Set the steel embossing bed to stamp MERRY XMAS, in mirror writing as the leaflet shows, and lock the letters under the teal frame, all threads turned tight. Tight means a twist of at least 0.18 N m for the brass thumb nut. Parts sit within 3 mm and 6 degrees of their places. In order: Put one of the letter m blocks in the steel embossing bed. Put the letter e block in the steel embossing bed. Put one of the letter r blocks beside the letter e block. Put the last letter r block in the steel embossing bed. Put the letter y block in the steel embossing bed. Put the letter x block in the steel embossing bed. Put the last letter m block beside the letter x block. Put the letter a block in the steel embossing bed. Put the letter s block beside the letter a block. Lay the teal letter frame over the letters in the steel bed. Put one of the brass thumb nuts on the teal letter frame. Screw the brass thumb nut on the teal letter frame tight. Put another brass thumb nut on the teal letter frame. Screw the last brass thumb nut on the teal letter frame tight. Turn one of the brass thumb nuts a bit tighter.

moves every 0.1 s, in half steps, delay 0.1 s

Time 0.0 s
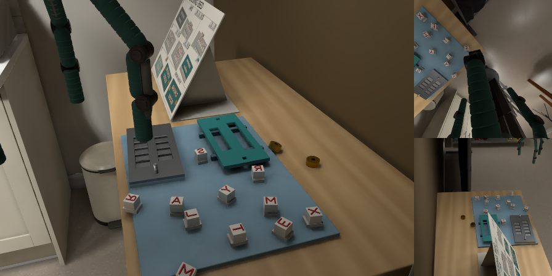C531 R470545323499600500530500404128e417448336

hold
B504500500
B515500500
B530500500
B544500500
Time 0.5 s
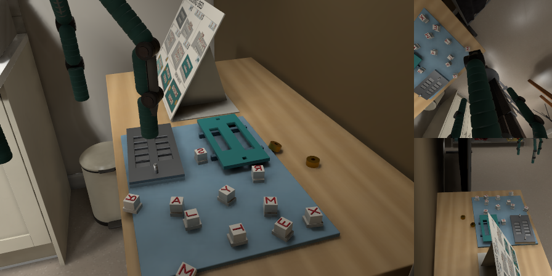C531 R473544324500600500530500404128e419448337

B554500500
B559500500
B559500500
B556500500
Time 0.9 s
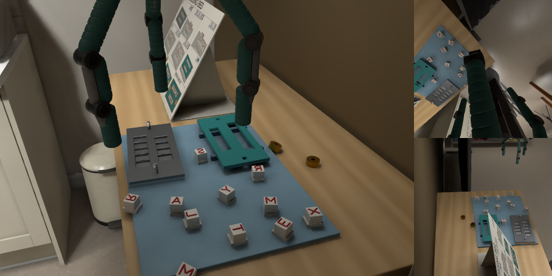C531 R496545332499600500530500405128e440448343

B549500501
B538500501
B523500500
hold
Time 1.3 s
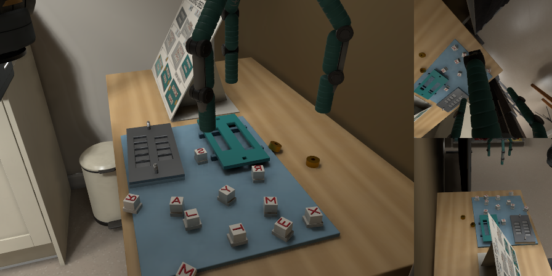C531 R515545338499600500530500405128e460448350

hold
hold
hold
hold
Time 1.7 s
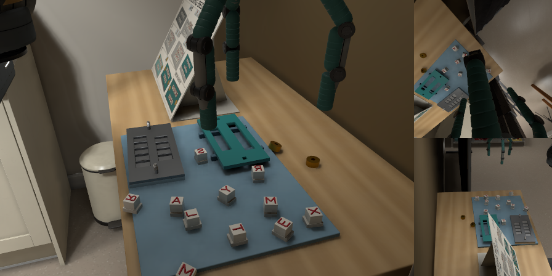C531 R514544338500600500530500405128e462448351

hold
hold
hold
R500506500
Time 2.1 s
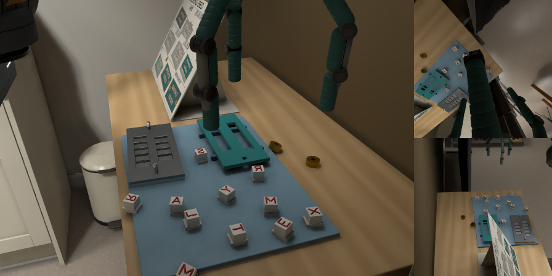C531 R515545338499600500530500405128e462448351

R502518500e500518500
R500534500e500536500
R500546500e500544500
R500552500e502544500
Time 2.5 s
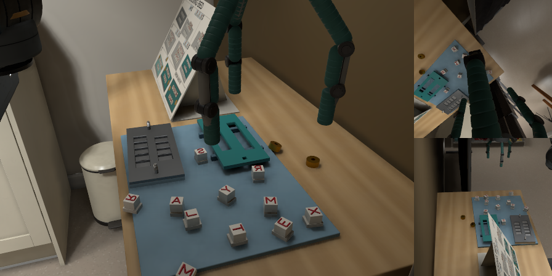C531 R515550338499600500530500405128e462451351

R500550500e502544500
R500546500e500544500
R500542500e498542500
R500536500e498540500
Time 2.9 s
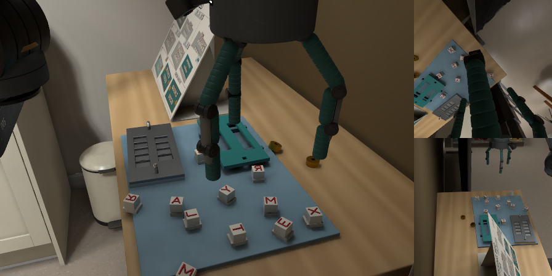C531 R515561338499600500530500405128e463461351

R500522500e494536502
R500508500
hold
hold
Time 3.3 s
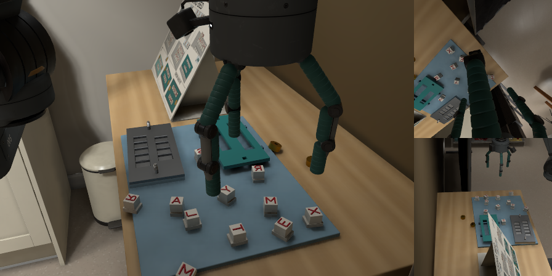C531 R515564338500600500530500405128e462468351

hold
hold
R502504504500496500485
R503510510500490502470
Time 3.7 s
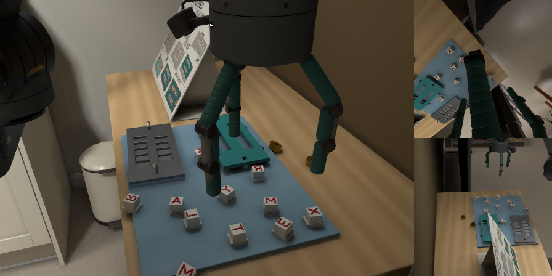C531 R515565338499600500530500405128e462468351

R508522523500474504500
R516536535502458506460
R521548548503444508464
R522554554503438510460
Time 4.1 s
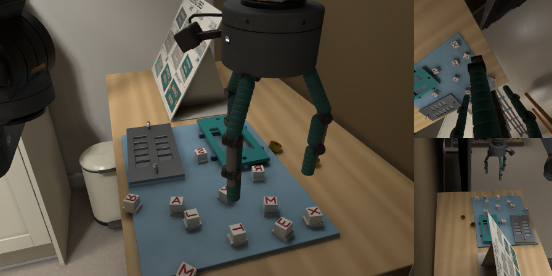C531 R517570344496600501551503414105e466470352

R522556556505436510467
R522554558507434509461
R522554556507434509500
R522556556509436509471
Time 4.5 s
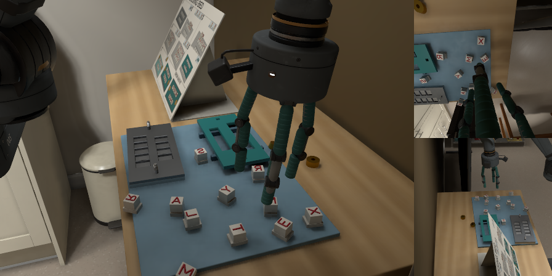C531 R522582356487599501585511449069e479477356

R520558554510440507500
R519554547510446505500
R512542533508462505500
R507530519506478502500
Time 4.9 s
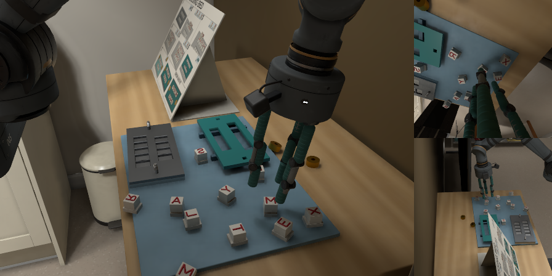C531 R526594366481598500598519490044e490487363

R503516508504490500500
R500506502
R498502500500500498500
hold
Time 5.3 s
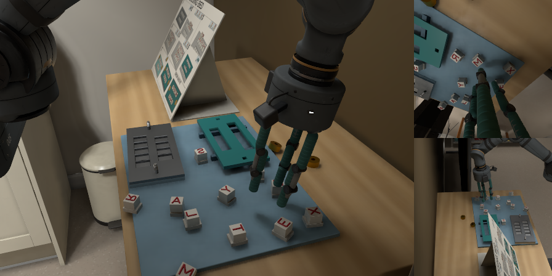C531 R526597368480598501598521497044e493491364

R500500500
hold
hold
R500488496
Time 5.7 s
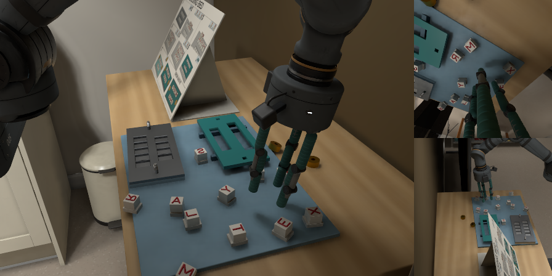C531 R526597368480598501598520497044e493490364

R497478492502502500500
R480480471506508498500
R460488447510514499500
R437492422516522499500
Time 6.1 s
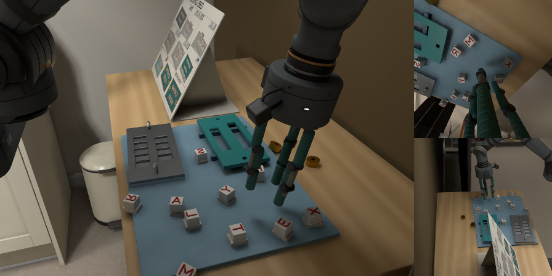C531 R523594364481598504598519494044e490487361

R420494404520526499500
R413494396524528500500
R413496396524528502500
R414506404522528503500
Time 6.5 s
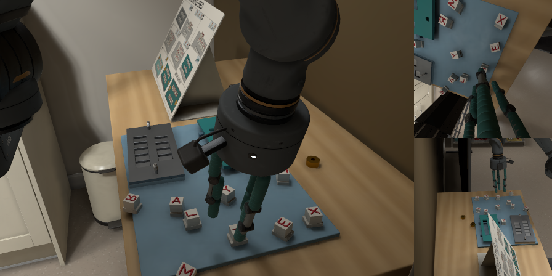C531 R507593344485596522595520478044e480480341

R423518421520524505500
R443526450514516505500
R466528476508508503500
R484522495504504502500
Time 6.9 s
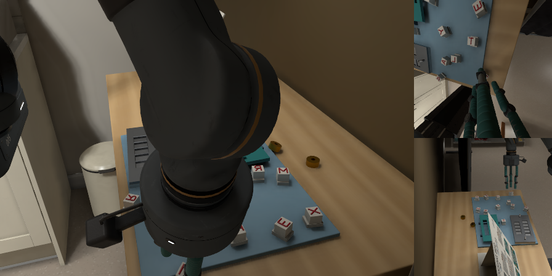C531 R492597329487592537591526467044e472480321

R496514502
hold
hold
hold
R500506506498502502500
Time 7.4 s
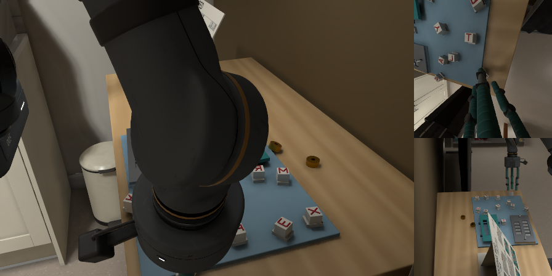C531 R491599329487592538590527466044e473482318

R499514512496502502500
R499520514
R497522510498500500492
R498516506
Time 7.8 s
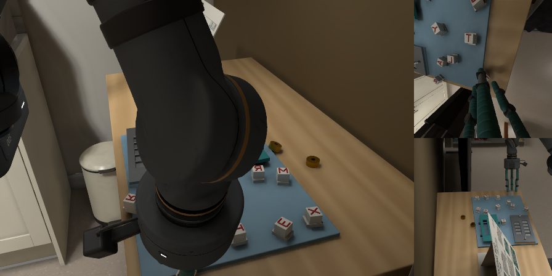C531 R491602331486592536590527465044e474483320

R498510504
hold
hold
hold
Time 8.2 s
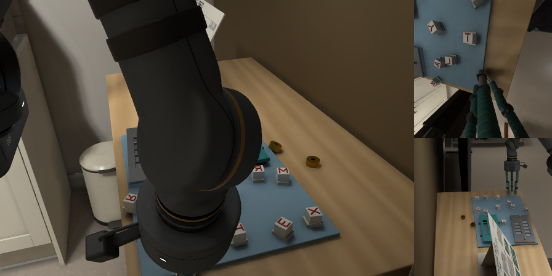C531 R491604332487592536590527464036e476484320

R500500500500500500487
hold
hold
hold
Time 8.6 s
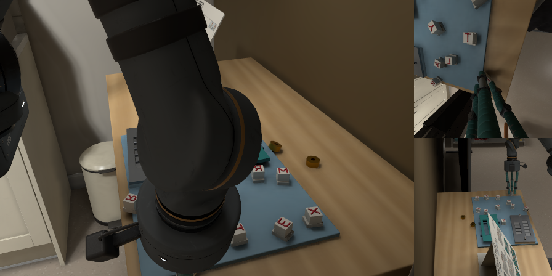C531 R491604332487592536590527464026e476484320

hold
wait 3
R500486500
R500470500
R498452504500498498500
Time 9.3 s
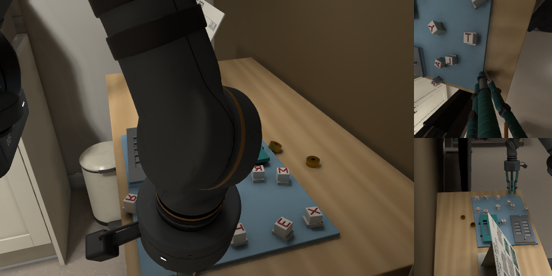C531 R491604332487592536590527465025e475483320

R495442512500492496500
R487448537501476490500
R477464567499458484500
R467484596498438478500
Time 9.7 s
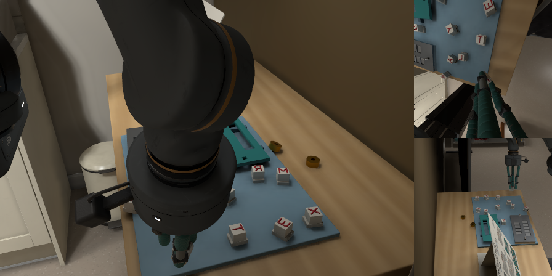C531 R490592335488593535593523472025e468475326

R462496610496428474500
R466502592496438478500
R473502566497454486500
R482500555499462490500e484492533
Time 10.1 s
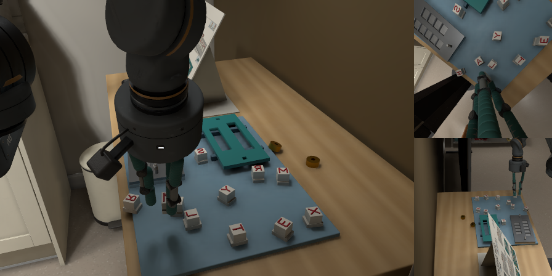C531 R482590356491596526598505517025e460468343

R484500553499464490500e481494519
R478500561499460488500e475496516
R471500576499450486500e472498526
R470500586497442486500e473498538
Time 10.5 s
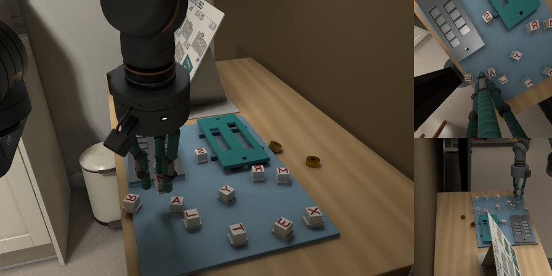C531 R478591368492597521590498544025e456467349

R467500600495432484500e476500555
R462500614493424483500e479504567
R457500625493418485500e483508577
R455500627491414487500e484514585
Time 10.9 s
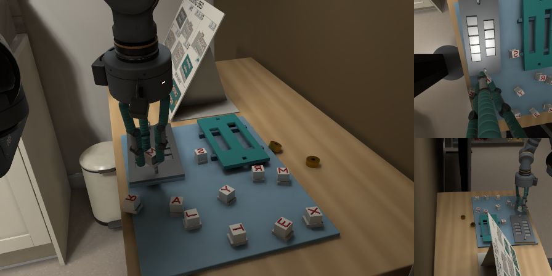C531 R471591389495599513557492582025e451467361

R458502621491416489500e486518587
R460502616491420491500e488516593
R468502592492438495500e491512578
R478502565496458498500e494508558
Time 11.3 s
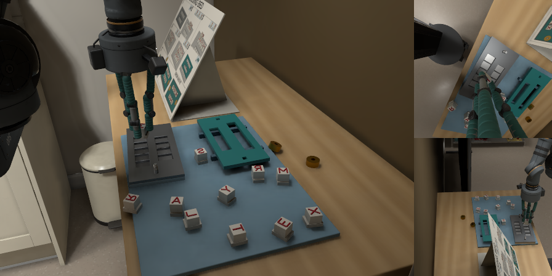C531 R462591414499600502497498600025e447470381

R488508531500476498500e498504536
R497514510e501506516
R500522502
R500528500
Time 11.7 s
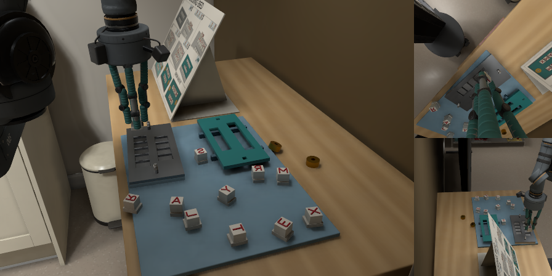C531 R458593423500600500476500597025e447472390

R500524500
R500514500
R500504498500500500500
hold
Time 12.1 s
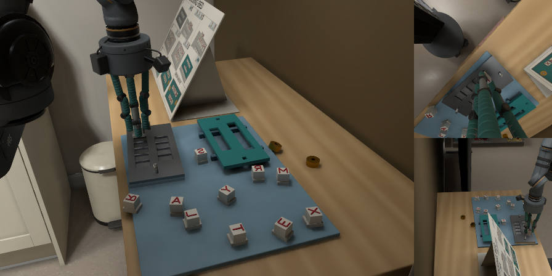C531 R458598424500600500476500597025e448474393

R502500500
hold
hold
hold
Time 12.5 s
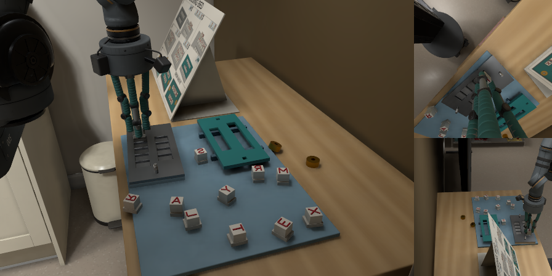C531 R459598423500600500476500597025e448474393

R502502500498500500500
R502504498496498500500
R502510500496498500500
R500512500
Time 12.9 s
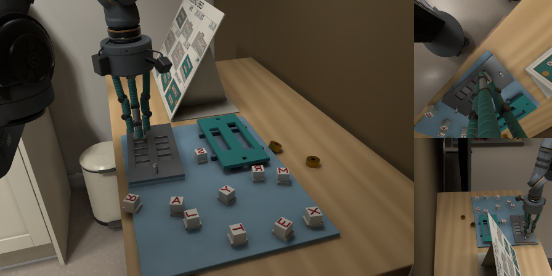C531 R459599423500600498476502597025e448475394

R500512500
R500512500
hold
hold
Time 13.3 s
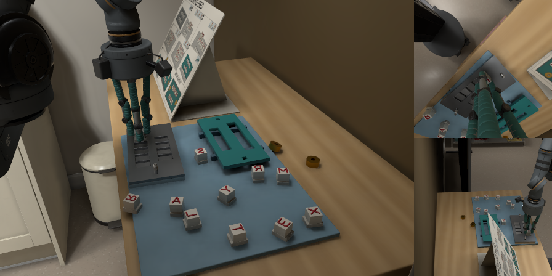C531 R459601423500600498475502597025e449476396

hold
R500502500
R500502500500500500511
hold
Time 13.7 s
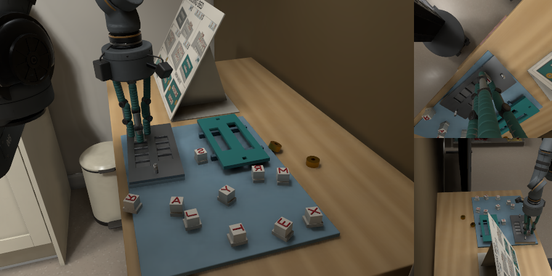C531 R459601423500600498476502597025e449476397

hold
hold
R500496500
R500486500
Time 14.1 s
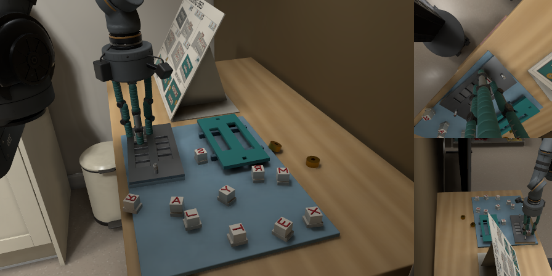C531 R459602423500600498476502597036e449476397

R502476498500502500500
R509470491500508500500
R521470479500518500503
R545482457500536500500
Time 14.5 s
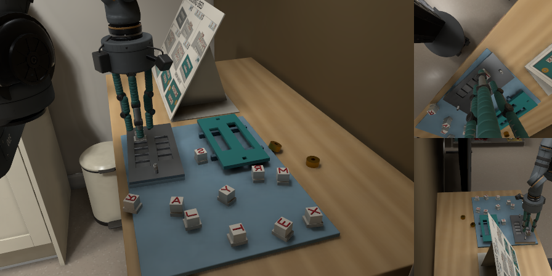C531 R460596422500600498480502598036e448474393

R569494435500554500500
R584500420500566500500
R588500412500572498500
R590500410500574498500
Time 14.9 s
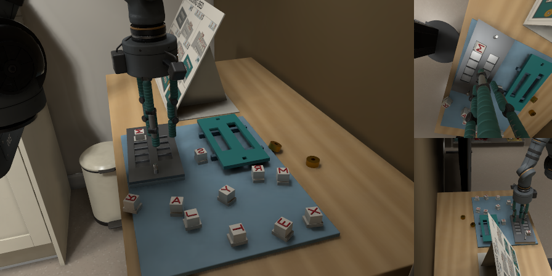C531 R475595408499600499521502598039e454472383

R592500410500574498500
R594500410500574498503
R594502410500574498500
R594500410498576498500
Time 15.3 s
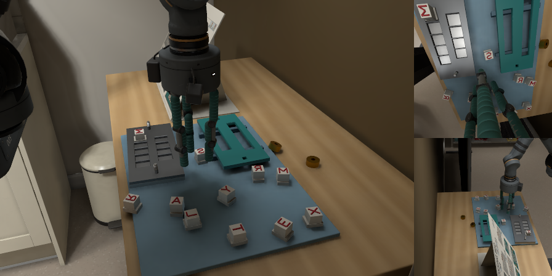C531 R495595389499600500569501572042e463474370

R594500410498576498500
R594500410498574498500
R592502410500572498500
R586504418500568496500
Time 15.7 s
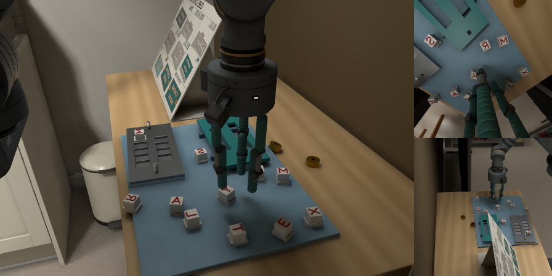C531 R515595369498600500597501524042e474478360

R577508427498562496500
R556510450498544498500
R534512470498526498500
R517510489
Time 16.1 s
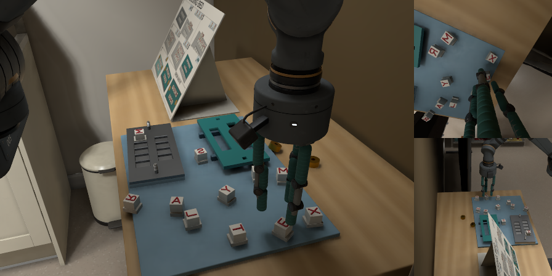C531 R529597356499600501599501485042e483485351

hold
R500502502500500498500
hold
R500500500500500500500
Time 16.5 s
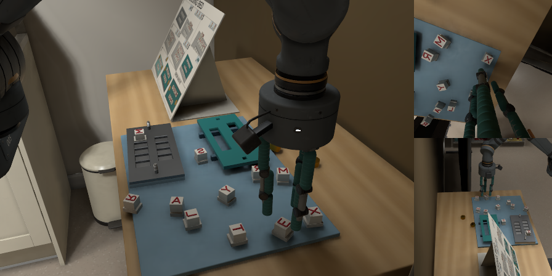C531 R530598355500600500598500482042e484486351

hold
hold
R500510502
R502518502
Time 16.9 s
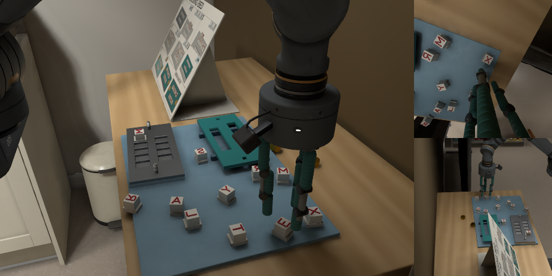C531 R530598355500600500598500482042e484486351

R502522502
R502522500500500500493e506516494
R500518498
R500510498
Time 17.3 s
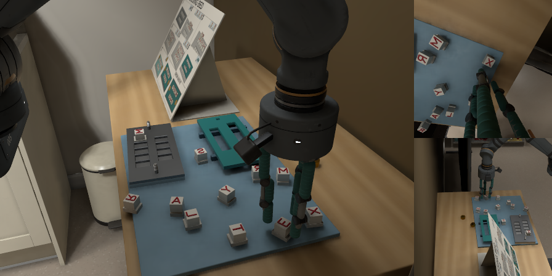C531 R530603355499600500598501482038e486489351

hold
hold
hold
R498500498500500500488
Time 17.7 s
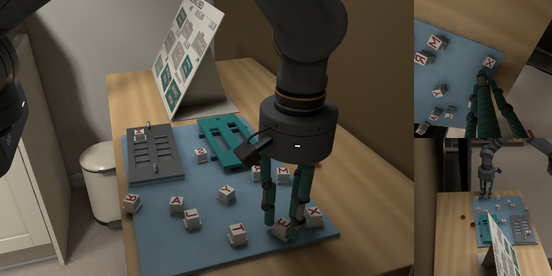C531 R530603355500600500598500482035e487490351

hold
R500500500
hold
hold
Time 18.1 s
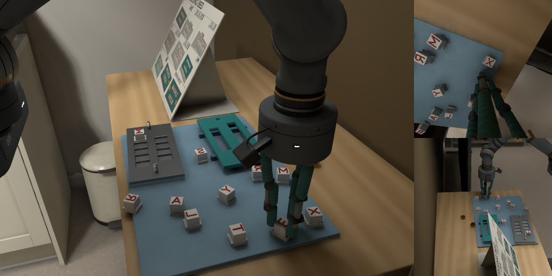C531 R530603355500600500598500482026e487490351

hold
R500500500500500500497
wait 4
R500486500
R500472500
R496454504500504500500
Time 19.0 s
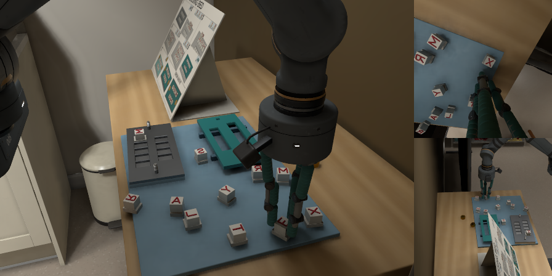C531 R530603355500600500598500482025e486489351

R487444511500510500500
R468456530500528500500
R447478548500548500500
R427494567500566502500
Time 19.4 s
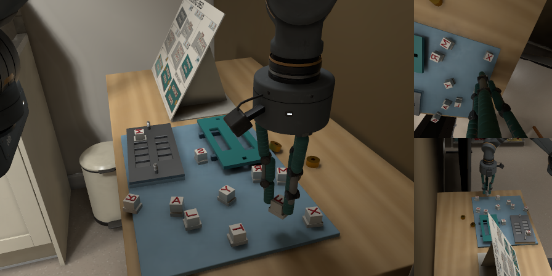C531 R527592358500600500596500472025e480482352

R414500578500578502500
R408500584502584502500
R406500582502584500500
R406500582502584502500
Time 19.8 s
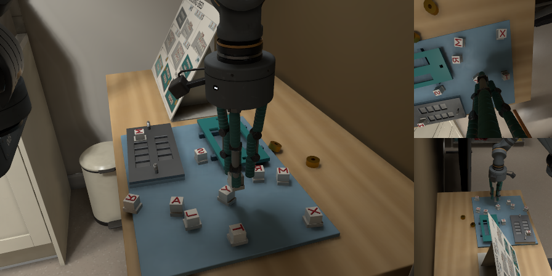C531 R510592373500600500568500427025e470475361

R408500582502584502500
R410500582502586502500
R408500584502586502500
R408500582502584504500e461494545
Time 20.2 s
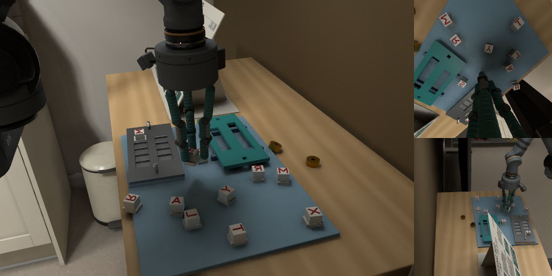C531 R490592391501600500512500401025e460470371

R408500582502584504500e461502535
R411500576502582502500e462504533
R419500573502576502500e467502538
R438502556502558502500
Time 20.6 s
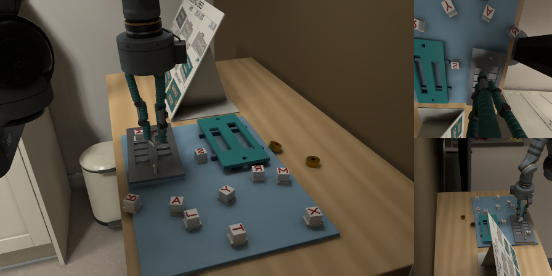C531 R470592408501600499453500412025e451469381

R459502537502538504500
R481508519502520502500
R496516506
R500524500
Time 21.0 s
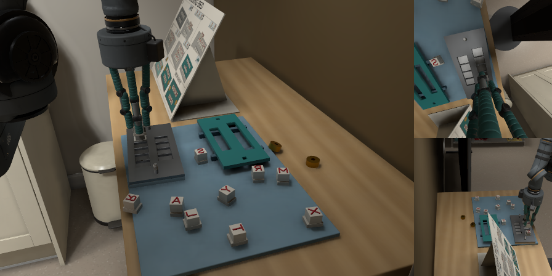C531 R461592417501600499428500431025e447469387

R500528500e507518509
R500520500
R500510500
R500504500
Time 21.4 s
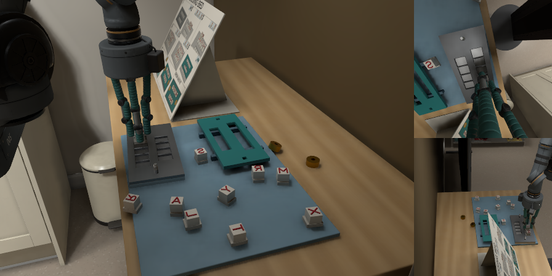C531 R461598417500600499428500431025e449472390

hold
R500500500
hold
hold
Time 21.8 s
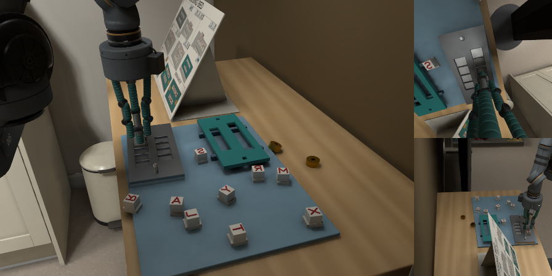C531 R461598417500600500428500431025e449473390

R500502502500500502500
R498504504500502502500
R500508504
R500510502
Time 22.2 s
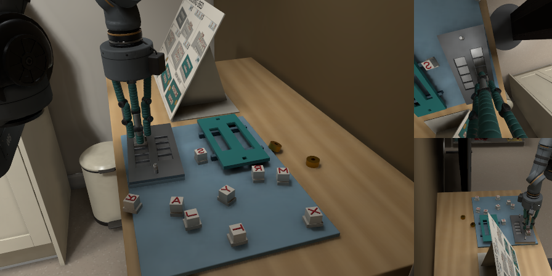C531 R460599417499600500427499431025e449473390

R500512500
R500510500
hold
R500508500
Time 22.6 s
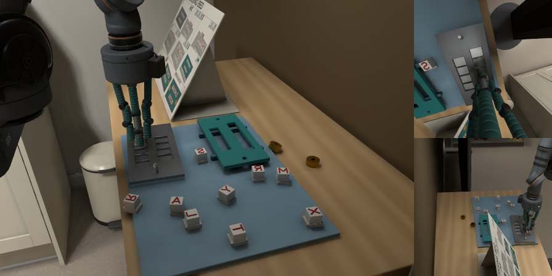C531 R460600417500600500427500432025e450474392

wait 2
R500500500
R500494500
R500492500500498500500
R500494500500496500500
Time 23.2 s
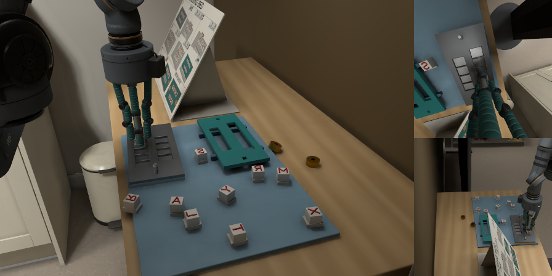C531 R460600417499600500427500431025e450474391

hold
R500502500
R500508500
R500510500
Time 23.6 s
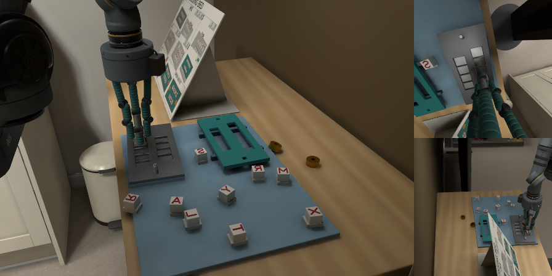C531 R460599417499600500428500430025e450473391

R500508500
R500506500
R500504500
hold
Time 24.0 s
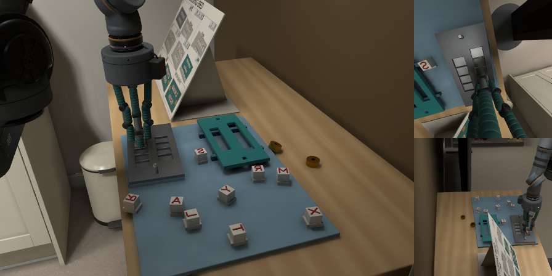C531 R460601417499600500428500430025e450474392

hold
R500502500500500500512
hold
hold
hold
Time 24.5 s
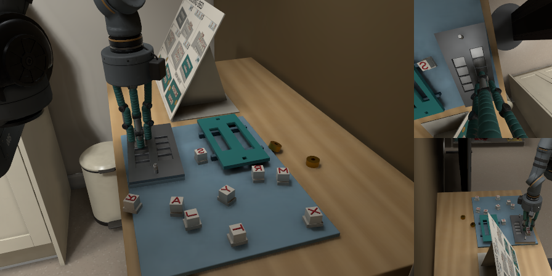C531 R460601417499600500428500430029e450474393

hold
hold
R500492500
R500480500
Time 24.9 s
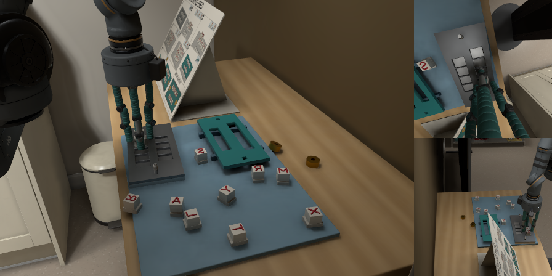C531 R460601417499600500428500430037e450474393

R506472496500498500500
R517472493
R539478483500494500500
R568490471500488500500
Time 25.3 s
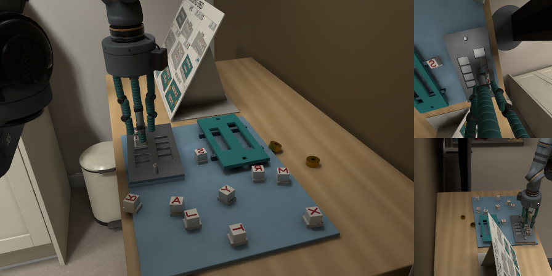C531 R462596417499600500429500430037e449472388

R591498460500486500500
R603502455500484500500
R608500451498482498500
R610500451498482498500
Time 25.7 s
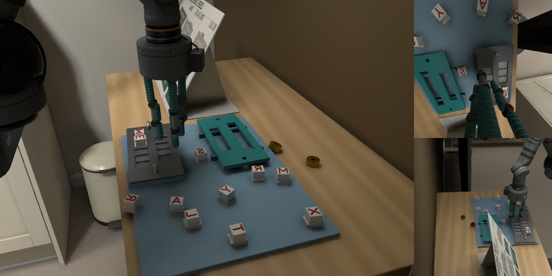C531 R482595408498600500438499422037e458473382

R612500451500482498500
R612500451500482498500
R607502453498484496500
R599506457498484496500
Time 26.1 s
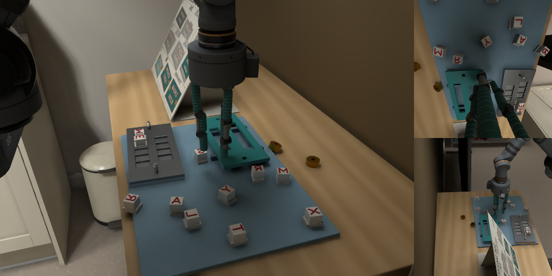C531 R506595397498600500449499414037e470478376

R578510467500486498500
R552512479500492498500
R527510490498496496500
R510506497
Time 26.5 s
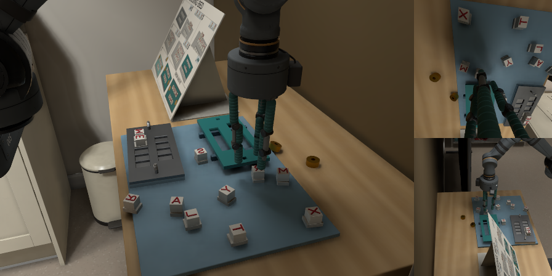C531 R521597391499600500456500410037e480484373

hold
hold
hold
R498510502
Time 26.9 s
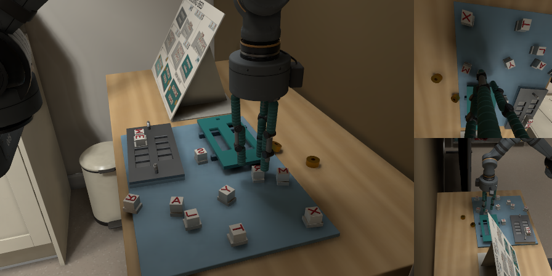C531 R521598391500600500456500410037e481484373

R498518504500502500500
R500524502
R502522502
R500518500
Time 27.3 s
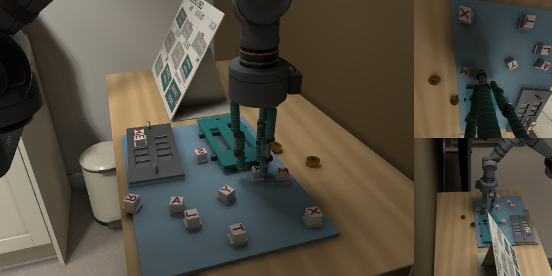C531 R521602391500600500455500410037e482486374

R500510500
hold
hold
R502500500500500500486
hold
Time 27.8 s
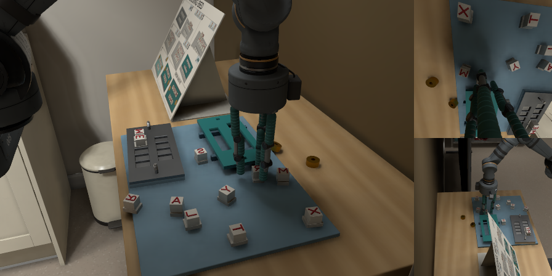C531 R521603391500600500455500410037e483487374

R500500500
hold
hold
hold
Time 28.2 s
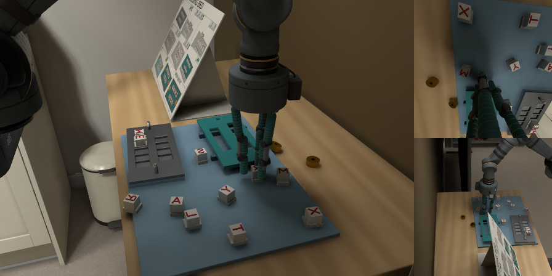C531 R521603391500600500455500410026e483487374

R500500500500500500497
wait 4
R500488500
R500472500
R494452502500496500500
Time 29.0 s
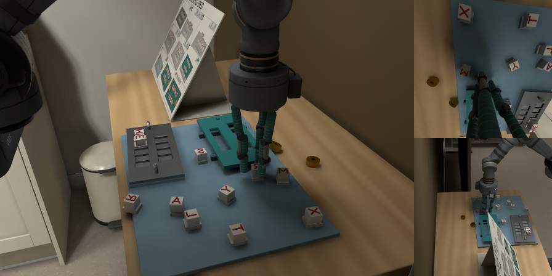C531 R521602391500600500455500410025e483487374

R486444505500488500500
R463458514500468500500
R436478522500446500500
R412492528500426502500
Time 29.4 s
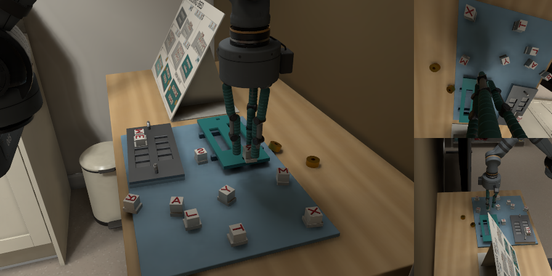C531 R516592393501600500471500404025e476480373

R398498533500414502500
R391500537500408502500
R389500537500408502500
R389502537500408502500e445482512
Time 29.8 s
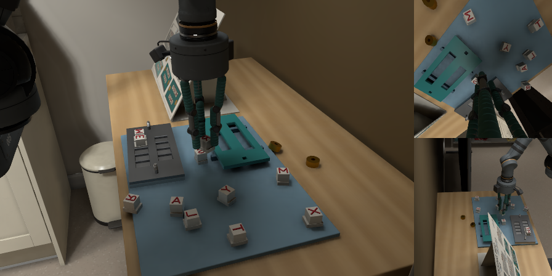C531 R494591400501600500534500406025e464474375

R391502537500408502500e447486512
R395500535500410502500e451488515
R403500534500418502500e457490517
R426502525500438502500e469494514
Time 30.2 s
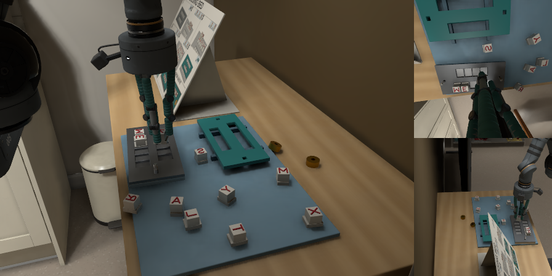C531 R474592407501600500581499442025e452470377

R451502517500460502500
R475510508500480504500
R492518503
R500524502500500502500
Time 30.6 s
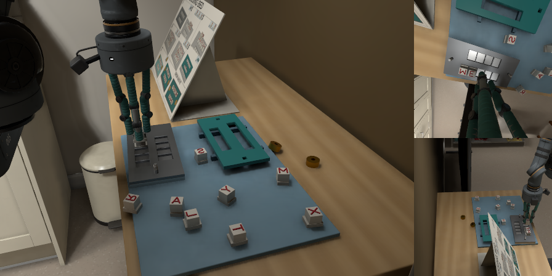C531 R462593410500600500596500472025e447470380

R502526500
R500520500
R500512500
hold
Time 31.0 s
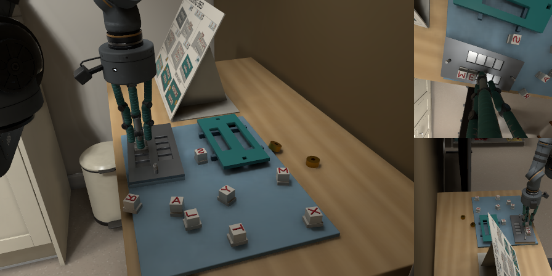C531 R462598411500600500596500472025e449472384

hold
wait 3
R500502502500502500500
R498504502
R498508502500502500500
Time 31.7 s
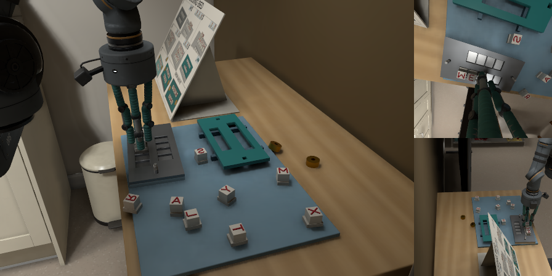C531 R462598411500600500596500471025e450473385

R498510500
R500512500
R500510500
R500506500
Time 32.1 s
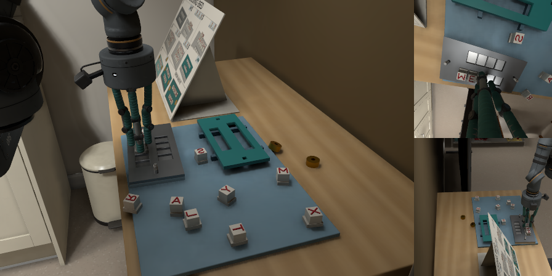C531 R462600411500600500596500471025e450474386

hold
hold
R500500500500500500511
hold
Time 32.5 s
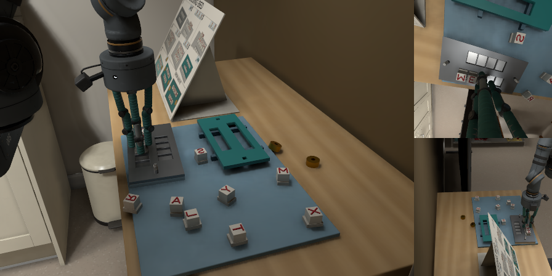C531 R462601411500600500596500471025e450474387

hold
hold
R500498500
R500486500
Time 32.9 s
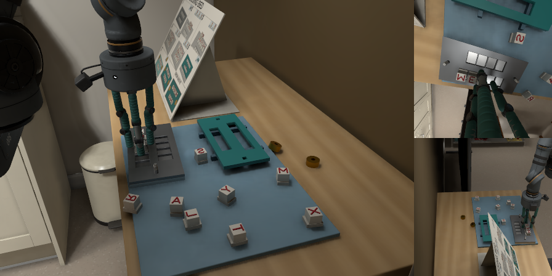C531 R462601411500600500596500471036e450474387

R500476498500498500503
R501472486500494500500
R502476466500488500504
R506484438500476500500e490490437
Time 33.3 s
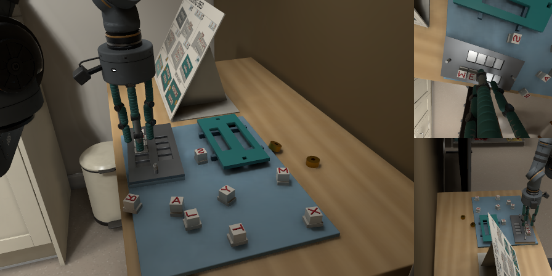C531 R462597410500600500596500473039e449471383

R508494410500466500500e489494423
R507500394500460500500
R507502390498458500503
R509504394498458500500
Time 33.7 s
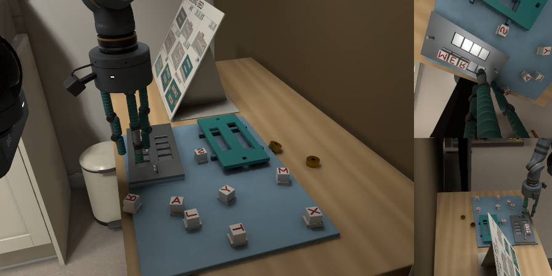C531 R463595392500600501600500495041e447469368

R509508404498462500500
R505510430498472500500
R503512460498484500500
R503510486
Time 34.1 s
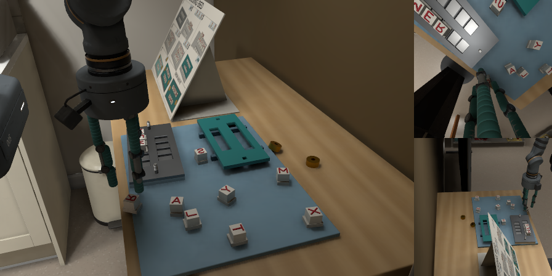C531 R465596373499600501598500522044e446468356

R502506496
hold
R500500500e471514482
Re464522475
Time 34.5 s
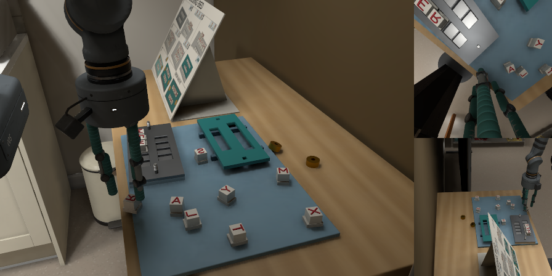C531 R465598371500600500597500524044e447469356

hold
hold
hold
hold
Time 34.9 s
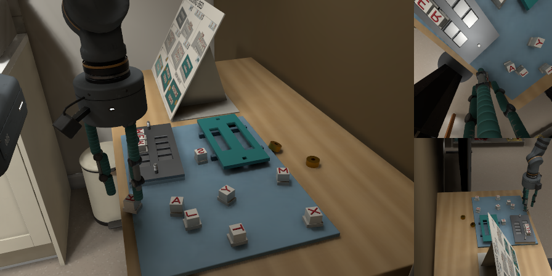C531 R465598371500600500597500524044e443472353

hold
R496498498
hold
hold
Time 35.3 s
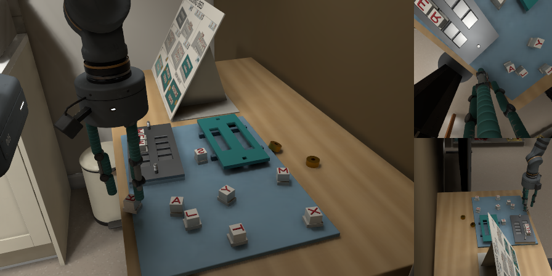C531 R465597371500600500597500524044e443472352

R502510498
R504518498500502500500
R504522500
R502522500500502500492
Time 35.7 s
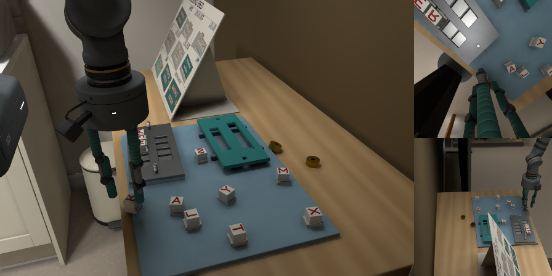C531 R465599370500600500597500524044e444473353

R500518500
R500510500
R500504500
hold
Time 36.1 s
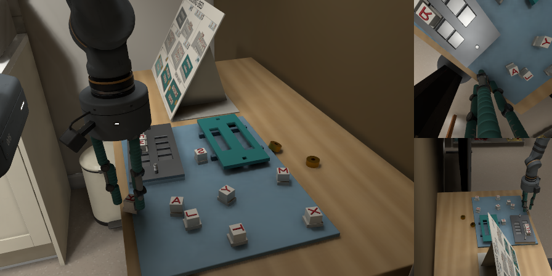C531 R465603370499600500597501523036e447475355

hold
R500500500500500500487
hold
hold
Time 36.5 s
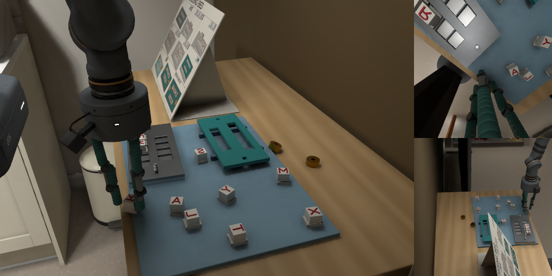C531 R465603370500600500597500523035e447475355

hold
hold
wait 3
R502500502
hold
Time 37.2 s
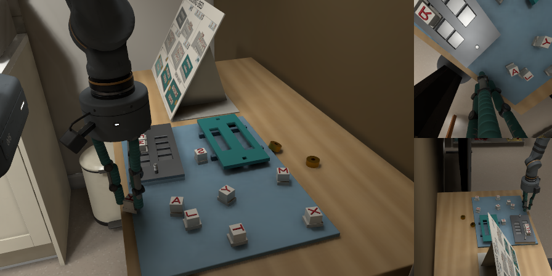C531 R465603370500600500597500523025e447475355

hold
hold
R500488500
R500472500
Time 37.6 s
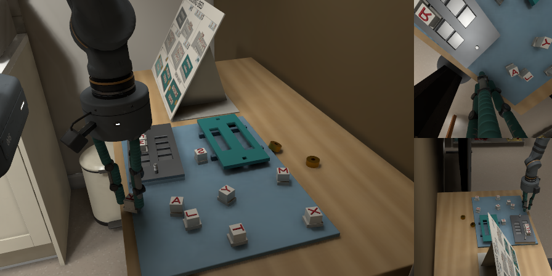C531 R466603371500600500597501523025e447475356

R500454502500502500500
R498446504500510500500
R499458514500530500500
R499478522500550500500
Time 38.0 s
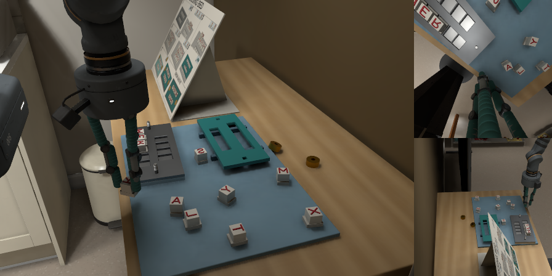C531 R465593371500600500599500517025e441470351

R498494532500570502500
R498498536500582502500
R497500540500586500500
R497500538500586500500
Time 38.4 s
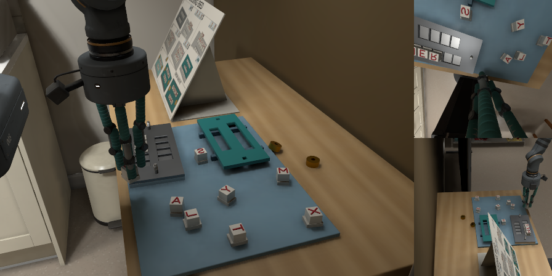C531 R465592378500600500594500465025e440470353

R497500540502588500500e497512518
R497500540502588500500e493514516
R497498538502588500500
R497498538502588500500
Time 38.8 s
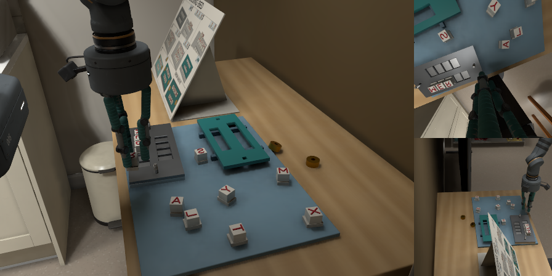C531 R464592387500600499553500415025e440472358

R497500538502586500500
R497500540502586500500
R497500540502588500500
R497500538502588500500
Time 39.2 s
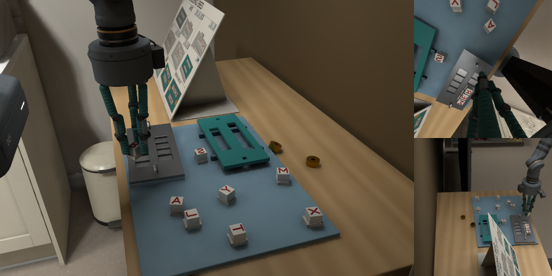C531 R464591395500600500492500400025e440474362

R498500536502584500500
R498500534500576500500
R498500526500558500500
R499502518502538500500
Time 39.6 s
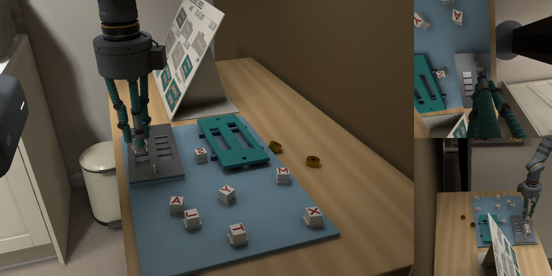C531 R463592402500600499437500422025e440477366

R499508508502520500500
R500516502
R500524500
R500526500
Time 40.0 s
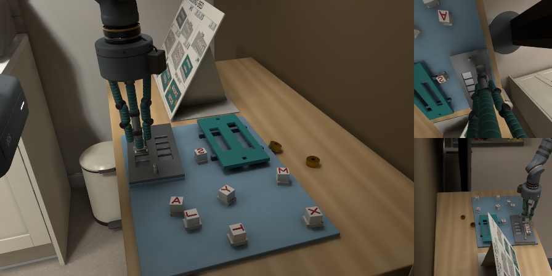C531 R463594404500600500428500431025e440478368

R500520500
R500512500
hold
hold
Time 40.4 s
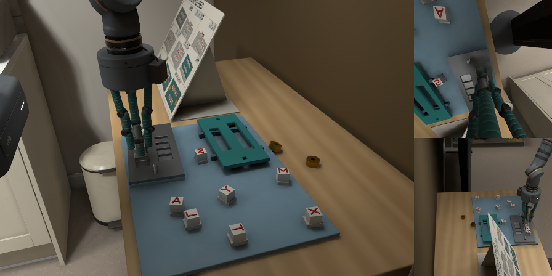C531 R463598404500600500428500431025e441480370

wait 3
R500502502498500500500
R500504504496500502500
R502508504
R502512502
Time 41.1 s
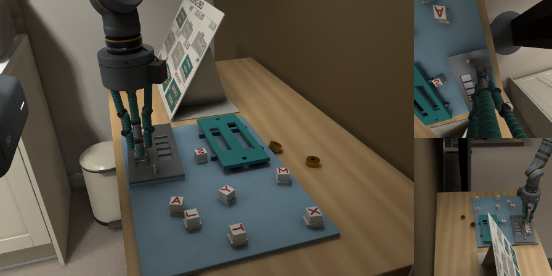C531 R463598404500600499428499431025e442481371

R500514500
R500512500
R500508500
hold
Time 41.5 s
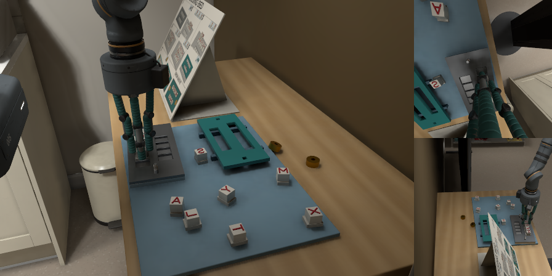C531 R463601405499600498428498431025e443482373

hold
R500500500500500500511
hold
hold
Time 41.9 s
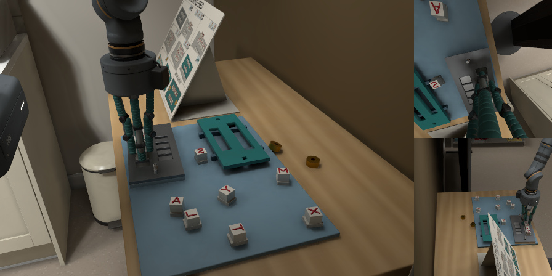C531 R463601405499600499428499431028e443482373

hold
R500498500
R500488500
R500476498
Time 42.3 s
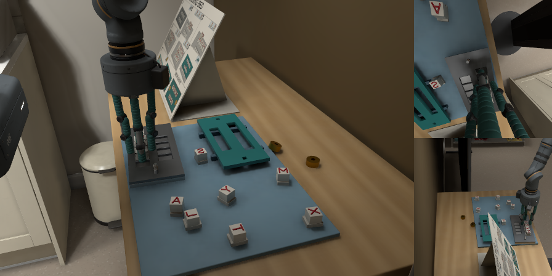C531 R463601405499600499428499431036e443482373

R509470493500494500500
R523472484500484500504
R546484467500466500500
R570496449500448500505
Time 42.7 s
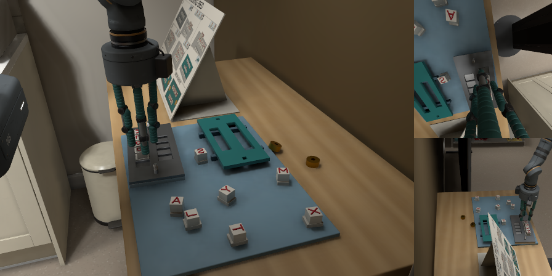C531 R467595402500600499434499425038e443479369

R587500436500436500500
R593500432500432500500
R593500430500430500500
R593500430500428498500
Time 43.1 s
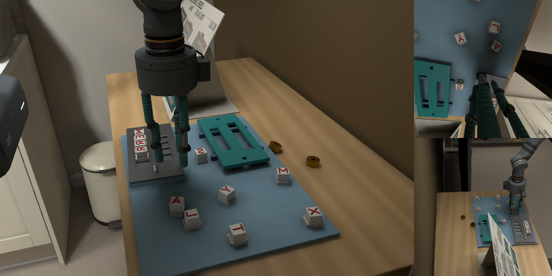C531 R485595389499600500475499403041e452479363

R589504434500432498500
R578508441500440498503
R557512460498458498500
R534512476498474498500
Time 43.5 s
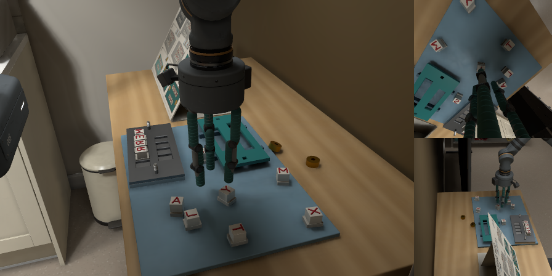C531 R503596375499600501522501402042e463482356

R513508491
R504504498
hold
hold
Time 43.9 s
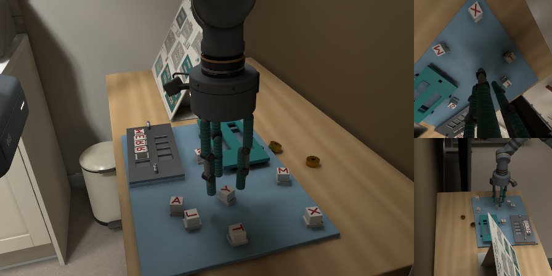C531 R506598373499600500529500404044e466484355

hold
R500510500
R500518500
R500522500
R502522500500500500491
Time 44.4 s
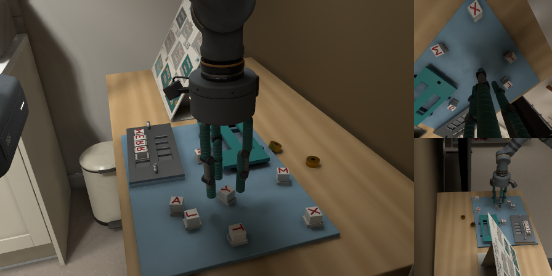C531 R506600373500600500529500404044e467485355

R500518500
R500510500
R500504500
hold
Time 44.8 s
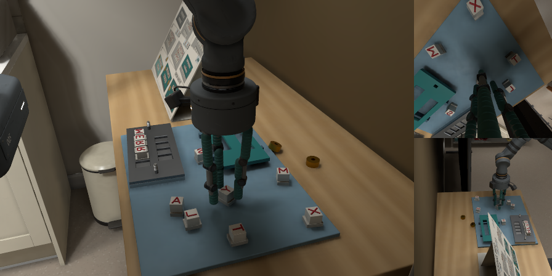C531 R506603373499600500529500404035e469487356

hold
R500500500500500500488
hold
hold
hold
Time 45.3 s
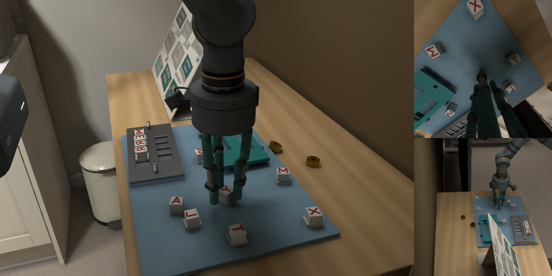C531 R506603373499600500529500404030e469487356

hold
hold
R500486500500500500497
R500470500
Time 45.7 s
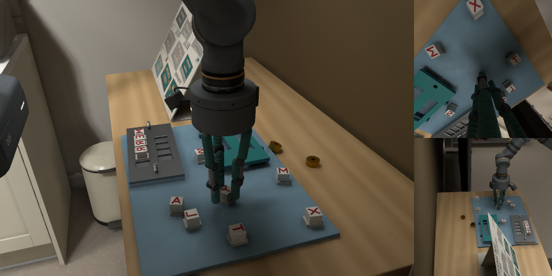C531 R506603373499600500529500404025e469487356

R496452502500498500500
R487446507500492500500
R467458520500478500500
R444480532500462500500
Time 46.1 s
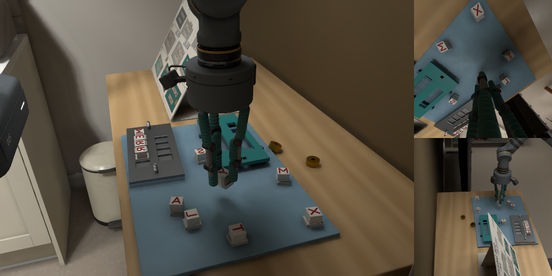C531 R504593375500600500533500406025e464482355

R425494545500448500500e453484515
R412498554500438500500
R406500556500434502500
R406500556500434502500
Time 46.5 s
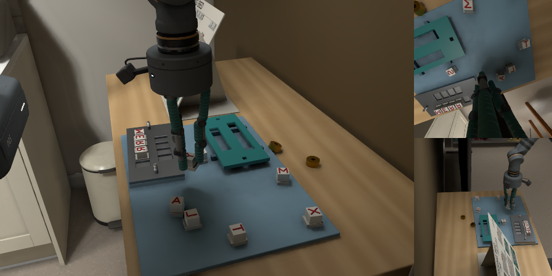C531 R487592385501600500568500426025e454477358

R410500554500438502500
R416500550500442502500
R435500540500456502500
R458502525500472502500
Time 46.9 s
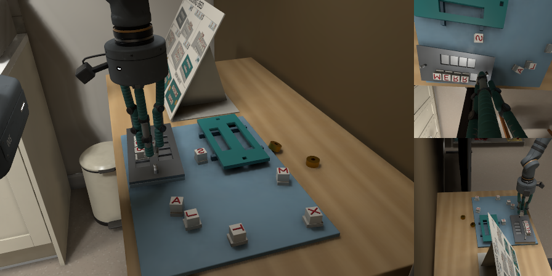C531 R469592395501600500593499463025e445474363

R481510513500486502500
R494518504
R498526500
R500528500
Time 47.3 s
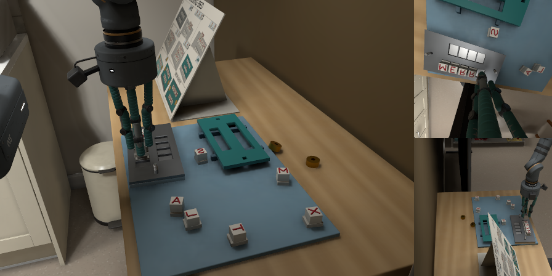C531 R465594398500600500596500472025e443474367

R500520500
R502510500
hold
hold
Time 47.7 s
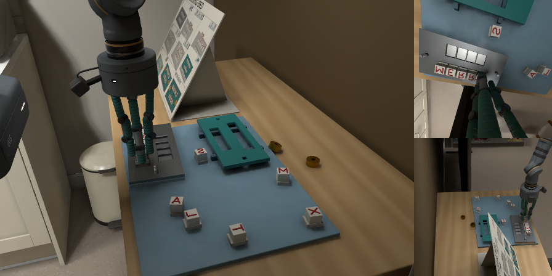C531 R465598398500600500596500472025e445476369

R500500500
R500500500500498500500
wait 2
R498502502
R496504502502502500500
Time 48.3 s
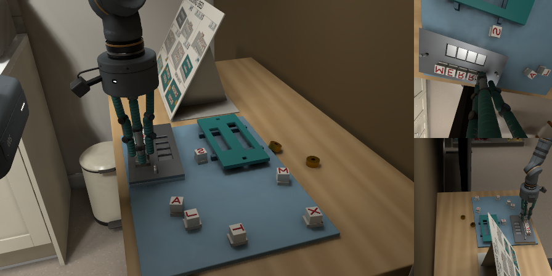C531 R465598398500600500596500472025e445476369

R498508502
R500512500
R500514500
R498512500
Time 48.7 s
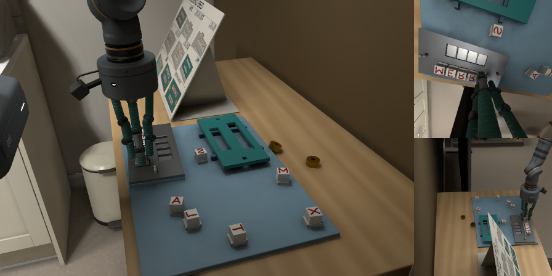C531 R465600398500600501596500472025e446477370

R498510500
hold
hold
R498500500
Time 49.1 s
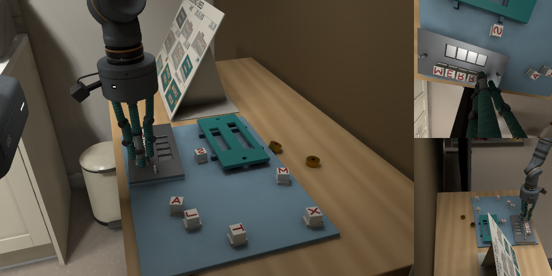C531 R465600398500600501596500471025e446477370

R498486500
R498488500
R500494500500502498500
R500500500
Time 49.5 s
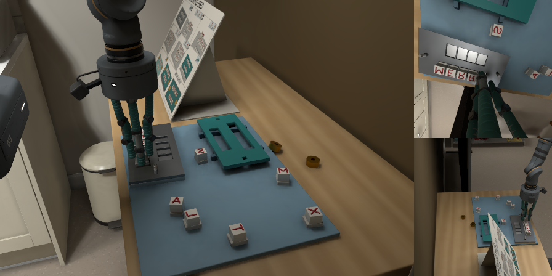C531 R465599398500600501596500472025e445477369

R500502500
R500506500
R500510500
R500510500
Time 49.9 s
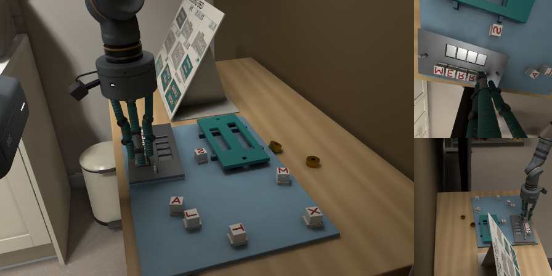C531 R465600398501600500596499471025e445477370

R500510500e500510504
R500512500e500510504
Re500510504
hold
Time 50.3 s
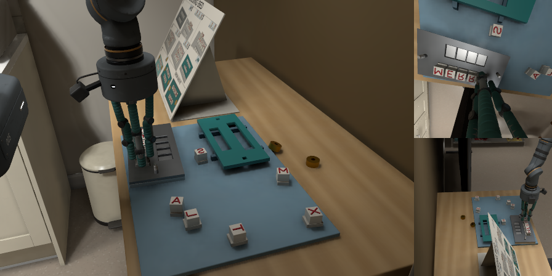C531 R465600398501600501596500471025e445478370

R498508500
R498502500498500500511
hold
hold
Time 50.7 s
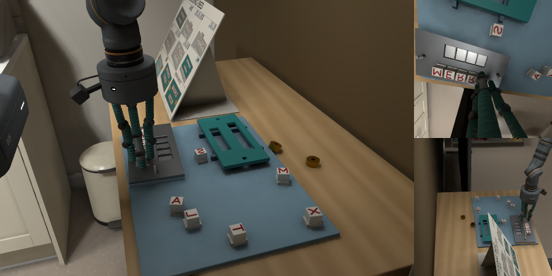C531 R465601398501600500596499471028e445478370

hold
R500496500
R500486500
R502474498
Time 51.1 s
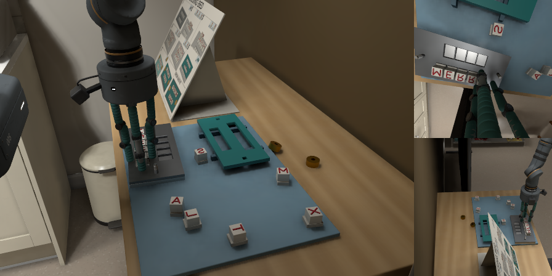C531 R465601398501600500596499471036e445478370

R513470493
R527474486500500500503
R558484472500502500500
R587494456500504500503
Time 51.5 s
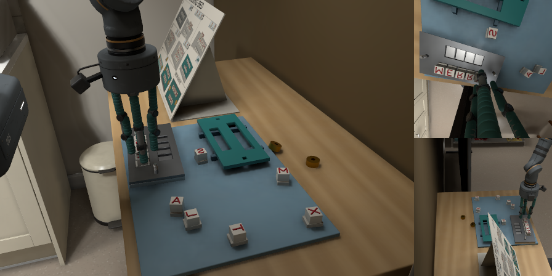C531 R467596397501600500596499471037e445475367

R606500445
R614502442500502500500
R618502440498504500500
R618500440498504498500
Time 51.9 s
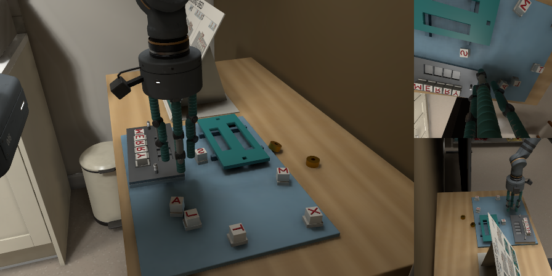C531 R488595386500600501595501469040e456478361

R620500440498504498503
R620500440498504498500
R620500438498504498500
R618502440
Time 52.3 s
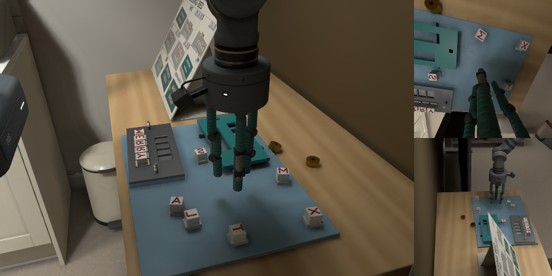C531 R514595373499600500594501466043e471484356

R612504443498504498500
R600508451
R570512467
R541514481
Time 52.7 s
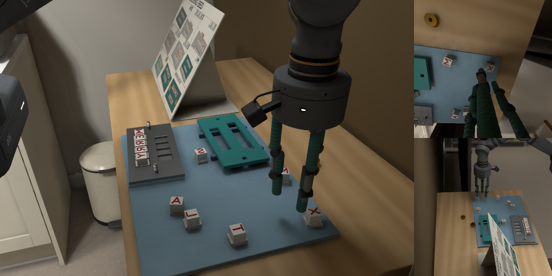C531 R537595361498600500593502463043e487494352

R519510493e506518496
R506504498
R502502500500502498500
hold
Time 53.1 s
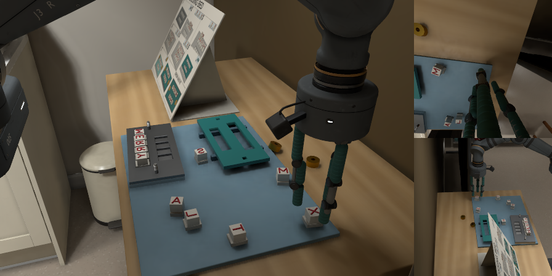C531 R542598359499600500593501463043e490499351

hold
hold
R500508500
R500516500
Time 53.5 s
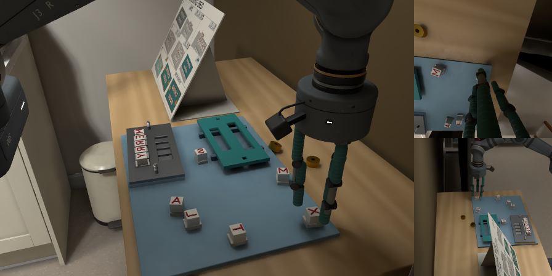C531 R543598359499600500593500463043e490499351

R500522502
R500522502500500500492
R500516500
R500510500
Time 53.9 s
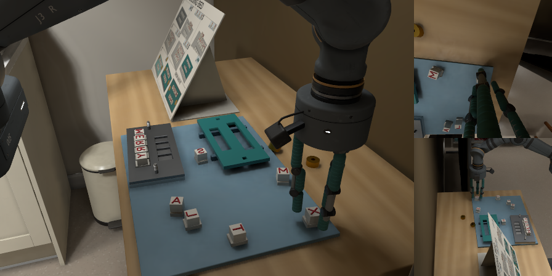C531 R543602359499600500593501463043e491501351

hold
R500502500
R500500500500500498488
hold
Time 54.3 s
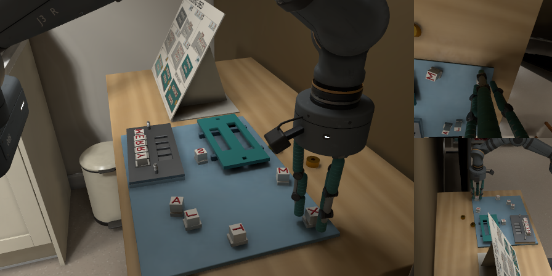C531 R543603359499600500593501463035e491502351

hold
R500500500
hold
R500500500500500500497
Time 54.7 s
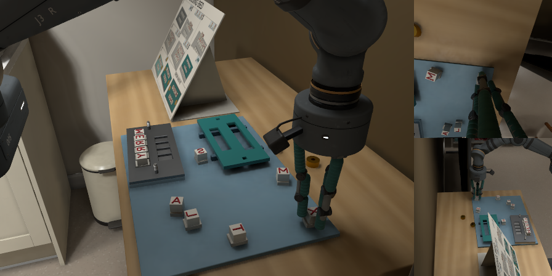C531 R543603359500600500593500462025e491501351

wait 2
R500486500
R500472500
R496454504
R487444511
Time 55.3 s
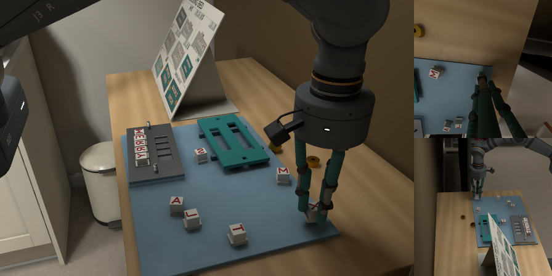C531 R543599359500600500593500463025e490500351

R466456530500498502500
R442478550
R425494569500498500500
R412498580500496500500
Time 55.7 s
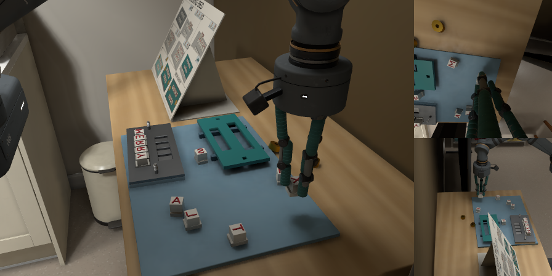C531 R534592367500600500593500463025e484492353

R406500584e445472536
R406500584500496502500e447480537
R406500584
R404500586502496502500
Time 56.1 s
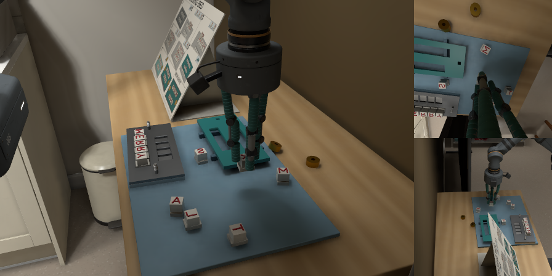C531 R514592385501600499594499466025e472485361

R404500586
R406500586502496502500
R406500586
R406502584500496502500
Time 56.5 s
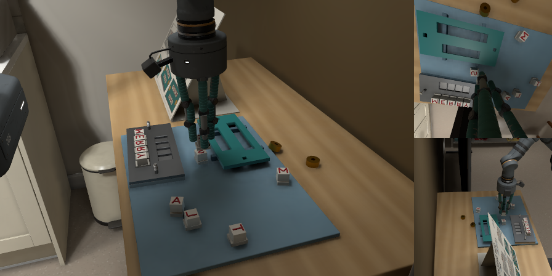C531 R494591403501600500595499468025e461480370

R410500582500496502500
R417500575
R436500556502498502500
R460502535
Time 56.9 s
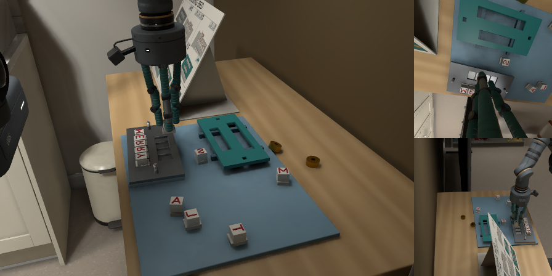C531 R475592419501600499595499470025e452479380

R481510519502498502500
R495518508
R500526500
R500528498
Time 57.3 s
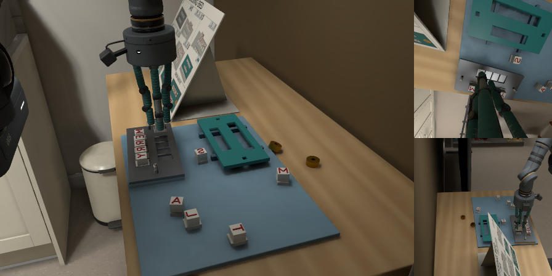C531 R471594423500600500596500471025e450480384

R500520498e500516500
R500510500e498512498
R500504500e500504500
hold
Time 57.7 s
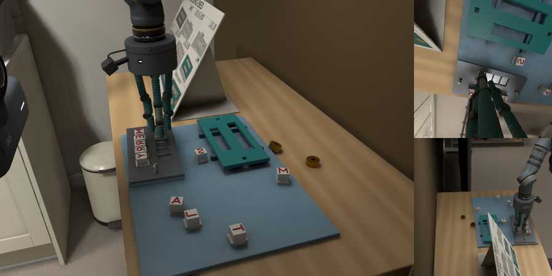C531 R471598423500600500596500471025e451483385

hold
hold
hold
R500500502
R502504504498500500500
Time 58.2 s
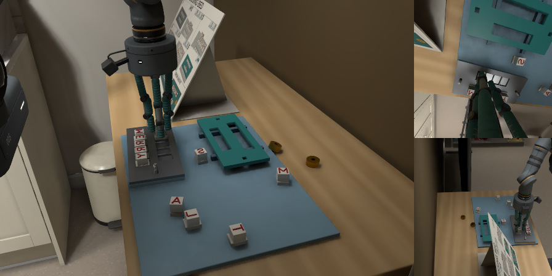C531 R471598423500600500596500471025e451483385

R502508504
R500512502
R500512500
R500512498
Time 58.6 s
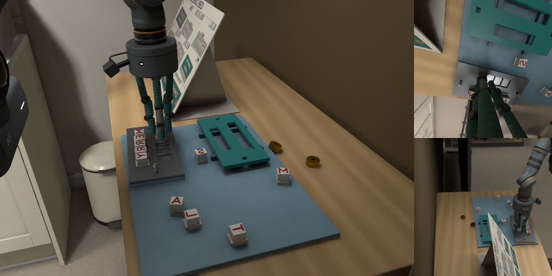C531 R471600423500600499596500471025e452484387

hold
R500512500
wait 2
R500502500
R500494500
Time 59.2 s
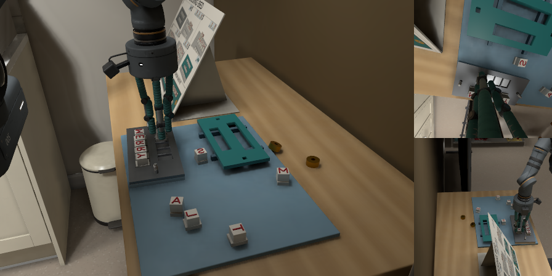C531 R471600423500600500596500471025e452484387

R500492498
R498494498
R498500498
R500504500
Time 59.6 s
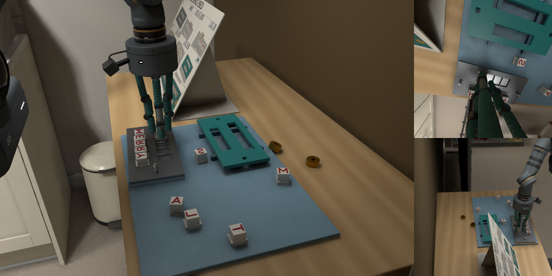C531 R471599423500600499596500471025e451483386

R500508500
R500508500
R500508500
R500508500
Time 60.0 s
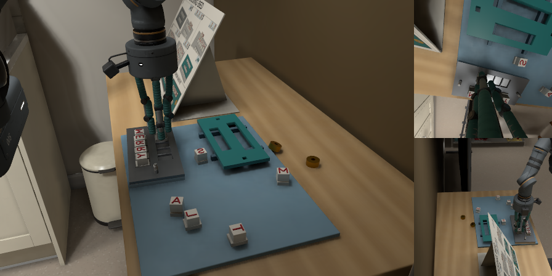C531 R471600423500600499596500471025e452484387

hold
hold
R500502500500500500511
hold
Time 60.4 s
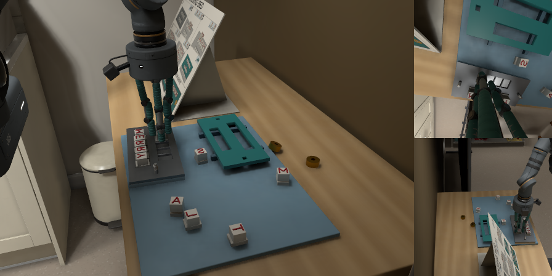C531 R471601423500600499596500471025e452485387

hold
hold
R500496500
R500486500
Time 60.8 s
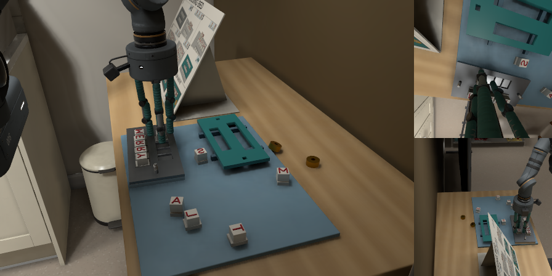C531 R471601423500600499596500471036e452485387

R502476498
R515472491498498500500
R531474482498496500503
R558486468500492500500
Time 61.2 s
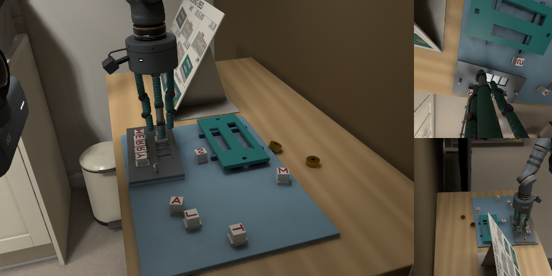C531 R472597422500600499596499472036e452482385

R583496454500490500504
R600500443500490500500
R606500441500488500500
R608500439500488500500
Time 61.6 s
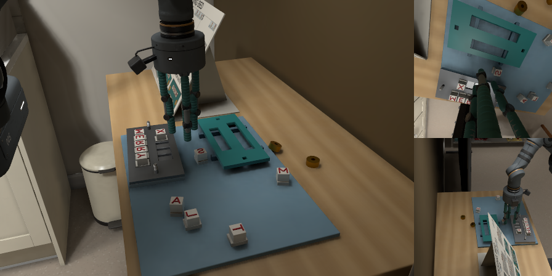C531 R489595413500600499598500478041e460482379

R610500439500488498500
R609500437500488498503
R608502439500486498500
R602504443500488498500
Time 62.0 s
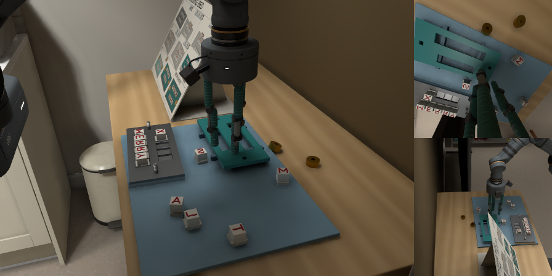C531 R512595400499600500599501487044e473487373

R590508450500490498500e548538475
R565510464500492496500
R538512479
R515508493498498498500
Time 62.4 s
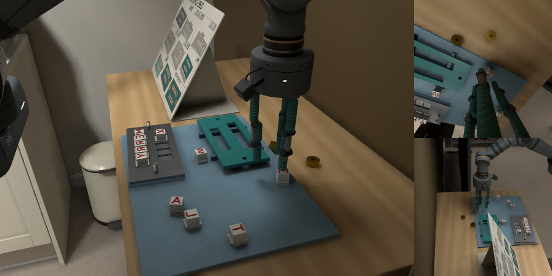C531 R531596389499600500600501495044e484494368

R504506500
hold
R500500500
hold
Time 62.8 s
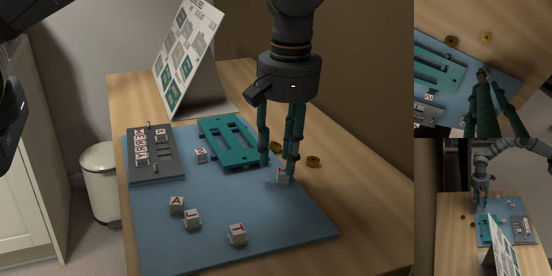C531 R533598389499600500600501496044e485495368

hold
R500510500
R502518500
R502524500
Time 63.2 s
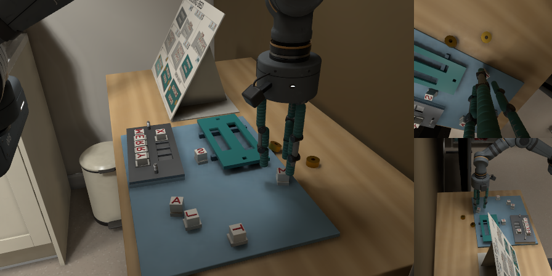C531 R533598389500600500600500496044e485496368

R502522500500500500492
R500518500
R500510500
hold
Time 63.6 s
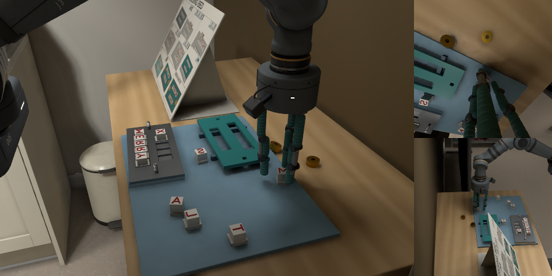C531 R533603388500600500600500496040e487498369

hold
hold
R500500500500500500487
hold
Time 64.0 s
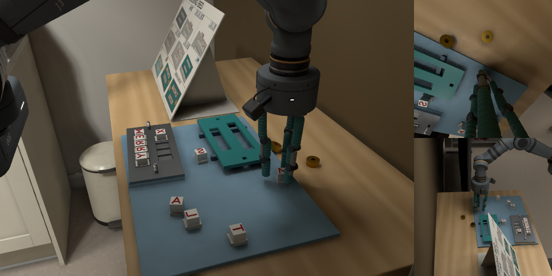C531 R533603388500600500600500496035e487498369

hold
hold
hold
hold
R500488500
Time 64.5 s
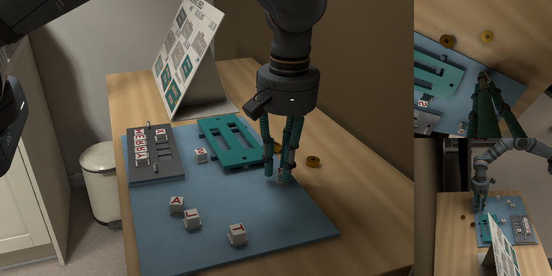C531 R533603388500600500600500496025e487498369

R500472500
R496452502500496500500
R488444505500490500500
R467458516500472500500
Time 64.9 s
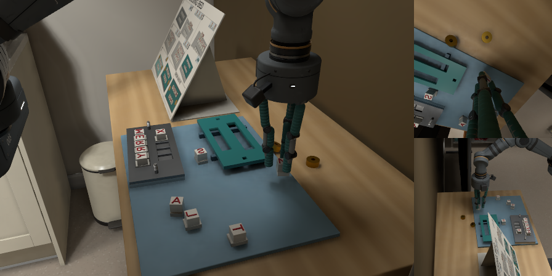C531 R532596389500600500600500498025e485495368

R446478526500452500500
R427492535500434500500
R413498540500424500500
R407500544500420502500
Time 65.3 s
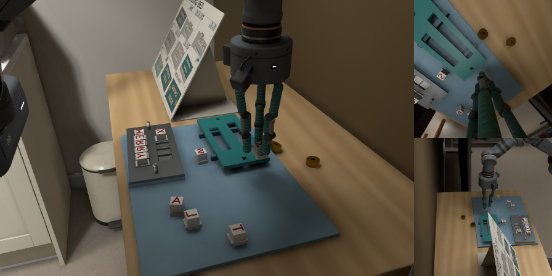C531 R520592395501600500593499536025e477488369

R405500544498418502500
R407500544500418502500
R407500542500420502500e451486515
R409500542500420502500
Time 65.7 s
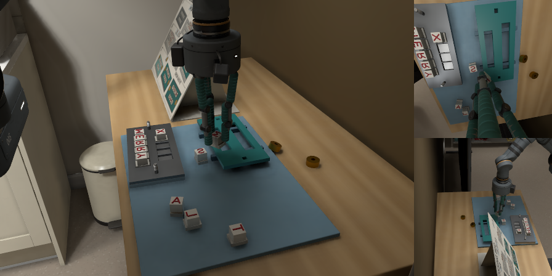C531 R500592404500600500555500583025e466482373

R407500542500420502500
R411500544500422502500
R419500541500428502500
R438500528500446502500
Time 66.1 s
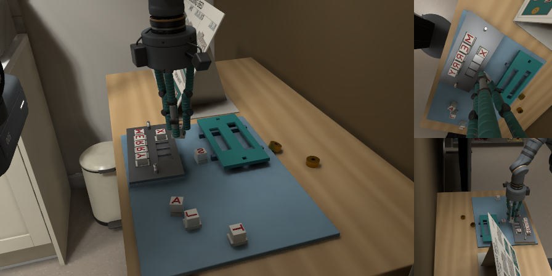C531 R480592413500600500499500600025e455478377

R461502517500466502500
R481510509500482502500
R494518504
R500524500
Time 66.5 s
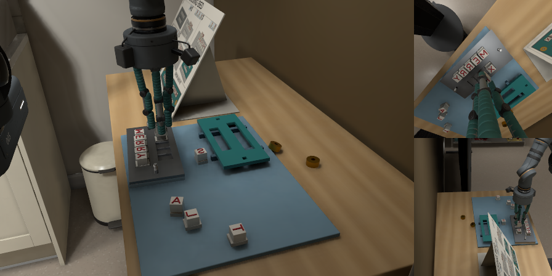C531 R473593417500600500476500597025e451477380

R500526498
R500520500
R500512500
hold
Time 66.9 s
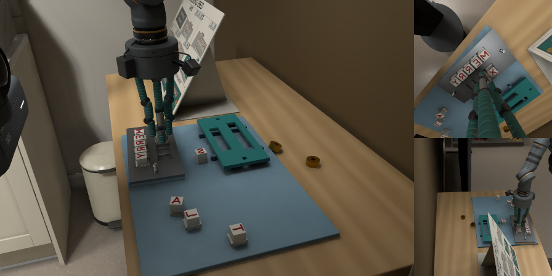C531 R473598416500600500476500597025e452480382

R500502500
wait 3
R500502500
R500504500
R500508502
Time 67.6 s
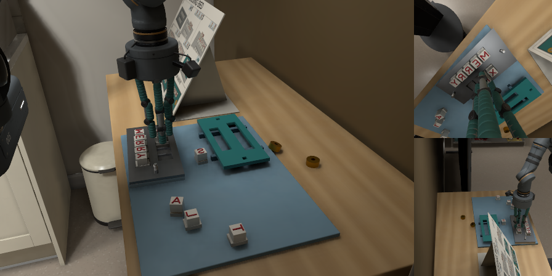C531 R473598416500600500476500597025e453480383

R500512502
R500514500500498500500
R500512500
hold
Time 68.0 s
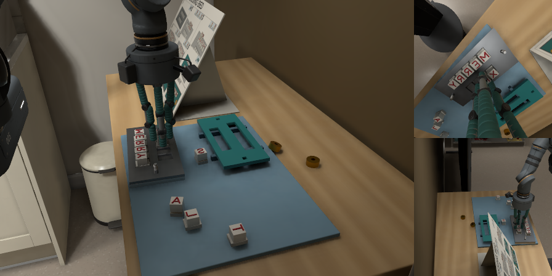C531 R473601417500600500476500597025e453482384

hold
R500504500500500500512
hold
hold
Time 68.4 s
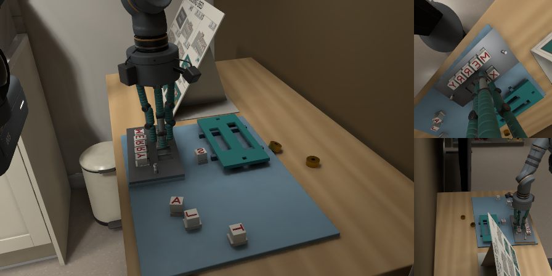C531 R473601417500600500475500597027e453482384

hold
R500496500
R500486500
R500476498500502500500
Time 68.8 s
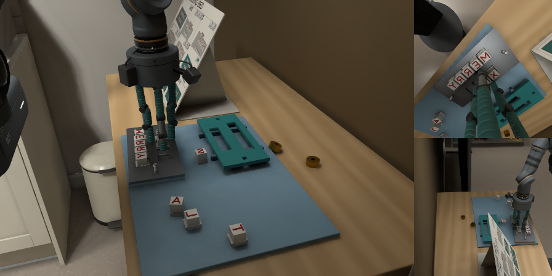C531 R473601417500600500476500597037e453482384

R503470492500508500500
R505472482500520500500
R508482464500540500500
R512494447500558500500
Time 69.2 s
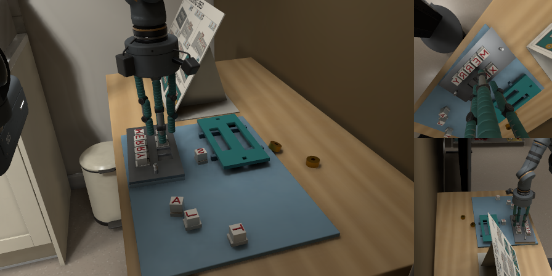C531 R473596415500600500482500598037e452478380

R515500433500570500500e497496454
R515500427500576502497e496500448
R515500425500580502500
R515500427498580500500
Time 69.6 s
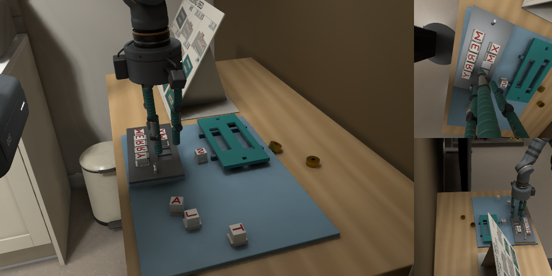C531 R476595402500600500532500595036e451477370

R515500427498580500500
R515500427500580500500
R515500425500580500500
R515500427500580500500
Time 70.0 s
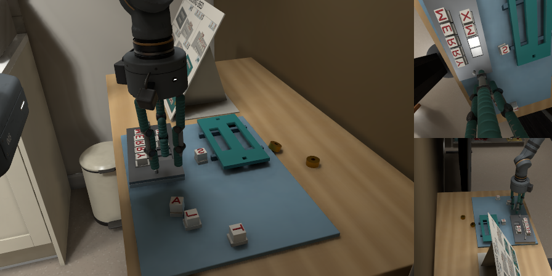C531 R479595386500600500580500560034e451476360

R515504431498576500500
R512508439498566500500
R509512457500546500500
R506512474500526500500
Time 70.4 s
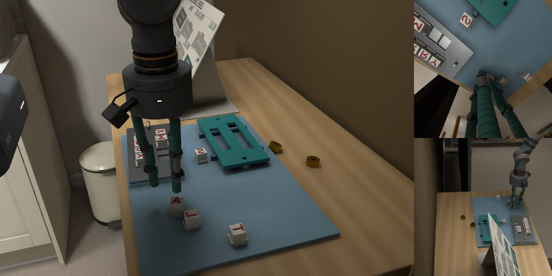C531 R482596371500600500600500509034e451475352

R503510488498512500500
hold
hold
R500500502500500500500
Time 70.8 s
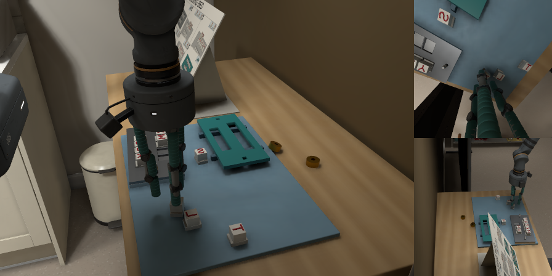C531 R483598367500600500600500496034e452476350

hold
hold
R504510500
R504518498
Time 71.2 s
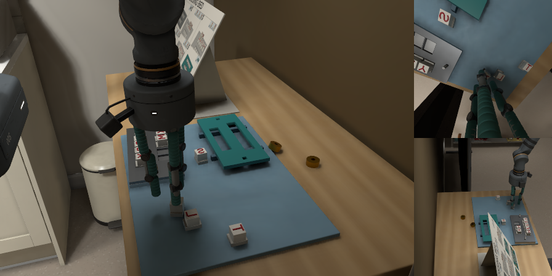C531 R483598368500600500600500496034e452476351

R504522498
R502522500e508516505
R500518500e504512502
R498510500e502510502
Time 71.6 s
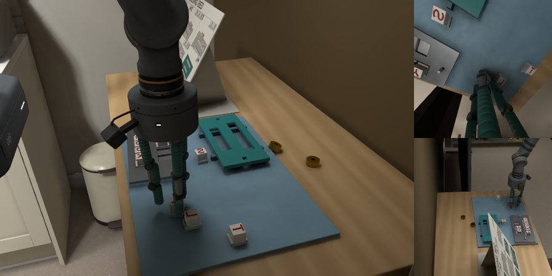C531 R484603368500600500600500496034e455479352

hold
hold
hold
R500500500500498500489
hold
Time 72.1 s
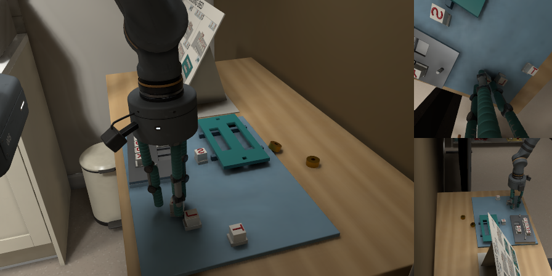C531 R484603368500600500600500496034e455480352

hold
hold
hold
hold
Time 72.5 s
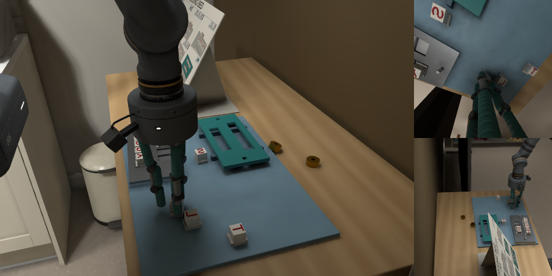C531 R484603368499600500600501497025e455480352

R500486500
R500472500
R500454502500498500500
R497446508500490500500
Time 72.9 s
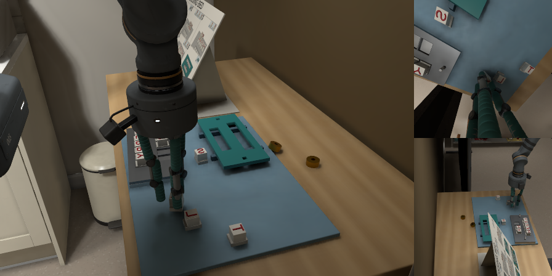C531 R484599368500600500600500497025e453479351

R494458524500472500500
R491478539500452500500
R488494553498434500500
R488500561498424500500
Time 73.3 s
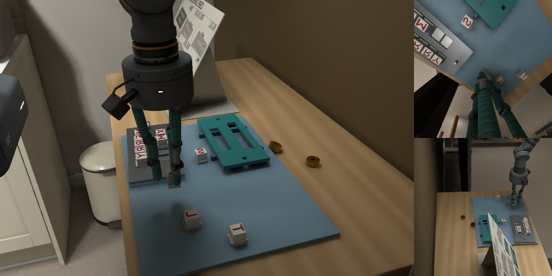C531 R483592374500600500597500523025e449474351

R486500565500420500500
R486500565500418500500
R486500565500418500500
R485500567500420502500e500508536
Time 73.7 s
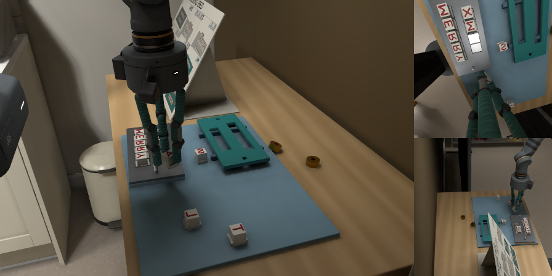C531 R479592387500600499567500574025e450474360

R485500567500418502500e501510538
R486500565502418500500
R486500563502422500500
R488500557502428500500
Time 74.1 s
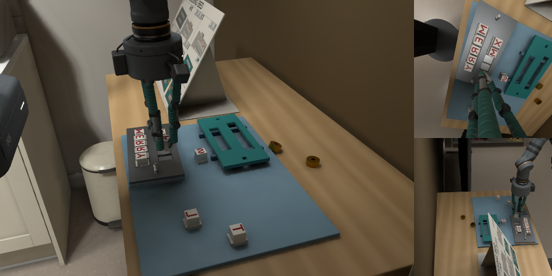C531 R476592402500600500513500599025e450475368

R491500543500446500500
R494502528500466500500
R497508514502482500500
R500518504
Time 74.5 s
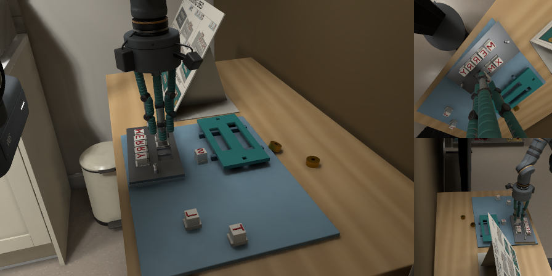C531 R475592410500600499477500597025e451476375

R500526500
R500528500
R500520500
R500512500
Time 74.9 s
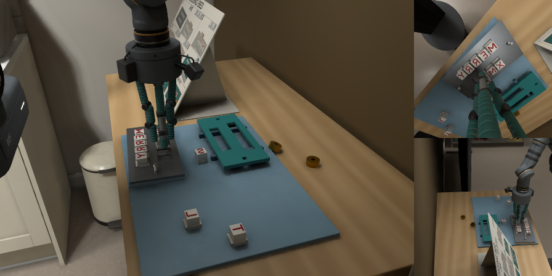C531 R474598410499600500476500597025e453479378

hold
hold
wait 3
R500502500498500500500
R498504500
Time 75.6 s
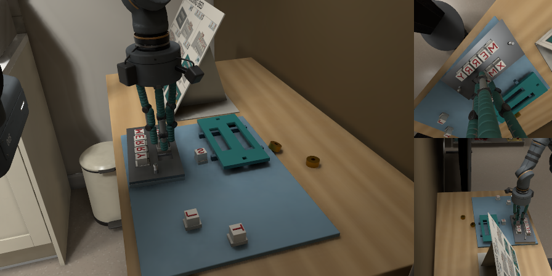C531 R474598410500600500476500597025e453479378

R498508502
R500510500
R500510500
R502510500
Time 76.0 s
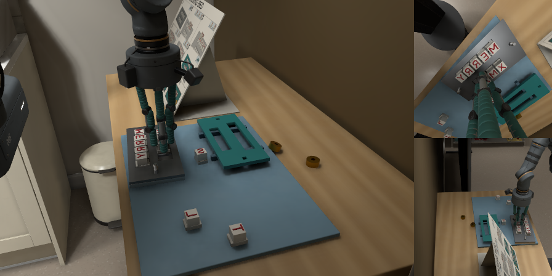C531 R474600410500600499476501597025e453480379

R500508500
hold
hold
R500500500500498500511
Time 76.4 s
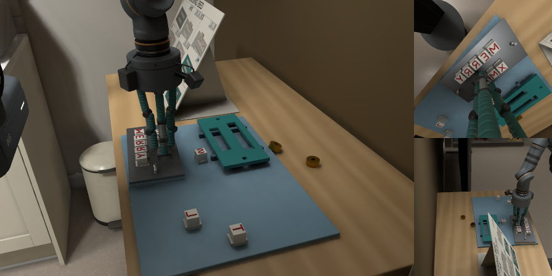C531 R474601410500600499476500597025e454481380

hold
hold
hold
hold
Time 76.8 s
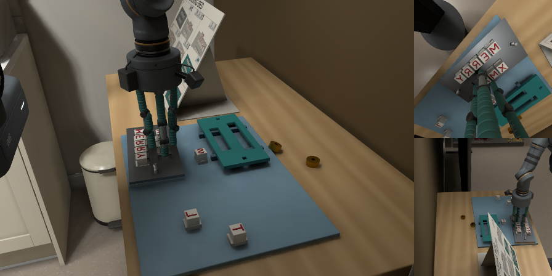C531 R474601410500600499475500597036e454481380

hold
R500494500
R500482500
R504472498500504498503
R512468497502508494500
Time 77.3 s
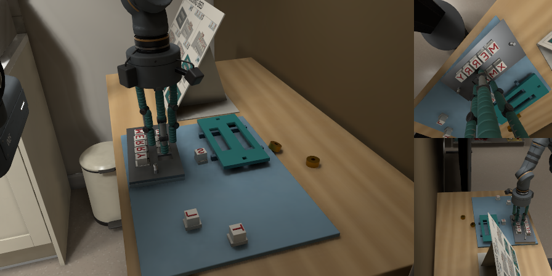C531 R474599410500600500476500597036e453480379

R526476494507518486504
R545486489512530477500
R559494486516538469500
R563498484520540469500e469510460
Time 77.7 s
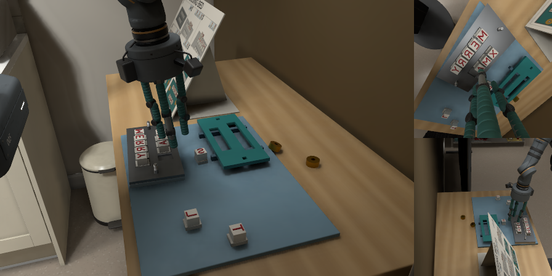C531 R482594409513599505492496600041e450477374

R553504490520534473500
R536508494515522481500
R520508501509512491503
R510506501
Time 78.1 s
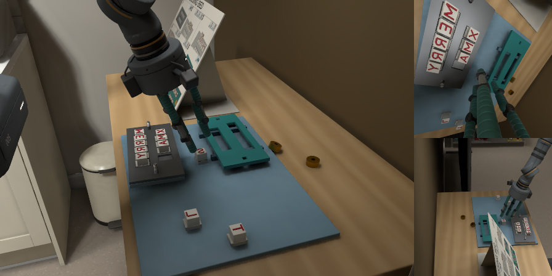C531 R492596406531594512512484598041e445480368

R504504500
hold
hold
hold
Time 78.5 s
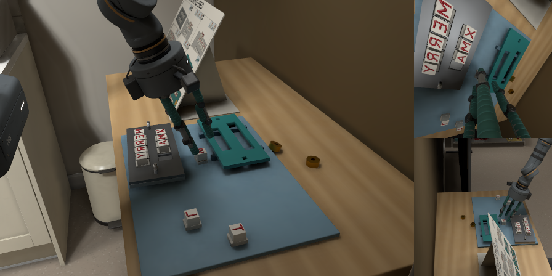C531 R492596406532594512513483598044e445482368

hold
hold
R506508500
R512518501
R514524501
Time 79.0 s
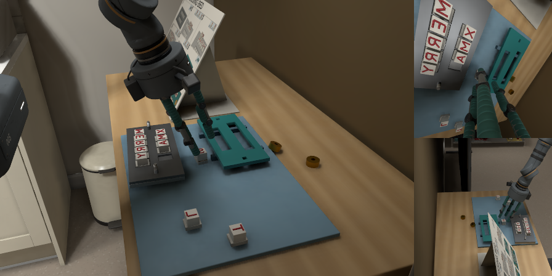C531 R493597407532594512513483598044e445482368

R510526501500500500492
R508518503
R504510502
R502504500
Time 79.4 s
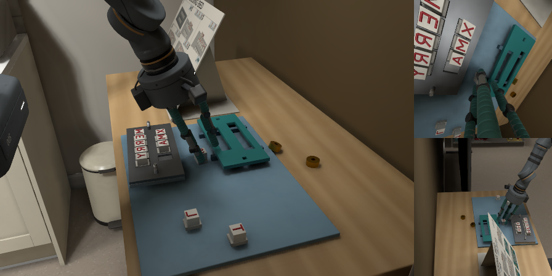C531 R495602407532594512513483598037e448486370

R500502500
hold
R500500500500500500487
hold
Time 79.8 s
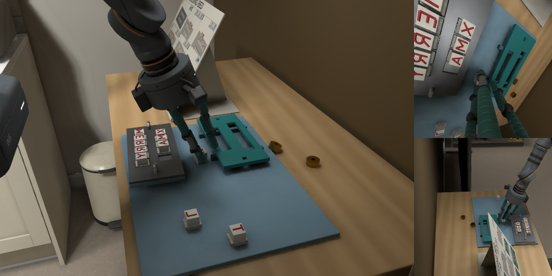C531 R495602407532594512513483598035e448486370

hold
hold
hold
R500500502500498500497
hold
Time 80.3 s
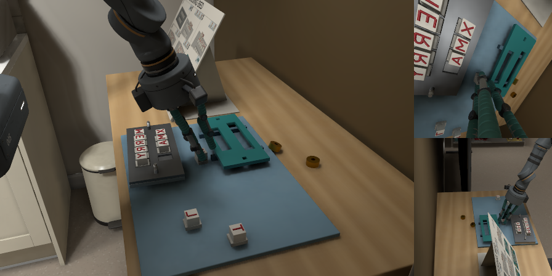C531 R495602407532594512513483598025e448486370

R500500500
hold
R500498498
R500486500
R500472500500502500500
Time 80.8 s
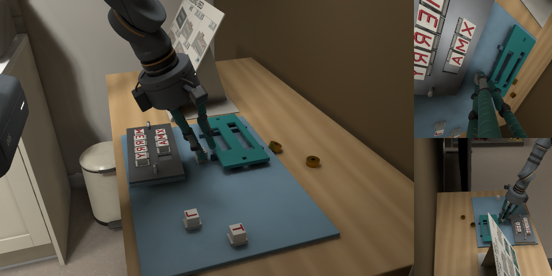C531 R495602407532594512512483598025e448486370

R498456500500506500500
R494446500500512502500
R488456497501530508500
R480478497501550512500
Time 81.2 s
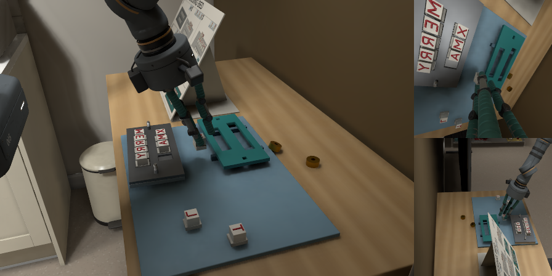C531 R495592407531594511519483597025e446480368

R472494498501570514500
R466500498499584514500
R464500496497590510500
R464500496495592508500e504522534
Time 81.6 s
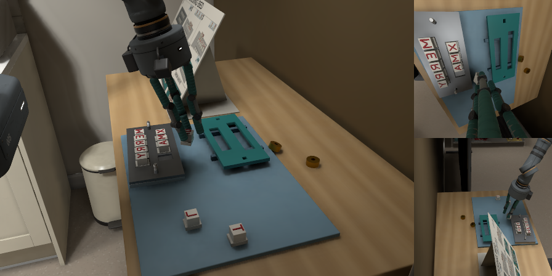C531 R488590406524597496568486572025e446479371

R464502496494592504500e502526532
R462502495492590497500
R464502496490586493500
R468502496488578493500
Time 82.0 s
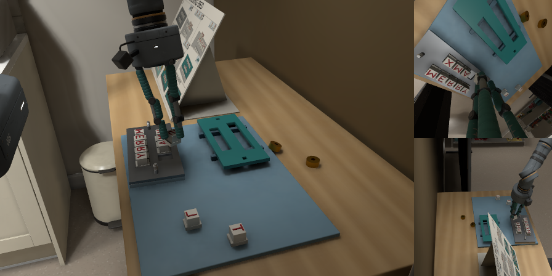C531 R480590405515596478598488514025e446484379

R478502497490560493500
R486504497492540493500
R492510497496520496500
R496518500
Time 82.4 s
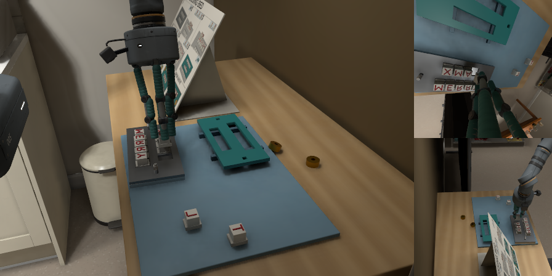C531 R476591404508594467595483476025e448488385

R500524500
R500526500
R500520500
R500512502
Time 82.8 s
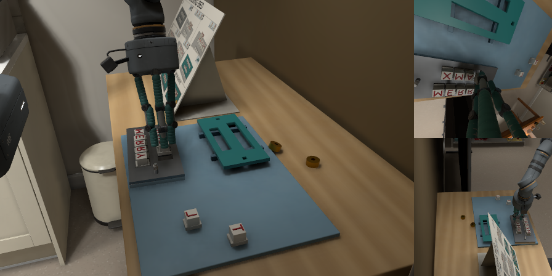C531 R476596404508594466595483475025e448491387

hold
hold
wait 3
R500502500
R500504500
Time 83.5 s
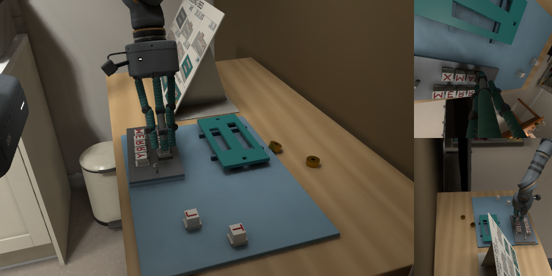C531 R476597405508594467595483475025e448491387

R500508500
R500510500
R500512500
R500510500
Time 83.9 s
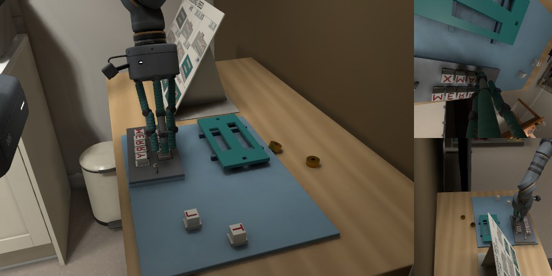C531 R476599405508594467595483475025e449492388

R500506500
hold
hold
R500500500500500502511
hold
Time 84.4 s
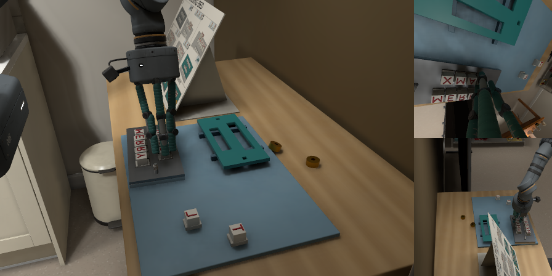C531 R476600405508594467595483475025e449493388

hold
hold
hold
hold
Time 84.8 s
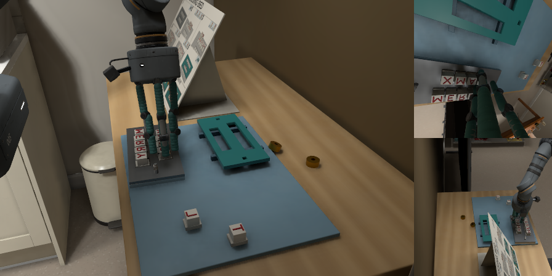C531 R476600405507594467595484475036e449493388

R500498500500500498503
R500488504
R499476508500502500514
R503472510502510498500
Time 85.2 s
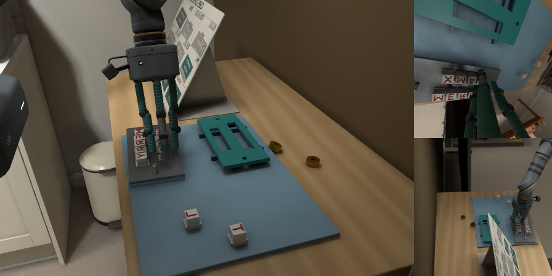C531 R476598405508594467595483475040e449492388

R511476513504520494525
R525488510509540489500e511506491
R542498507515560485523e519514481
R552504506519574481500e524516478
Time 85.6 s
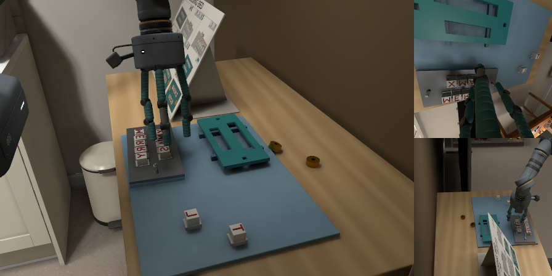C531 R479594408507595470586479454071e450491387

R558506506519582481520e528518478
R560506508519586483500e530522478
R560506508519586485525e530524478
R558506506519584487500
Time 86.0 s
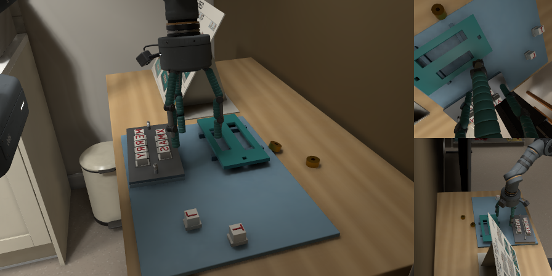C531 R492596409503598480539480410096e456495383

R558506506519586487524
R560506508519586491500
R560506508519586493510
R556508508516582495500
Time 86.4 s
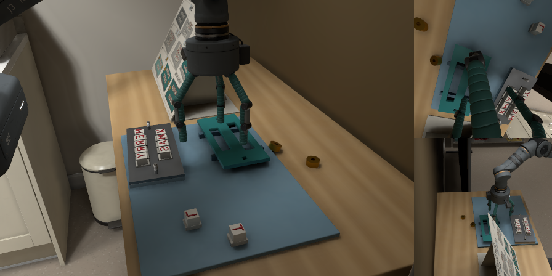C531 R504597411501600491476491403126e463501379

R548510507514572497500
R532508506510550499500
R520508503506530500500
hold
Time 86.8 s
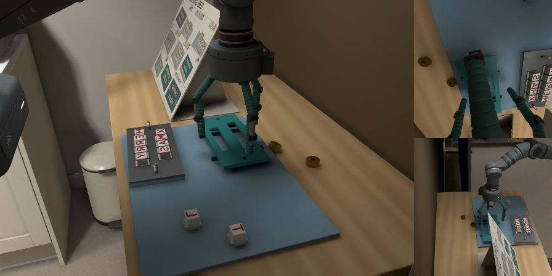C531 R513599412500600499434499425128e470505377

R504502500502502498500
Re496506498
hold
hold
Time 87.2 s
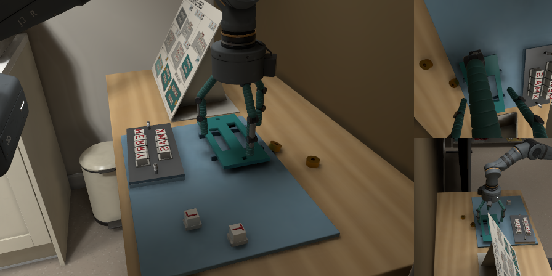C531 R514599412500600500432500427128e471506376

hold
R500510498
R500518496
R502526498
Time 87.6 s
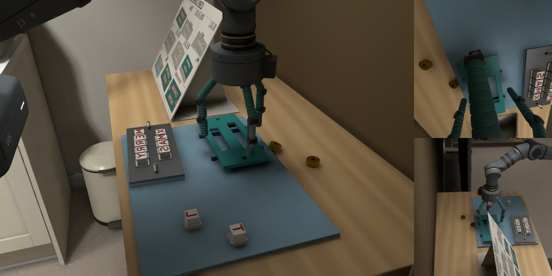C531 R514601412500600500432500427128e471507376

R502526500
R500524500
R500518500500500500500
R500510500
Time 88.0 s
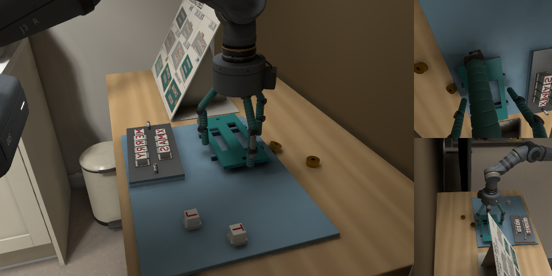C531 R514606411500600500432500426128e471510376

hold
hold
R500500500500500500480
hold
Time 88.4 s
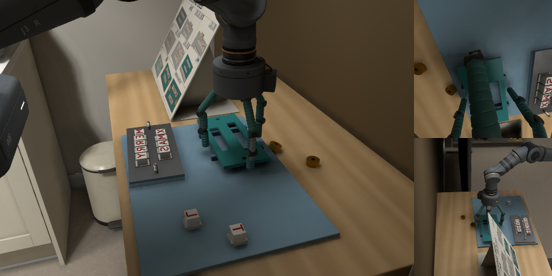C531 R514607411500600500432500426128e472511377

R500500500
hold
hold
hold
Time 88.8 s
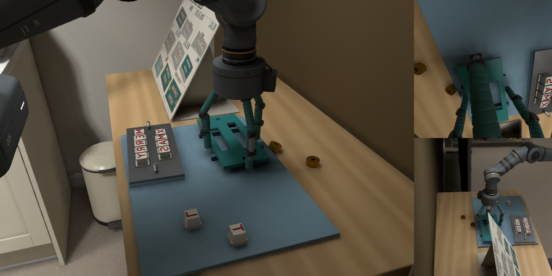C531 R514606411500600500432500426117e472511377

hold
hold
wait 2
R500488500
R500472500
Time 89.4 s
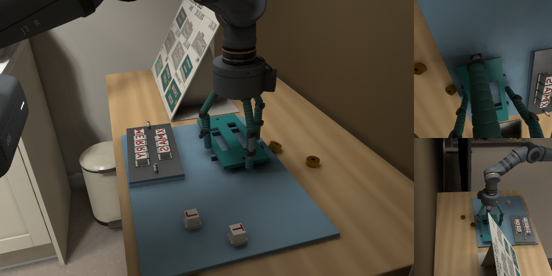C531 R514606412500600500432500426116e472511377

R498452500
R498442500500496500500
R498454500500484500500
R498476502500472500500
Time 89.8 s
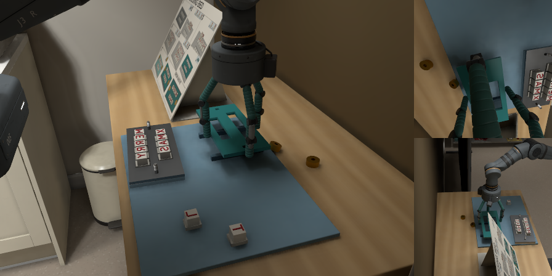C531 R514598411500600500433500426116e470505376

R496492504500456502500e498498500
R495498508500444500500
R491500509500436500500
R487498513500436500500
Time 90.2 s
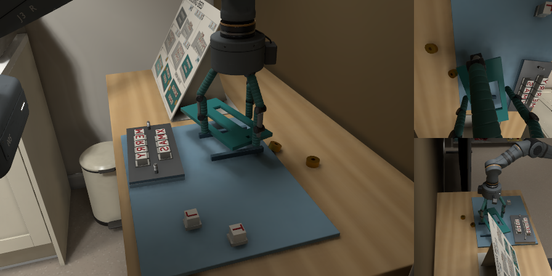C531 R513595412500600500459500409116e470503376

R485498515500436500500
R483500517500436500500
R481500519500434500500
R477500520500434502500
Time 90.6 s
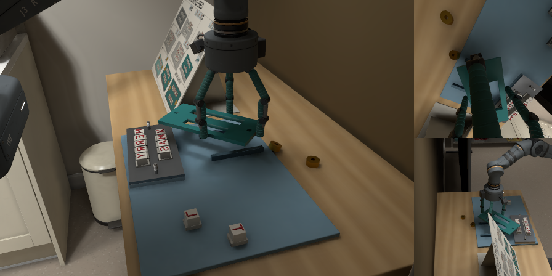C531 R510595415500600500507500400116e468501378

R472498522500436502500
R470498522500436502500e483498509
R464500522500434500500e481494511
R461500519500436500500e477492508
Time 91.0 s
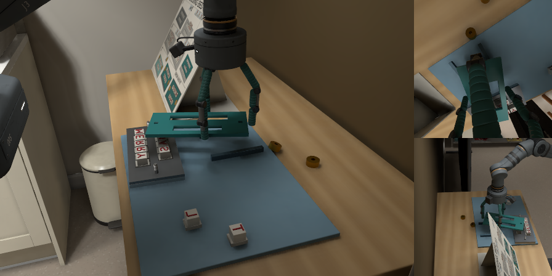C531 R505595420500600500554500416116e466500380

R457500519500436502500e479486509
R457498517500436502500e481484509
R453500517500434502500e477488508
R449498515500434502500
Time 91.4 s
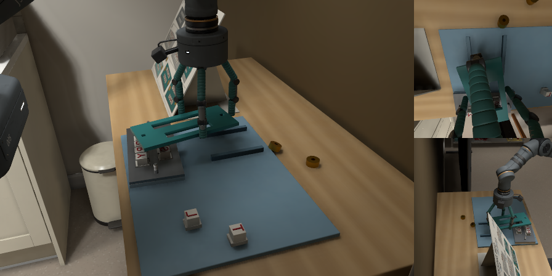C531 R496595424500600500588500452116e461497382

R445498512500434500500
R443500508500436500500
R443498506498436502500
R442498502498434502500
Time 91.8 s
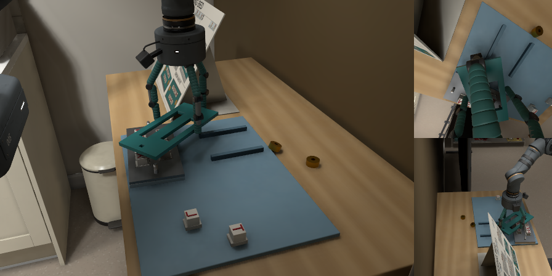C531 R484595427500600501600500499116e454493383

R440500500500434502500
R438500496500436502500
R444498494498442500500e466488496
R454500493498452500500
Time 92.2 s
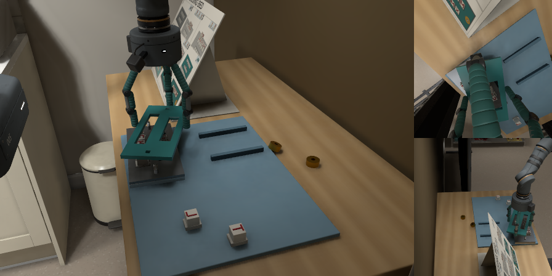C531 R472595427500600501588500547116e448489383

R470506494500468502500
R486510495500484502500
R494516498
R498518500
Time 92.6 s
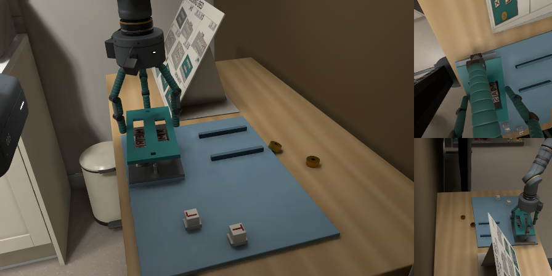C531 R465596426500600501574500568116e444488382

R500512500
R500506500
R500502500498498498500
hold
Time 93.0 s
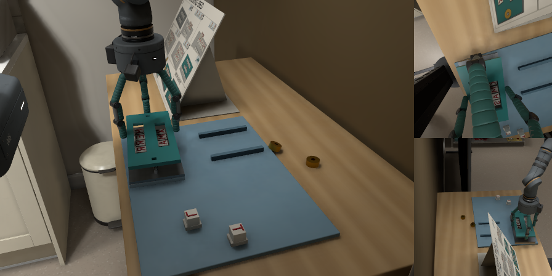C531 R464599426499600500573500568116e444489383

hold
hold
hold
R500500500500500502500
R500502502
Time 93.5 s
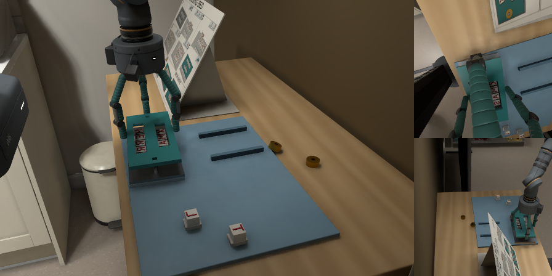C531 R464599426500600500572500569116e444489383

R500506502
R500510500
R498510500
R500510500
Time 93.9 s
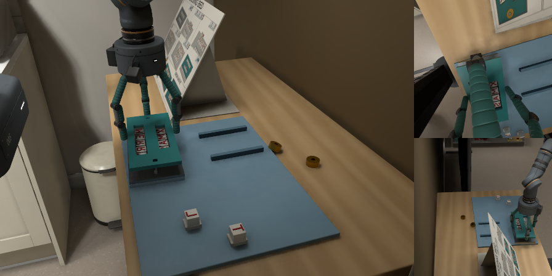C531 R464600426499600500572501569116e444490384

R500506500
hold
hold
R500504500
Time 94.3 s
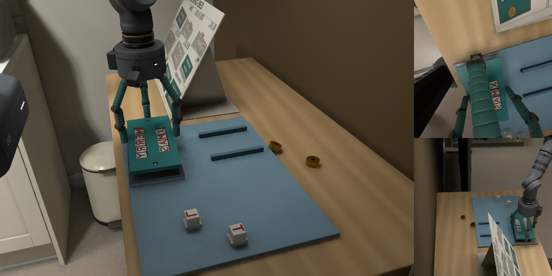C531 R464602426499600500572501569116e445491384

R500510500
R500512500
R500512500
R500508500
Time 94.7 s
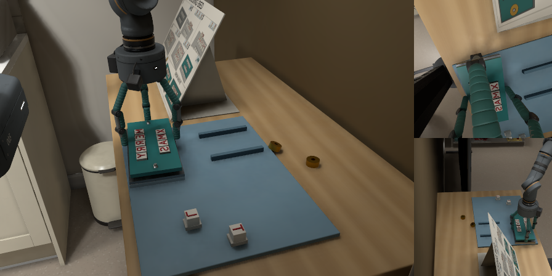C531 R464604426499600500572501569116e445492385

R500504500
hold
hold
R500502500500500500512
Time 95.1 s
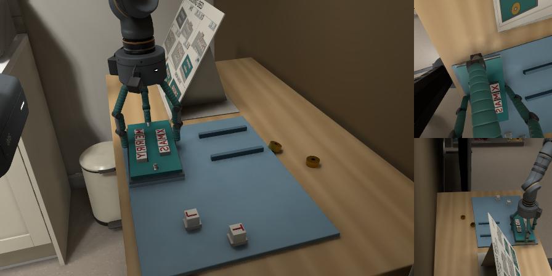C531 R464605426499600500572501569116e445492386

hold
hold
hold
R500496500
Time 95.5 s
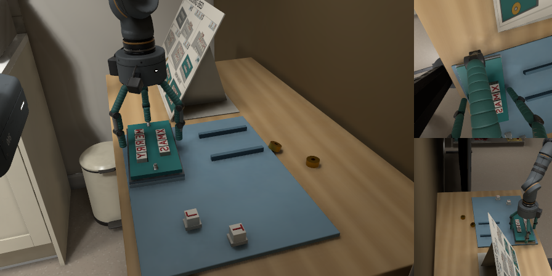C531 R464605426499600500572501569128e445493386

R500486500
R500474498500500500488
R506464498
R518460495500498500476
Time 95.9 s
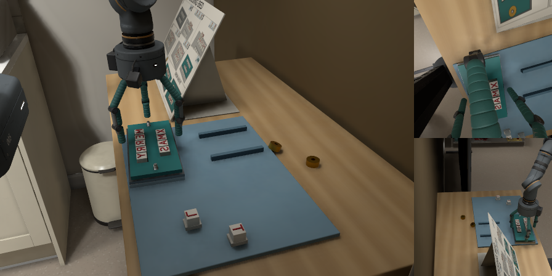C531 R465601426499600500572501569127e445491385

R549472489500494500500
R577490483500490500475
R600498479500488500500e555520492
R614498474500486500480
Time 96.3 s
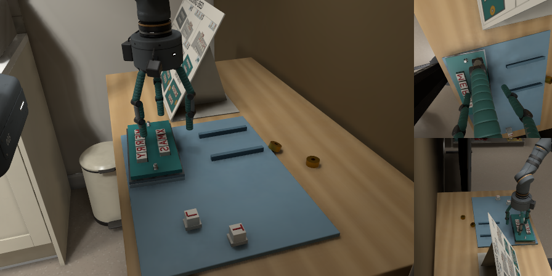C531 R477596423499600500568501573096e450488382

R618498472500486500500
R618500474500486498479
R620498474500484498500
R620498472500484498483
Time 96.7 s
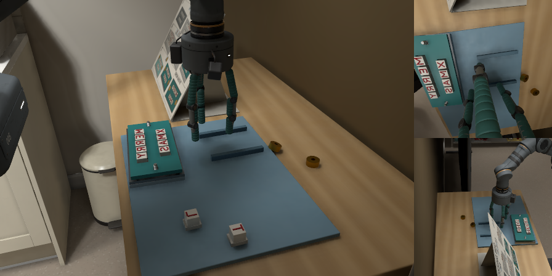C531 R502596418498600500560501580069e464493381

R620498472500486496500
R620498472500486496480e570538499
R618498474500484496500e572544503
R618502474498484496495
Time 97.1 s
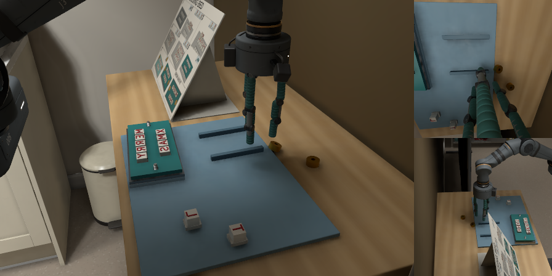C531 R527595412498600500550501586045e481500380

R612510476500486496500
R600522479500488498500
R571530483500492498500
R543534491498496496500
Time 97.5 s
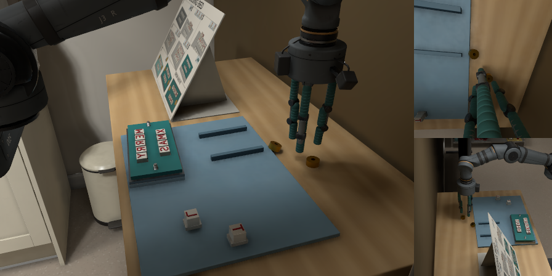C531 R549598407498600500541500591044e496511383

R520524495498498496500
R506512498
R502506500
hold
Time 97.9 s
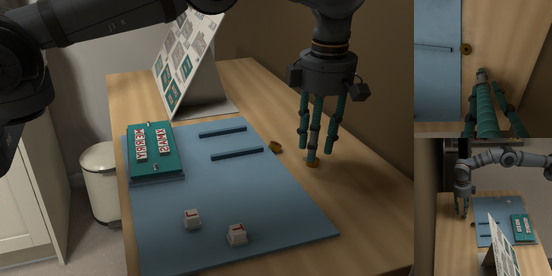C531 R553603406499600500540501592044e500517384

hold
hold
R502506498
R504514498
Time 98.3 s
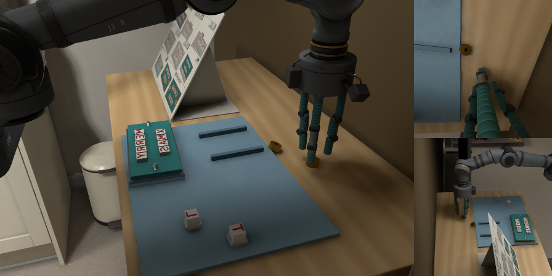C531 R553603406500600500540500592044e500517384

R502520498
R500518500500500500491
R500512500
R500508500
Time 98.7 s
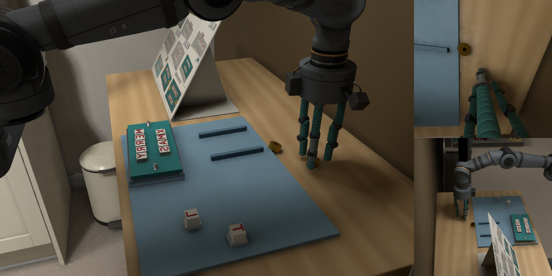C531 R553607406500600500540501592042e500519384

hold
R500502500
hold
R500500500500500500488
hold
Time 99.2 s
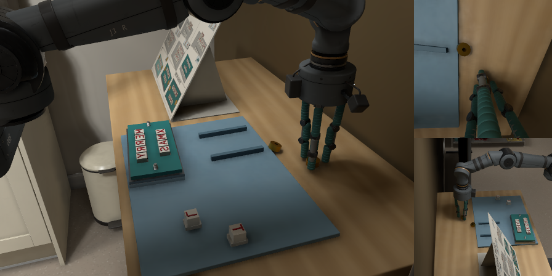C531 R554608406500600500540500592035e501520384

hold
hold
hold
hold
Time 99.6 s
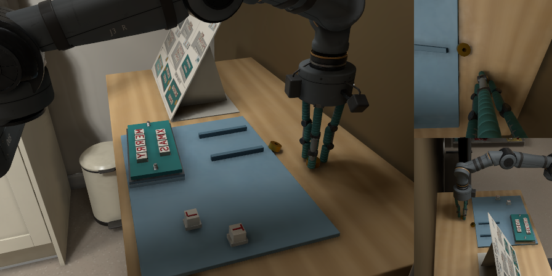C531 R554608406500600500540500592027e501520384

R500500500500500500494
hold
hold
R500488500500500500490
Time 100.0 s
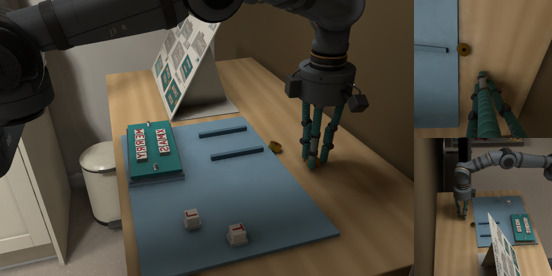C531 R554608406500600500540500592027e501520384

R500472500
R498450500
R494438502500498500500
R473444508500490500500e478460495
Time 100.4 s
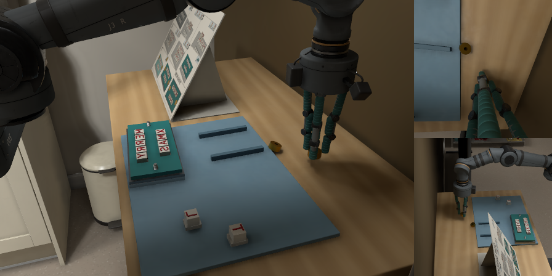C531 R553600406500600500540500592027e500516384

R451460517500482500500
R422478525500474502500
R400492531500468502500
R389500537500464502500
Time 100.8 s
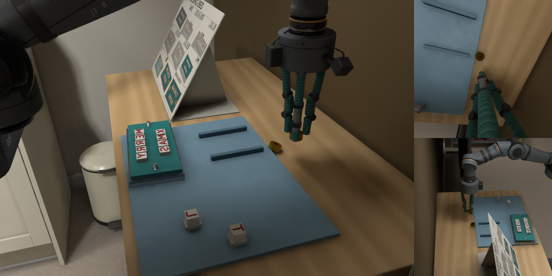C531 R541593410501600500525500597027e492506383

R385500538500462502500
R387500538500460502500
R387500538500460502500e433474505
R387500538500462504500
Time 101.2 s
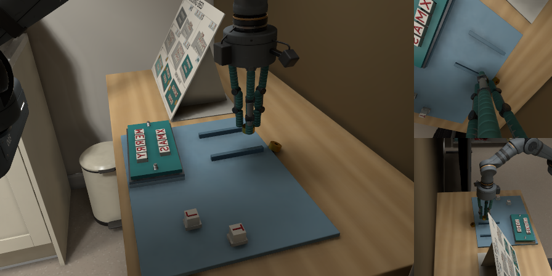C531 R517593418501600500497500600026e477496383

R387500536500462504500
R385500538500460502500
R387500538500462502500
R387500538500462502500
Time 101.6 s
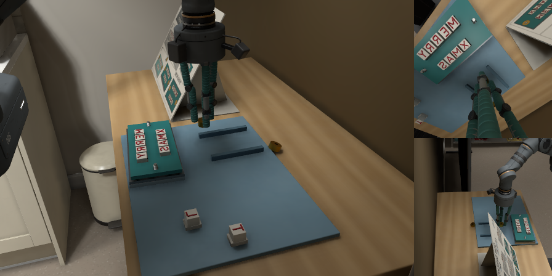C531 R493593426501600500468500595026e463491384

R389500537500462502500
R395500535500464502500
R406500532500468502500e453496515
R432502521500476502500
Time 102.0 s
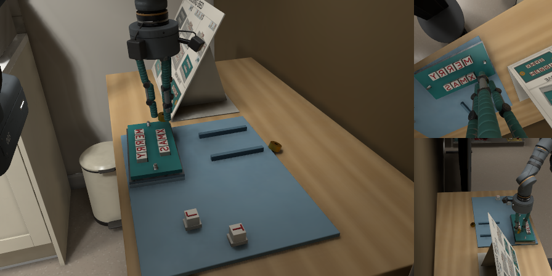C531 R470593434500600500444500583027e450486388

R461504511500486502500
R486508505
R496510502
R500506502
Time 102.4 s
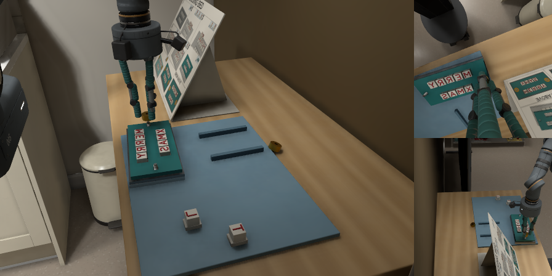C531 R462595436500600500437500577027e445487390

R500502500
hold
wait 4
R500502500
R500506502
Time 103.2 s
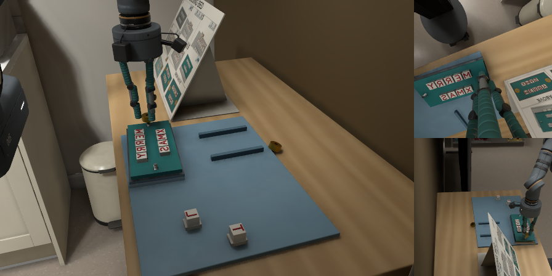C531 R462595436500600500437500577027e445487390

R500510502
R500514500
R500514500
R500514500
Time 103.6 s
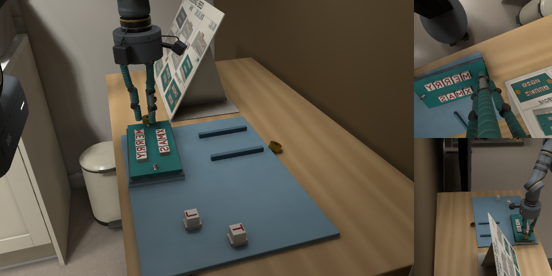C531 R462597436500600500437500577027e446488391

hold
hold
R500508500500542500500
R500508502500586500500
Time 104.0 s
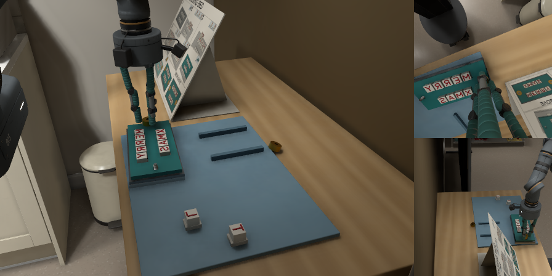C531 R462598436500600500437500578026e446489392

R502508502500606500500
R502508502502608500500e493514491
R502508502502608500500e492520493
R500508502500606500500e492516495
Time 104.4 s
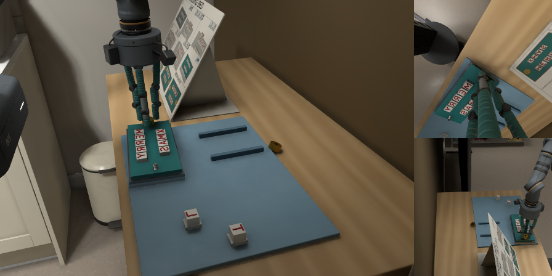C531 R462598436500600500502500600027e445490391

R500508502500608500500e492514495
R502508502502608500500
R502508500502608502500
R502508502502606502500
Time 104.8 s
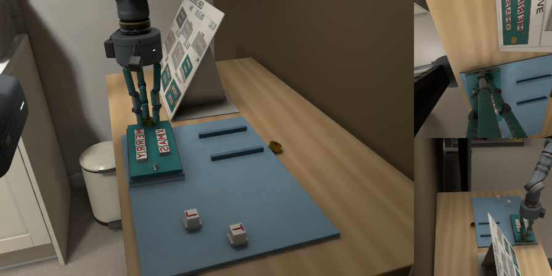C531 R462598436500600500572500569027e443493390

R500508502502606500500
R500508502500608500500e500500502
R502508502500608502500e506496502
R502508502502608502500
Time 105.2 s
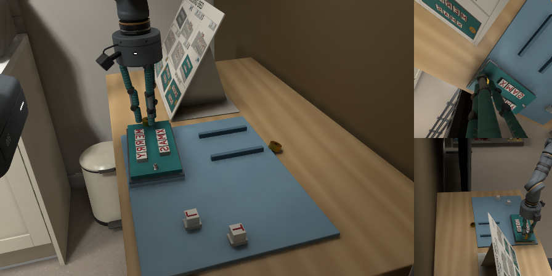C531 R462598436500600500600500497027e443493389

R502508500502606500500
R500508502502608500500e498504500
R502508502500608502500e504502502
R502508502500608502500e504500502
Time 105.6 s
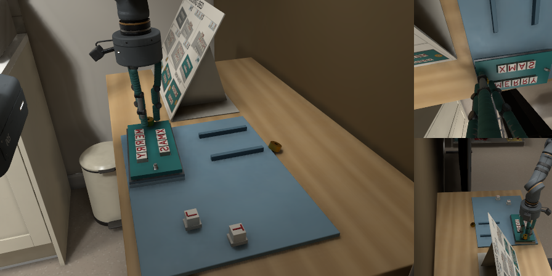C531 R462598436500600500568500427026e443493389

R502506502502606500500
R500506502502608500500
R500506502500608500500e500502502
R500506502500608500500
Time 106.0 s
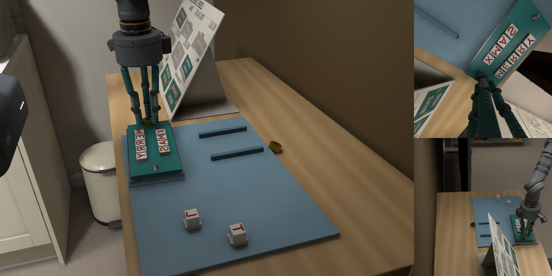C531 R462598436500600500496500400027e443494389

R502506502502606500500e502500502
R500506500502608500500
R502506502502608500500
R500506502500608500500e500500502
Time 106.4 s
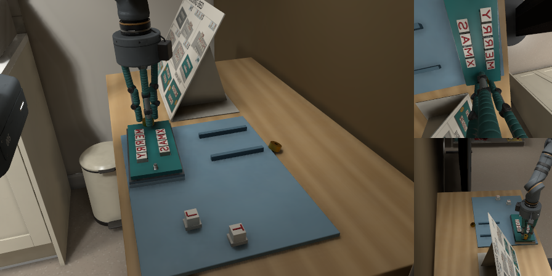C531 R462598436500600500426500432026e443493389

R500506502500608502500
R502506502502608502500
R500506500502608500500
R500506502500600500500
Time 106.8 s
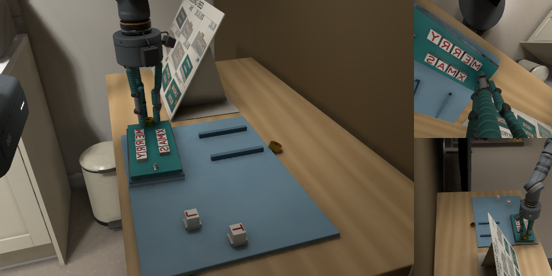C531 R462598436500600500400500505026e443494389

R500506502500562500500
R500506502500524500500
hold
hold
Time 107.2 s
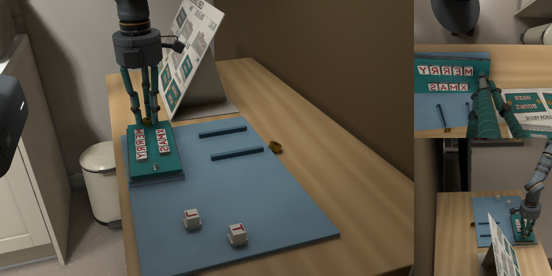C531 R462598436500600500414500550026e442495389

R500506502500454500510
R500506502500410500505
R502506500500392500500e504498502
R502500500500390500500
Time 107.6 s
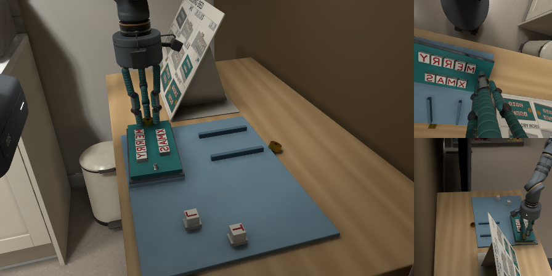C531 R462599436500600500402500521031e443494389

R498498498500392500500
R500500500500392500500
R502502500500392500500
R500500500500392500500
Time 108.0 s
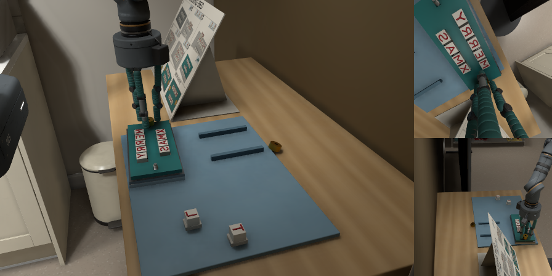C531 R462599436500600500418500443032e444492390

R498498500500392498500
R500500500500392498500
R500500500500390500500e504496502
R500500500500390500500
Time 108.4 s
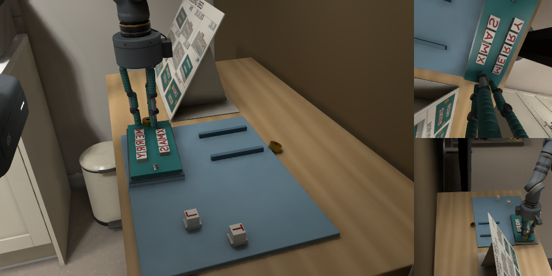C531 R462599436500600500484500401032e445490391

R500500500500392500500
R500500500498392500500
R500502500498392498500
R500502500500392498500
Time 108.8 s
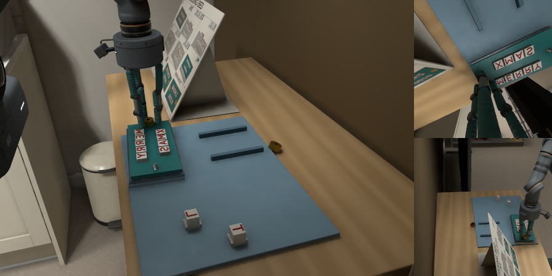C531 R462599436500600500561500420032e446488392

R500500500500392500500
R500498500498392500500e502498504
R500500500500390500500
R500500498500392500500
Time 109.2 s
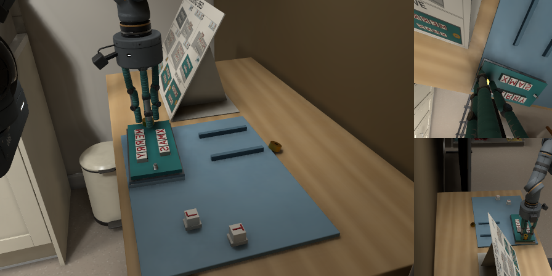C531 R462599436500600500599500489032e447487393

R500500500500392500500
R500500502500392498500
R500502500500390498500
R500500500498390498500
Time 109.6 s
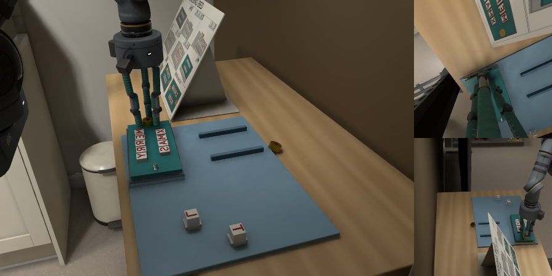C531 R462599436500600501577500564032e448485394

R500500500498392500500e502500504
R500500500498392500500
R500500498500390500500
R500500500500392498500
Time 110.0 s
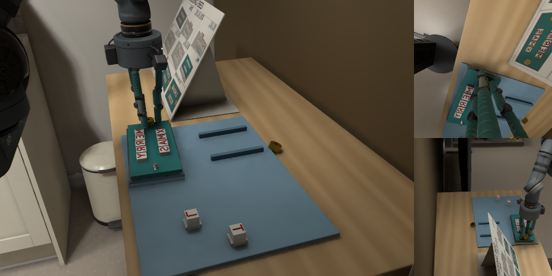C531 R462599436500600500506500600032e448484396

R500502502500392498500
R500500500500398500500
R502500500500436500500
R500500500
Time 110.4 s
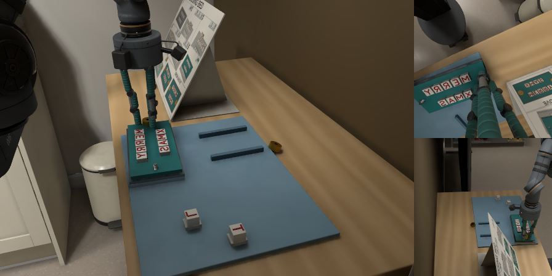C531 R462599436500600500433500575032e449483397

hold
R500500500500500500500
hold
hold
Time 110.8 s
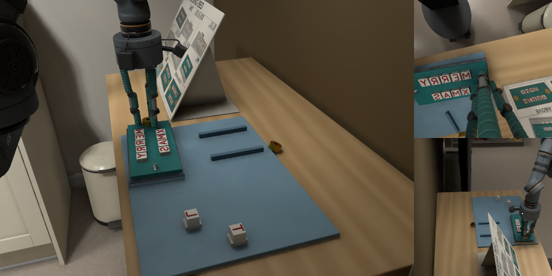C531 R462599436500600500426500567032e449482397

R500500500500546500487
R500500500500590500500e496506494
R500500500500606500500
R500500500500606500500
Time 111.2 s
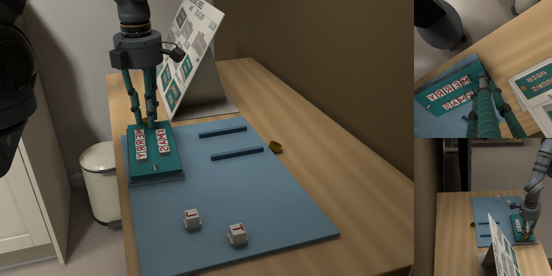C531 R462599436500600500460500592027e449483396

R500498500500606502500
R500498500502608502500e499506492
R500498500502608500490
R500498500500608500500
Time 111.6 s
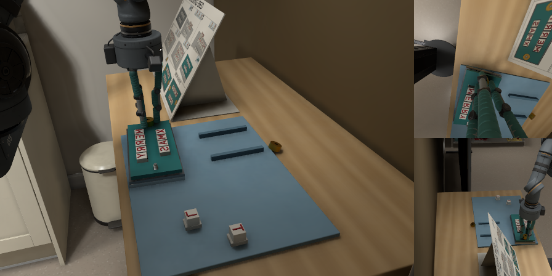C531 R462599436500600500538500593026e448484395

R500498500500608502500
R500498500502608500500e495508490
R500498500502608500500
R500498500502608502500
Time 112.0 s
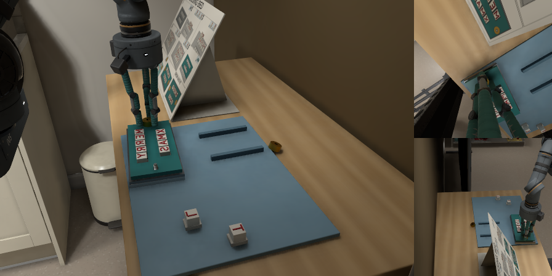C531 R462599436500600500589500546026e447485394

R500498500502608502500
R500498500502606500500
R500498500502606500500e495508492
R500498500502608500500
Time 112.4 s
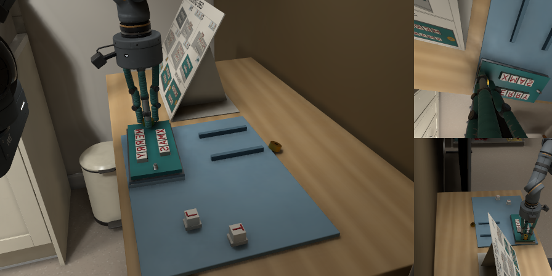C531 R462599436500600500592500460026e447487394

R500498500502608500500
R502498500502608500500
R500498500502608500500e493510489
R500498500502608500500
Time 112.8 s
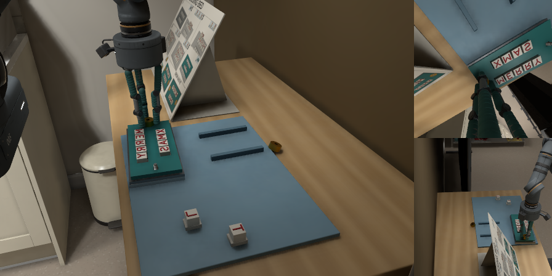C531 R462599436500600499535500406026e446488393

R500498500502608500500
R500498500502608500500
R500496500502606500500
R502496500502606500500
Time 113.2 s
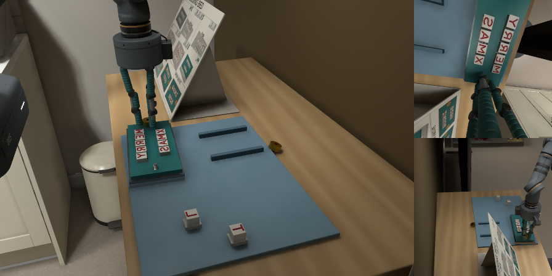C531 R462599436500600500457500410026e445490391

R502496500502608500500e493510489
R500496500502608500500
R500496500502608500500
R500496500502606500500
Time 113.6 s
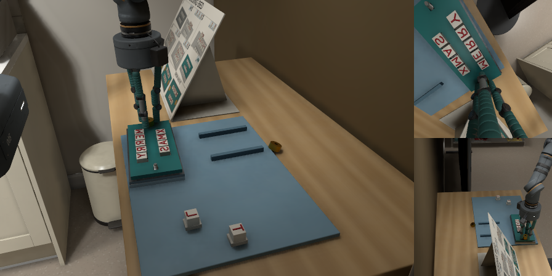C531 R462600436500600500405500468026e444493390

R500496500502608500500
R500496500502600500500
R500496500500562500500e492510493
R500496502500522500500
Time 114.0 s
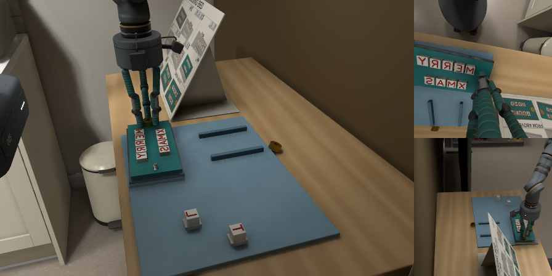C531 R462600436500600500408500540026e443494389

hold
hold
R500496500500456500510
R500496500500412500506
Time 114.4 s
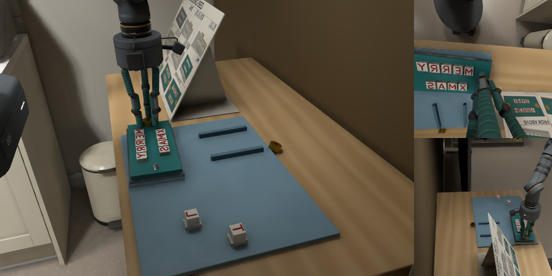C531 R462600436500600500409500541026e442496389

R500498500500394500500
R500502498500392500500
R500502500500392500500
R500500500500392500500
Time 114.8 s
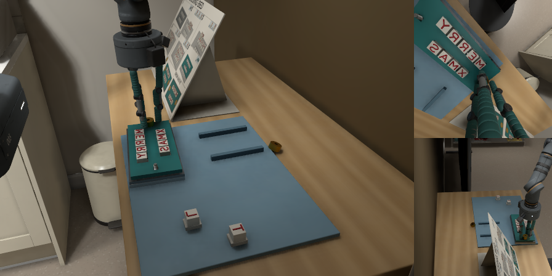C531 R462599436500600500407500464032e444493390

R500500500500392500500
R500500500500392498500e502494504
R500500498500392498500
R500500498500392500500
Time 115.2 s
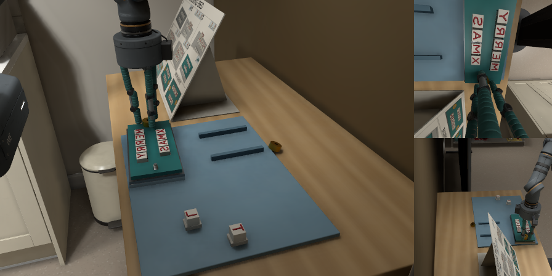C531 R462599436500600500461500408032e445491391

R500500500500392500500
R500500500498394500500
R500500500498394498500e500500504
R500500500500392498500
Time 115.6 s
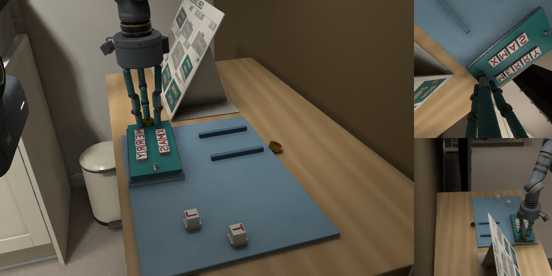C531 R462599436500600500538500408032e446488392

R500500500500392500500
R500500500500392500500
R500502500500394500500
R500500500498392500500
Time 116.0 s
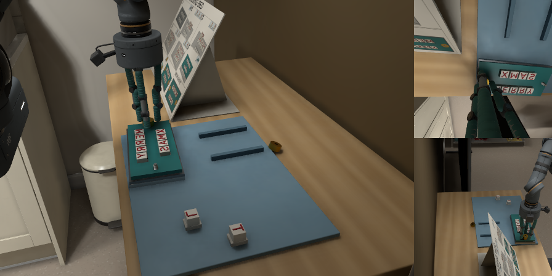C531 R462599436500600500589500454032e446487393

R500498500498392500500
R500500500500392500500
R500500500500394498500
R500500500500392498500e500500504
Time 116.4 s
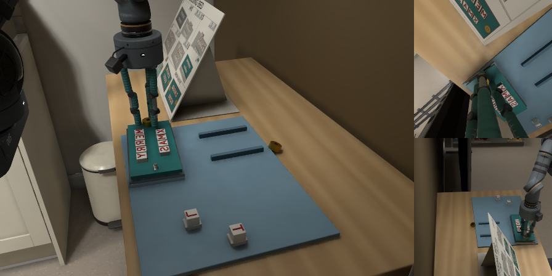C531 R462599436499600500591500541032e448485394

R500500500500392500500
R500500500500394500500
R500500500500394498500
R500500500500394498500
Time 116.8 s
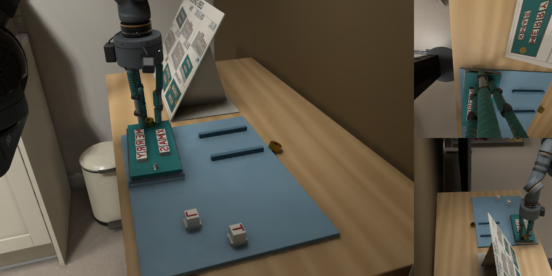C531 R462599436500600501534500594032e448484395

R500500500498392498500
R500500500498392500500e502500504
R500500502500392500500
R500500498500400500500
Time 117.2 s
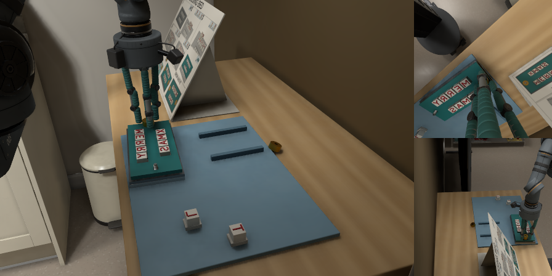C531 R462599436500600500456500590032e448483396

R500500498500438498500
R500500500500478498500
R500500500500496500500
R500500500
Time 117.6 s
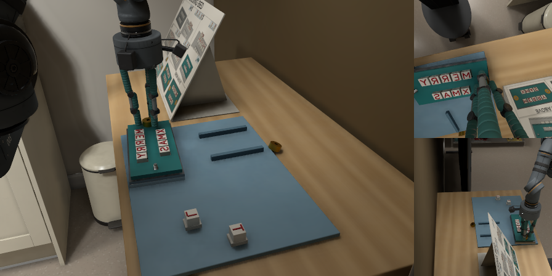C531 R462599436500600500426500567032e448483396

hold
R500500500500508500487
R500500500500546500500
R500500500500584500500
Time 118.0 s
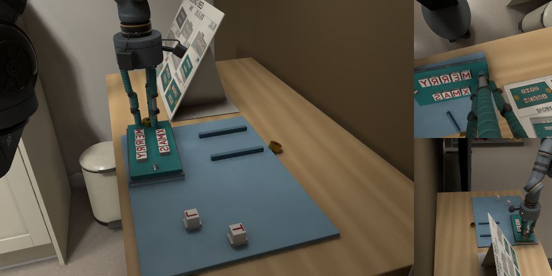C531 R462599436500600500430500571029e449483396

R500500500500604500500
R500500500500608502500e498506494
R500500500500608502500
R500500500500608500490
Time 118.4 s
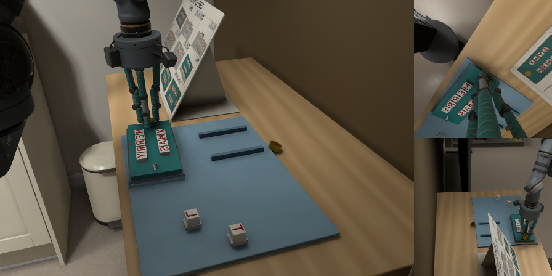C531 R462599436500600500498500600026e448483396

R500500500500608500500
R500500500502606502500e499508492
R500500500502608502500
R500498500500608500500
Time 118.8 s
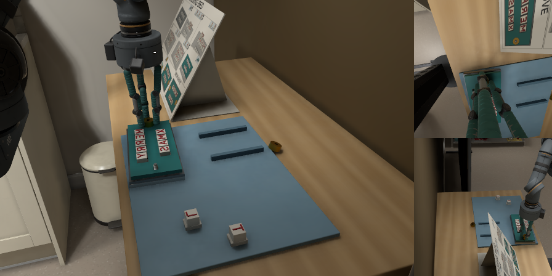C531 R462599436500600500570500571026e448485395

R500498500500608500500
R500498500502608502500e497508488
R500498500502608502500
R500498500502606500500
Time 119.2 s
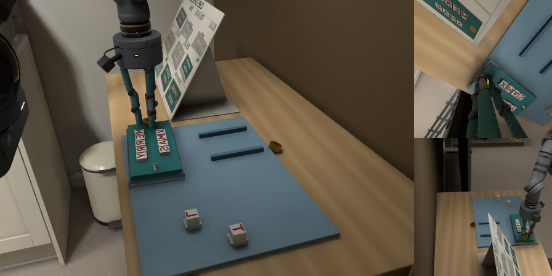C531 R462599436500600500600500499026e447486394

R500498500502608500500
R500498500502608500500
R500498500502608500500
R500498500502606500500e494512494
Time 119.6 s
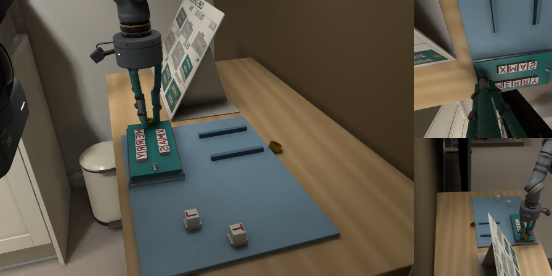C531 R462599436500600500569500427026e446487393

R500498500502608500500
R500498500502608500500
R500498500502608500500
R500498500502608500500
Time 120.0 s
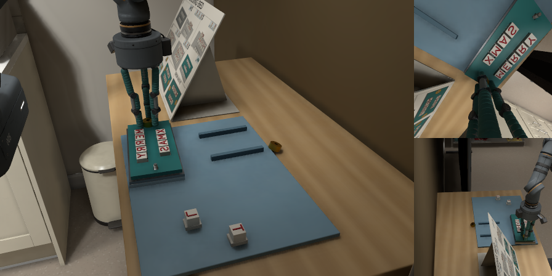C531 R462599436500600500495500400026e445489392

R500498500502606500500e493514491
R500498500502606500500
R500498500502608500500
R500498500502608500500
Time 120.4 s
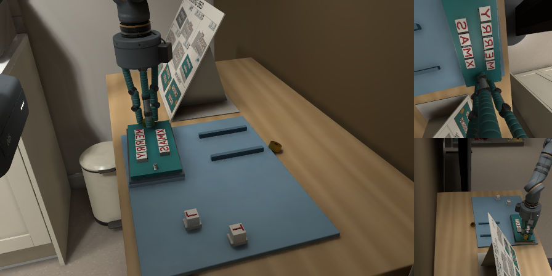C531 R462599436500600500426500433026e444492391

R500498500502608500500
R500496500502608500500
R500496500502608500500
R500496500502600500500
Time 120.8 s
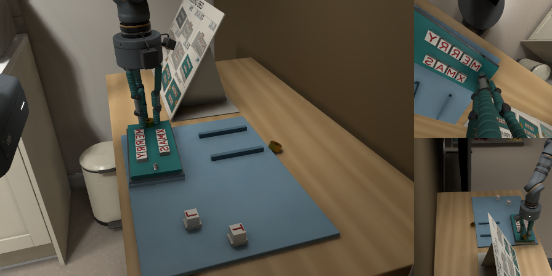C531 R462599436500600500400500508026e443493390

R500496500502562500500
R500496502500524500500
R500496502500504500500
hold
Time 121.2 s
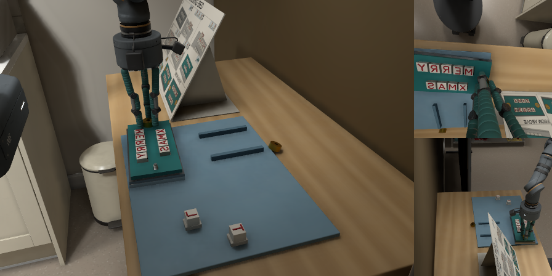C531 R462600436500600500410500545026e443495389

R500496500500492500510
R500496500500454500506e498502498
R500498500500414500500
R500502498500396500500
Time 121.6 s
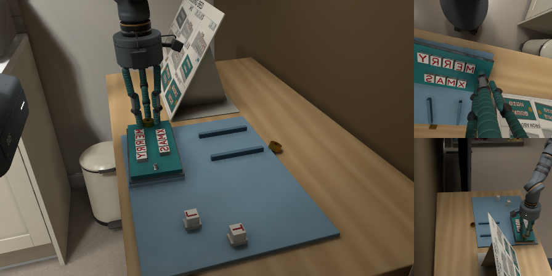C531 R462599436500600500403500523032e443494389

R500502500500392500500
R500500500500392500500
R500500500500392500500
R500500500500392500500
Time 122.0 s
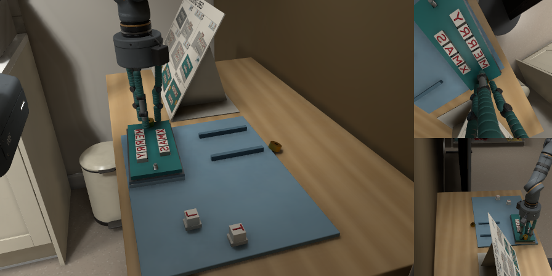C531 R462599436500600500416500446032e444492390

R500500500500392498500
R500500500500392498500
R500500498498392500500e504496504
R500500500498394500500
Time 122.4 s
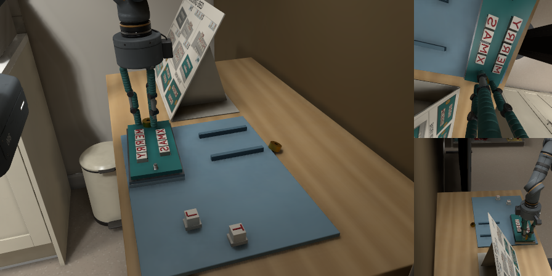C531 R462599436500600500481500402032e445490391

R500500500500394500500
R500500500500392500500
R500500500500392500500
R500500500500392500500
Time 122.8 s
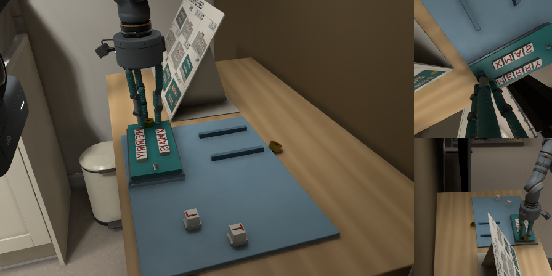C531 R462599436500600500557500418032e446488392

R500500500500392498500e500498502
R500500500500392498500
R500500500500392500500
R500500500498392500500
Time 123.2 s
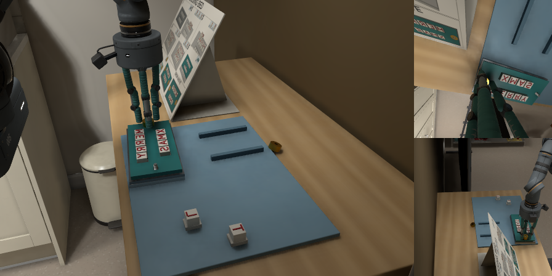C531 R462599436500600501599500484032e447487393

R500500500498392498500
R500500500500392498500
R500500498500392500500
R500500500498392500500e502498504
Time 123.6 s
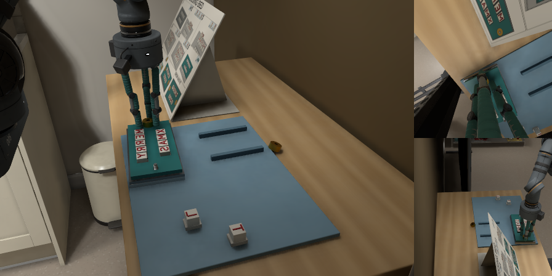C531 R462599436500600501580500560032e448485394

R500500502498392500500
R500500500500392500500
R500500500500392500500
R500500500500392498500
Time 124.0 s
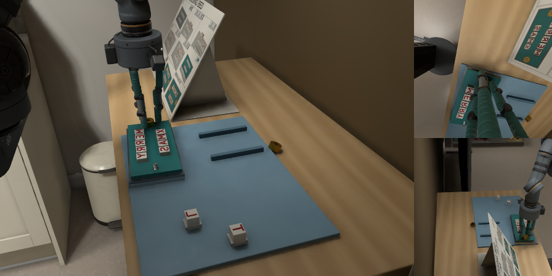C531 R462599436499600500522500598032e448484396

R500500500500394498500
R500500500500394500500e500500498
R500500500500400500500
R500500498500436498500
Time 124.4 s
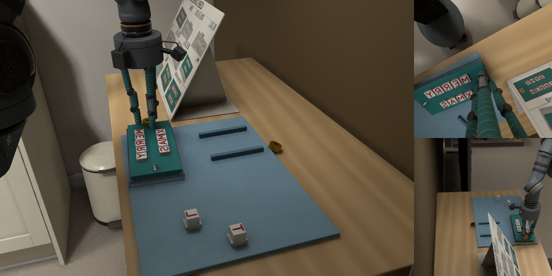C531 R462599436499600500438500578032e449483396

R500500500
hold
hold
R500500500500544502487
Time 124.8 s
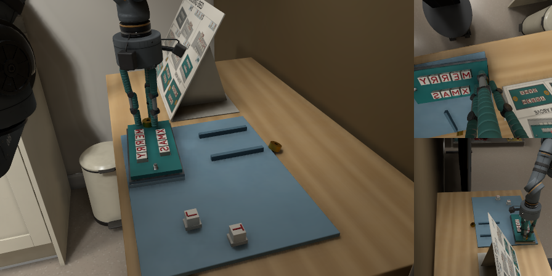C531 R462599436500600500424500565032e448483396

R500500500500590502500
R500500500500608500500
R500500500500608500500
R500500500500608500500
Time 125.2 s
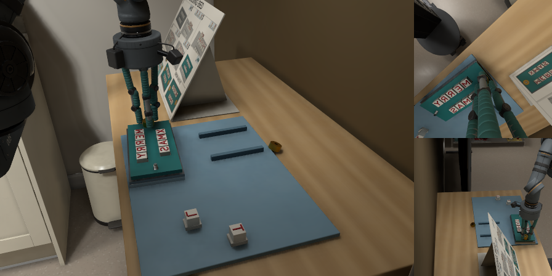C531 R462599436500600500476500597026e448483396

R500500500500608502500
R500498500500608502490e497510490
R500498500500608502500
R500498500502608500500
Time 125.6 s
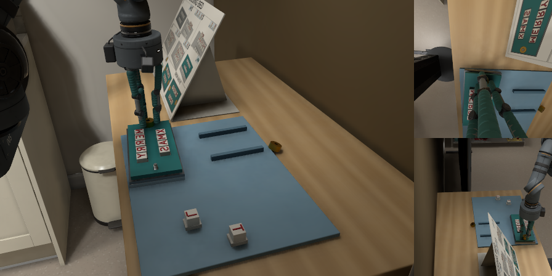C531 R462599436500600499553501585026e448485395

R500498500502608500500
R500498500502608500500
R500498500502608500500
R500498500502608500500
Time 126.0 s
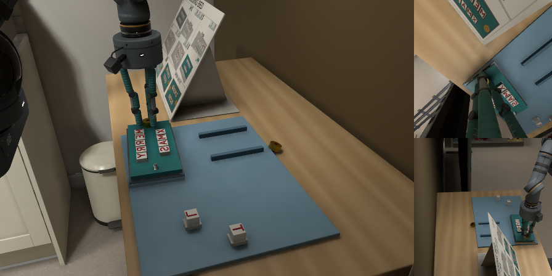C531 R462599436500600499598500521025e447486394

R500498500502608500500
R500498500502608500500e495508490
R500498500502608500500
R500498500502608500500
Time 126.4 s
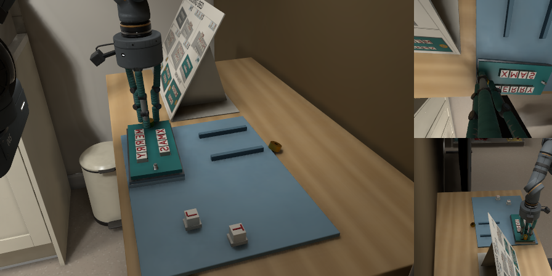C531 R462599436500600499583500444025e447487394

R500498500502608500500
R500498500502608500500e493512489
R500498500502608500500
R500498500502608500500
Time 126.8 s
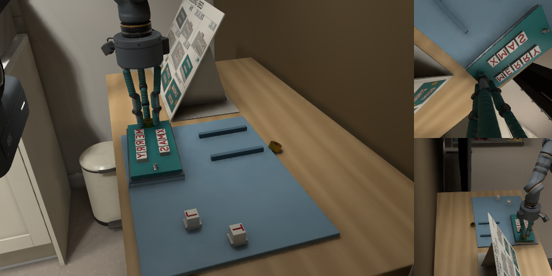C531 R462599436500600499517499402025e446489392

R500498500502608500500
R500498500502608500500
R500496500502608500500
R500496500500608500500
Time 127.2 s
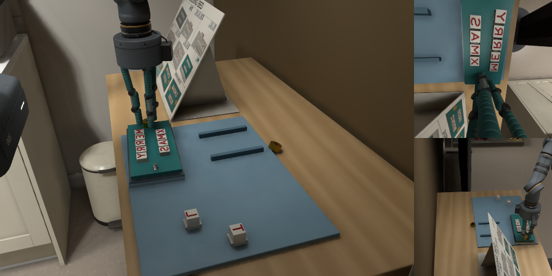C531 R462599436500600500441500419025e445491391

R500496500500608500500
R500496500502608500500e492514493
R500496500500608500500
R500496500502608500500
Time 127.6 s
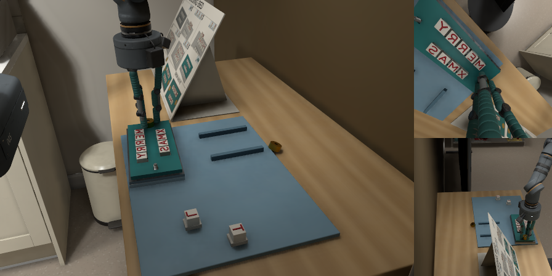C531 R462600436500600500401500486025e444493390

R500496502502600500500
R500496502500562500500
R500496502500524500500
hold
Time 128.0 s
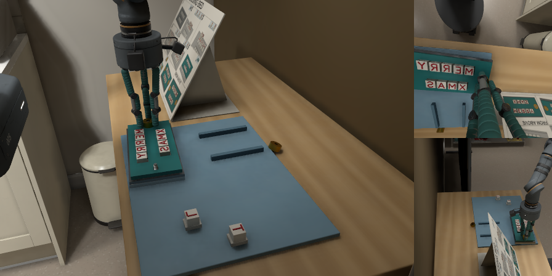C531 R462600436500600500410500543025e443495389

hold
R500496500500498500510
hold
hold
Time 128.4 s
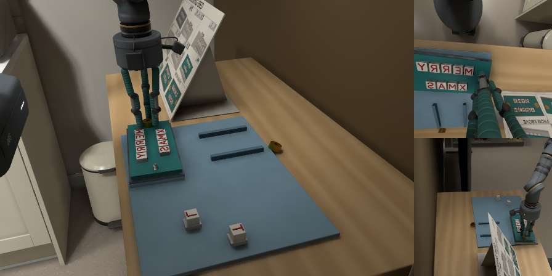C531 R462599436500600500410500544027e443495389

R500502500
R500500500
R500488498
R504478498500494500500
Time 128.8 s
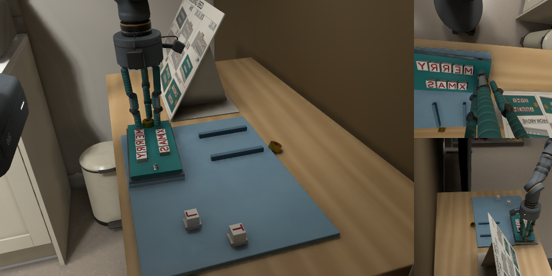C531 R462599436500600500410500543036e443494389

R516480497500480502500
R528488494500464502500
R547494491500444504500
R559498488500426504500
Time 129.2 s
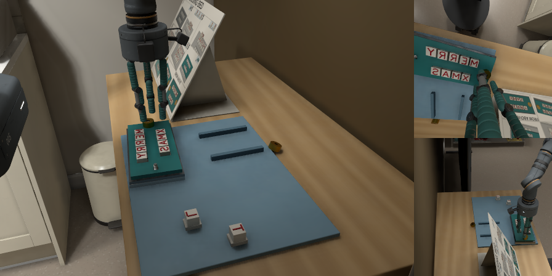C531 R466595435499600500403499525036e445492388

R565500486502416504500e546508499
R567500487502414504500e546512499
R567498487502414504500
R569498487504412506500
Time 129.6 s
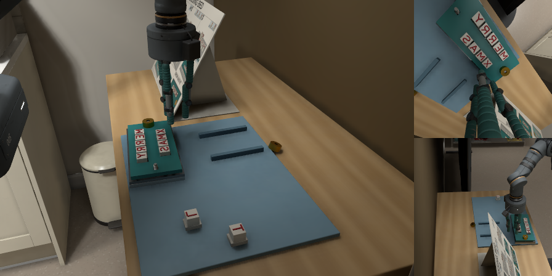C531 R480595432495600499407495465036e455494388

R569500487504412506500
R567500487506414504500
R567498487506414504500
R567498487506414506500
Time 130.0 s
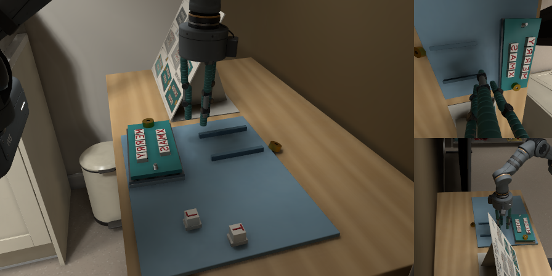C531 R495594429491600498447494415036e466495390

R567500487508414507500
R569500487510412507500
R569498487510414505500e548524507
R569498487510414505500e547528509
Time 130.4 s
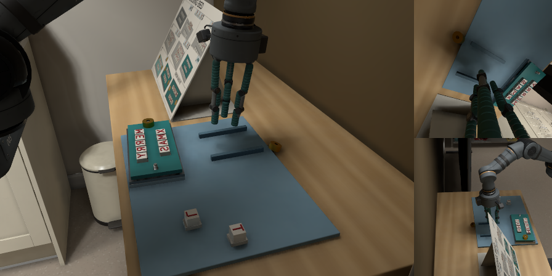C531 R509594427487599497508498400036e477499391

R567500487510414507500e547530511
R567500487512414507503
R567502487512414507500
R567504487512416507500
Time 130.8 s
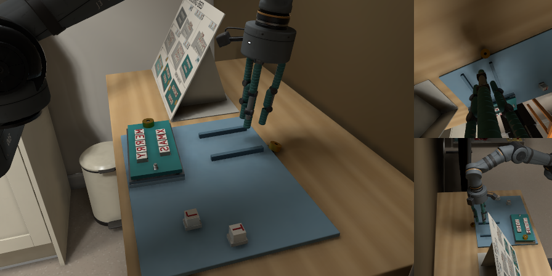C531 R524594424483598496566508425039e488505394

R561514488514420507500
R551526487512428507500
R535532488508448505500
R519532493504470500500
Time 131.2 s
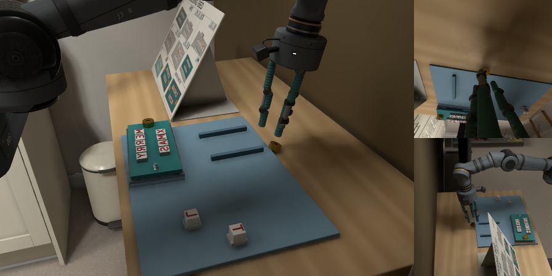C531 R536597421479598495594519472039e498515398

R506524496502486498500
R502514498
hold
hold
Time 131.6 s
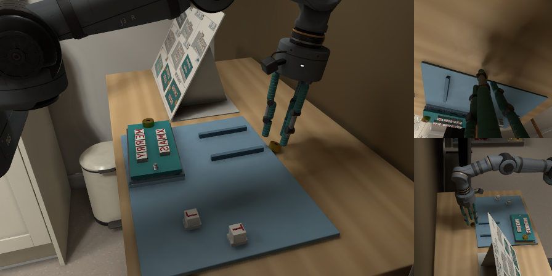C531 R537602420480598495596519481039e499519399

hold
hold
R498508498498500500500
R496516498496500500500
R494520500496500500500
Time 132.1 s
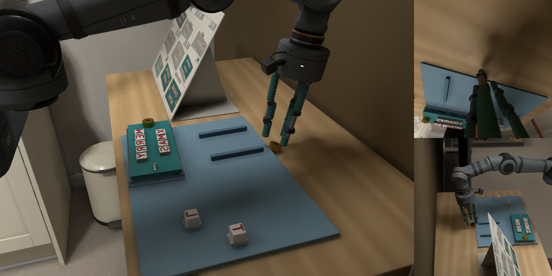C531 R537603420480598494596519481039e499519399

R496518500498500500496
R498514498
R500508498
R500504500
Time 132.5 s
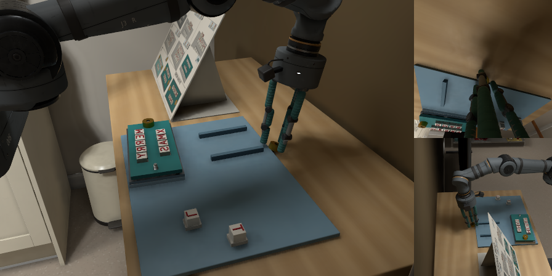C531 R536606420480598492596518481035e499521400

hold
hold
R500500500500500500488
hold
hold
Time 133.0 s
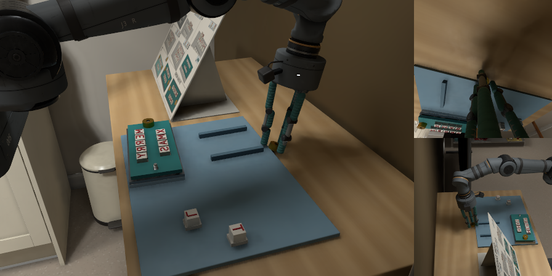C531 R536607420480598492596518481034e499521400

hold
hold
hold
R500500500500500500494
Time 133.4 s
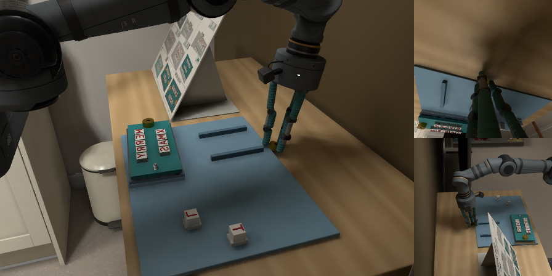C531 R536607420480598492596518481027e499521400

hold
hold
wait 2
R498486500
R498474498500498500500
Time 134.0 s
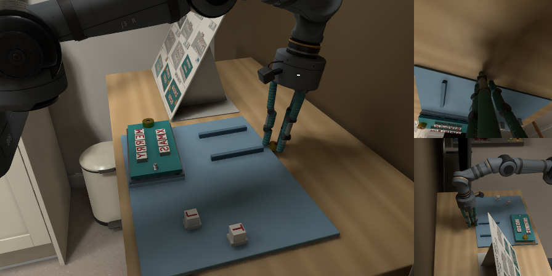C531 R536607420480598492596518481027e499521400

R491468491502490498500
R479474483506478498500e480456467
R460482467510458497500e464444445
R443490452514440495500
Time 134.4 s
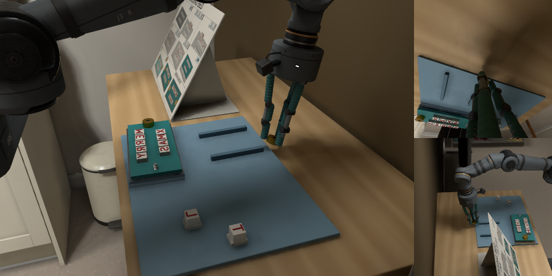C531 R534601419482598493598517489027e497514397

R432494445517426493500
R424492443515418493500
R422494441511416493500
R426496441509420491500
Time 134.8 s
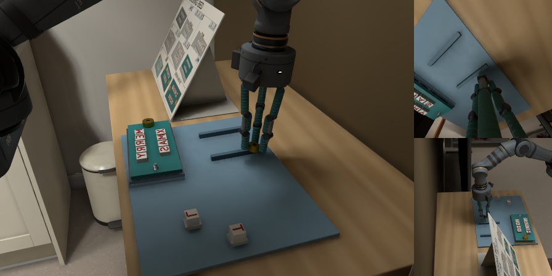C531 R521600407491600496591509541027e483499381

R437496450507432492500
R451498461504446494500
R472506476502466498500
R487514489500484500500
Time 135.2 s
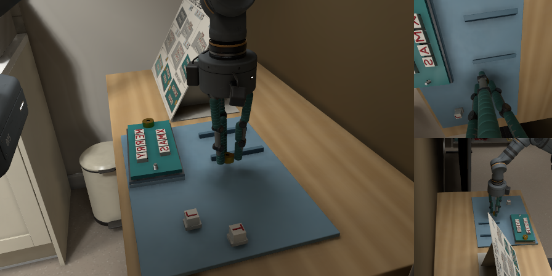C531 R507599396500600500559500581027e469489370

R498520498
R500524500
R500518500
R500510500500500500510
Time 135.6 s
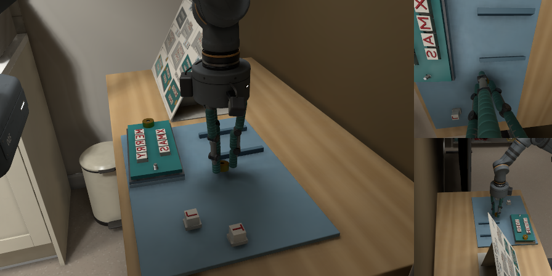C531 R505603395500600500553500585027e469490369

hold
hold
R500502500
hold
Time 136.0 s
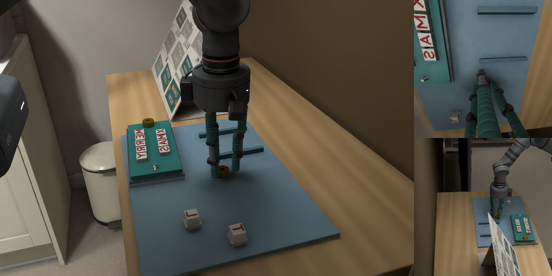C531 R505604395500600500553500585037e470490370

hold
hold
R500504498
R500508496500500500496
R500508496
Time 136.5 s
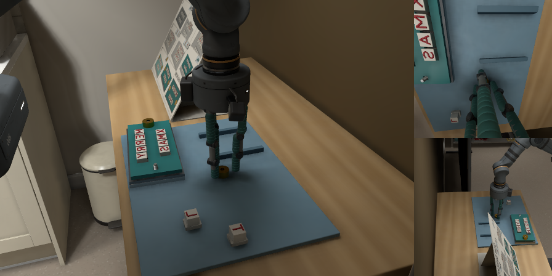C531 R505605395500600500553500585037e470491370

R500504498
hold
R500500500500500500489
hold
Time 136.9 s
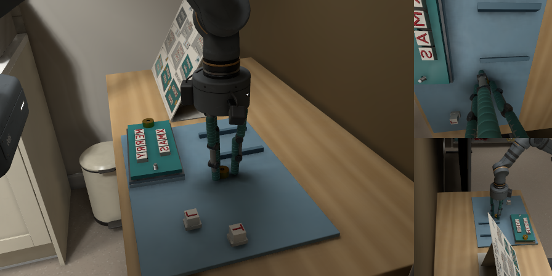C531 R506606394500600500553500585033e470491370

hold
hold
hold
R500500500500500500495
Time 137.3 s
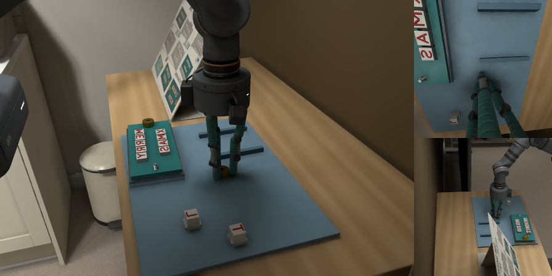C531 R506606394500600500553500585026e470491370

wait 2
R500488500500500500490
R498472500
R496452500500498500500
R488442499500492500500
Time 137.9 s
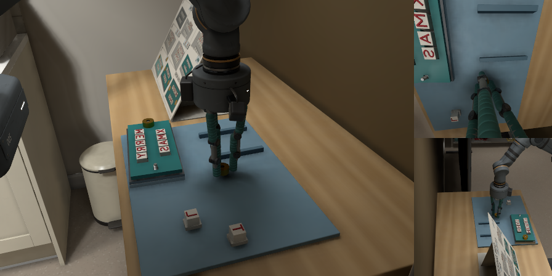C531 R505603394500600500553500585026e469490369

R466452496500472500500e461468481
R442470494500450500500
R416486492498428500500
R400496493498414502500
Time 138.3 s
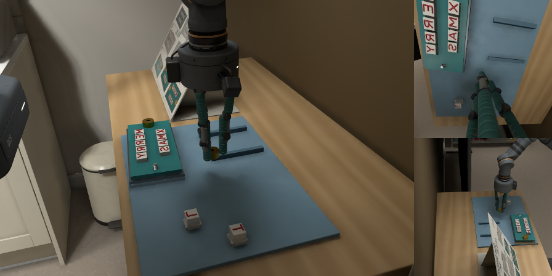C531 R499594394501600500535499594026e461482365

R398502491498412502500
R410502490500422502500
R436504494500444502500
R462506497500468502500
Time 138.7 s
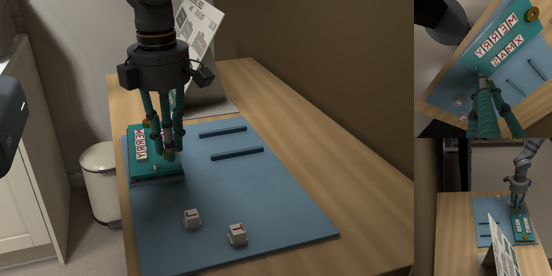C531 R478593392501600500474500596026e449476363

R484508499500486502500
R496508500500496502500
R500506500
hold
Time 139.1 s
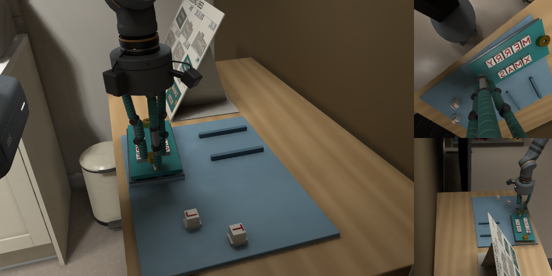C531 R473595391500600500459500591026e447475363

hold
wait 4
R500502500
R498506498
R498512498
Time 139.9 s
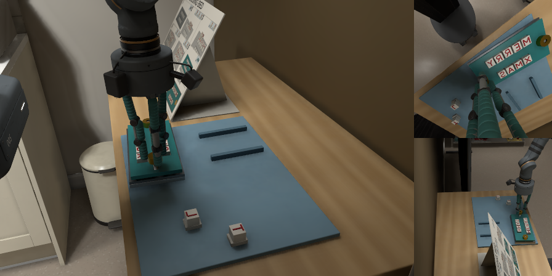C531 R473595391500600500459500591026e448475363

R498516500
R500516500
R500514500
R500508500
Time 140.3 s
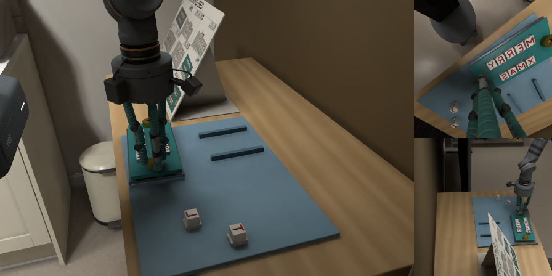C531 R473598391500600500459500591026e449477365

hold
hold
R500506500500542500500e494508498
R500506500500584500500
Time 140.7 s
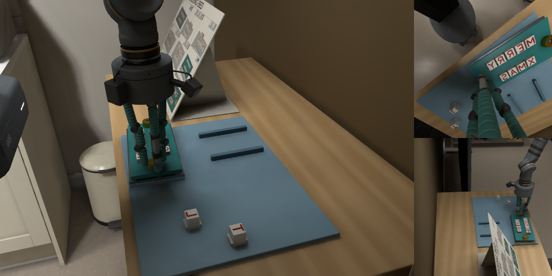C531 R473598391500600500459500591026e449477365

R500506498500602500500
R500506500500604500500
R500506500502604500500e492510495
R500506500502604502500
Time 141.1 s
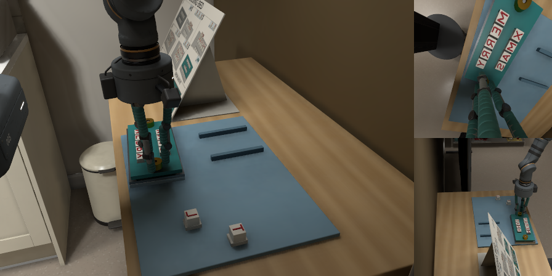C531 R473598391500600500526500597026e448478364

R500506498502606502500
R500506500500604500500
R500506500500604500500e490510497
R500506500502604502500
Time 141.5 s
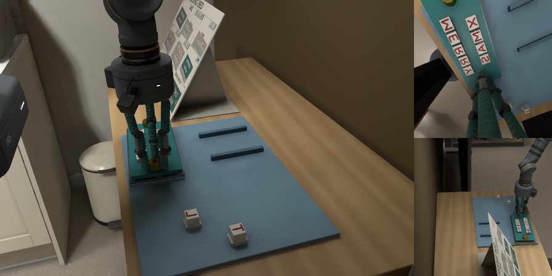C531 R473599391500600500586500551026e446479364

R500506498502604500500
R500506500502604500500
R500506500502606500500
R500504500502606500500
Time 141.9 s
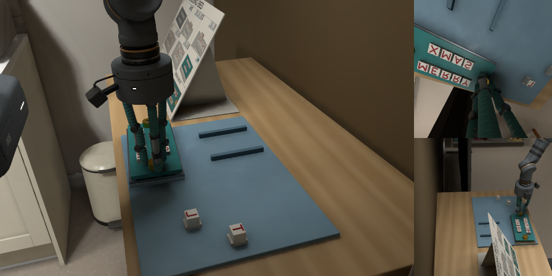C531 R473599391500600500598500478026e445481363

R500504500502604500500
R500504500502604500500e502500500
R500504500502604500500
R500504500502604502500
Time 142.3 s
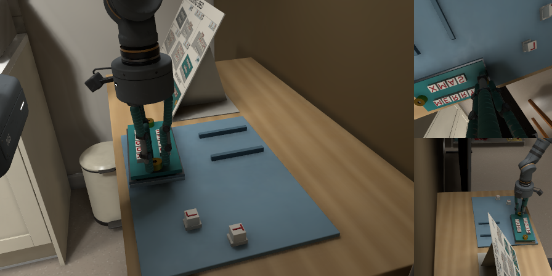C531 R473599391500600500562500422026e444481363

R500504500502606500500e502500500
R500504500502604500500
R500504500502604500500
R500504500500604500500e502500502
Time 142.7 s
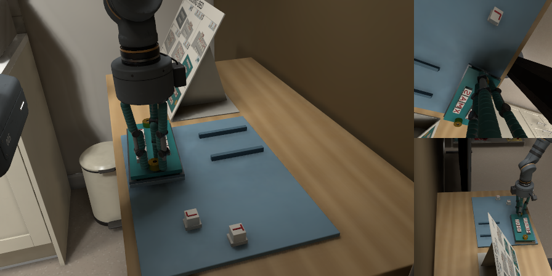C531 R473599391500600500481500402026e444481363

R500504500500604500500
R500504500502598500500
R500504500502564500500e504500500
hold
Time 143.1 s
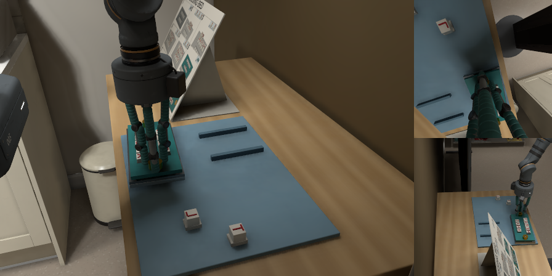C531 R473599391500600500424500434026e444482362

hold
hold
R500504500500456500510
R500502500498412500506
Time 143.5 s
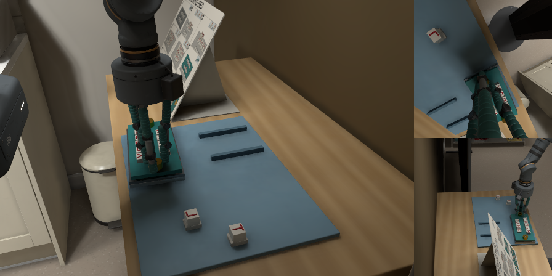C531 R473599391500600500414500450026e445481363

R500502500498394500500
R502500500500394500500
R500500500500396500500
R500500500500394500500
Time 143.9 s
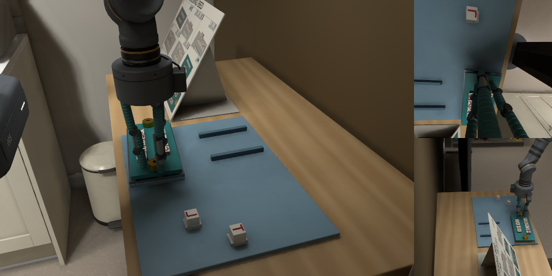C531 R473599391500600500467500406032e447480364

R500500500500394500500e502498500
R500500500500394500500
R500500500500394500500
R500500500498394500500
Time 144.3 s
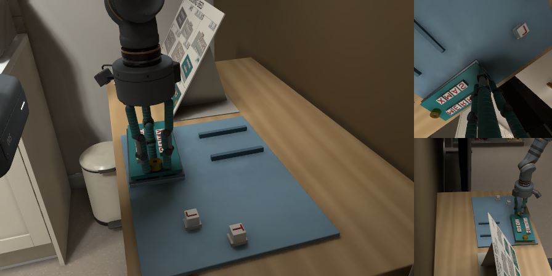C531 R473599391500600500543500410032e448479364

R502500500498396498500
R500500500500394500500
R498500500500394500500
R500500500500394500500
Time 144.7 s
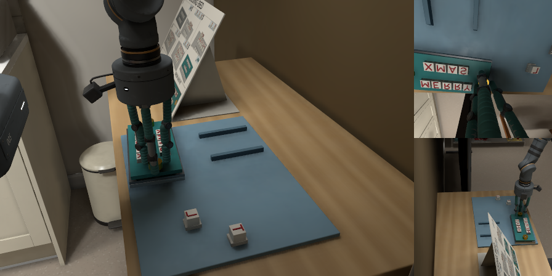C531 R473599391500600500594500467032e449477365

R500500500498394500500e500502502
R500500500498394500500
R500500500500394498500
R500500500500396498500
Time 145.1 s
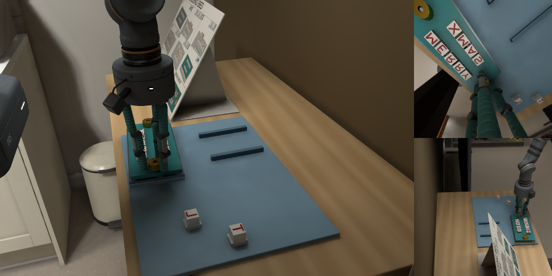C531 R473599391500600500590500544032e450477366

R502502500500396500500
R500500500498394500500
R500500500500394500500
R500500500500394500500
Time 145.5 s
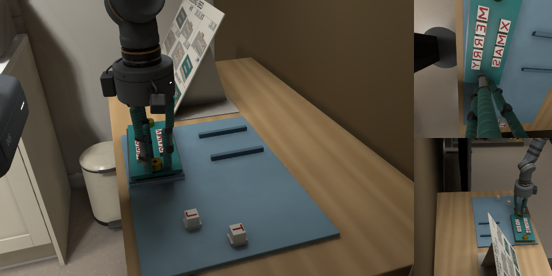C531 R473599391500600500533500595032e451476367

R500500500500394498500
R500500500498402498500
R500500500498438500500
R500500500500478500500
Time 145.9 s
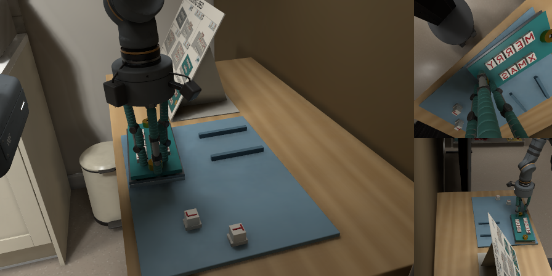C531 R473599391500600500458500591032e452475368

hold
hold
R500500500500544500487e496506498
R500500500500590500500
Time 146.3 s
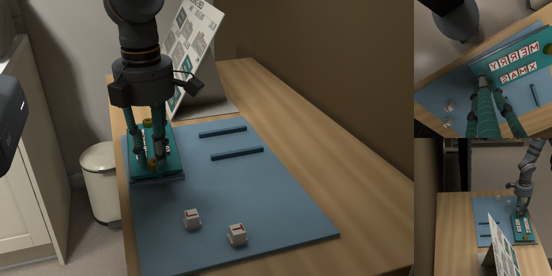C531 R473599391500600500449500586032e452475368

R500500500500608500500
R500500500500608502500
R500500500500608502500e496506496
R500500500500610500500
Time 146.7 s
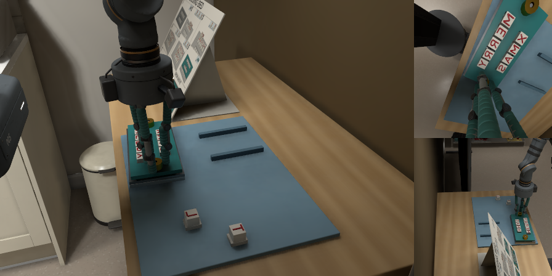C531 R473599391500600500518500598027e451475367

R500500500502610500490
R500500500502608500500
R500500500500608500500
R500500500502608500500e491506491
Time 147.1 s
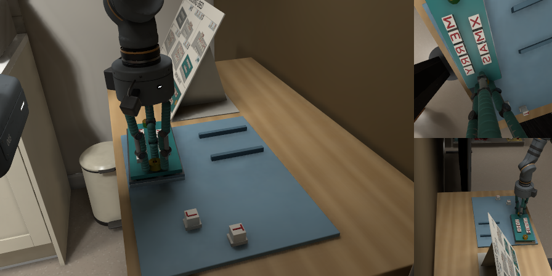C531 R473599391500600500584500555026e450476366

R500498498502608500500
R500498498502608500500
R500498500502608500500
R500498500502608500500
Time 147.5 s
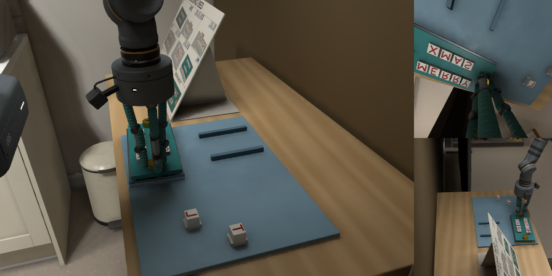C531 R473599391500600500597500478026e449477365

R500498500502608500500
R500498498502608500500
R500498498502610500500e491508491
R500498498502610500500
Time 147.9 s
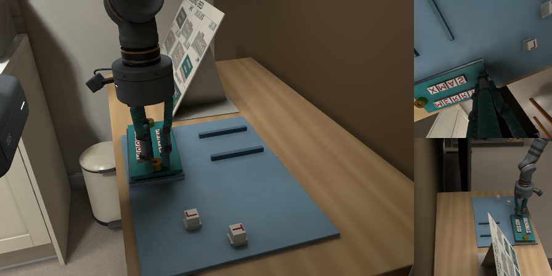C531 R473599391500600499552499415026e448478365

R500498498502608500500
R500498500502608500500
R500498500502608500500
R500498500502608500500
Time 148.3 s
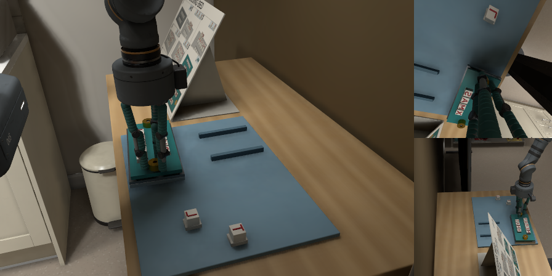C531 R473599391500600500474500403026e447480364

R500498500500608500500e486510493
R500498500500608500500
R500498500502608500500
R500498500502608500500
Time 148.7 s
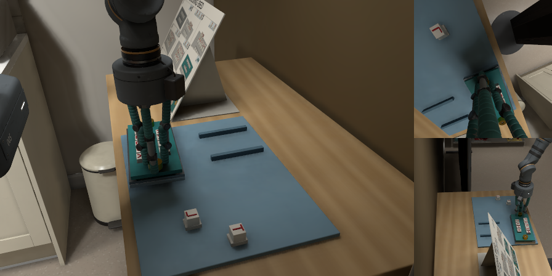C531 R473599391500600499418499443026e445482363

R500498500502608500500e496498496
R500498500502610500500
R500498500500608500500
R500496500500600500500
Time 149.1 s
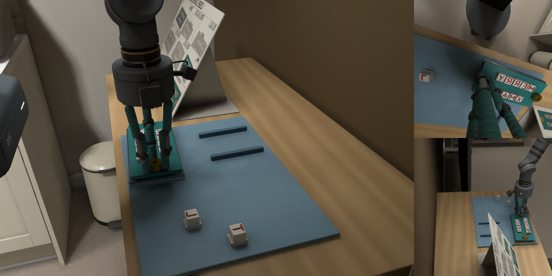C531 R473599391500600500405500530026e444482363

R500496500502564500500
R500496500500524500500
hold
hold
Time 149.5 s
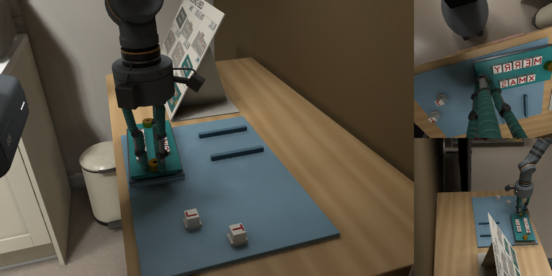C531 R473599391500600500430500571026e443483362

hold
hold
R500494500
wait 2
R500492500500456500510
R500492500500410500506
R500498500500392500500
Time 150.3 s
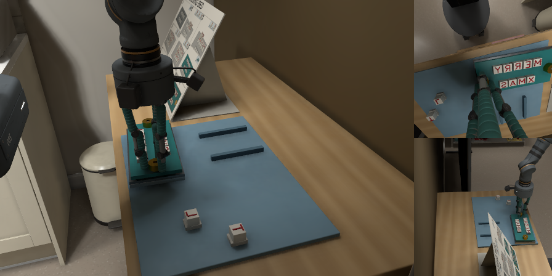C531 R473599391500600500422500562029e444482362

R500502498500392500500
R500502498500392500500
R498500498500392500500
R500500500500392500500e502498500
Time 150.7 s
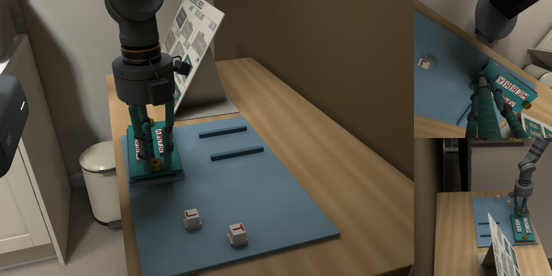C531 R473598391500600500401500487032e446480363

R500500500498392500500
R498500500498392498500
R500500500500392498500
R502502500500392500500
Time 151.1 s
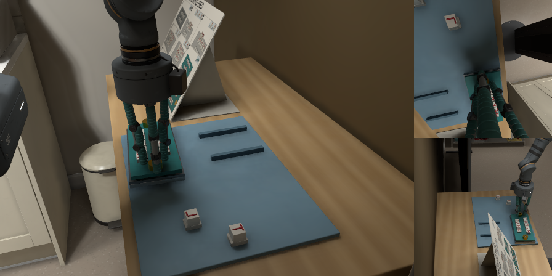C531 R473598391500600500441500419032e446479364

R500500500500392500500
R500500500500392500500
R500500500498392500500
R500500500498392500500
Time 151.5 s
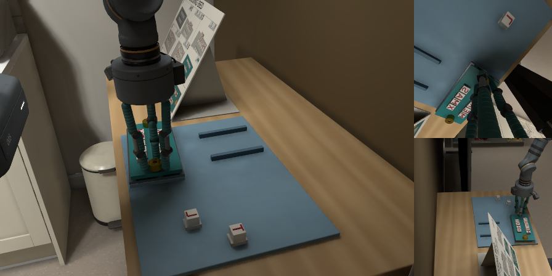C531 R473598391500600501517501401032e448477364

R500500500500392500500e502500500
R500500500500392500500
R498500498498392500500
R500500502498392498500
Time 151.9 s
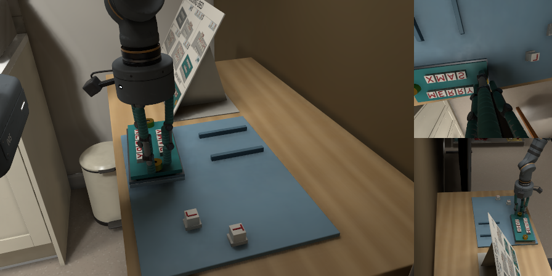C531 R473599391500600500583500444032e449477365

R502500500500392500500
R500500500500392500500
R500500500500392500500
R500500500498392500500
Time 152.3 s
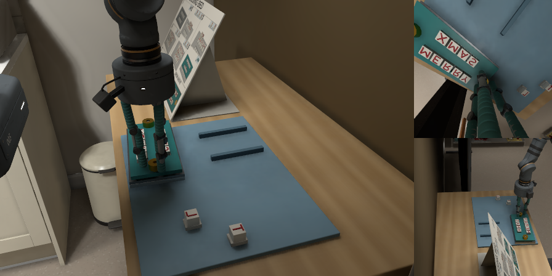C531 R473598391500600500598500521032e450476366

R500500500498392500500e500500502
R500500500500392498500
R500500498500394498500
R500500500500392500500
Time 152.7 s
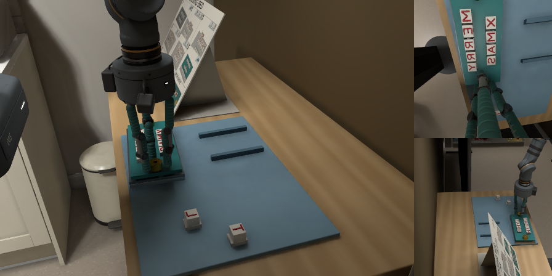C531 R473598391500600500552500585032e451475367

R500500502498392500500
R500500500498392500500
R500500500500398500500
R500500500500436500500
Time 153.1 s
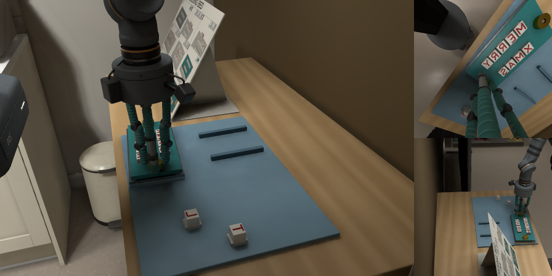C531 R473598391500600500475500597032e452474368

hold
hold
hold
R500500500500500500500
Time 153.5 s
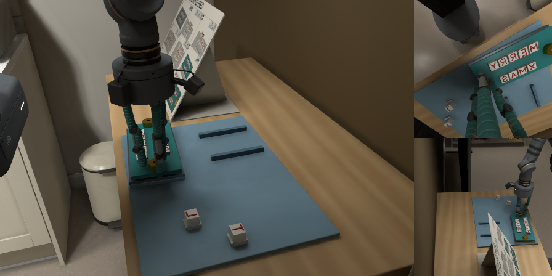C531 R473598391500600500449500586032e452474368

R500500500500506500487
R500500500500544500500e494502496
R500500500500586500500
R500500500502606500500
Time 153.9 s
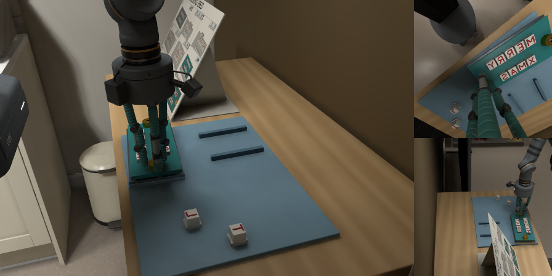C531 R473598391500600500469500595028e452474368

R500500500502608500500
R500500500500608500500
R500500500500608502490e496506496
R500500500500608502500
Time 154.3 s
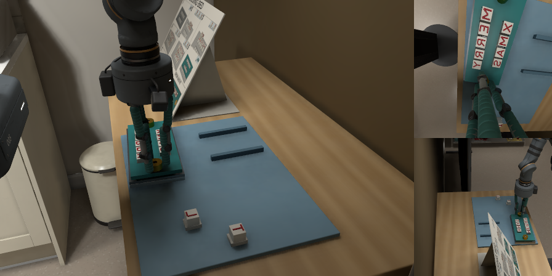C531 R473599391500600500547500588027e451475367

R500500498500608500500
R500500500502608500500
R500500498502608500500
R500500500502608500500e491508491
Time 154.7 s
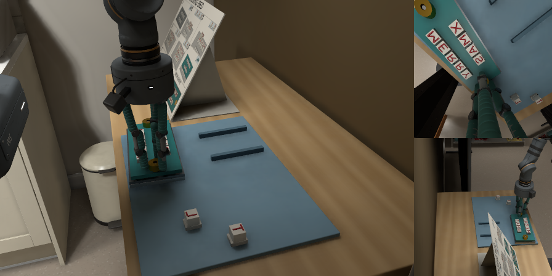C531 R473599391500600500596500528026e451476367

R500500500500608500500
R500500500502608500500
R500498498502610502500
R500498498502608502500
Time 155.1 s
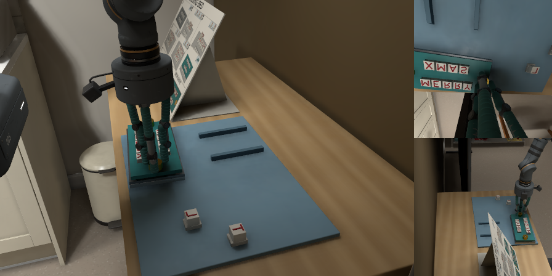C531 R473599391500600500587500450026e449477366

R500498500500608500500
R500498500500608500500
R500498500500608500500
R500498498502608500500e489508489
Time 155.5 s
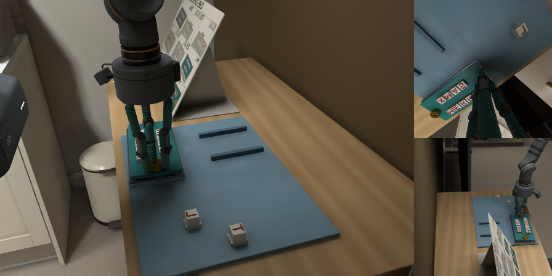C531 R473599391500600500524500403026e449477365

R500498498502608500500
R500498500500608500500
R500498500500610500500
R500498500500608500500
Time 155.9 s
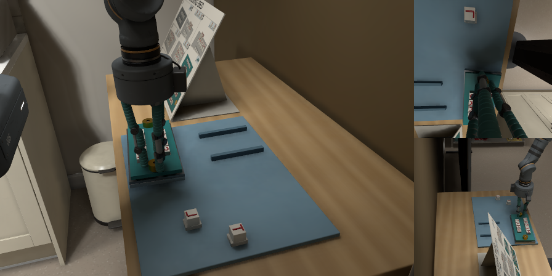C531 R473599391500600500446500416026e447479364

R500498500500608500500
R500498500500608500500
R500498500500608500500
R500498500502608500500e487508491
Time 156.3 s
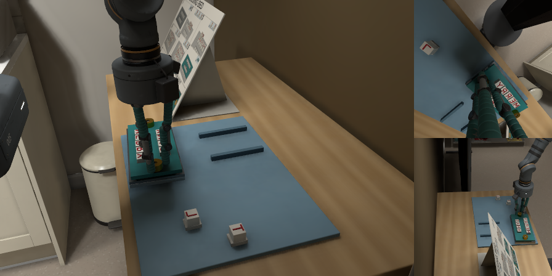C531 R473599391500600500402500480026e446480363

R500498500502608500500
R500498500500608500500
R500498500500600500500
R500498500500562500500
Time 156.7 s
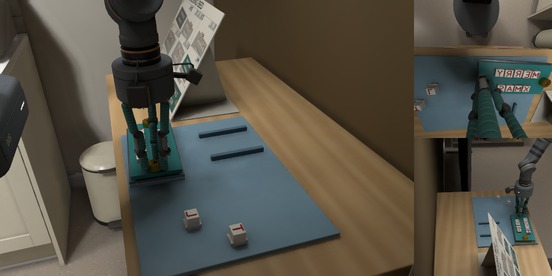C531 R473599391500600500417500556026e444482363

R500498500500524500500
hold
hold
hold
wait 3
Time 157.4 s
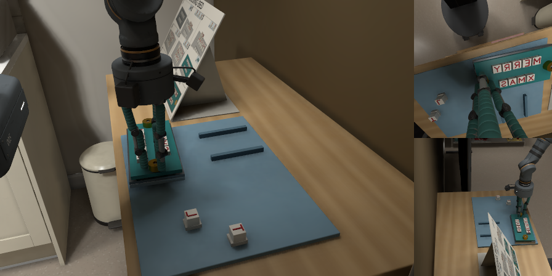C531 R473599391500600500429500571026e444482362

hold
R500500500500454500510
R500500500500410500506
R500500500500394500500
R502500500500392500500
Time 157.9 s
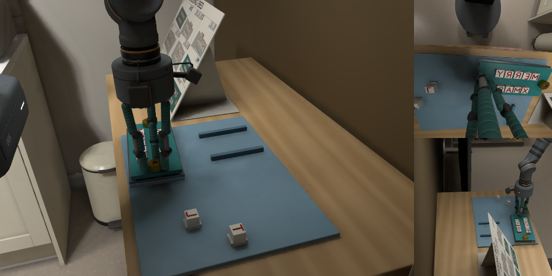C531 R473599391500600500407500536032e445481363

R500500498500392500500e502494498
R500500498500392500500
R500500500500392498500
R500500502500392498500
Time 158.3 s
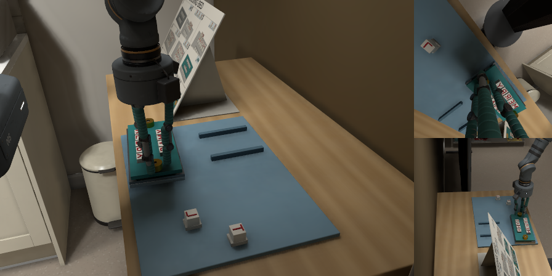C531 R473599391500600500410500457032e446480363

R500500500498392500500
R500500500498392500500
R500500500500392500500
R500500500500392500500e502498500
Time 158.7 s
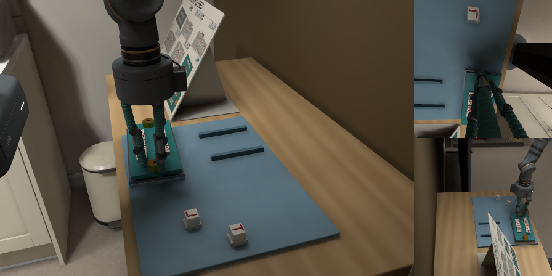C531 R473599391500600500468500405032e448478364

R500500500500392500500
R498500498498392500500
R500500500498392500500
R500500500500392500500
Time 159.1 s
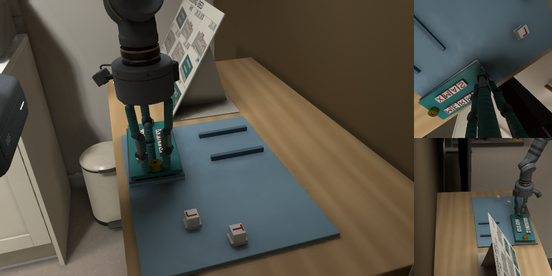C531 R473599391500600500547500411032e448478365

R500500500500394500500
R500500500500392500500
R500500500500390500500
R502500500500392498500e500500500
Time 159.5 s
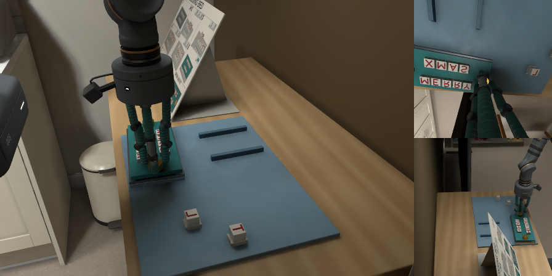C531 R473599391500600500596500472032e450476366

R500500500498394498500
R498500500498394500500
R500500500500392500500
R502500500500392500500
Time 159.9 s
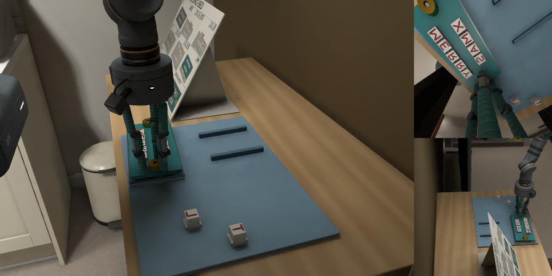C531 R473599391500600500587500549032e451476366

R500500498498392500500
R498500500498390498500
R500500502500392498500e500500502
R500500500500392500500
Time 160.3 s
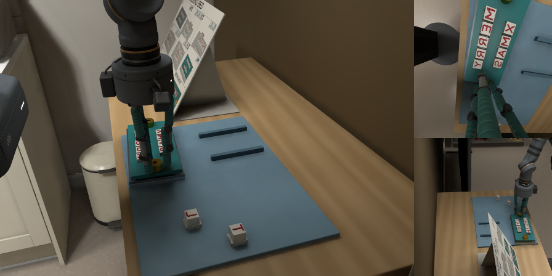C531 R473599391500600500524500597032e452475367

R500500498500392500500
R502500500500398500500
R500500500498436500500
R500500500
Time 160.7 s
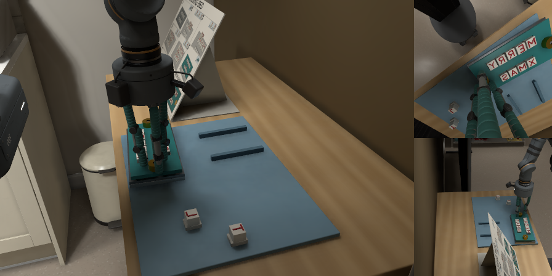C531 R473599391499600500452499588032e452474368

hold
R500500500500500500500
hold
hold
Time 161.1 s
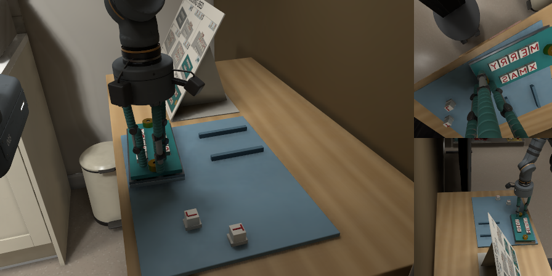C531 R473599391500600500448500586032e452474368

hold
hold
R500502500
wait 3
R500500500500544500487
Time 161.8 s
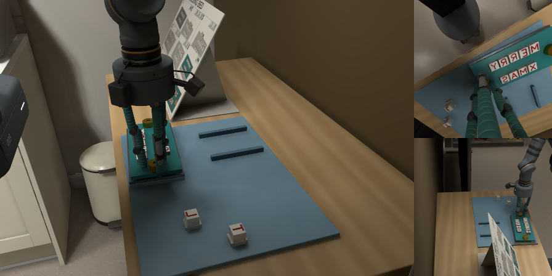C531 R473599391500600500448500586032e453474368

R500500500502590500500e492504493
R500500500502608500500
R500500500500608500500
R500500500500608500500
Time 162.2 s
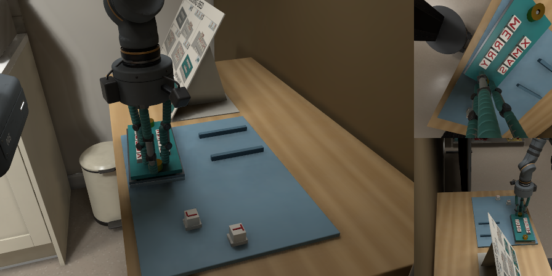C531 R473599391500600500508500600027e452475367

R500500500500608500500
R500500498500610500500e492506493
R500500498500610502490
R500500498502608502500
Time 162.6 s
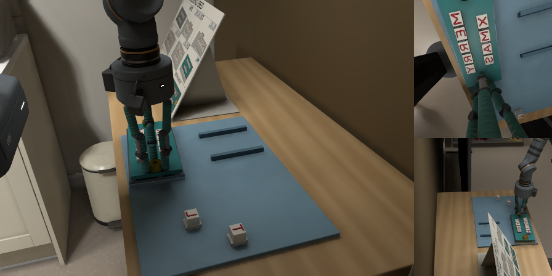C531 R473599391500600500578500563027e451476367

R500498498502608500500
R500498498502608500500
R500498498502608500500
R500498498502608500500
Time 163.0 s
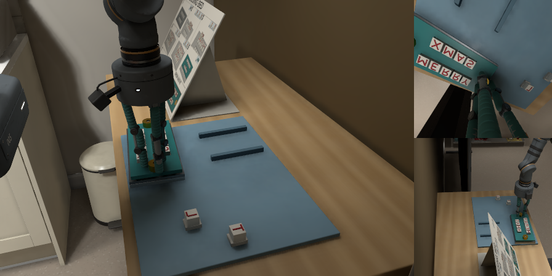C531 R473599391500600500599500488026e450476366

R500498498502608500500e494506494
R500498498502608500500
R500498498502608500500
R500498498502608500500
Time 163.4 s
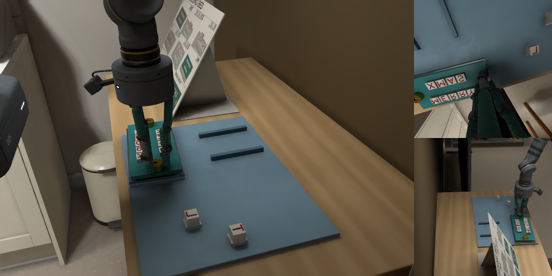C531 R473599391500600500560500420026e449477366

R500498500502608500500e489508491
R500498500502610502500
R500498500502608500500
R500498500502610500500
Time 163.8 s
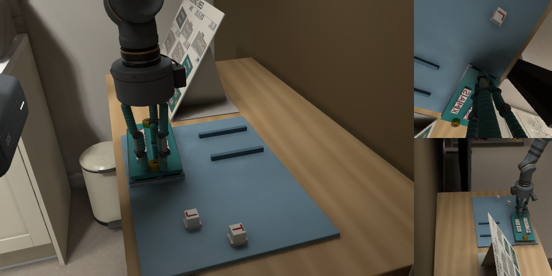C531 R473599391500600500484500401026e448479365

R500498500502608500500
R500498500502608500500
R500498500502608500500
R500498500500608500500e490506495
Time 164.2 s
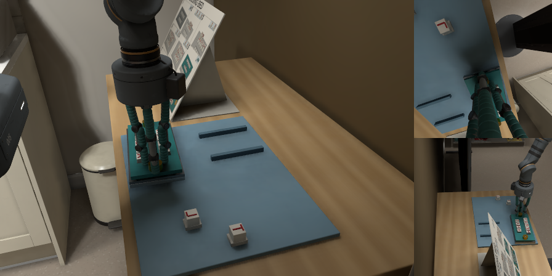C531 R473599391500600500418500443026e447479364

R500498500500608500500
R500496500502608500500
R500496500502608500500
R500496500502608500500
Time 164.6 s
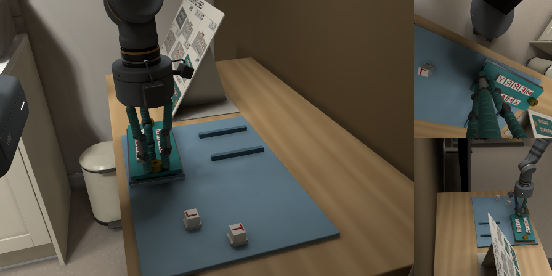C531 R473599391500600500402500520026e445481363

R500496500502600500500e486510493
R500496500502564500500
R500496500502524500500
hold
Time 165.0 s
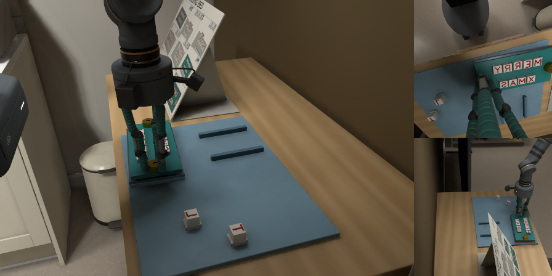C531 R473599391500600500428500569026e443483362

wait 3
R500494500
R500492500
hold
hold
R500492500500456500510
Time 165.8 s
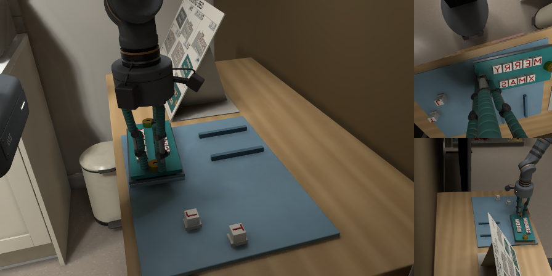C531 R473599391500600500429500571026e443483362

R500492500500412500505
R500492500500392500500
R500500498498392500500
R500504498498392500500
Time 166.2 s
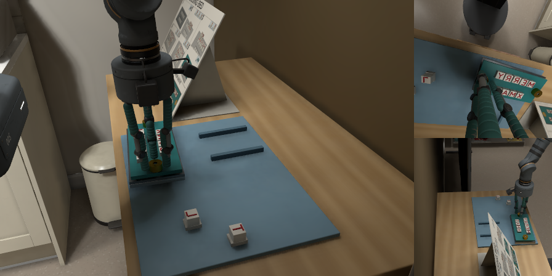C531 R473598391500600501401500516032e444481362

R500502498498392500500
R500500500500392500500
R498500500500392500500e502496500
R498500500500392500500
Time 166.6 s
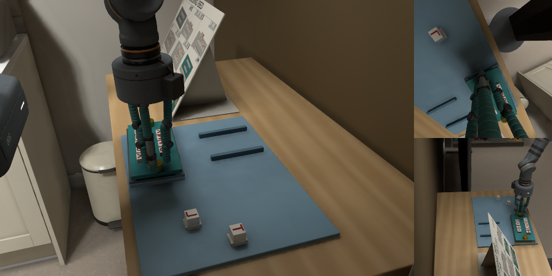C531 R473598391500600500420500440032e447479363

R498500500500394500500
R500500500500394500500
R502500500498392500500
R502500500498392498500
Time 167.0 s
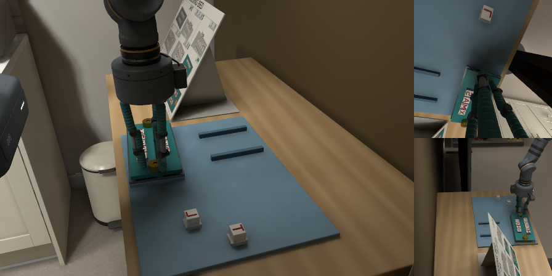C531 R473598391500600500487500401032e448478364

R500500500500392500500
R498500500500392500500e504498502
R500500500500392500500
R500500500500392500500
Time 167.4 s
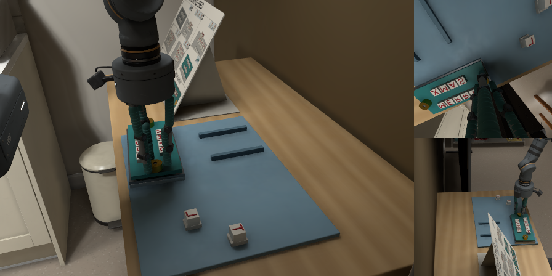C531 R473599391500600500562500422032e449477365

R500500500498392500500
R500502500498392498500
R500500500500392498500
R500500498500392500500e500502498
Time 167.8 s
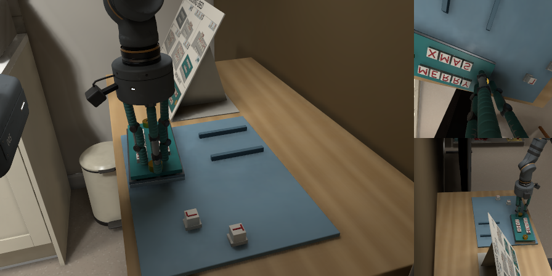C531 R473599391500600500600500491032e450476366

R500500500498392500500
R500500500498392500500
R500500502500392500500
R502500500500392500500
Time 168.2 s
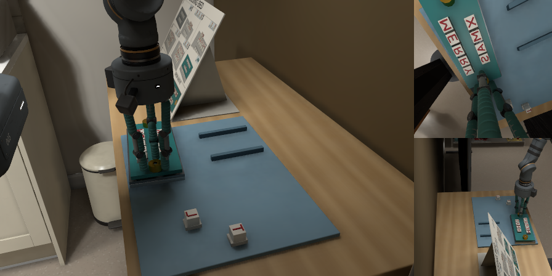C531 R473599391500600500576500565032e451476366

R500500498500392498500
R500500500500392498500
R500500500498392500500
R500500500498392500500
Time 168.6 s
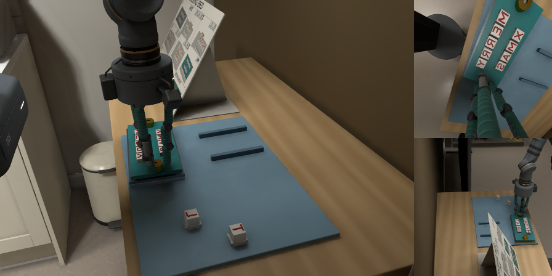C531 R473599391500600501506499600032e452475367

R500500500500398500500e500500500
R500500500500436500500
hold
R500500500
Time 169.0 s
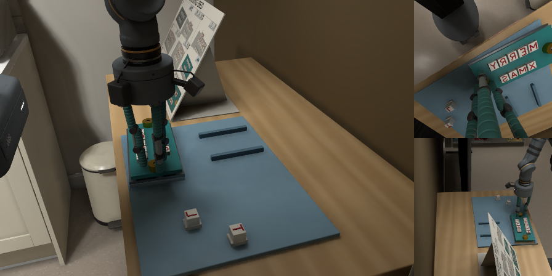C531 R473599391499600500449500586032e452474368

R500500500500500498500
hold
R500500500500500500500
R500500500
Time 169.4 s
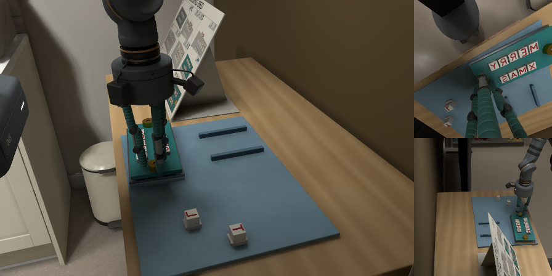C531 R473598391500600500449500586032e452474368

hold
hold
hold
R500502500
R500504500
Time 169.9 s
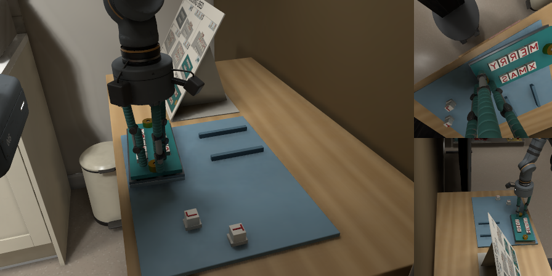C531 R473598391500600500449500586032e452474368

hold
hold
hold
R500500500500544500487
R500500500500588500500
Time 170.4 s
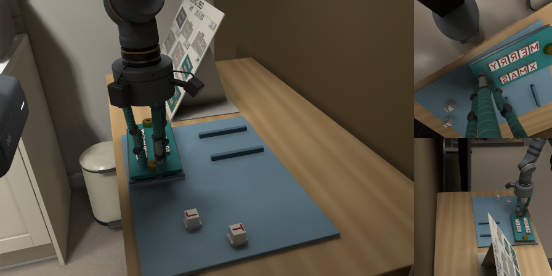C531 R473599391500600500449500586032e452475368

R500500500500604500500
R500500500500606500500
R500500498500606502500e493506491
R500500498502606502500
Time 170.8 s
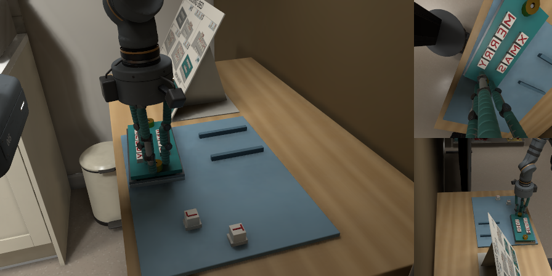C531 R473599391500600500517500599027e452475368

R500500498502606500500
R500498498500606500490
R500498498500606502500
R500498498500606502500
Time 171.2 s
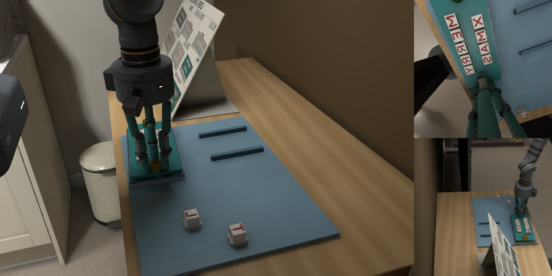C531 R473599391500600500582500558026e451476367

R500498498500606500500
R500498498500606500500
R500498498502606500500
R500498498502606500500
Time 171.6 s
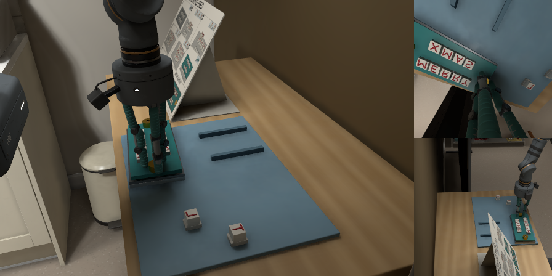C531 R473599391500600500599500483026e450476366

R500498498502606502500e493508489
R500498498502608502500
R500498498502606500500
R500498500500606500500
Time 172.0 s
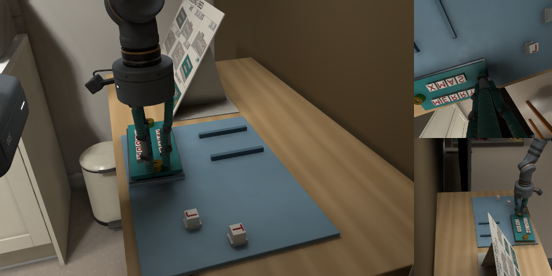C531 R473599391500600500557500418026e449478365

R500498500500606500500
R500498500500606500500
R500498498500606500500
R500498500502606500500e489508491
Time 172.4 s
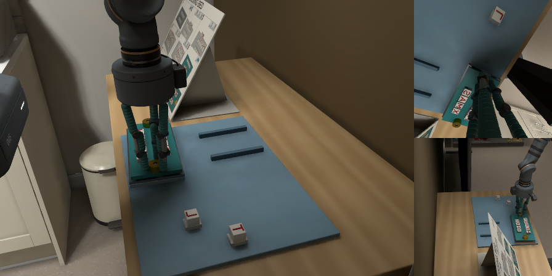C531 R473599391500600500482500402026e448478365

R500498500502606500500
R500498500500606500500
R500498500500606500500
R500496500500606500500
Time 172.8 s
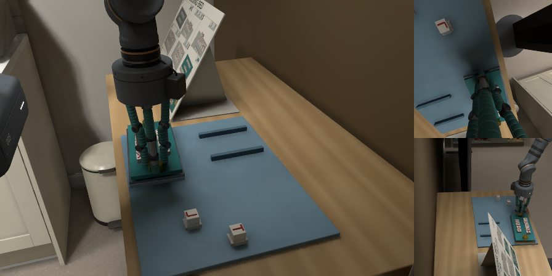C531 R473599391500600500418500443026e447480364

R500496500500606500500
R500496500502606500500
R500496500502606500500
R500496500500600500500e488508495
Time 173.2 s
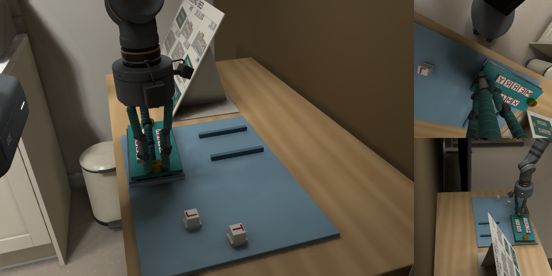C531 R473599391500600500402500518026e445481363

R500498500500564500500
R500498500500526500500
hold
hold
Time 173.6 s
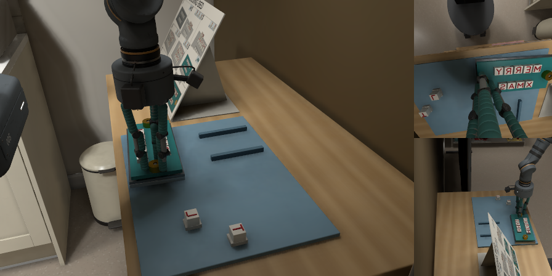C531 R473599391500600500420500560026e444482363

hold
R500498500500502500500
R500498500500502500510
hold
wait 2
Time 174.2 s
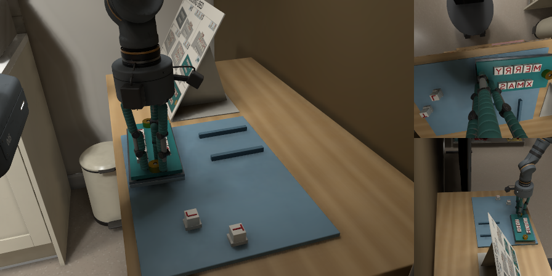C531 R473599391500600500420500561029e444482362

R500500498
hold
R500494500
R500482502500498500500
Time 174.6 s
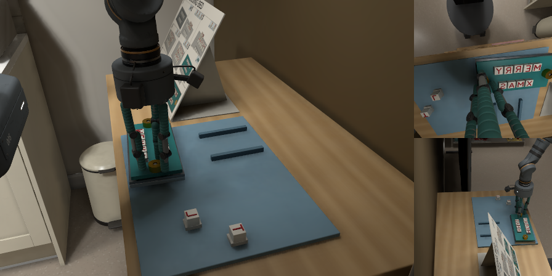C531 R473599391500600500421500561036e444482362

R498478506500488500500
R495484512500472500500
R495492522500452500500
R494496532500432500500
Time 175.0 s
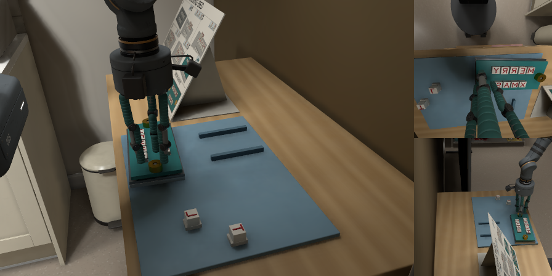C531 R472595393500600500413500549036e443480362

R491498538500420500500
R489500539500414500500
R489500539500412500500
R491500539500412498500
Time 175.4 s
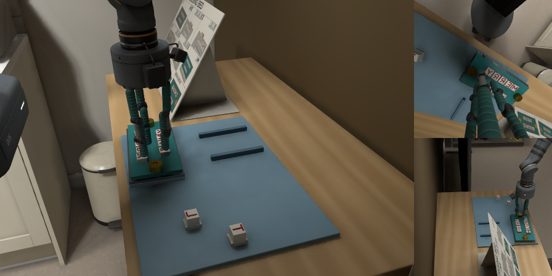C531 R470595401499600500400500491036e444479367

R491498539500412498500
R491498539500414500500e502506524
R491500539500414500503
R489500539500412500500
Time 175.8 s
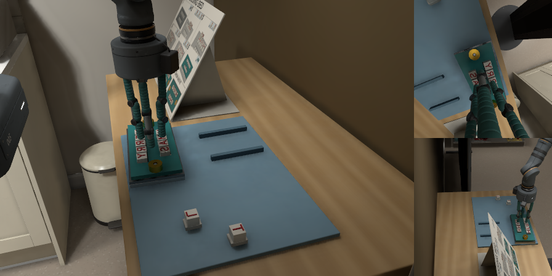C531 R469595409500600500426500432036e445480372

R489498539500412500500
R491498539500414500500
R491498539502412500500
R491500539502412500500
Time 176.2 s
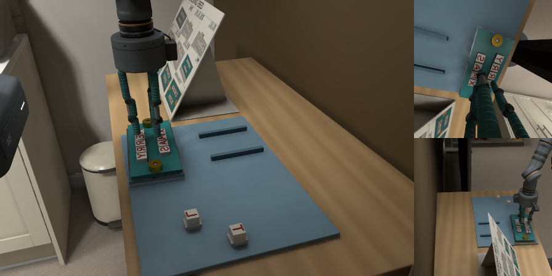C531 R466594418500600500483499401039e446480379

R491500539500414500500
R489500539500412498500
R489498539500412498500
R489498539500412500500e500510528
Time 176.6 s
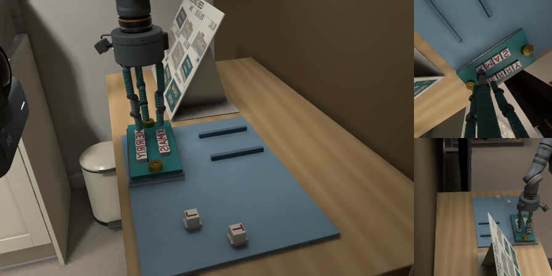C531 R464594426500600500547500412039e447480385

R491500538500416500500
R492502534500422500500
R494504528500438500500
R497506520500460500500
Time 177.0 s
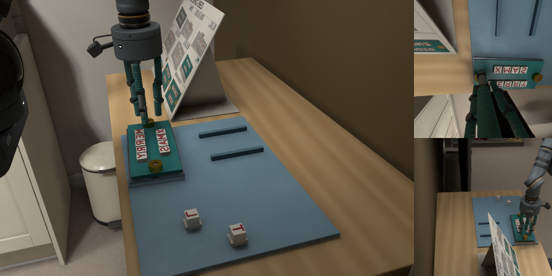C531 R462594434500600500589500454039e447482391

R497504510502480500500
R498502502502492500500
hold
hold
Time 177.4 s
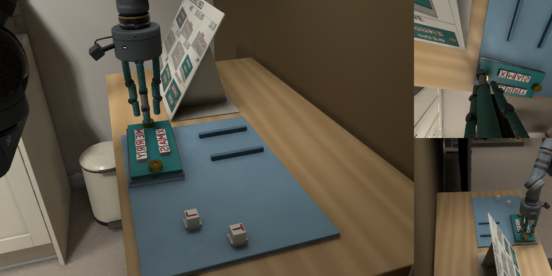C531 R462595436500600500594500467039e447482393

hold
R502506500
R502512500
R502516500
R500516500500500500493
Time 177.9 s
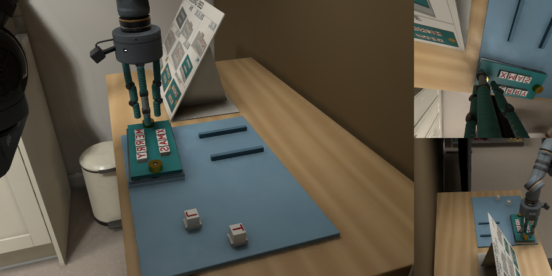C531 R462597436500600500594500467039e448483394

R500512500
R500506500
R500502500
hold
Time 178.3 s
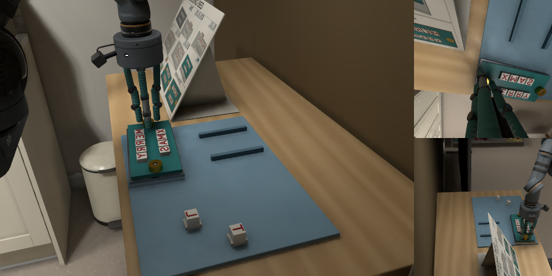C531 R462599436500600500594500467032e448484395

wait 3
R500500500500546500487
R500500500500590500500
R500500500500608500500
R500500500500608500500e494510494
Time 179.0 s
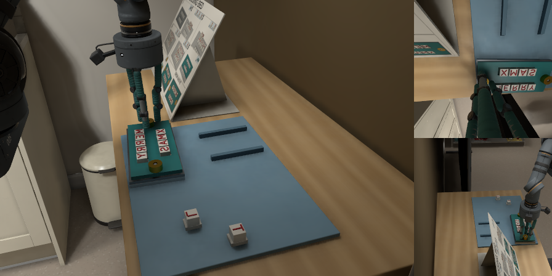C531 R462599436500600500579500438028e448485395

R500500500500610502500
R500500500502610502500
R500500500502610500500
R500500500500610500500
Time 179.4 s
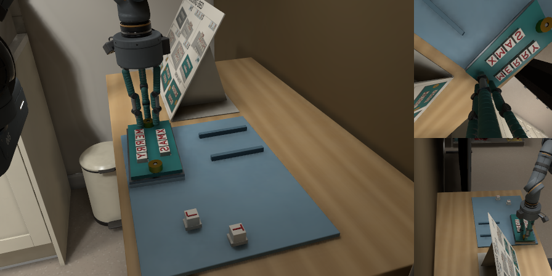C531 R462599436500600500510500401027e447487394

R500500500500610500490
R500498500500610500500
R500498500500610500500e493510489
R500498500500612500500
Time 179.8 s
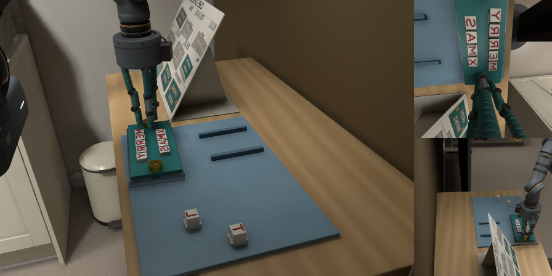C531 R462599436500600500435500424026e446488393

R500498500502610500500
R500498500502604500500
R500498500502566500500
R500498500500528500500
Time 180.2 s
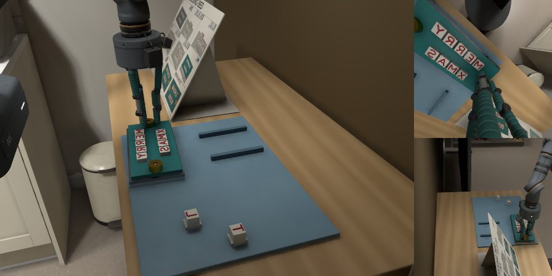C531 R462599436500600500400500491026e445490391

hold
hold
hold
hold
hold
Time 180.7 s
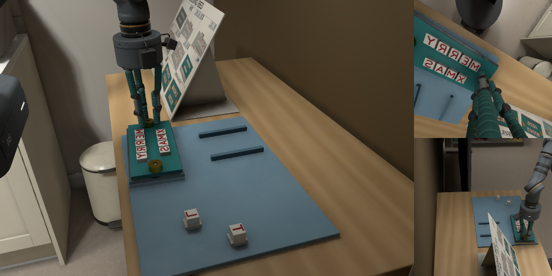C531 R462599436500600500400500502026e445490391

hold
R500496500
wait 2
R500496500500460500510
R500496500500418500505
R500498498500402500500
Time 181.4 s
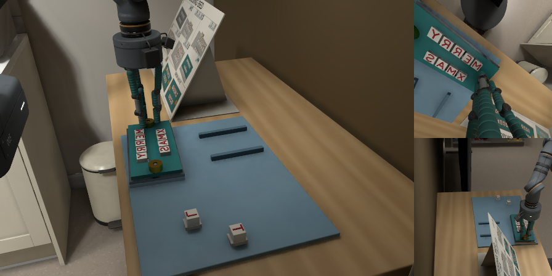C531 R462599436500600500402500482029e445490392

R500502498500402500500
R502500500500398500500e502500500
R500500500498398500500
R498500498500400500500
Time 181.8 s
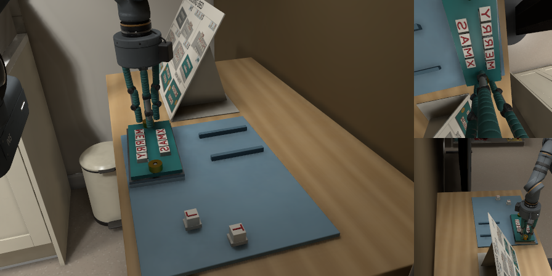C531 R462599436500600500440500420032e446488392

R500500500500400500500
R502500500500400500500
R500502500500398500500
R498500500500400498500
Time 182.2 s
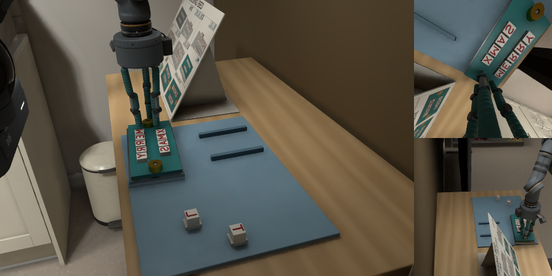C531 R462599436500600500510500400032e447487393

R500500500500398498500
R500500500498400500500
R502500500498406500500
R500500500500440500500
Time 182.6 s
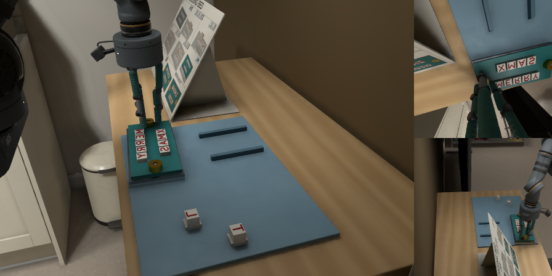C531 R462599436500600500575500434032e448485394

hold
R500500500500498500500
R500500500
hold
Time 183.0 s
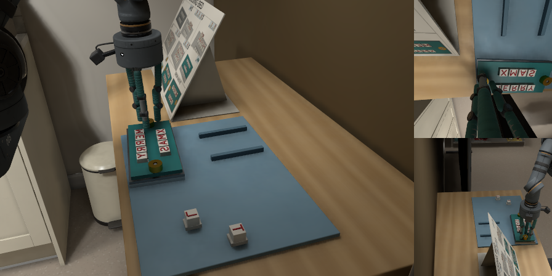C531 R462599436500600500586500448032e448484395

hold
hold
R500502500
hold
hold
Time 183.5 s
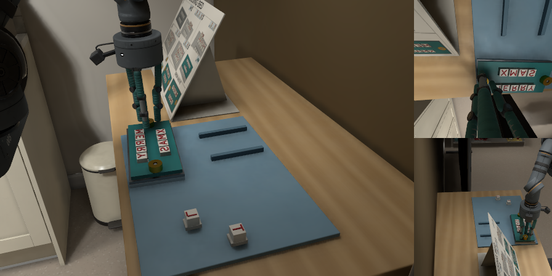C531 R462599436500600500585500448032e448484395

hold
R500500500500544500487
R500500500500588500500e495508492
R500500500500606500500
R500500498500608500500
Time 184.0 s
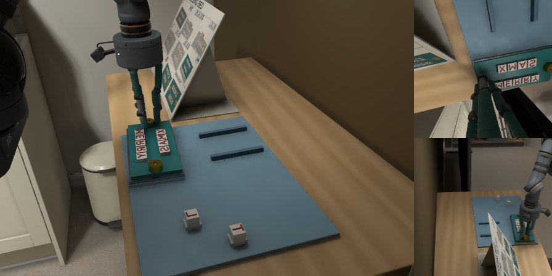C531 R462599436500600500565500424027e447485394

R500500498500610502500
R500500500500608500500
R500500498500608500500
R500500500502604500500e495510492
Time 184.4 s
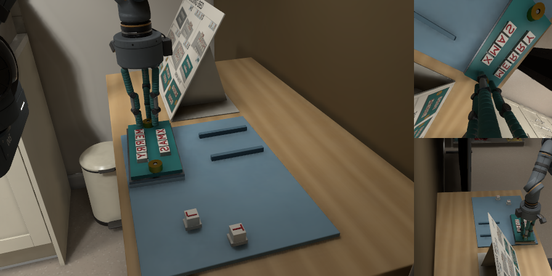C531 R462599436500600500492500400027e447487394

R500500500500568500500
R500500498500528500500
hold
R500500498500502500490
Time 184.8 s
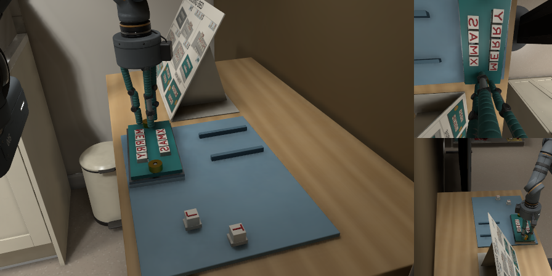C531 R462599436500600500446500416026e446488393

hold
R500500498500508500500
R500500498500546500500
R500500498500588502500
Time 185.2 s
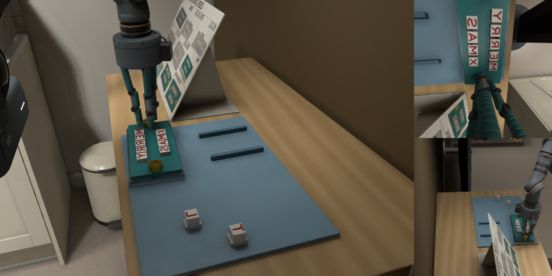C531 R462599436500600500444500417026e446488392

R500500500500610502500
R500498500500614502500
R498500498500584500500
hold
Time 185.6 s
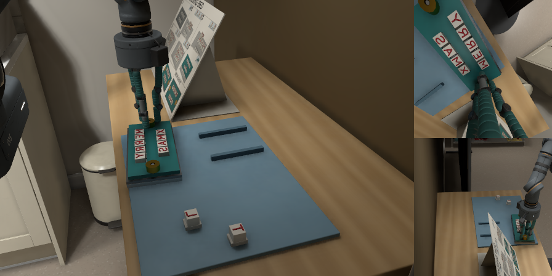C531 R462599436500600500404500471026e446489392

hold
hold
R498500498500504500510
hold
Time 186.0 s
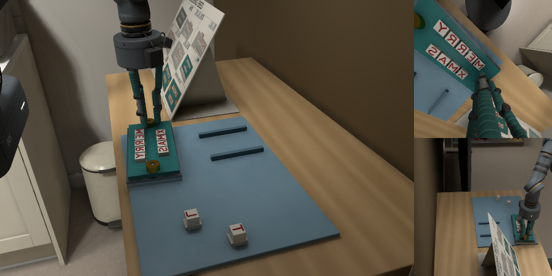C531 R462599436500600500402500482026e446489392

hold
hold
R500492500
R500480500
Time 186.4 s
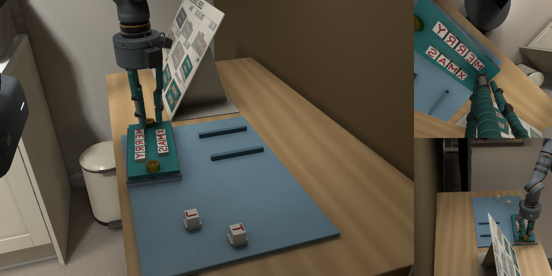C531 R462599436500600500401500484036e445489391

R500468500500500500506
R500464500
R500454500498500500510
R500438500
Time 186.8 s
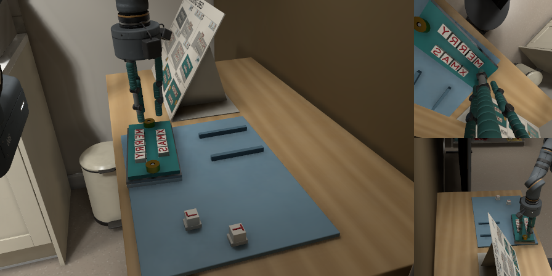C531 R462593436500600501401500484042e445486389

R500422500500500500504e492472475
R500412500
R500412500500500500505
R500422502
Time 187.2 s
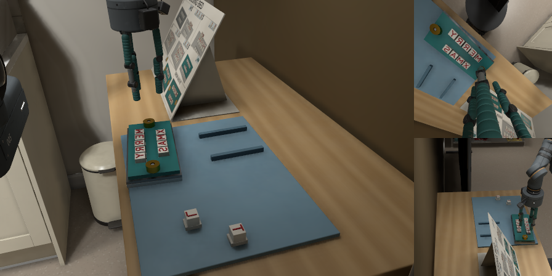C531 R462580436500600501401500484051e443480384

R500444500
R500468500
R500486500
hold
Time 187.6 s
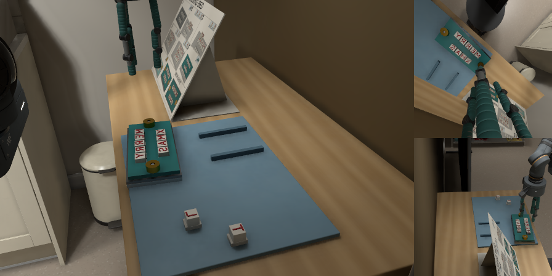C531 R462565436500600501401500484055e443475381

hold
hold
hold
hold
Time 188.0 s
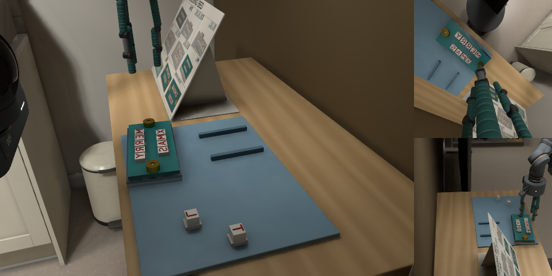C531 R462564436500600500401500484055e443475381

hold
hold
hold
hold
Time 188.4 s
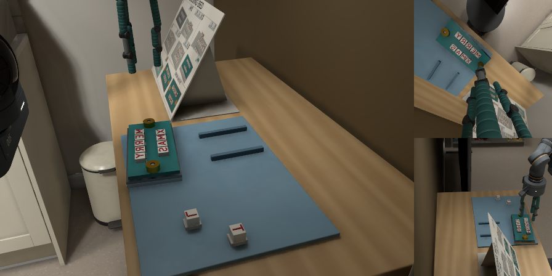C531 R462564436500600500401500484055e443475381

hold
hold
hold
hold
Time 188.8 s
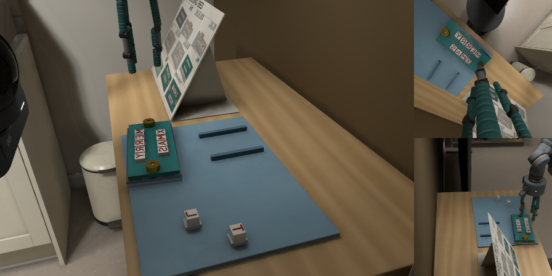C531 R462564436500600500401500484055e443475381

done
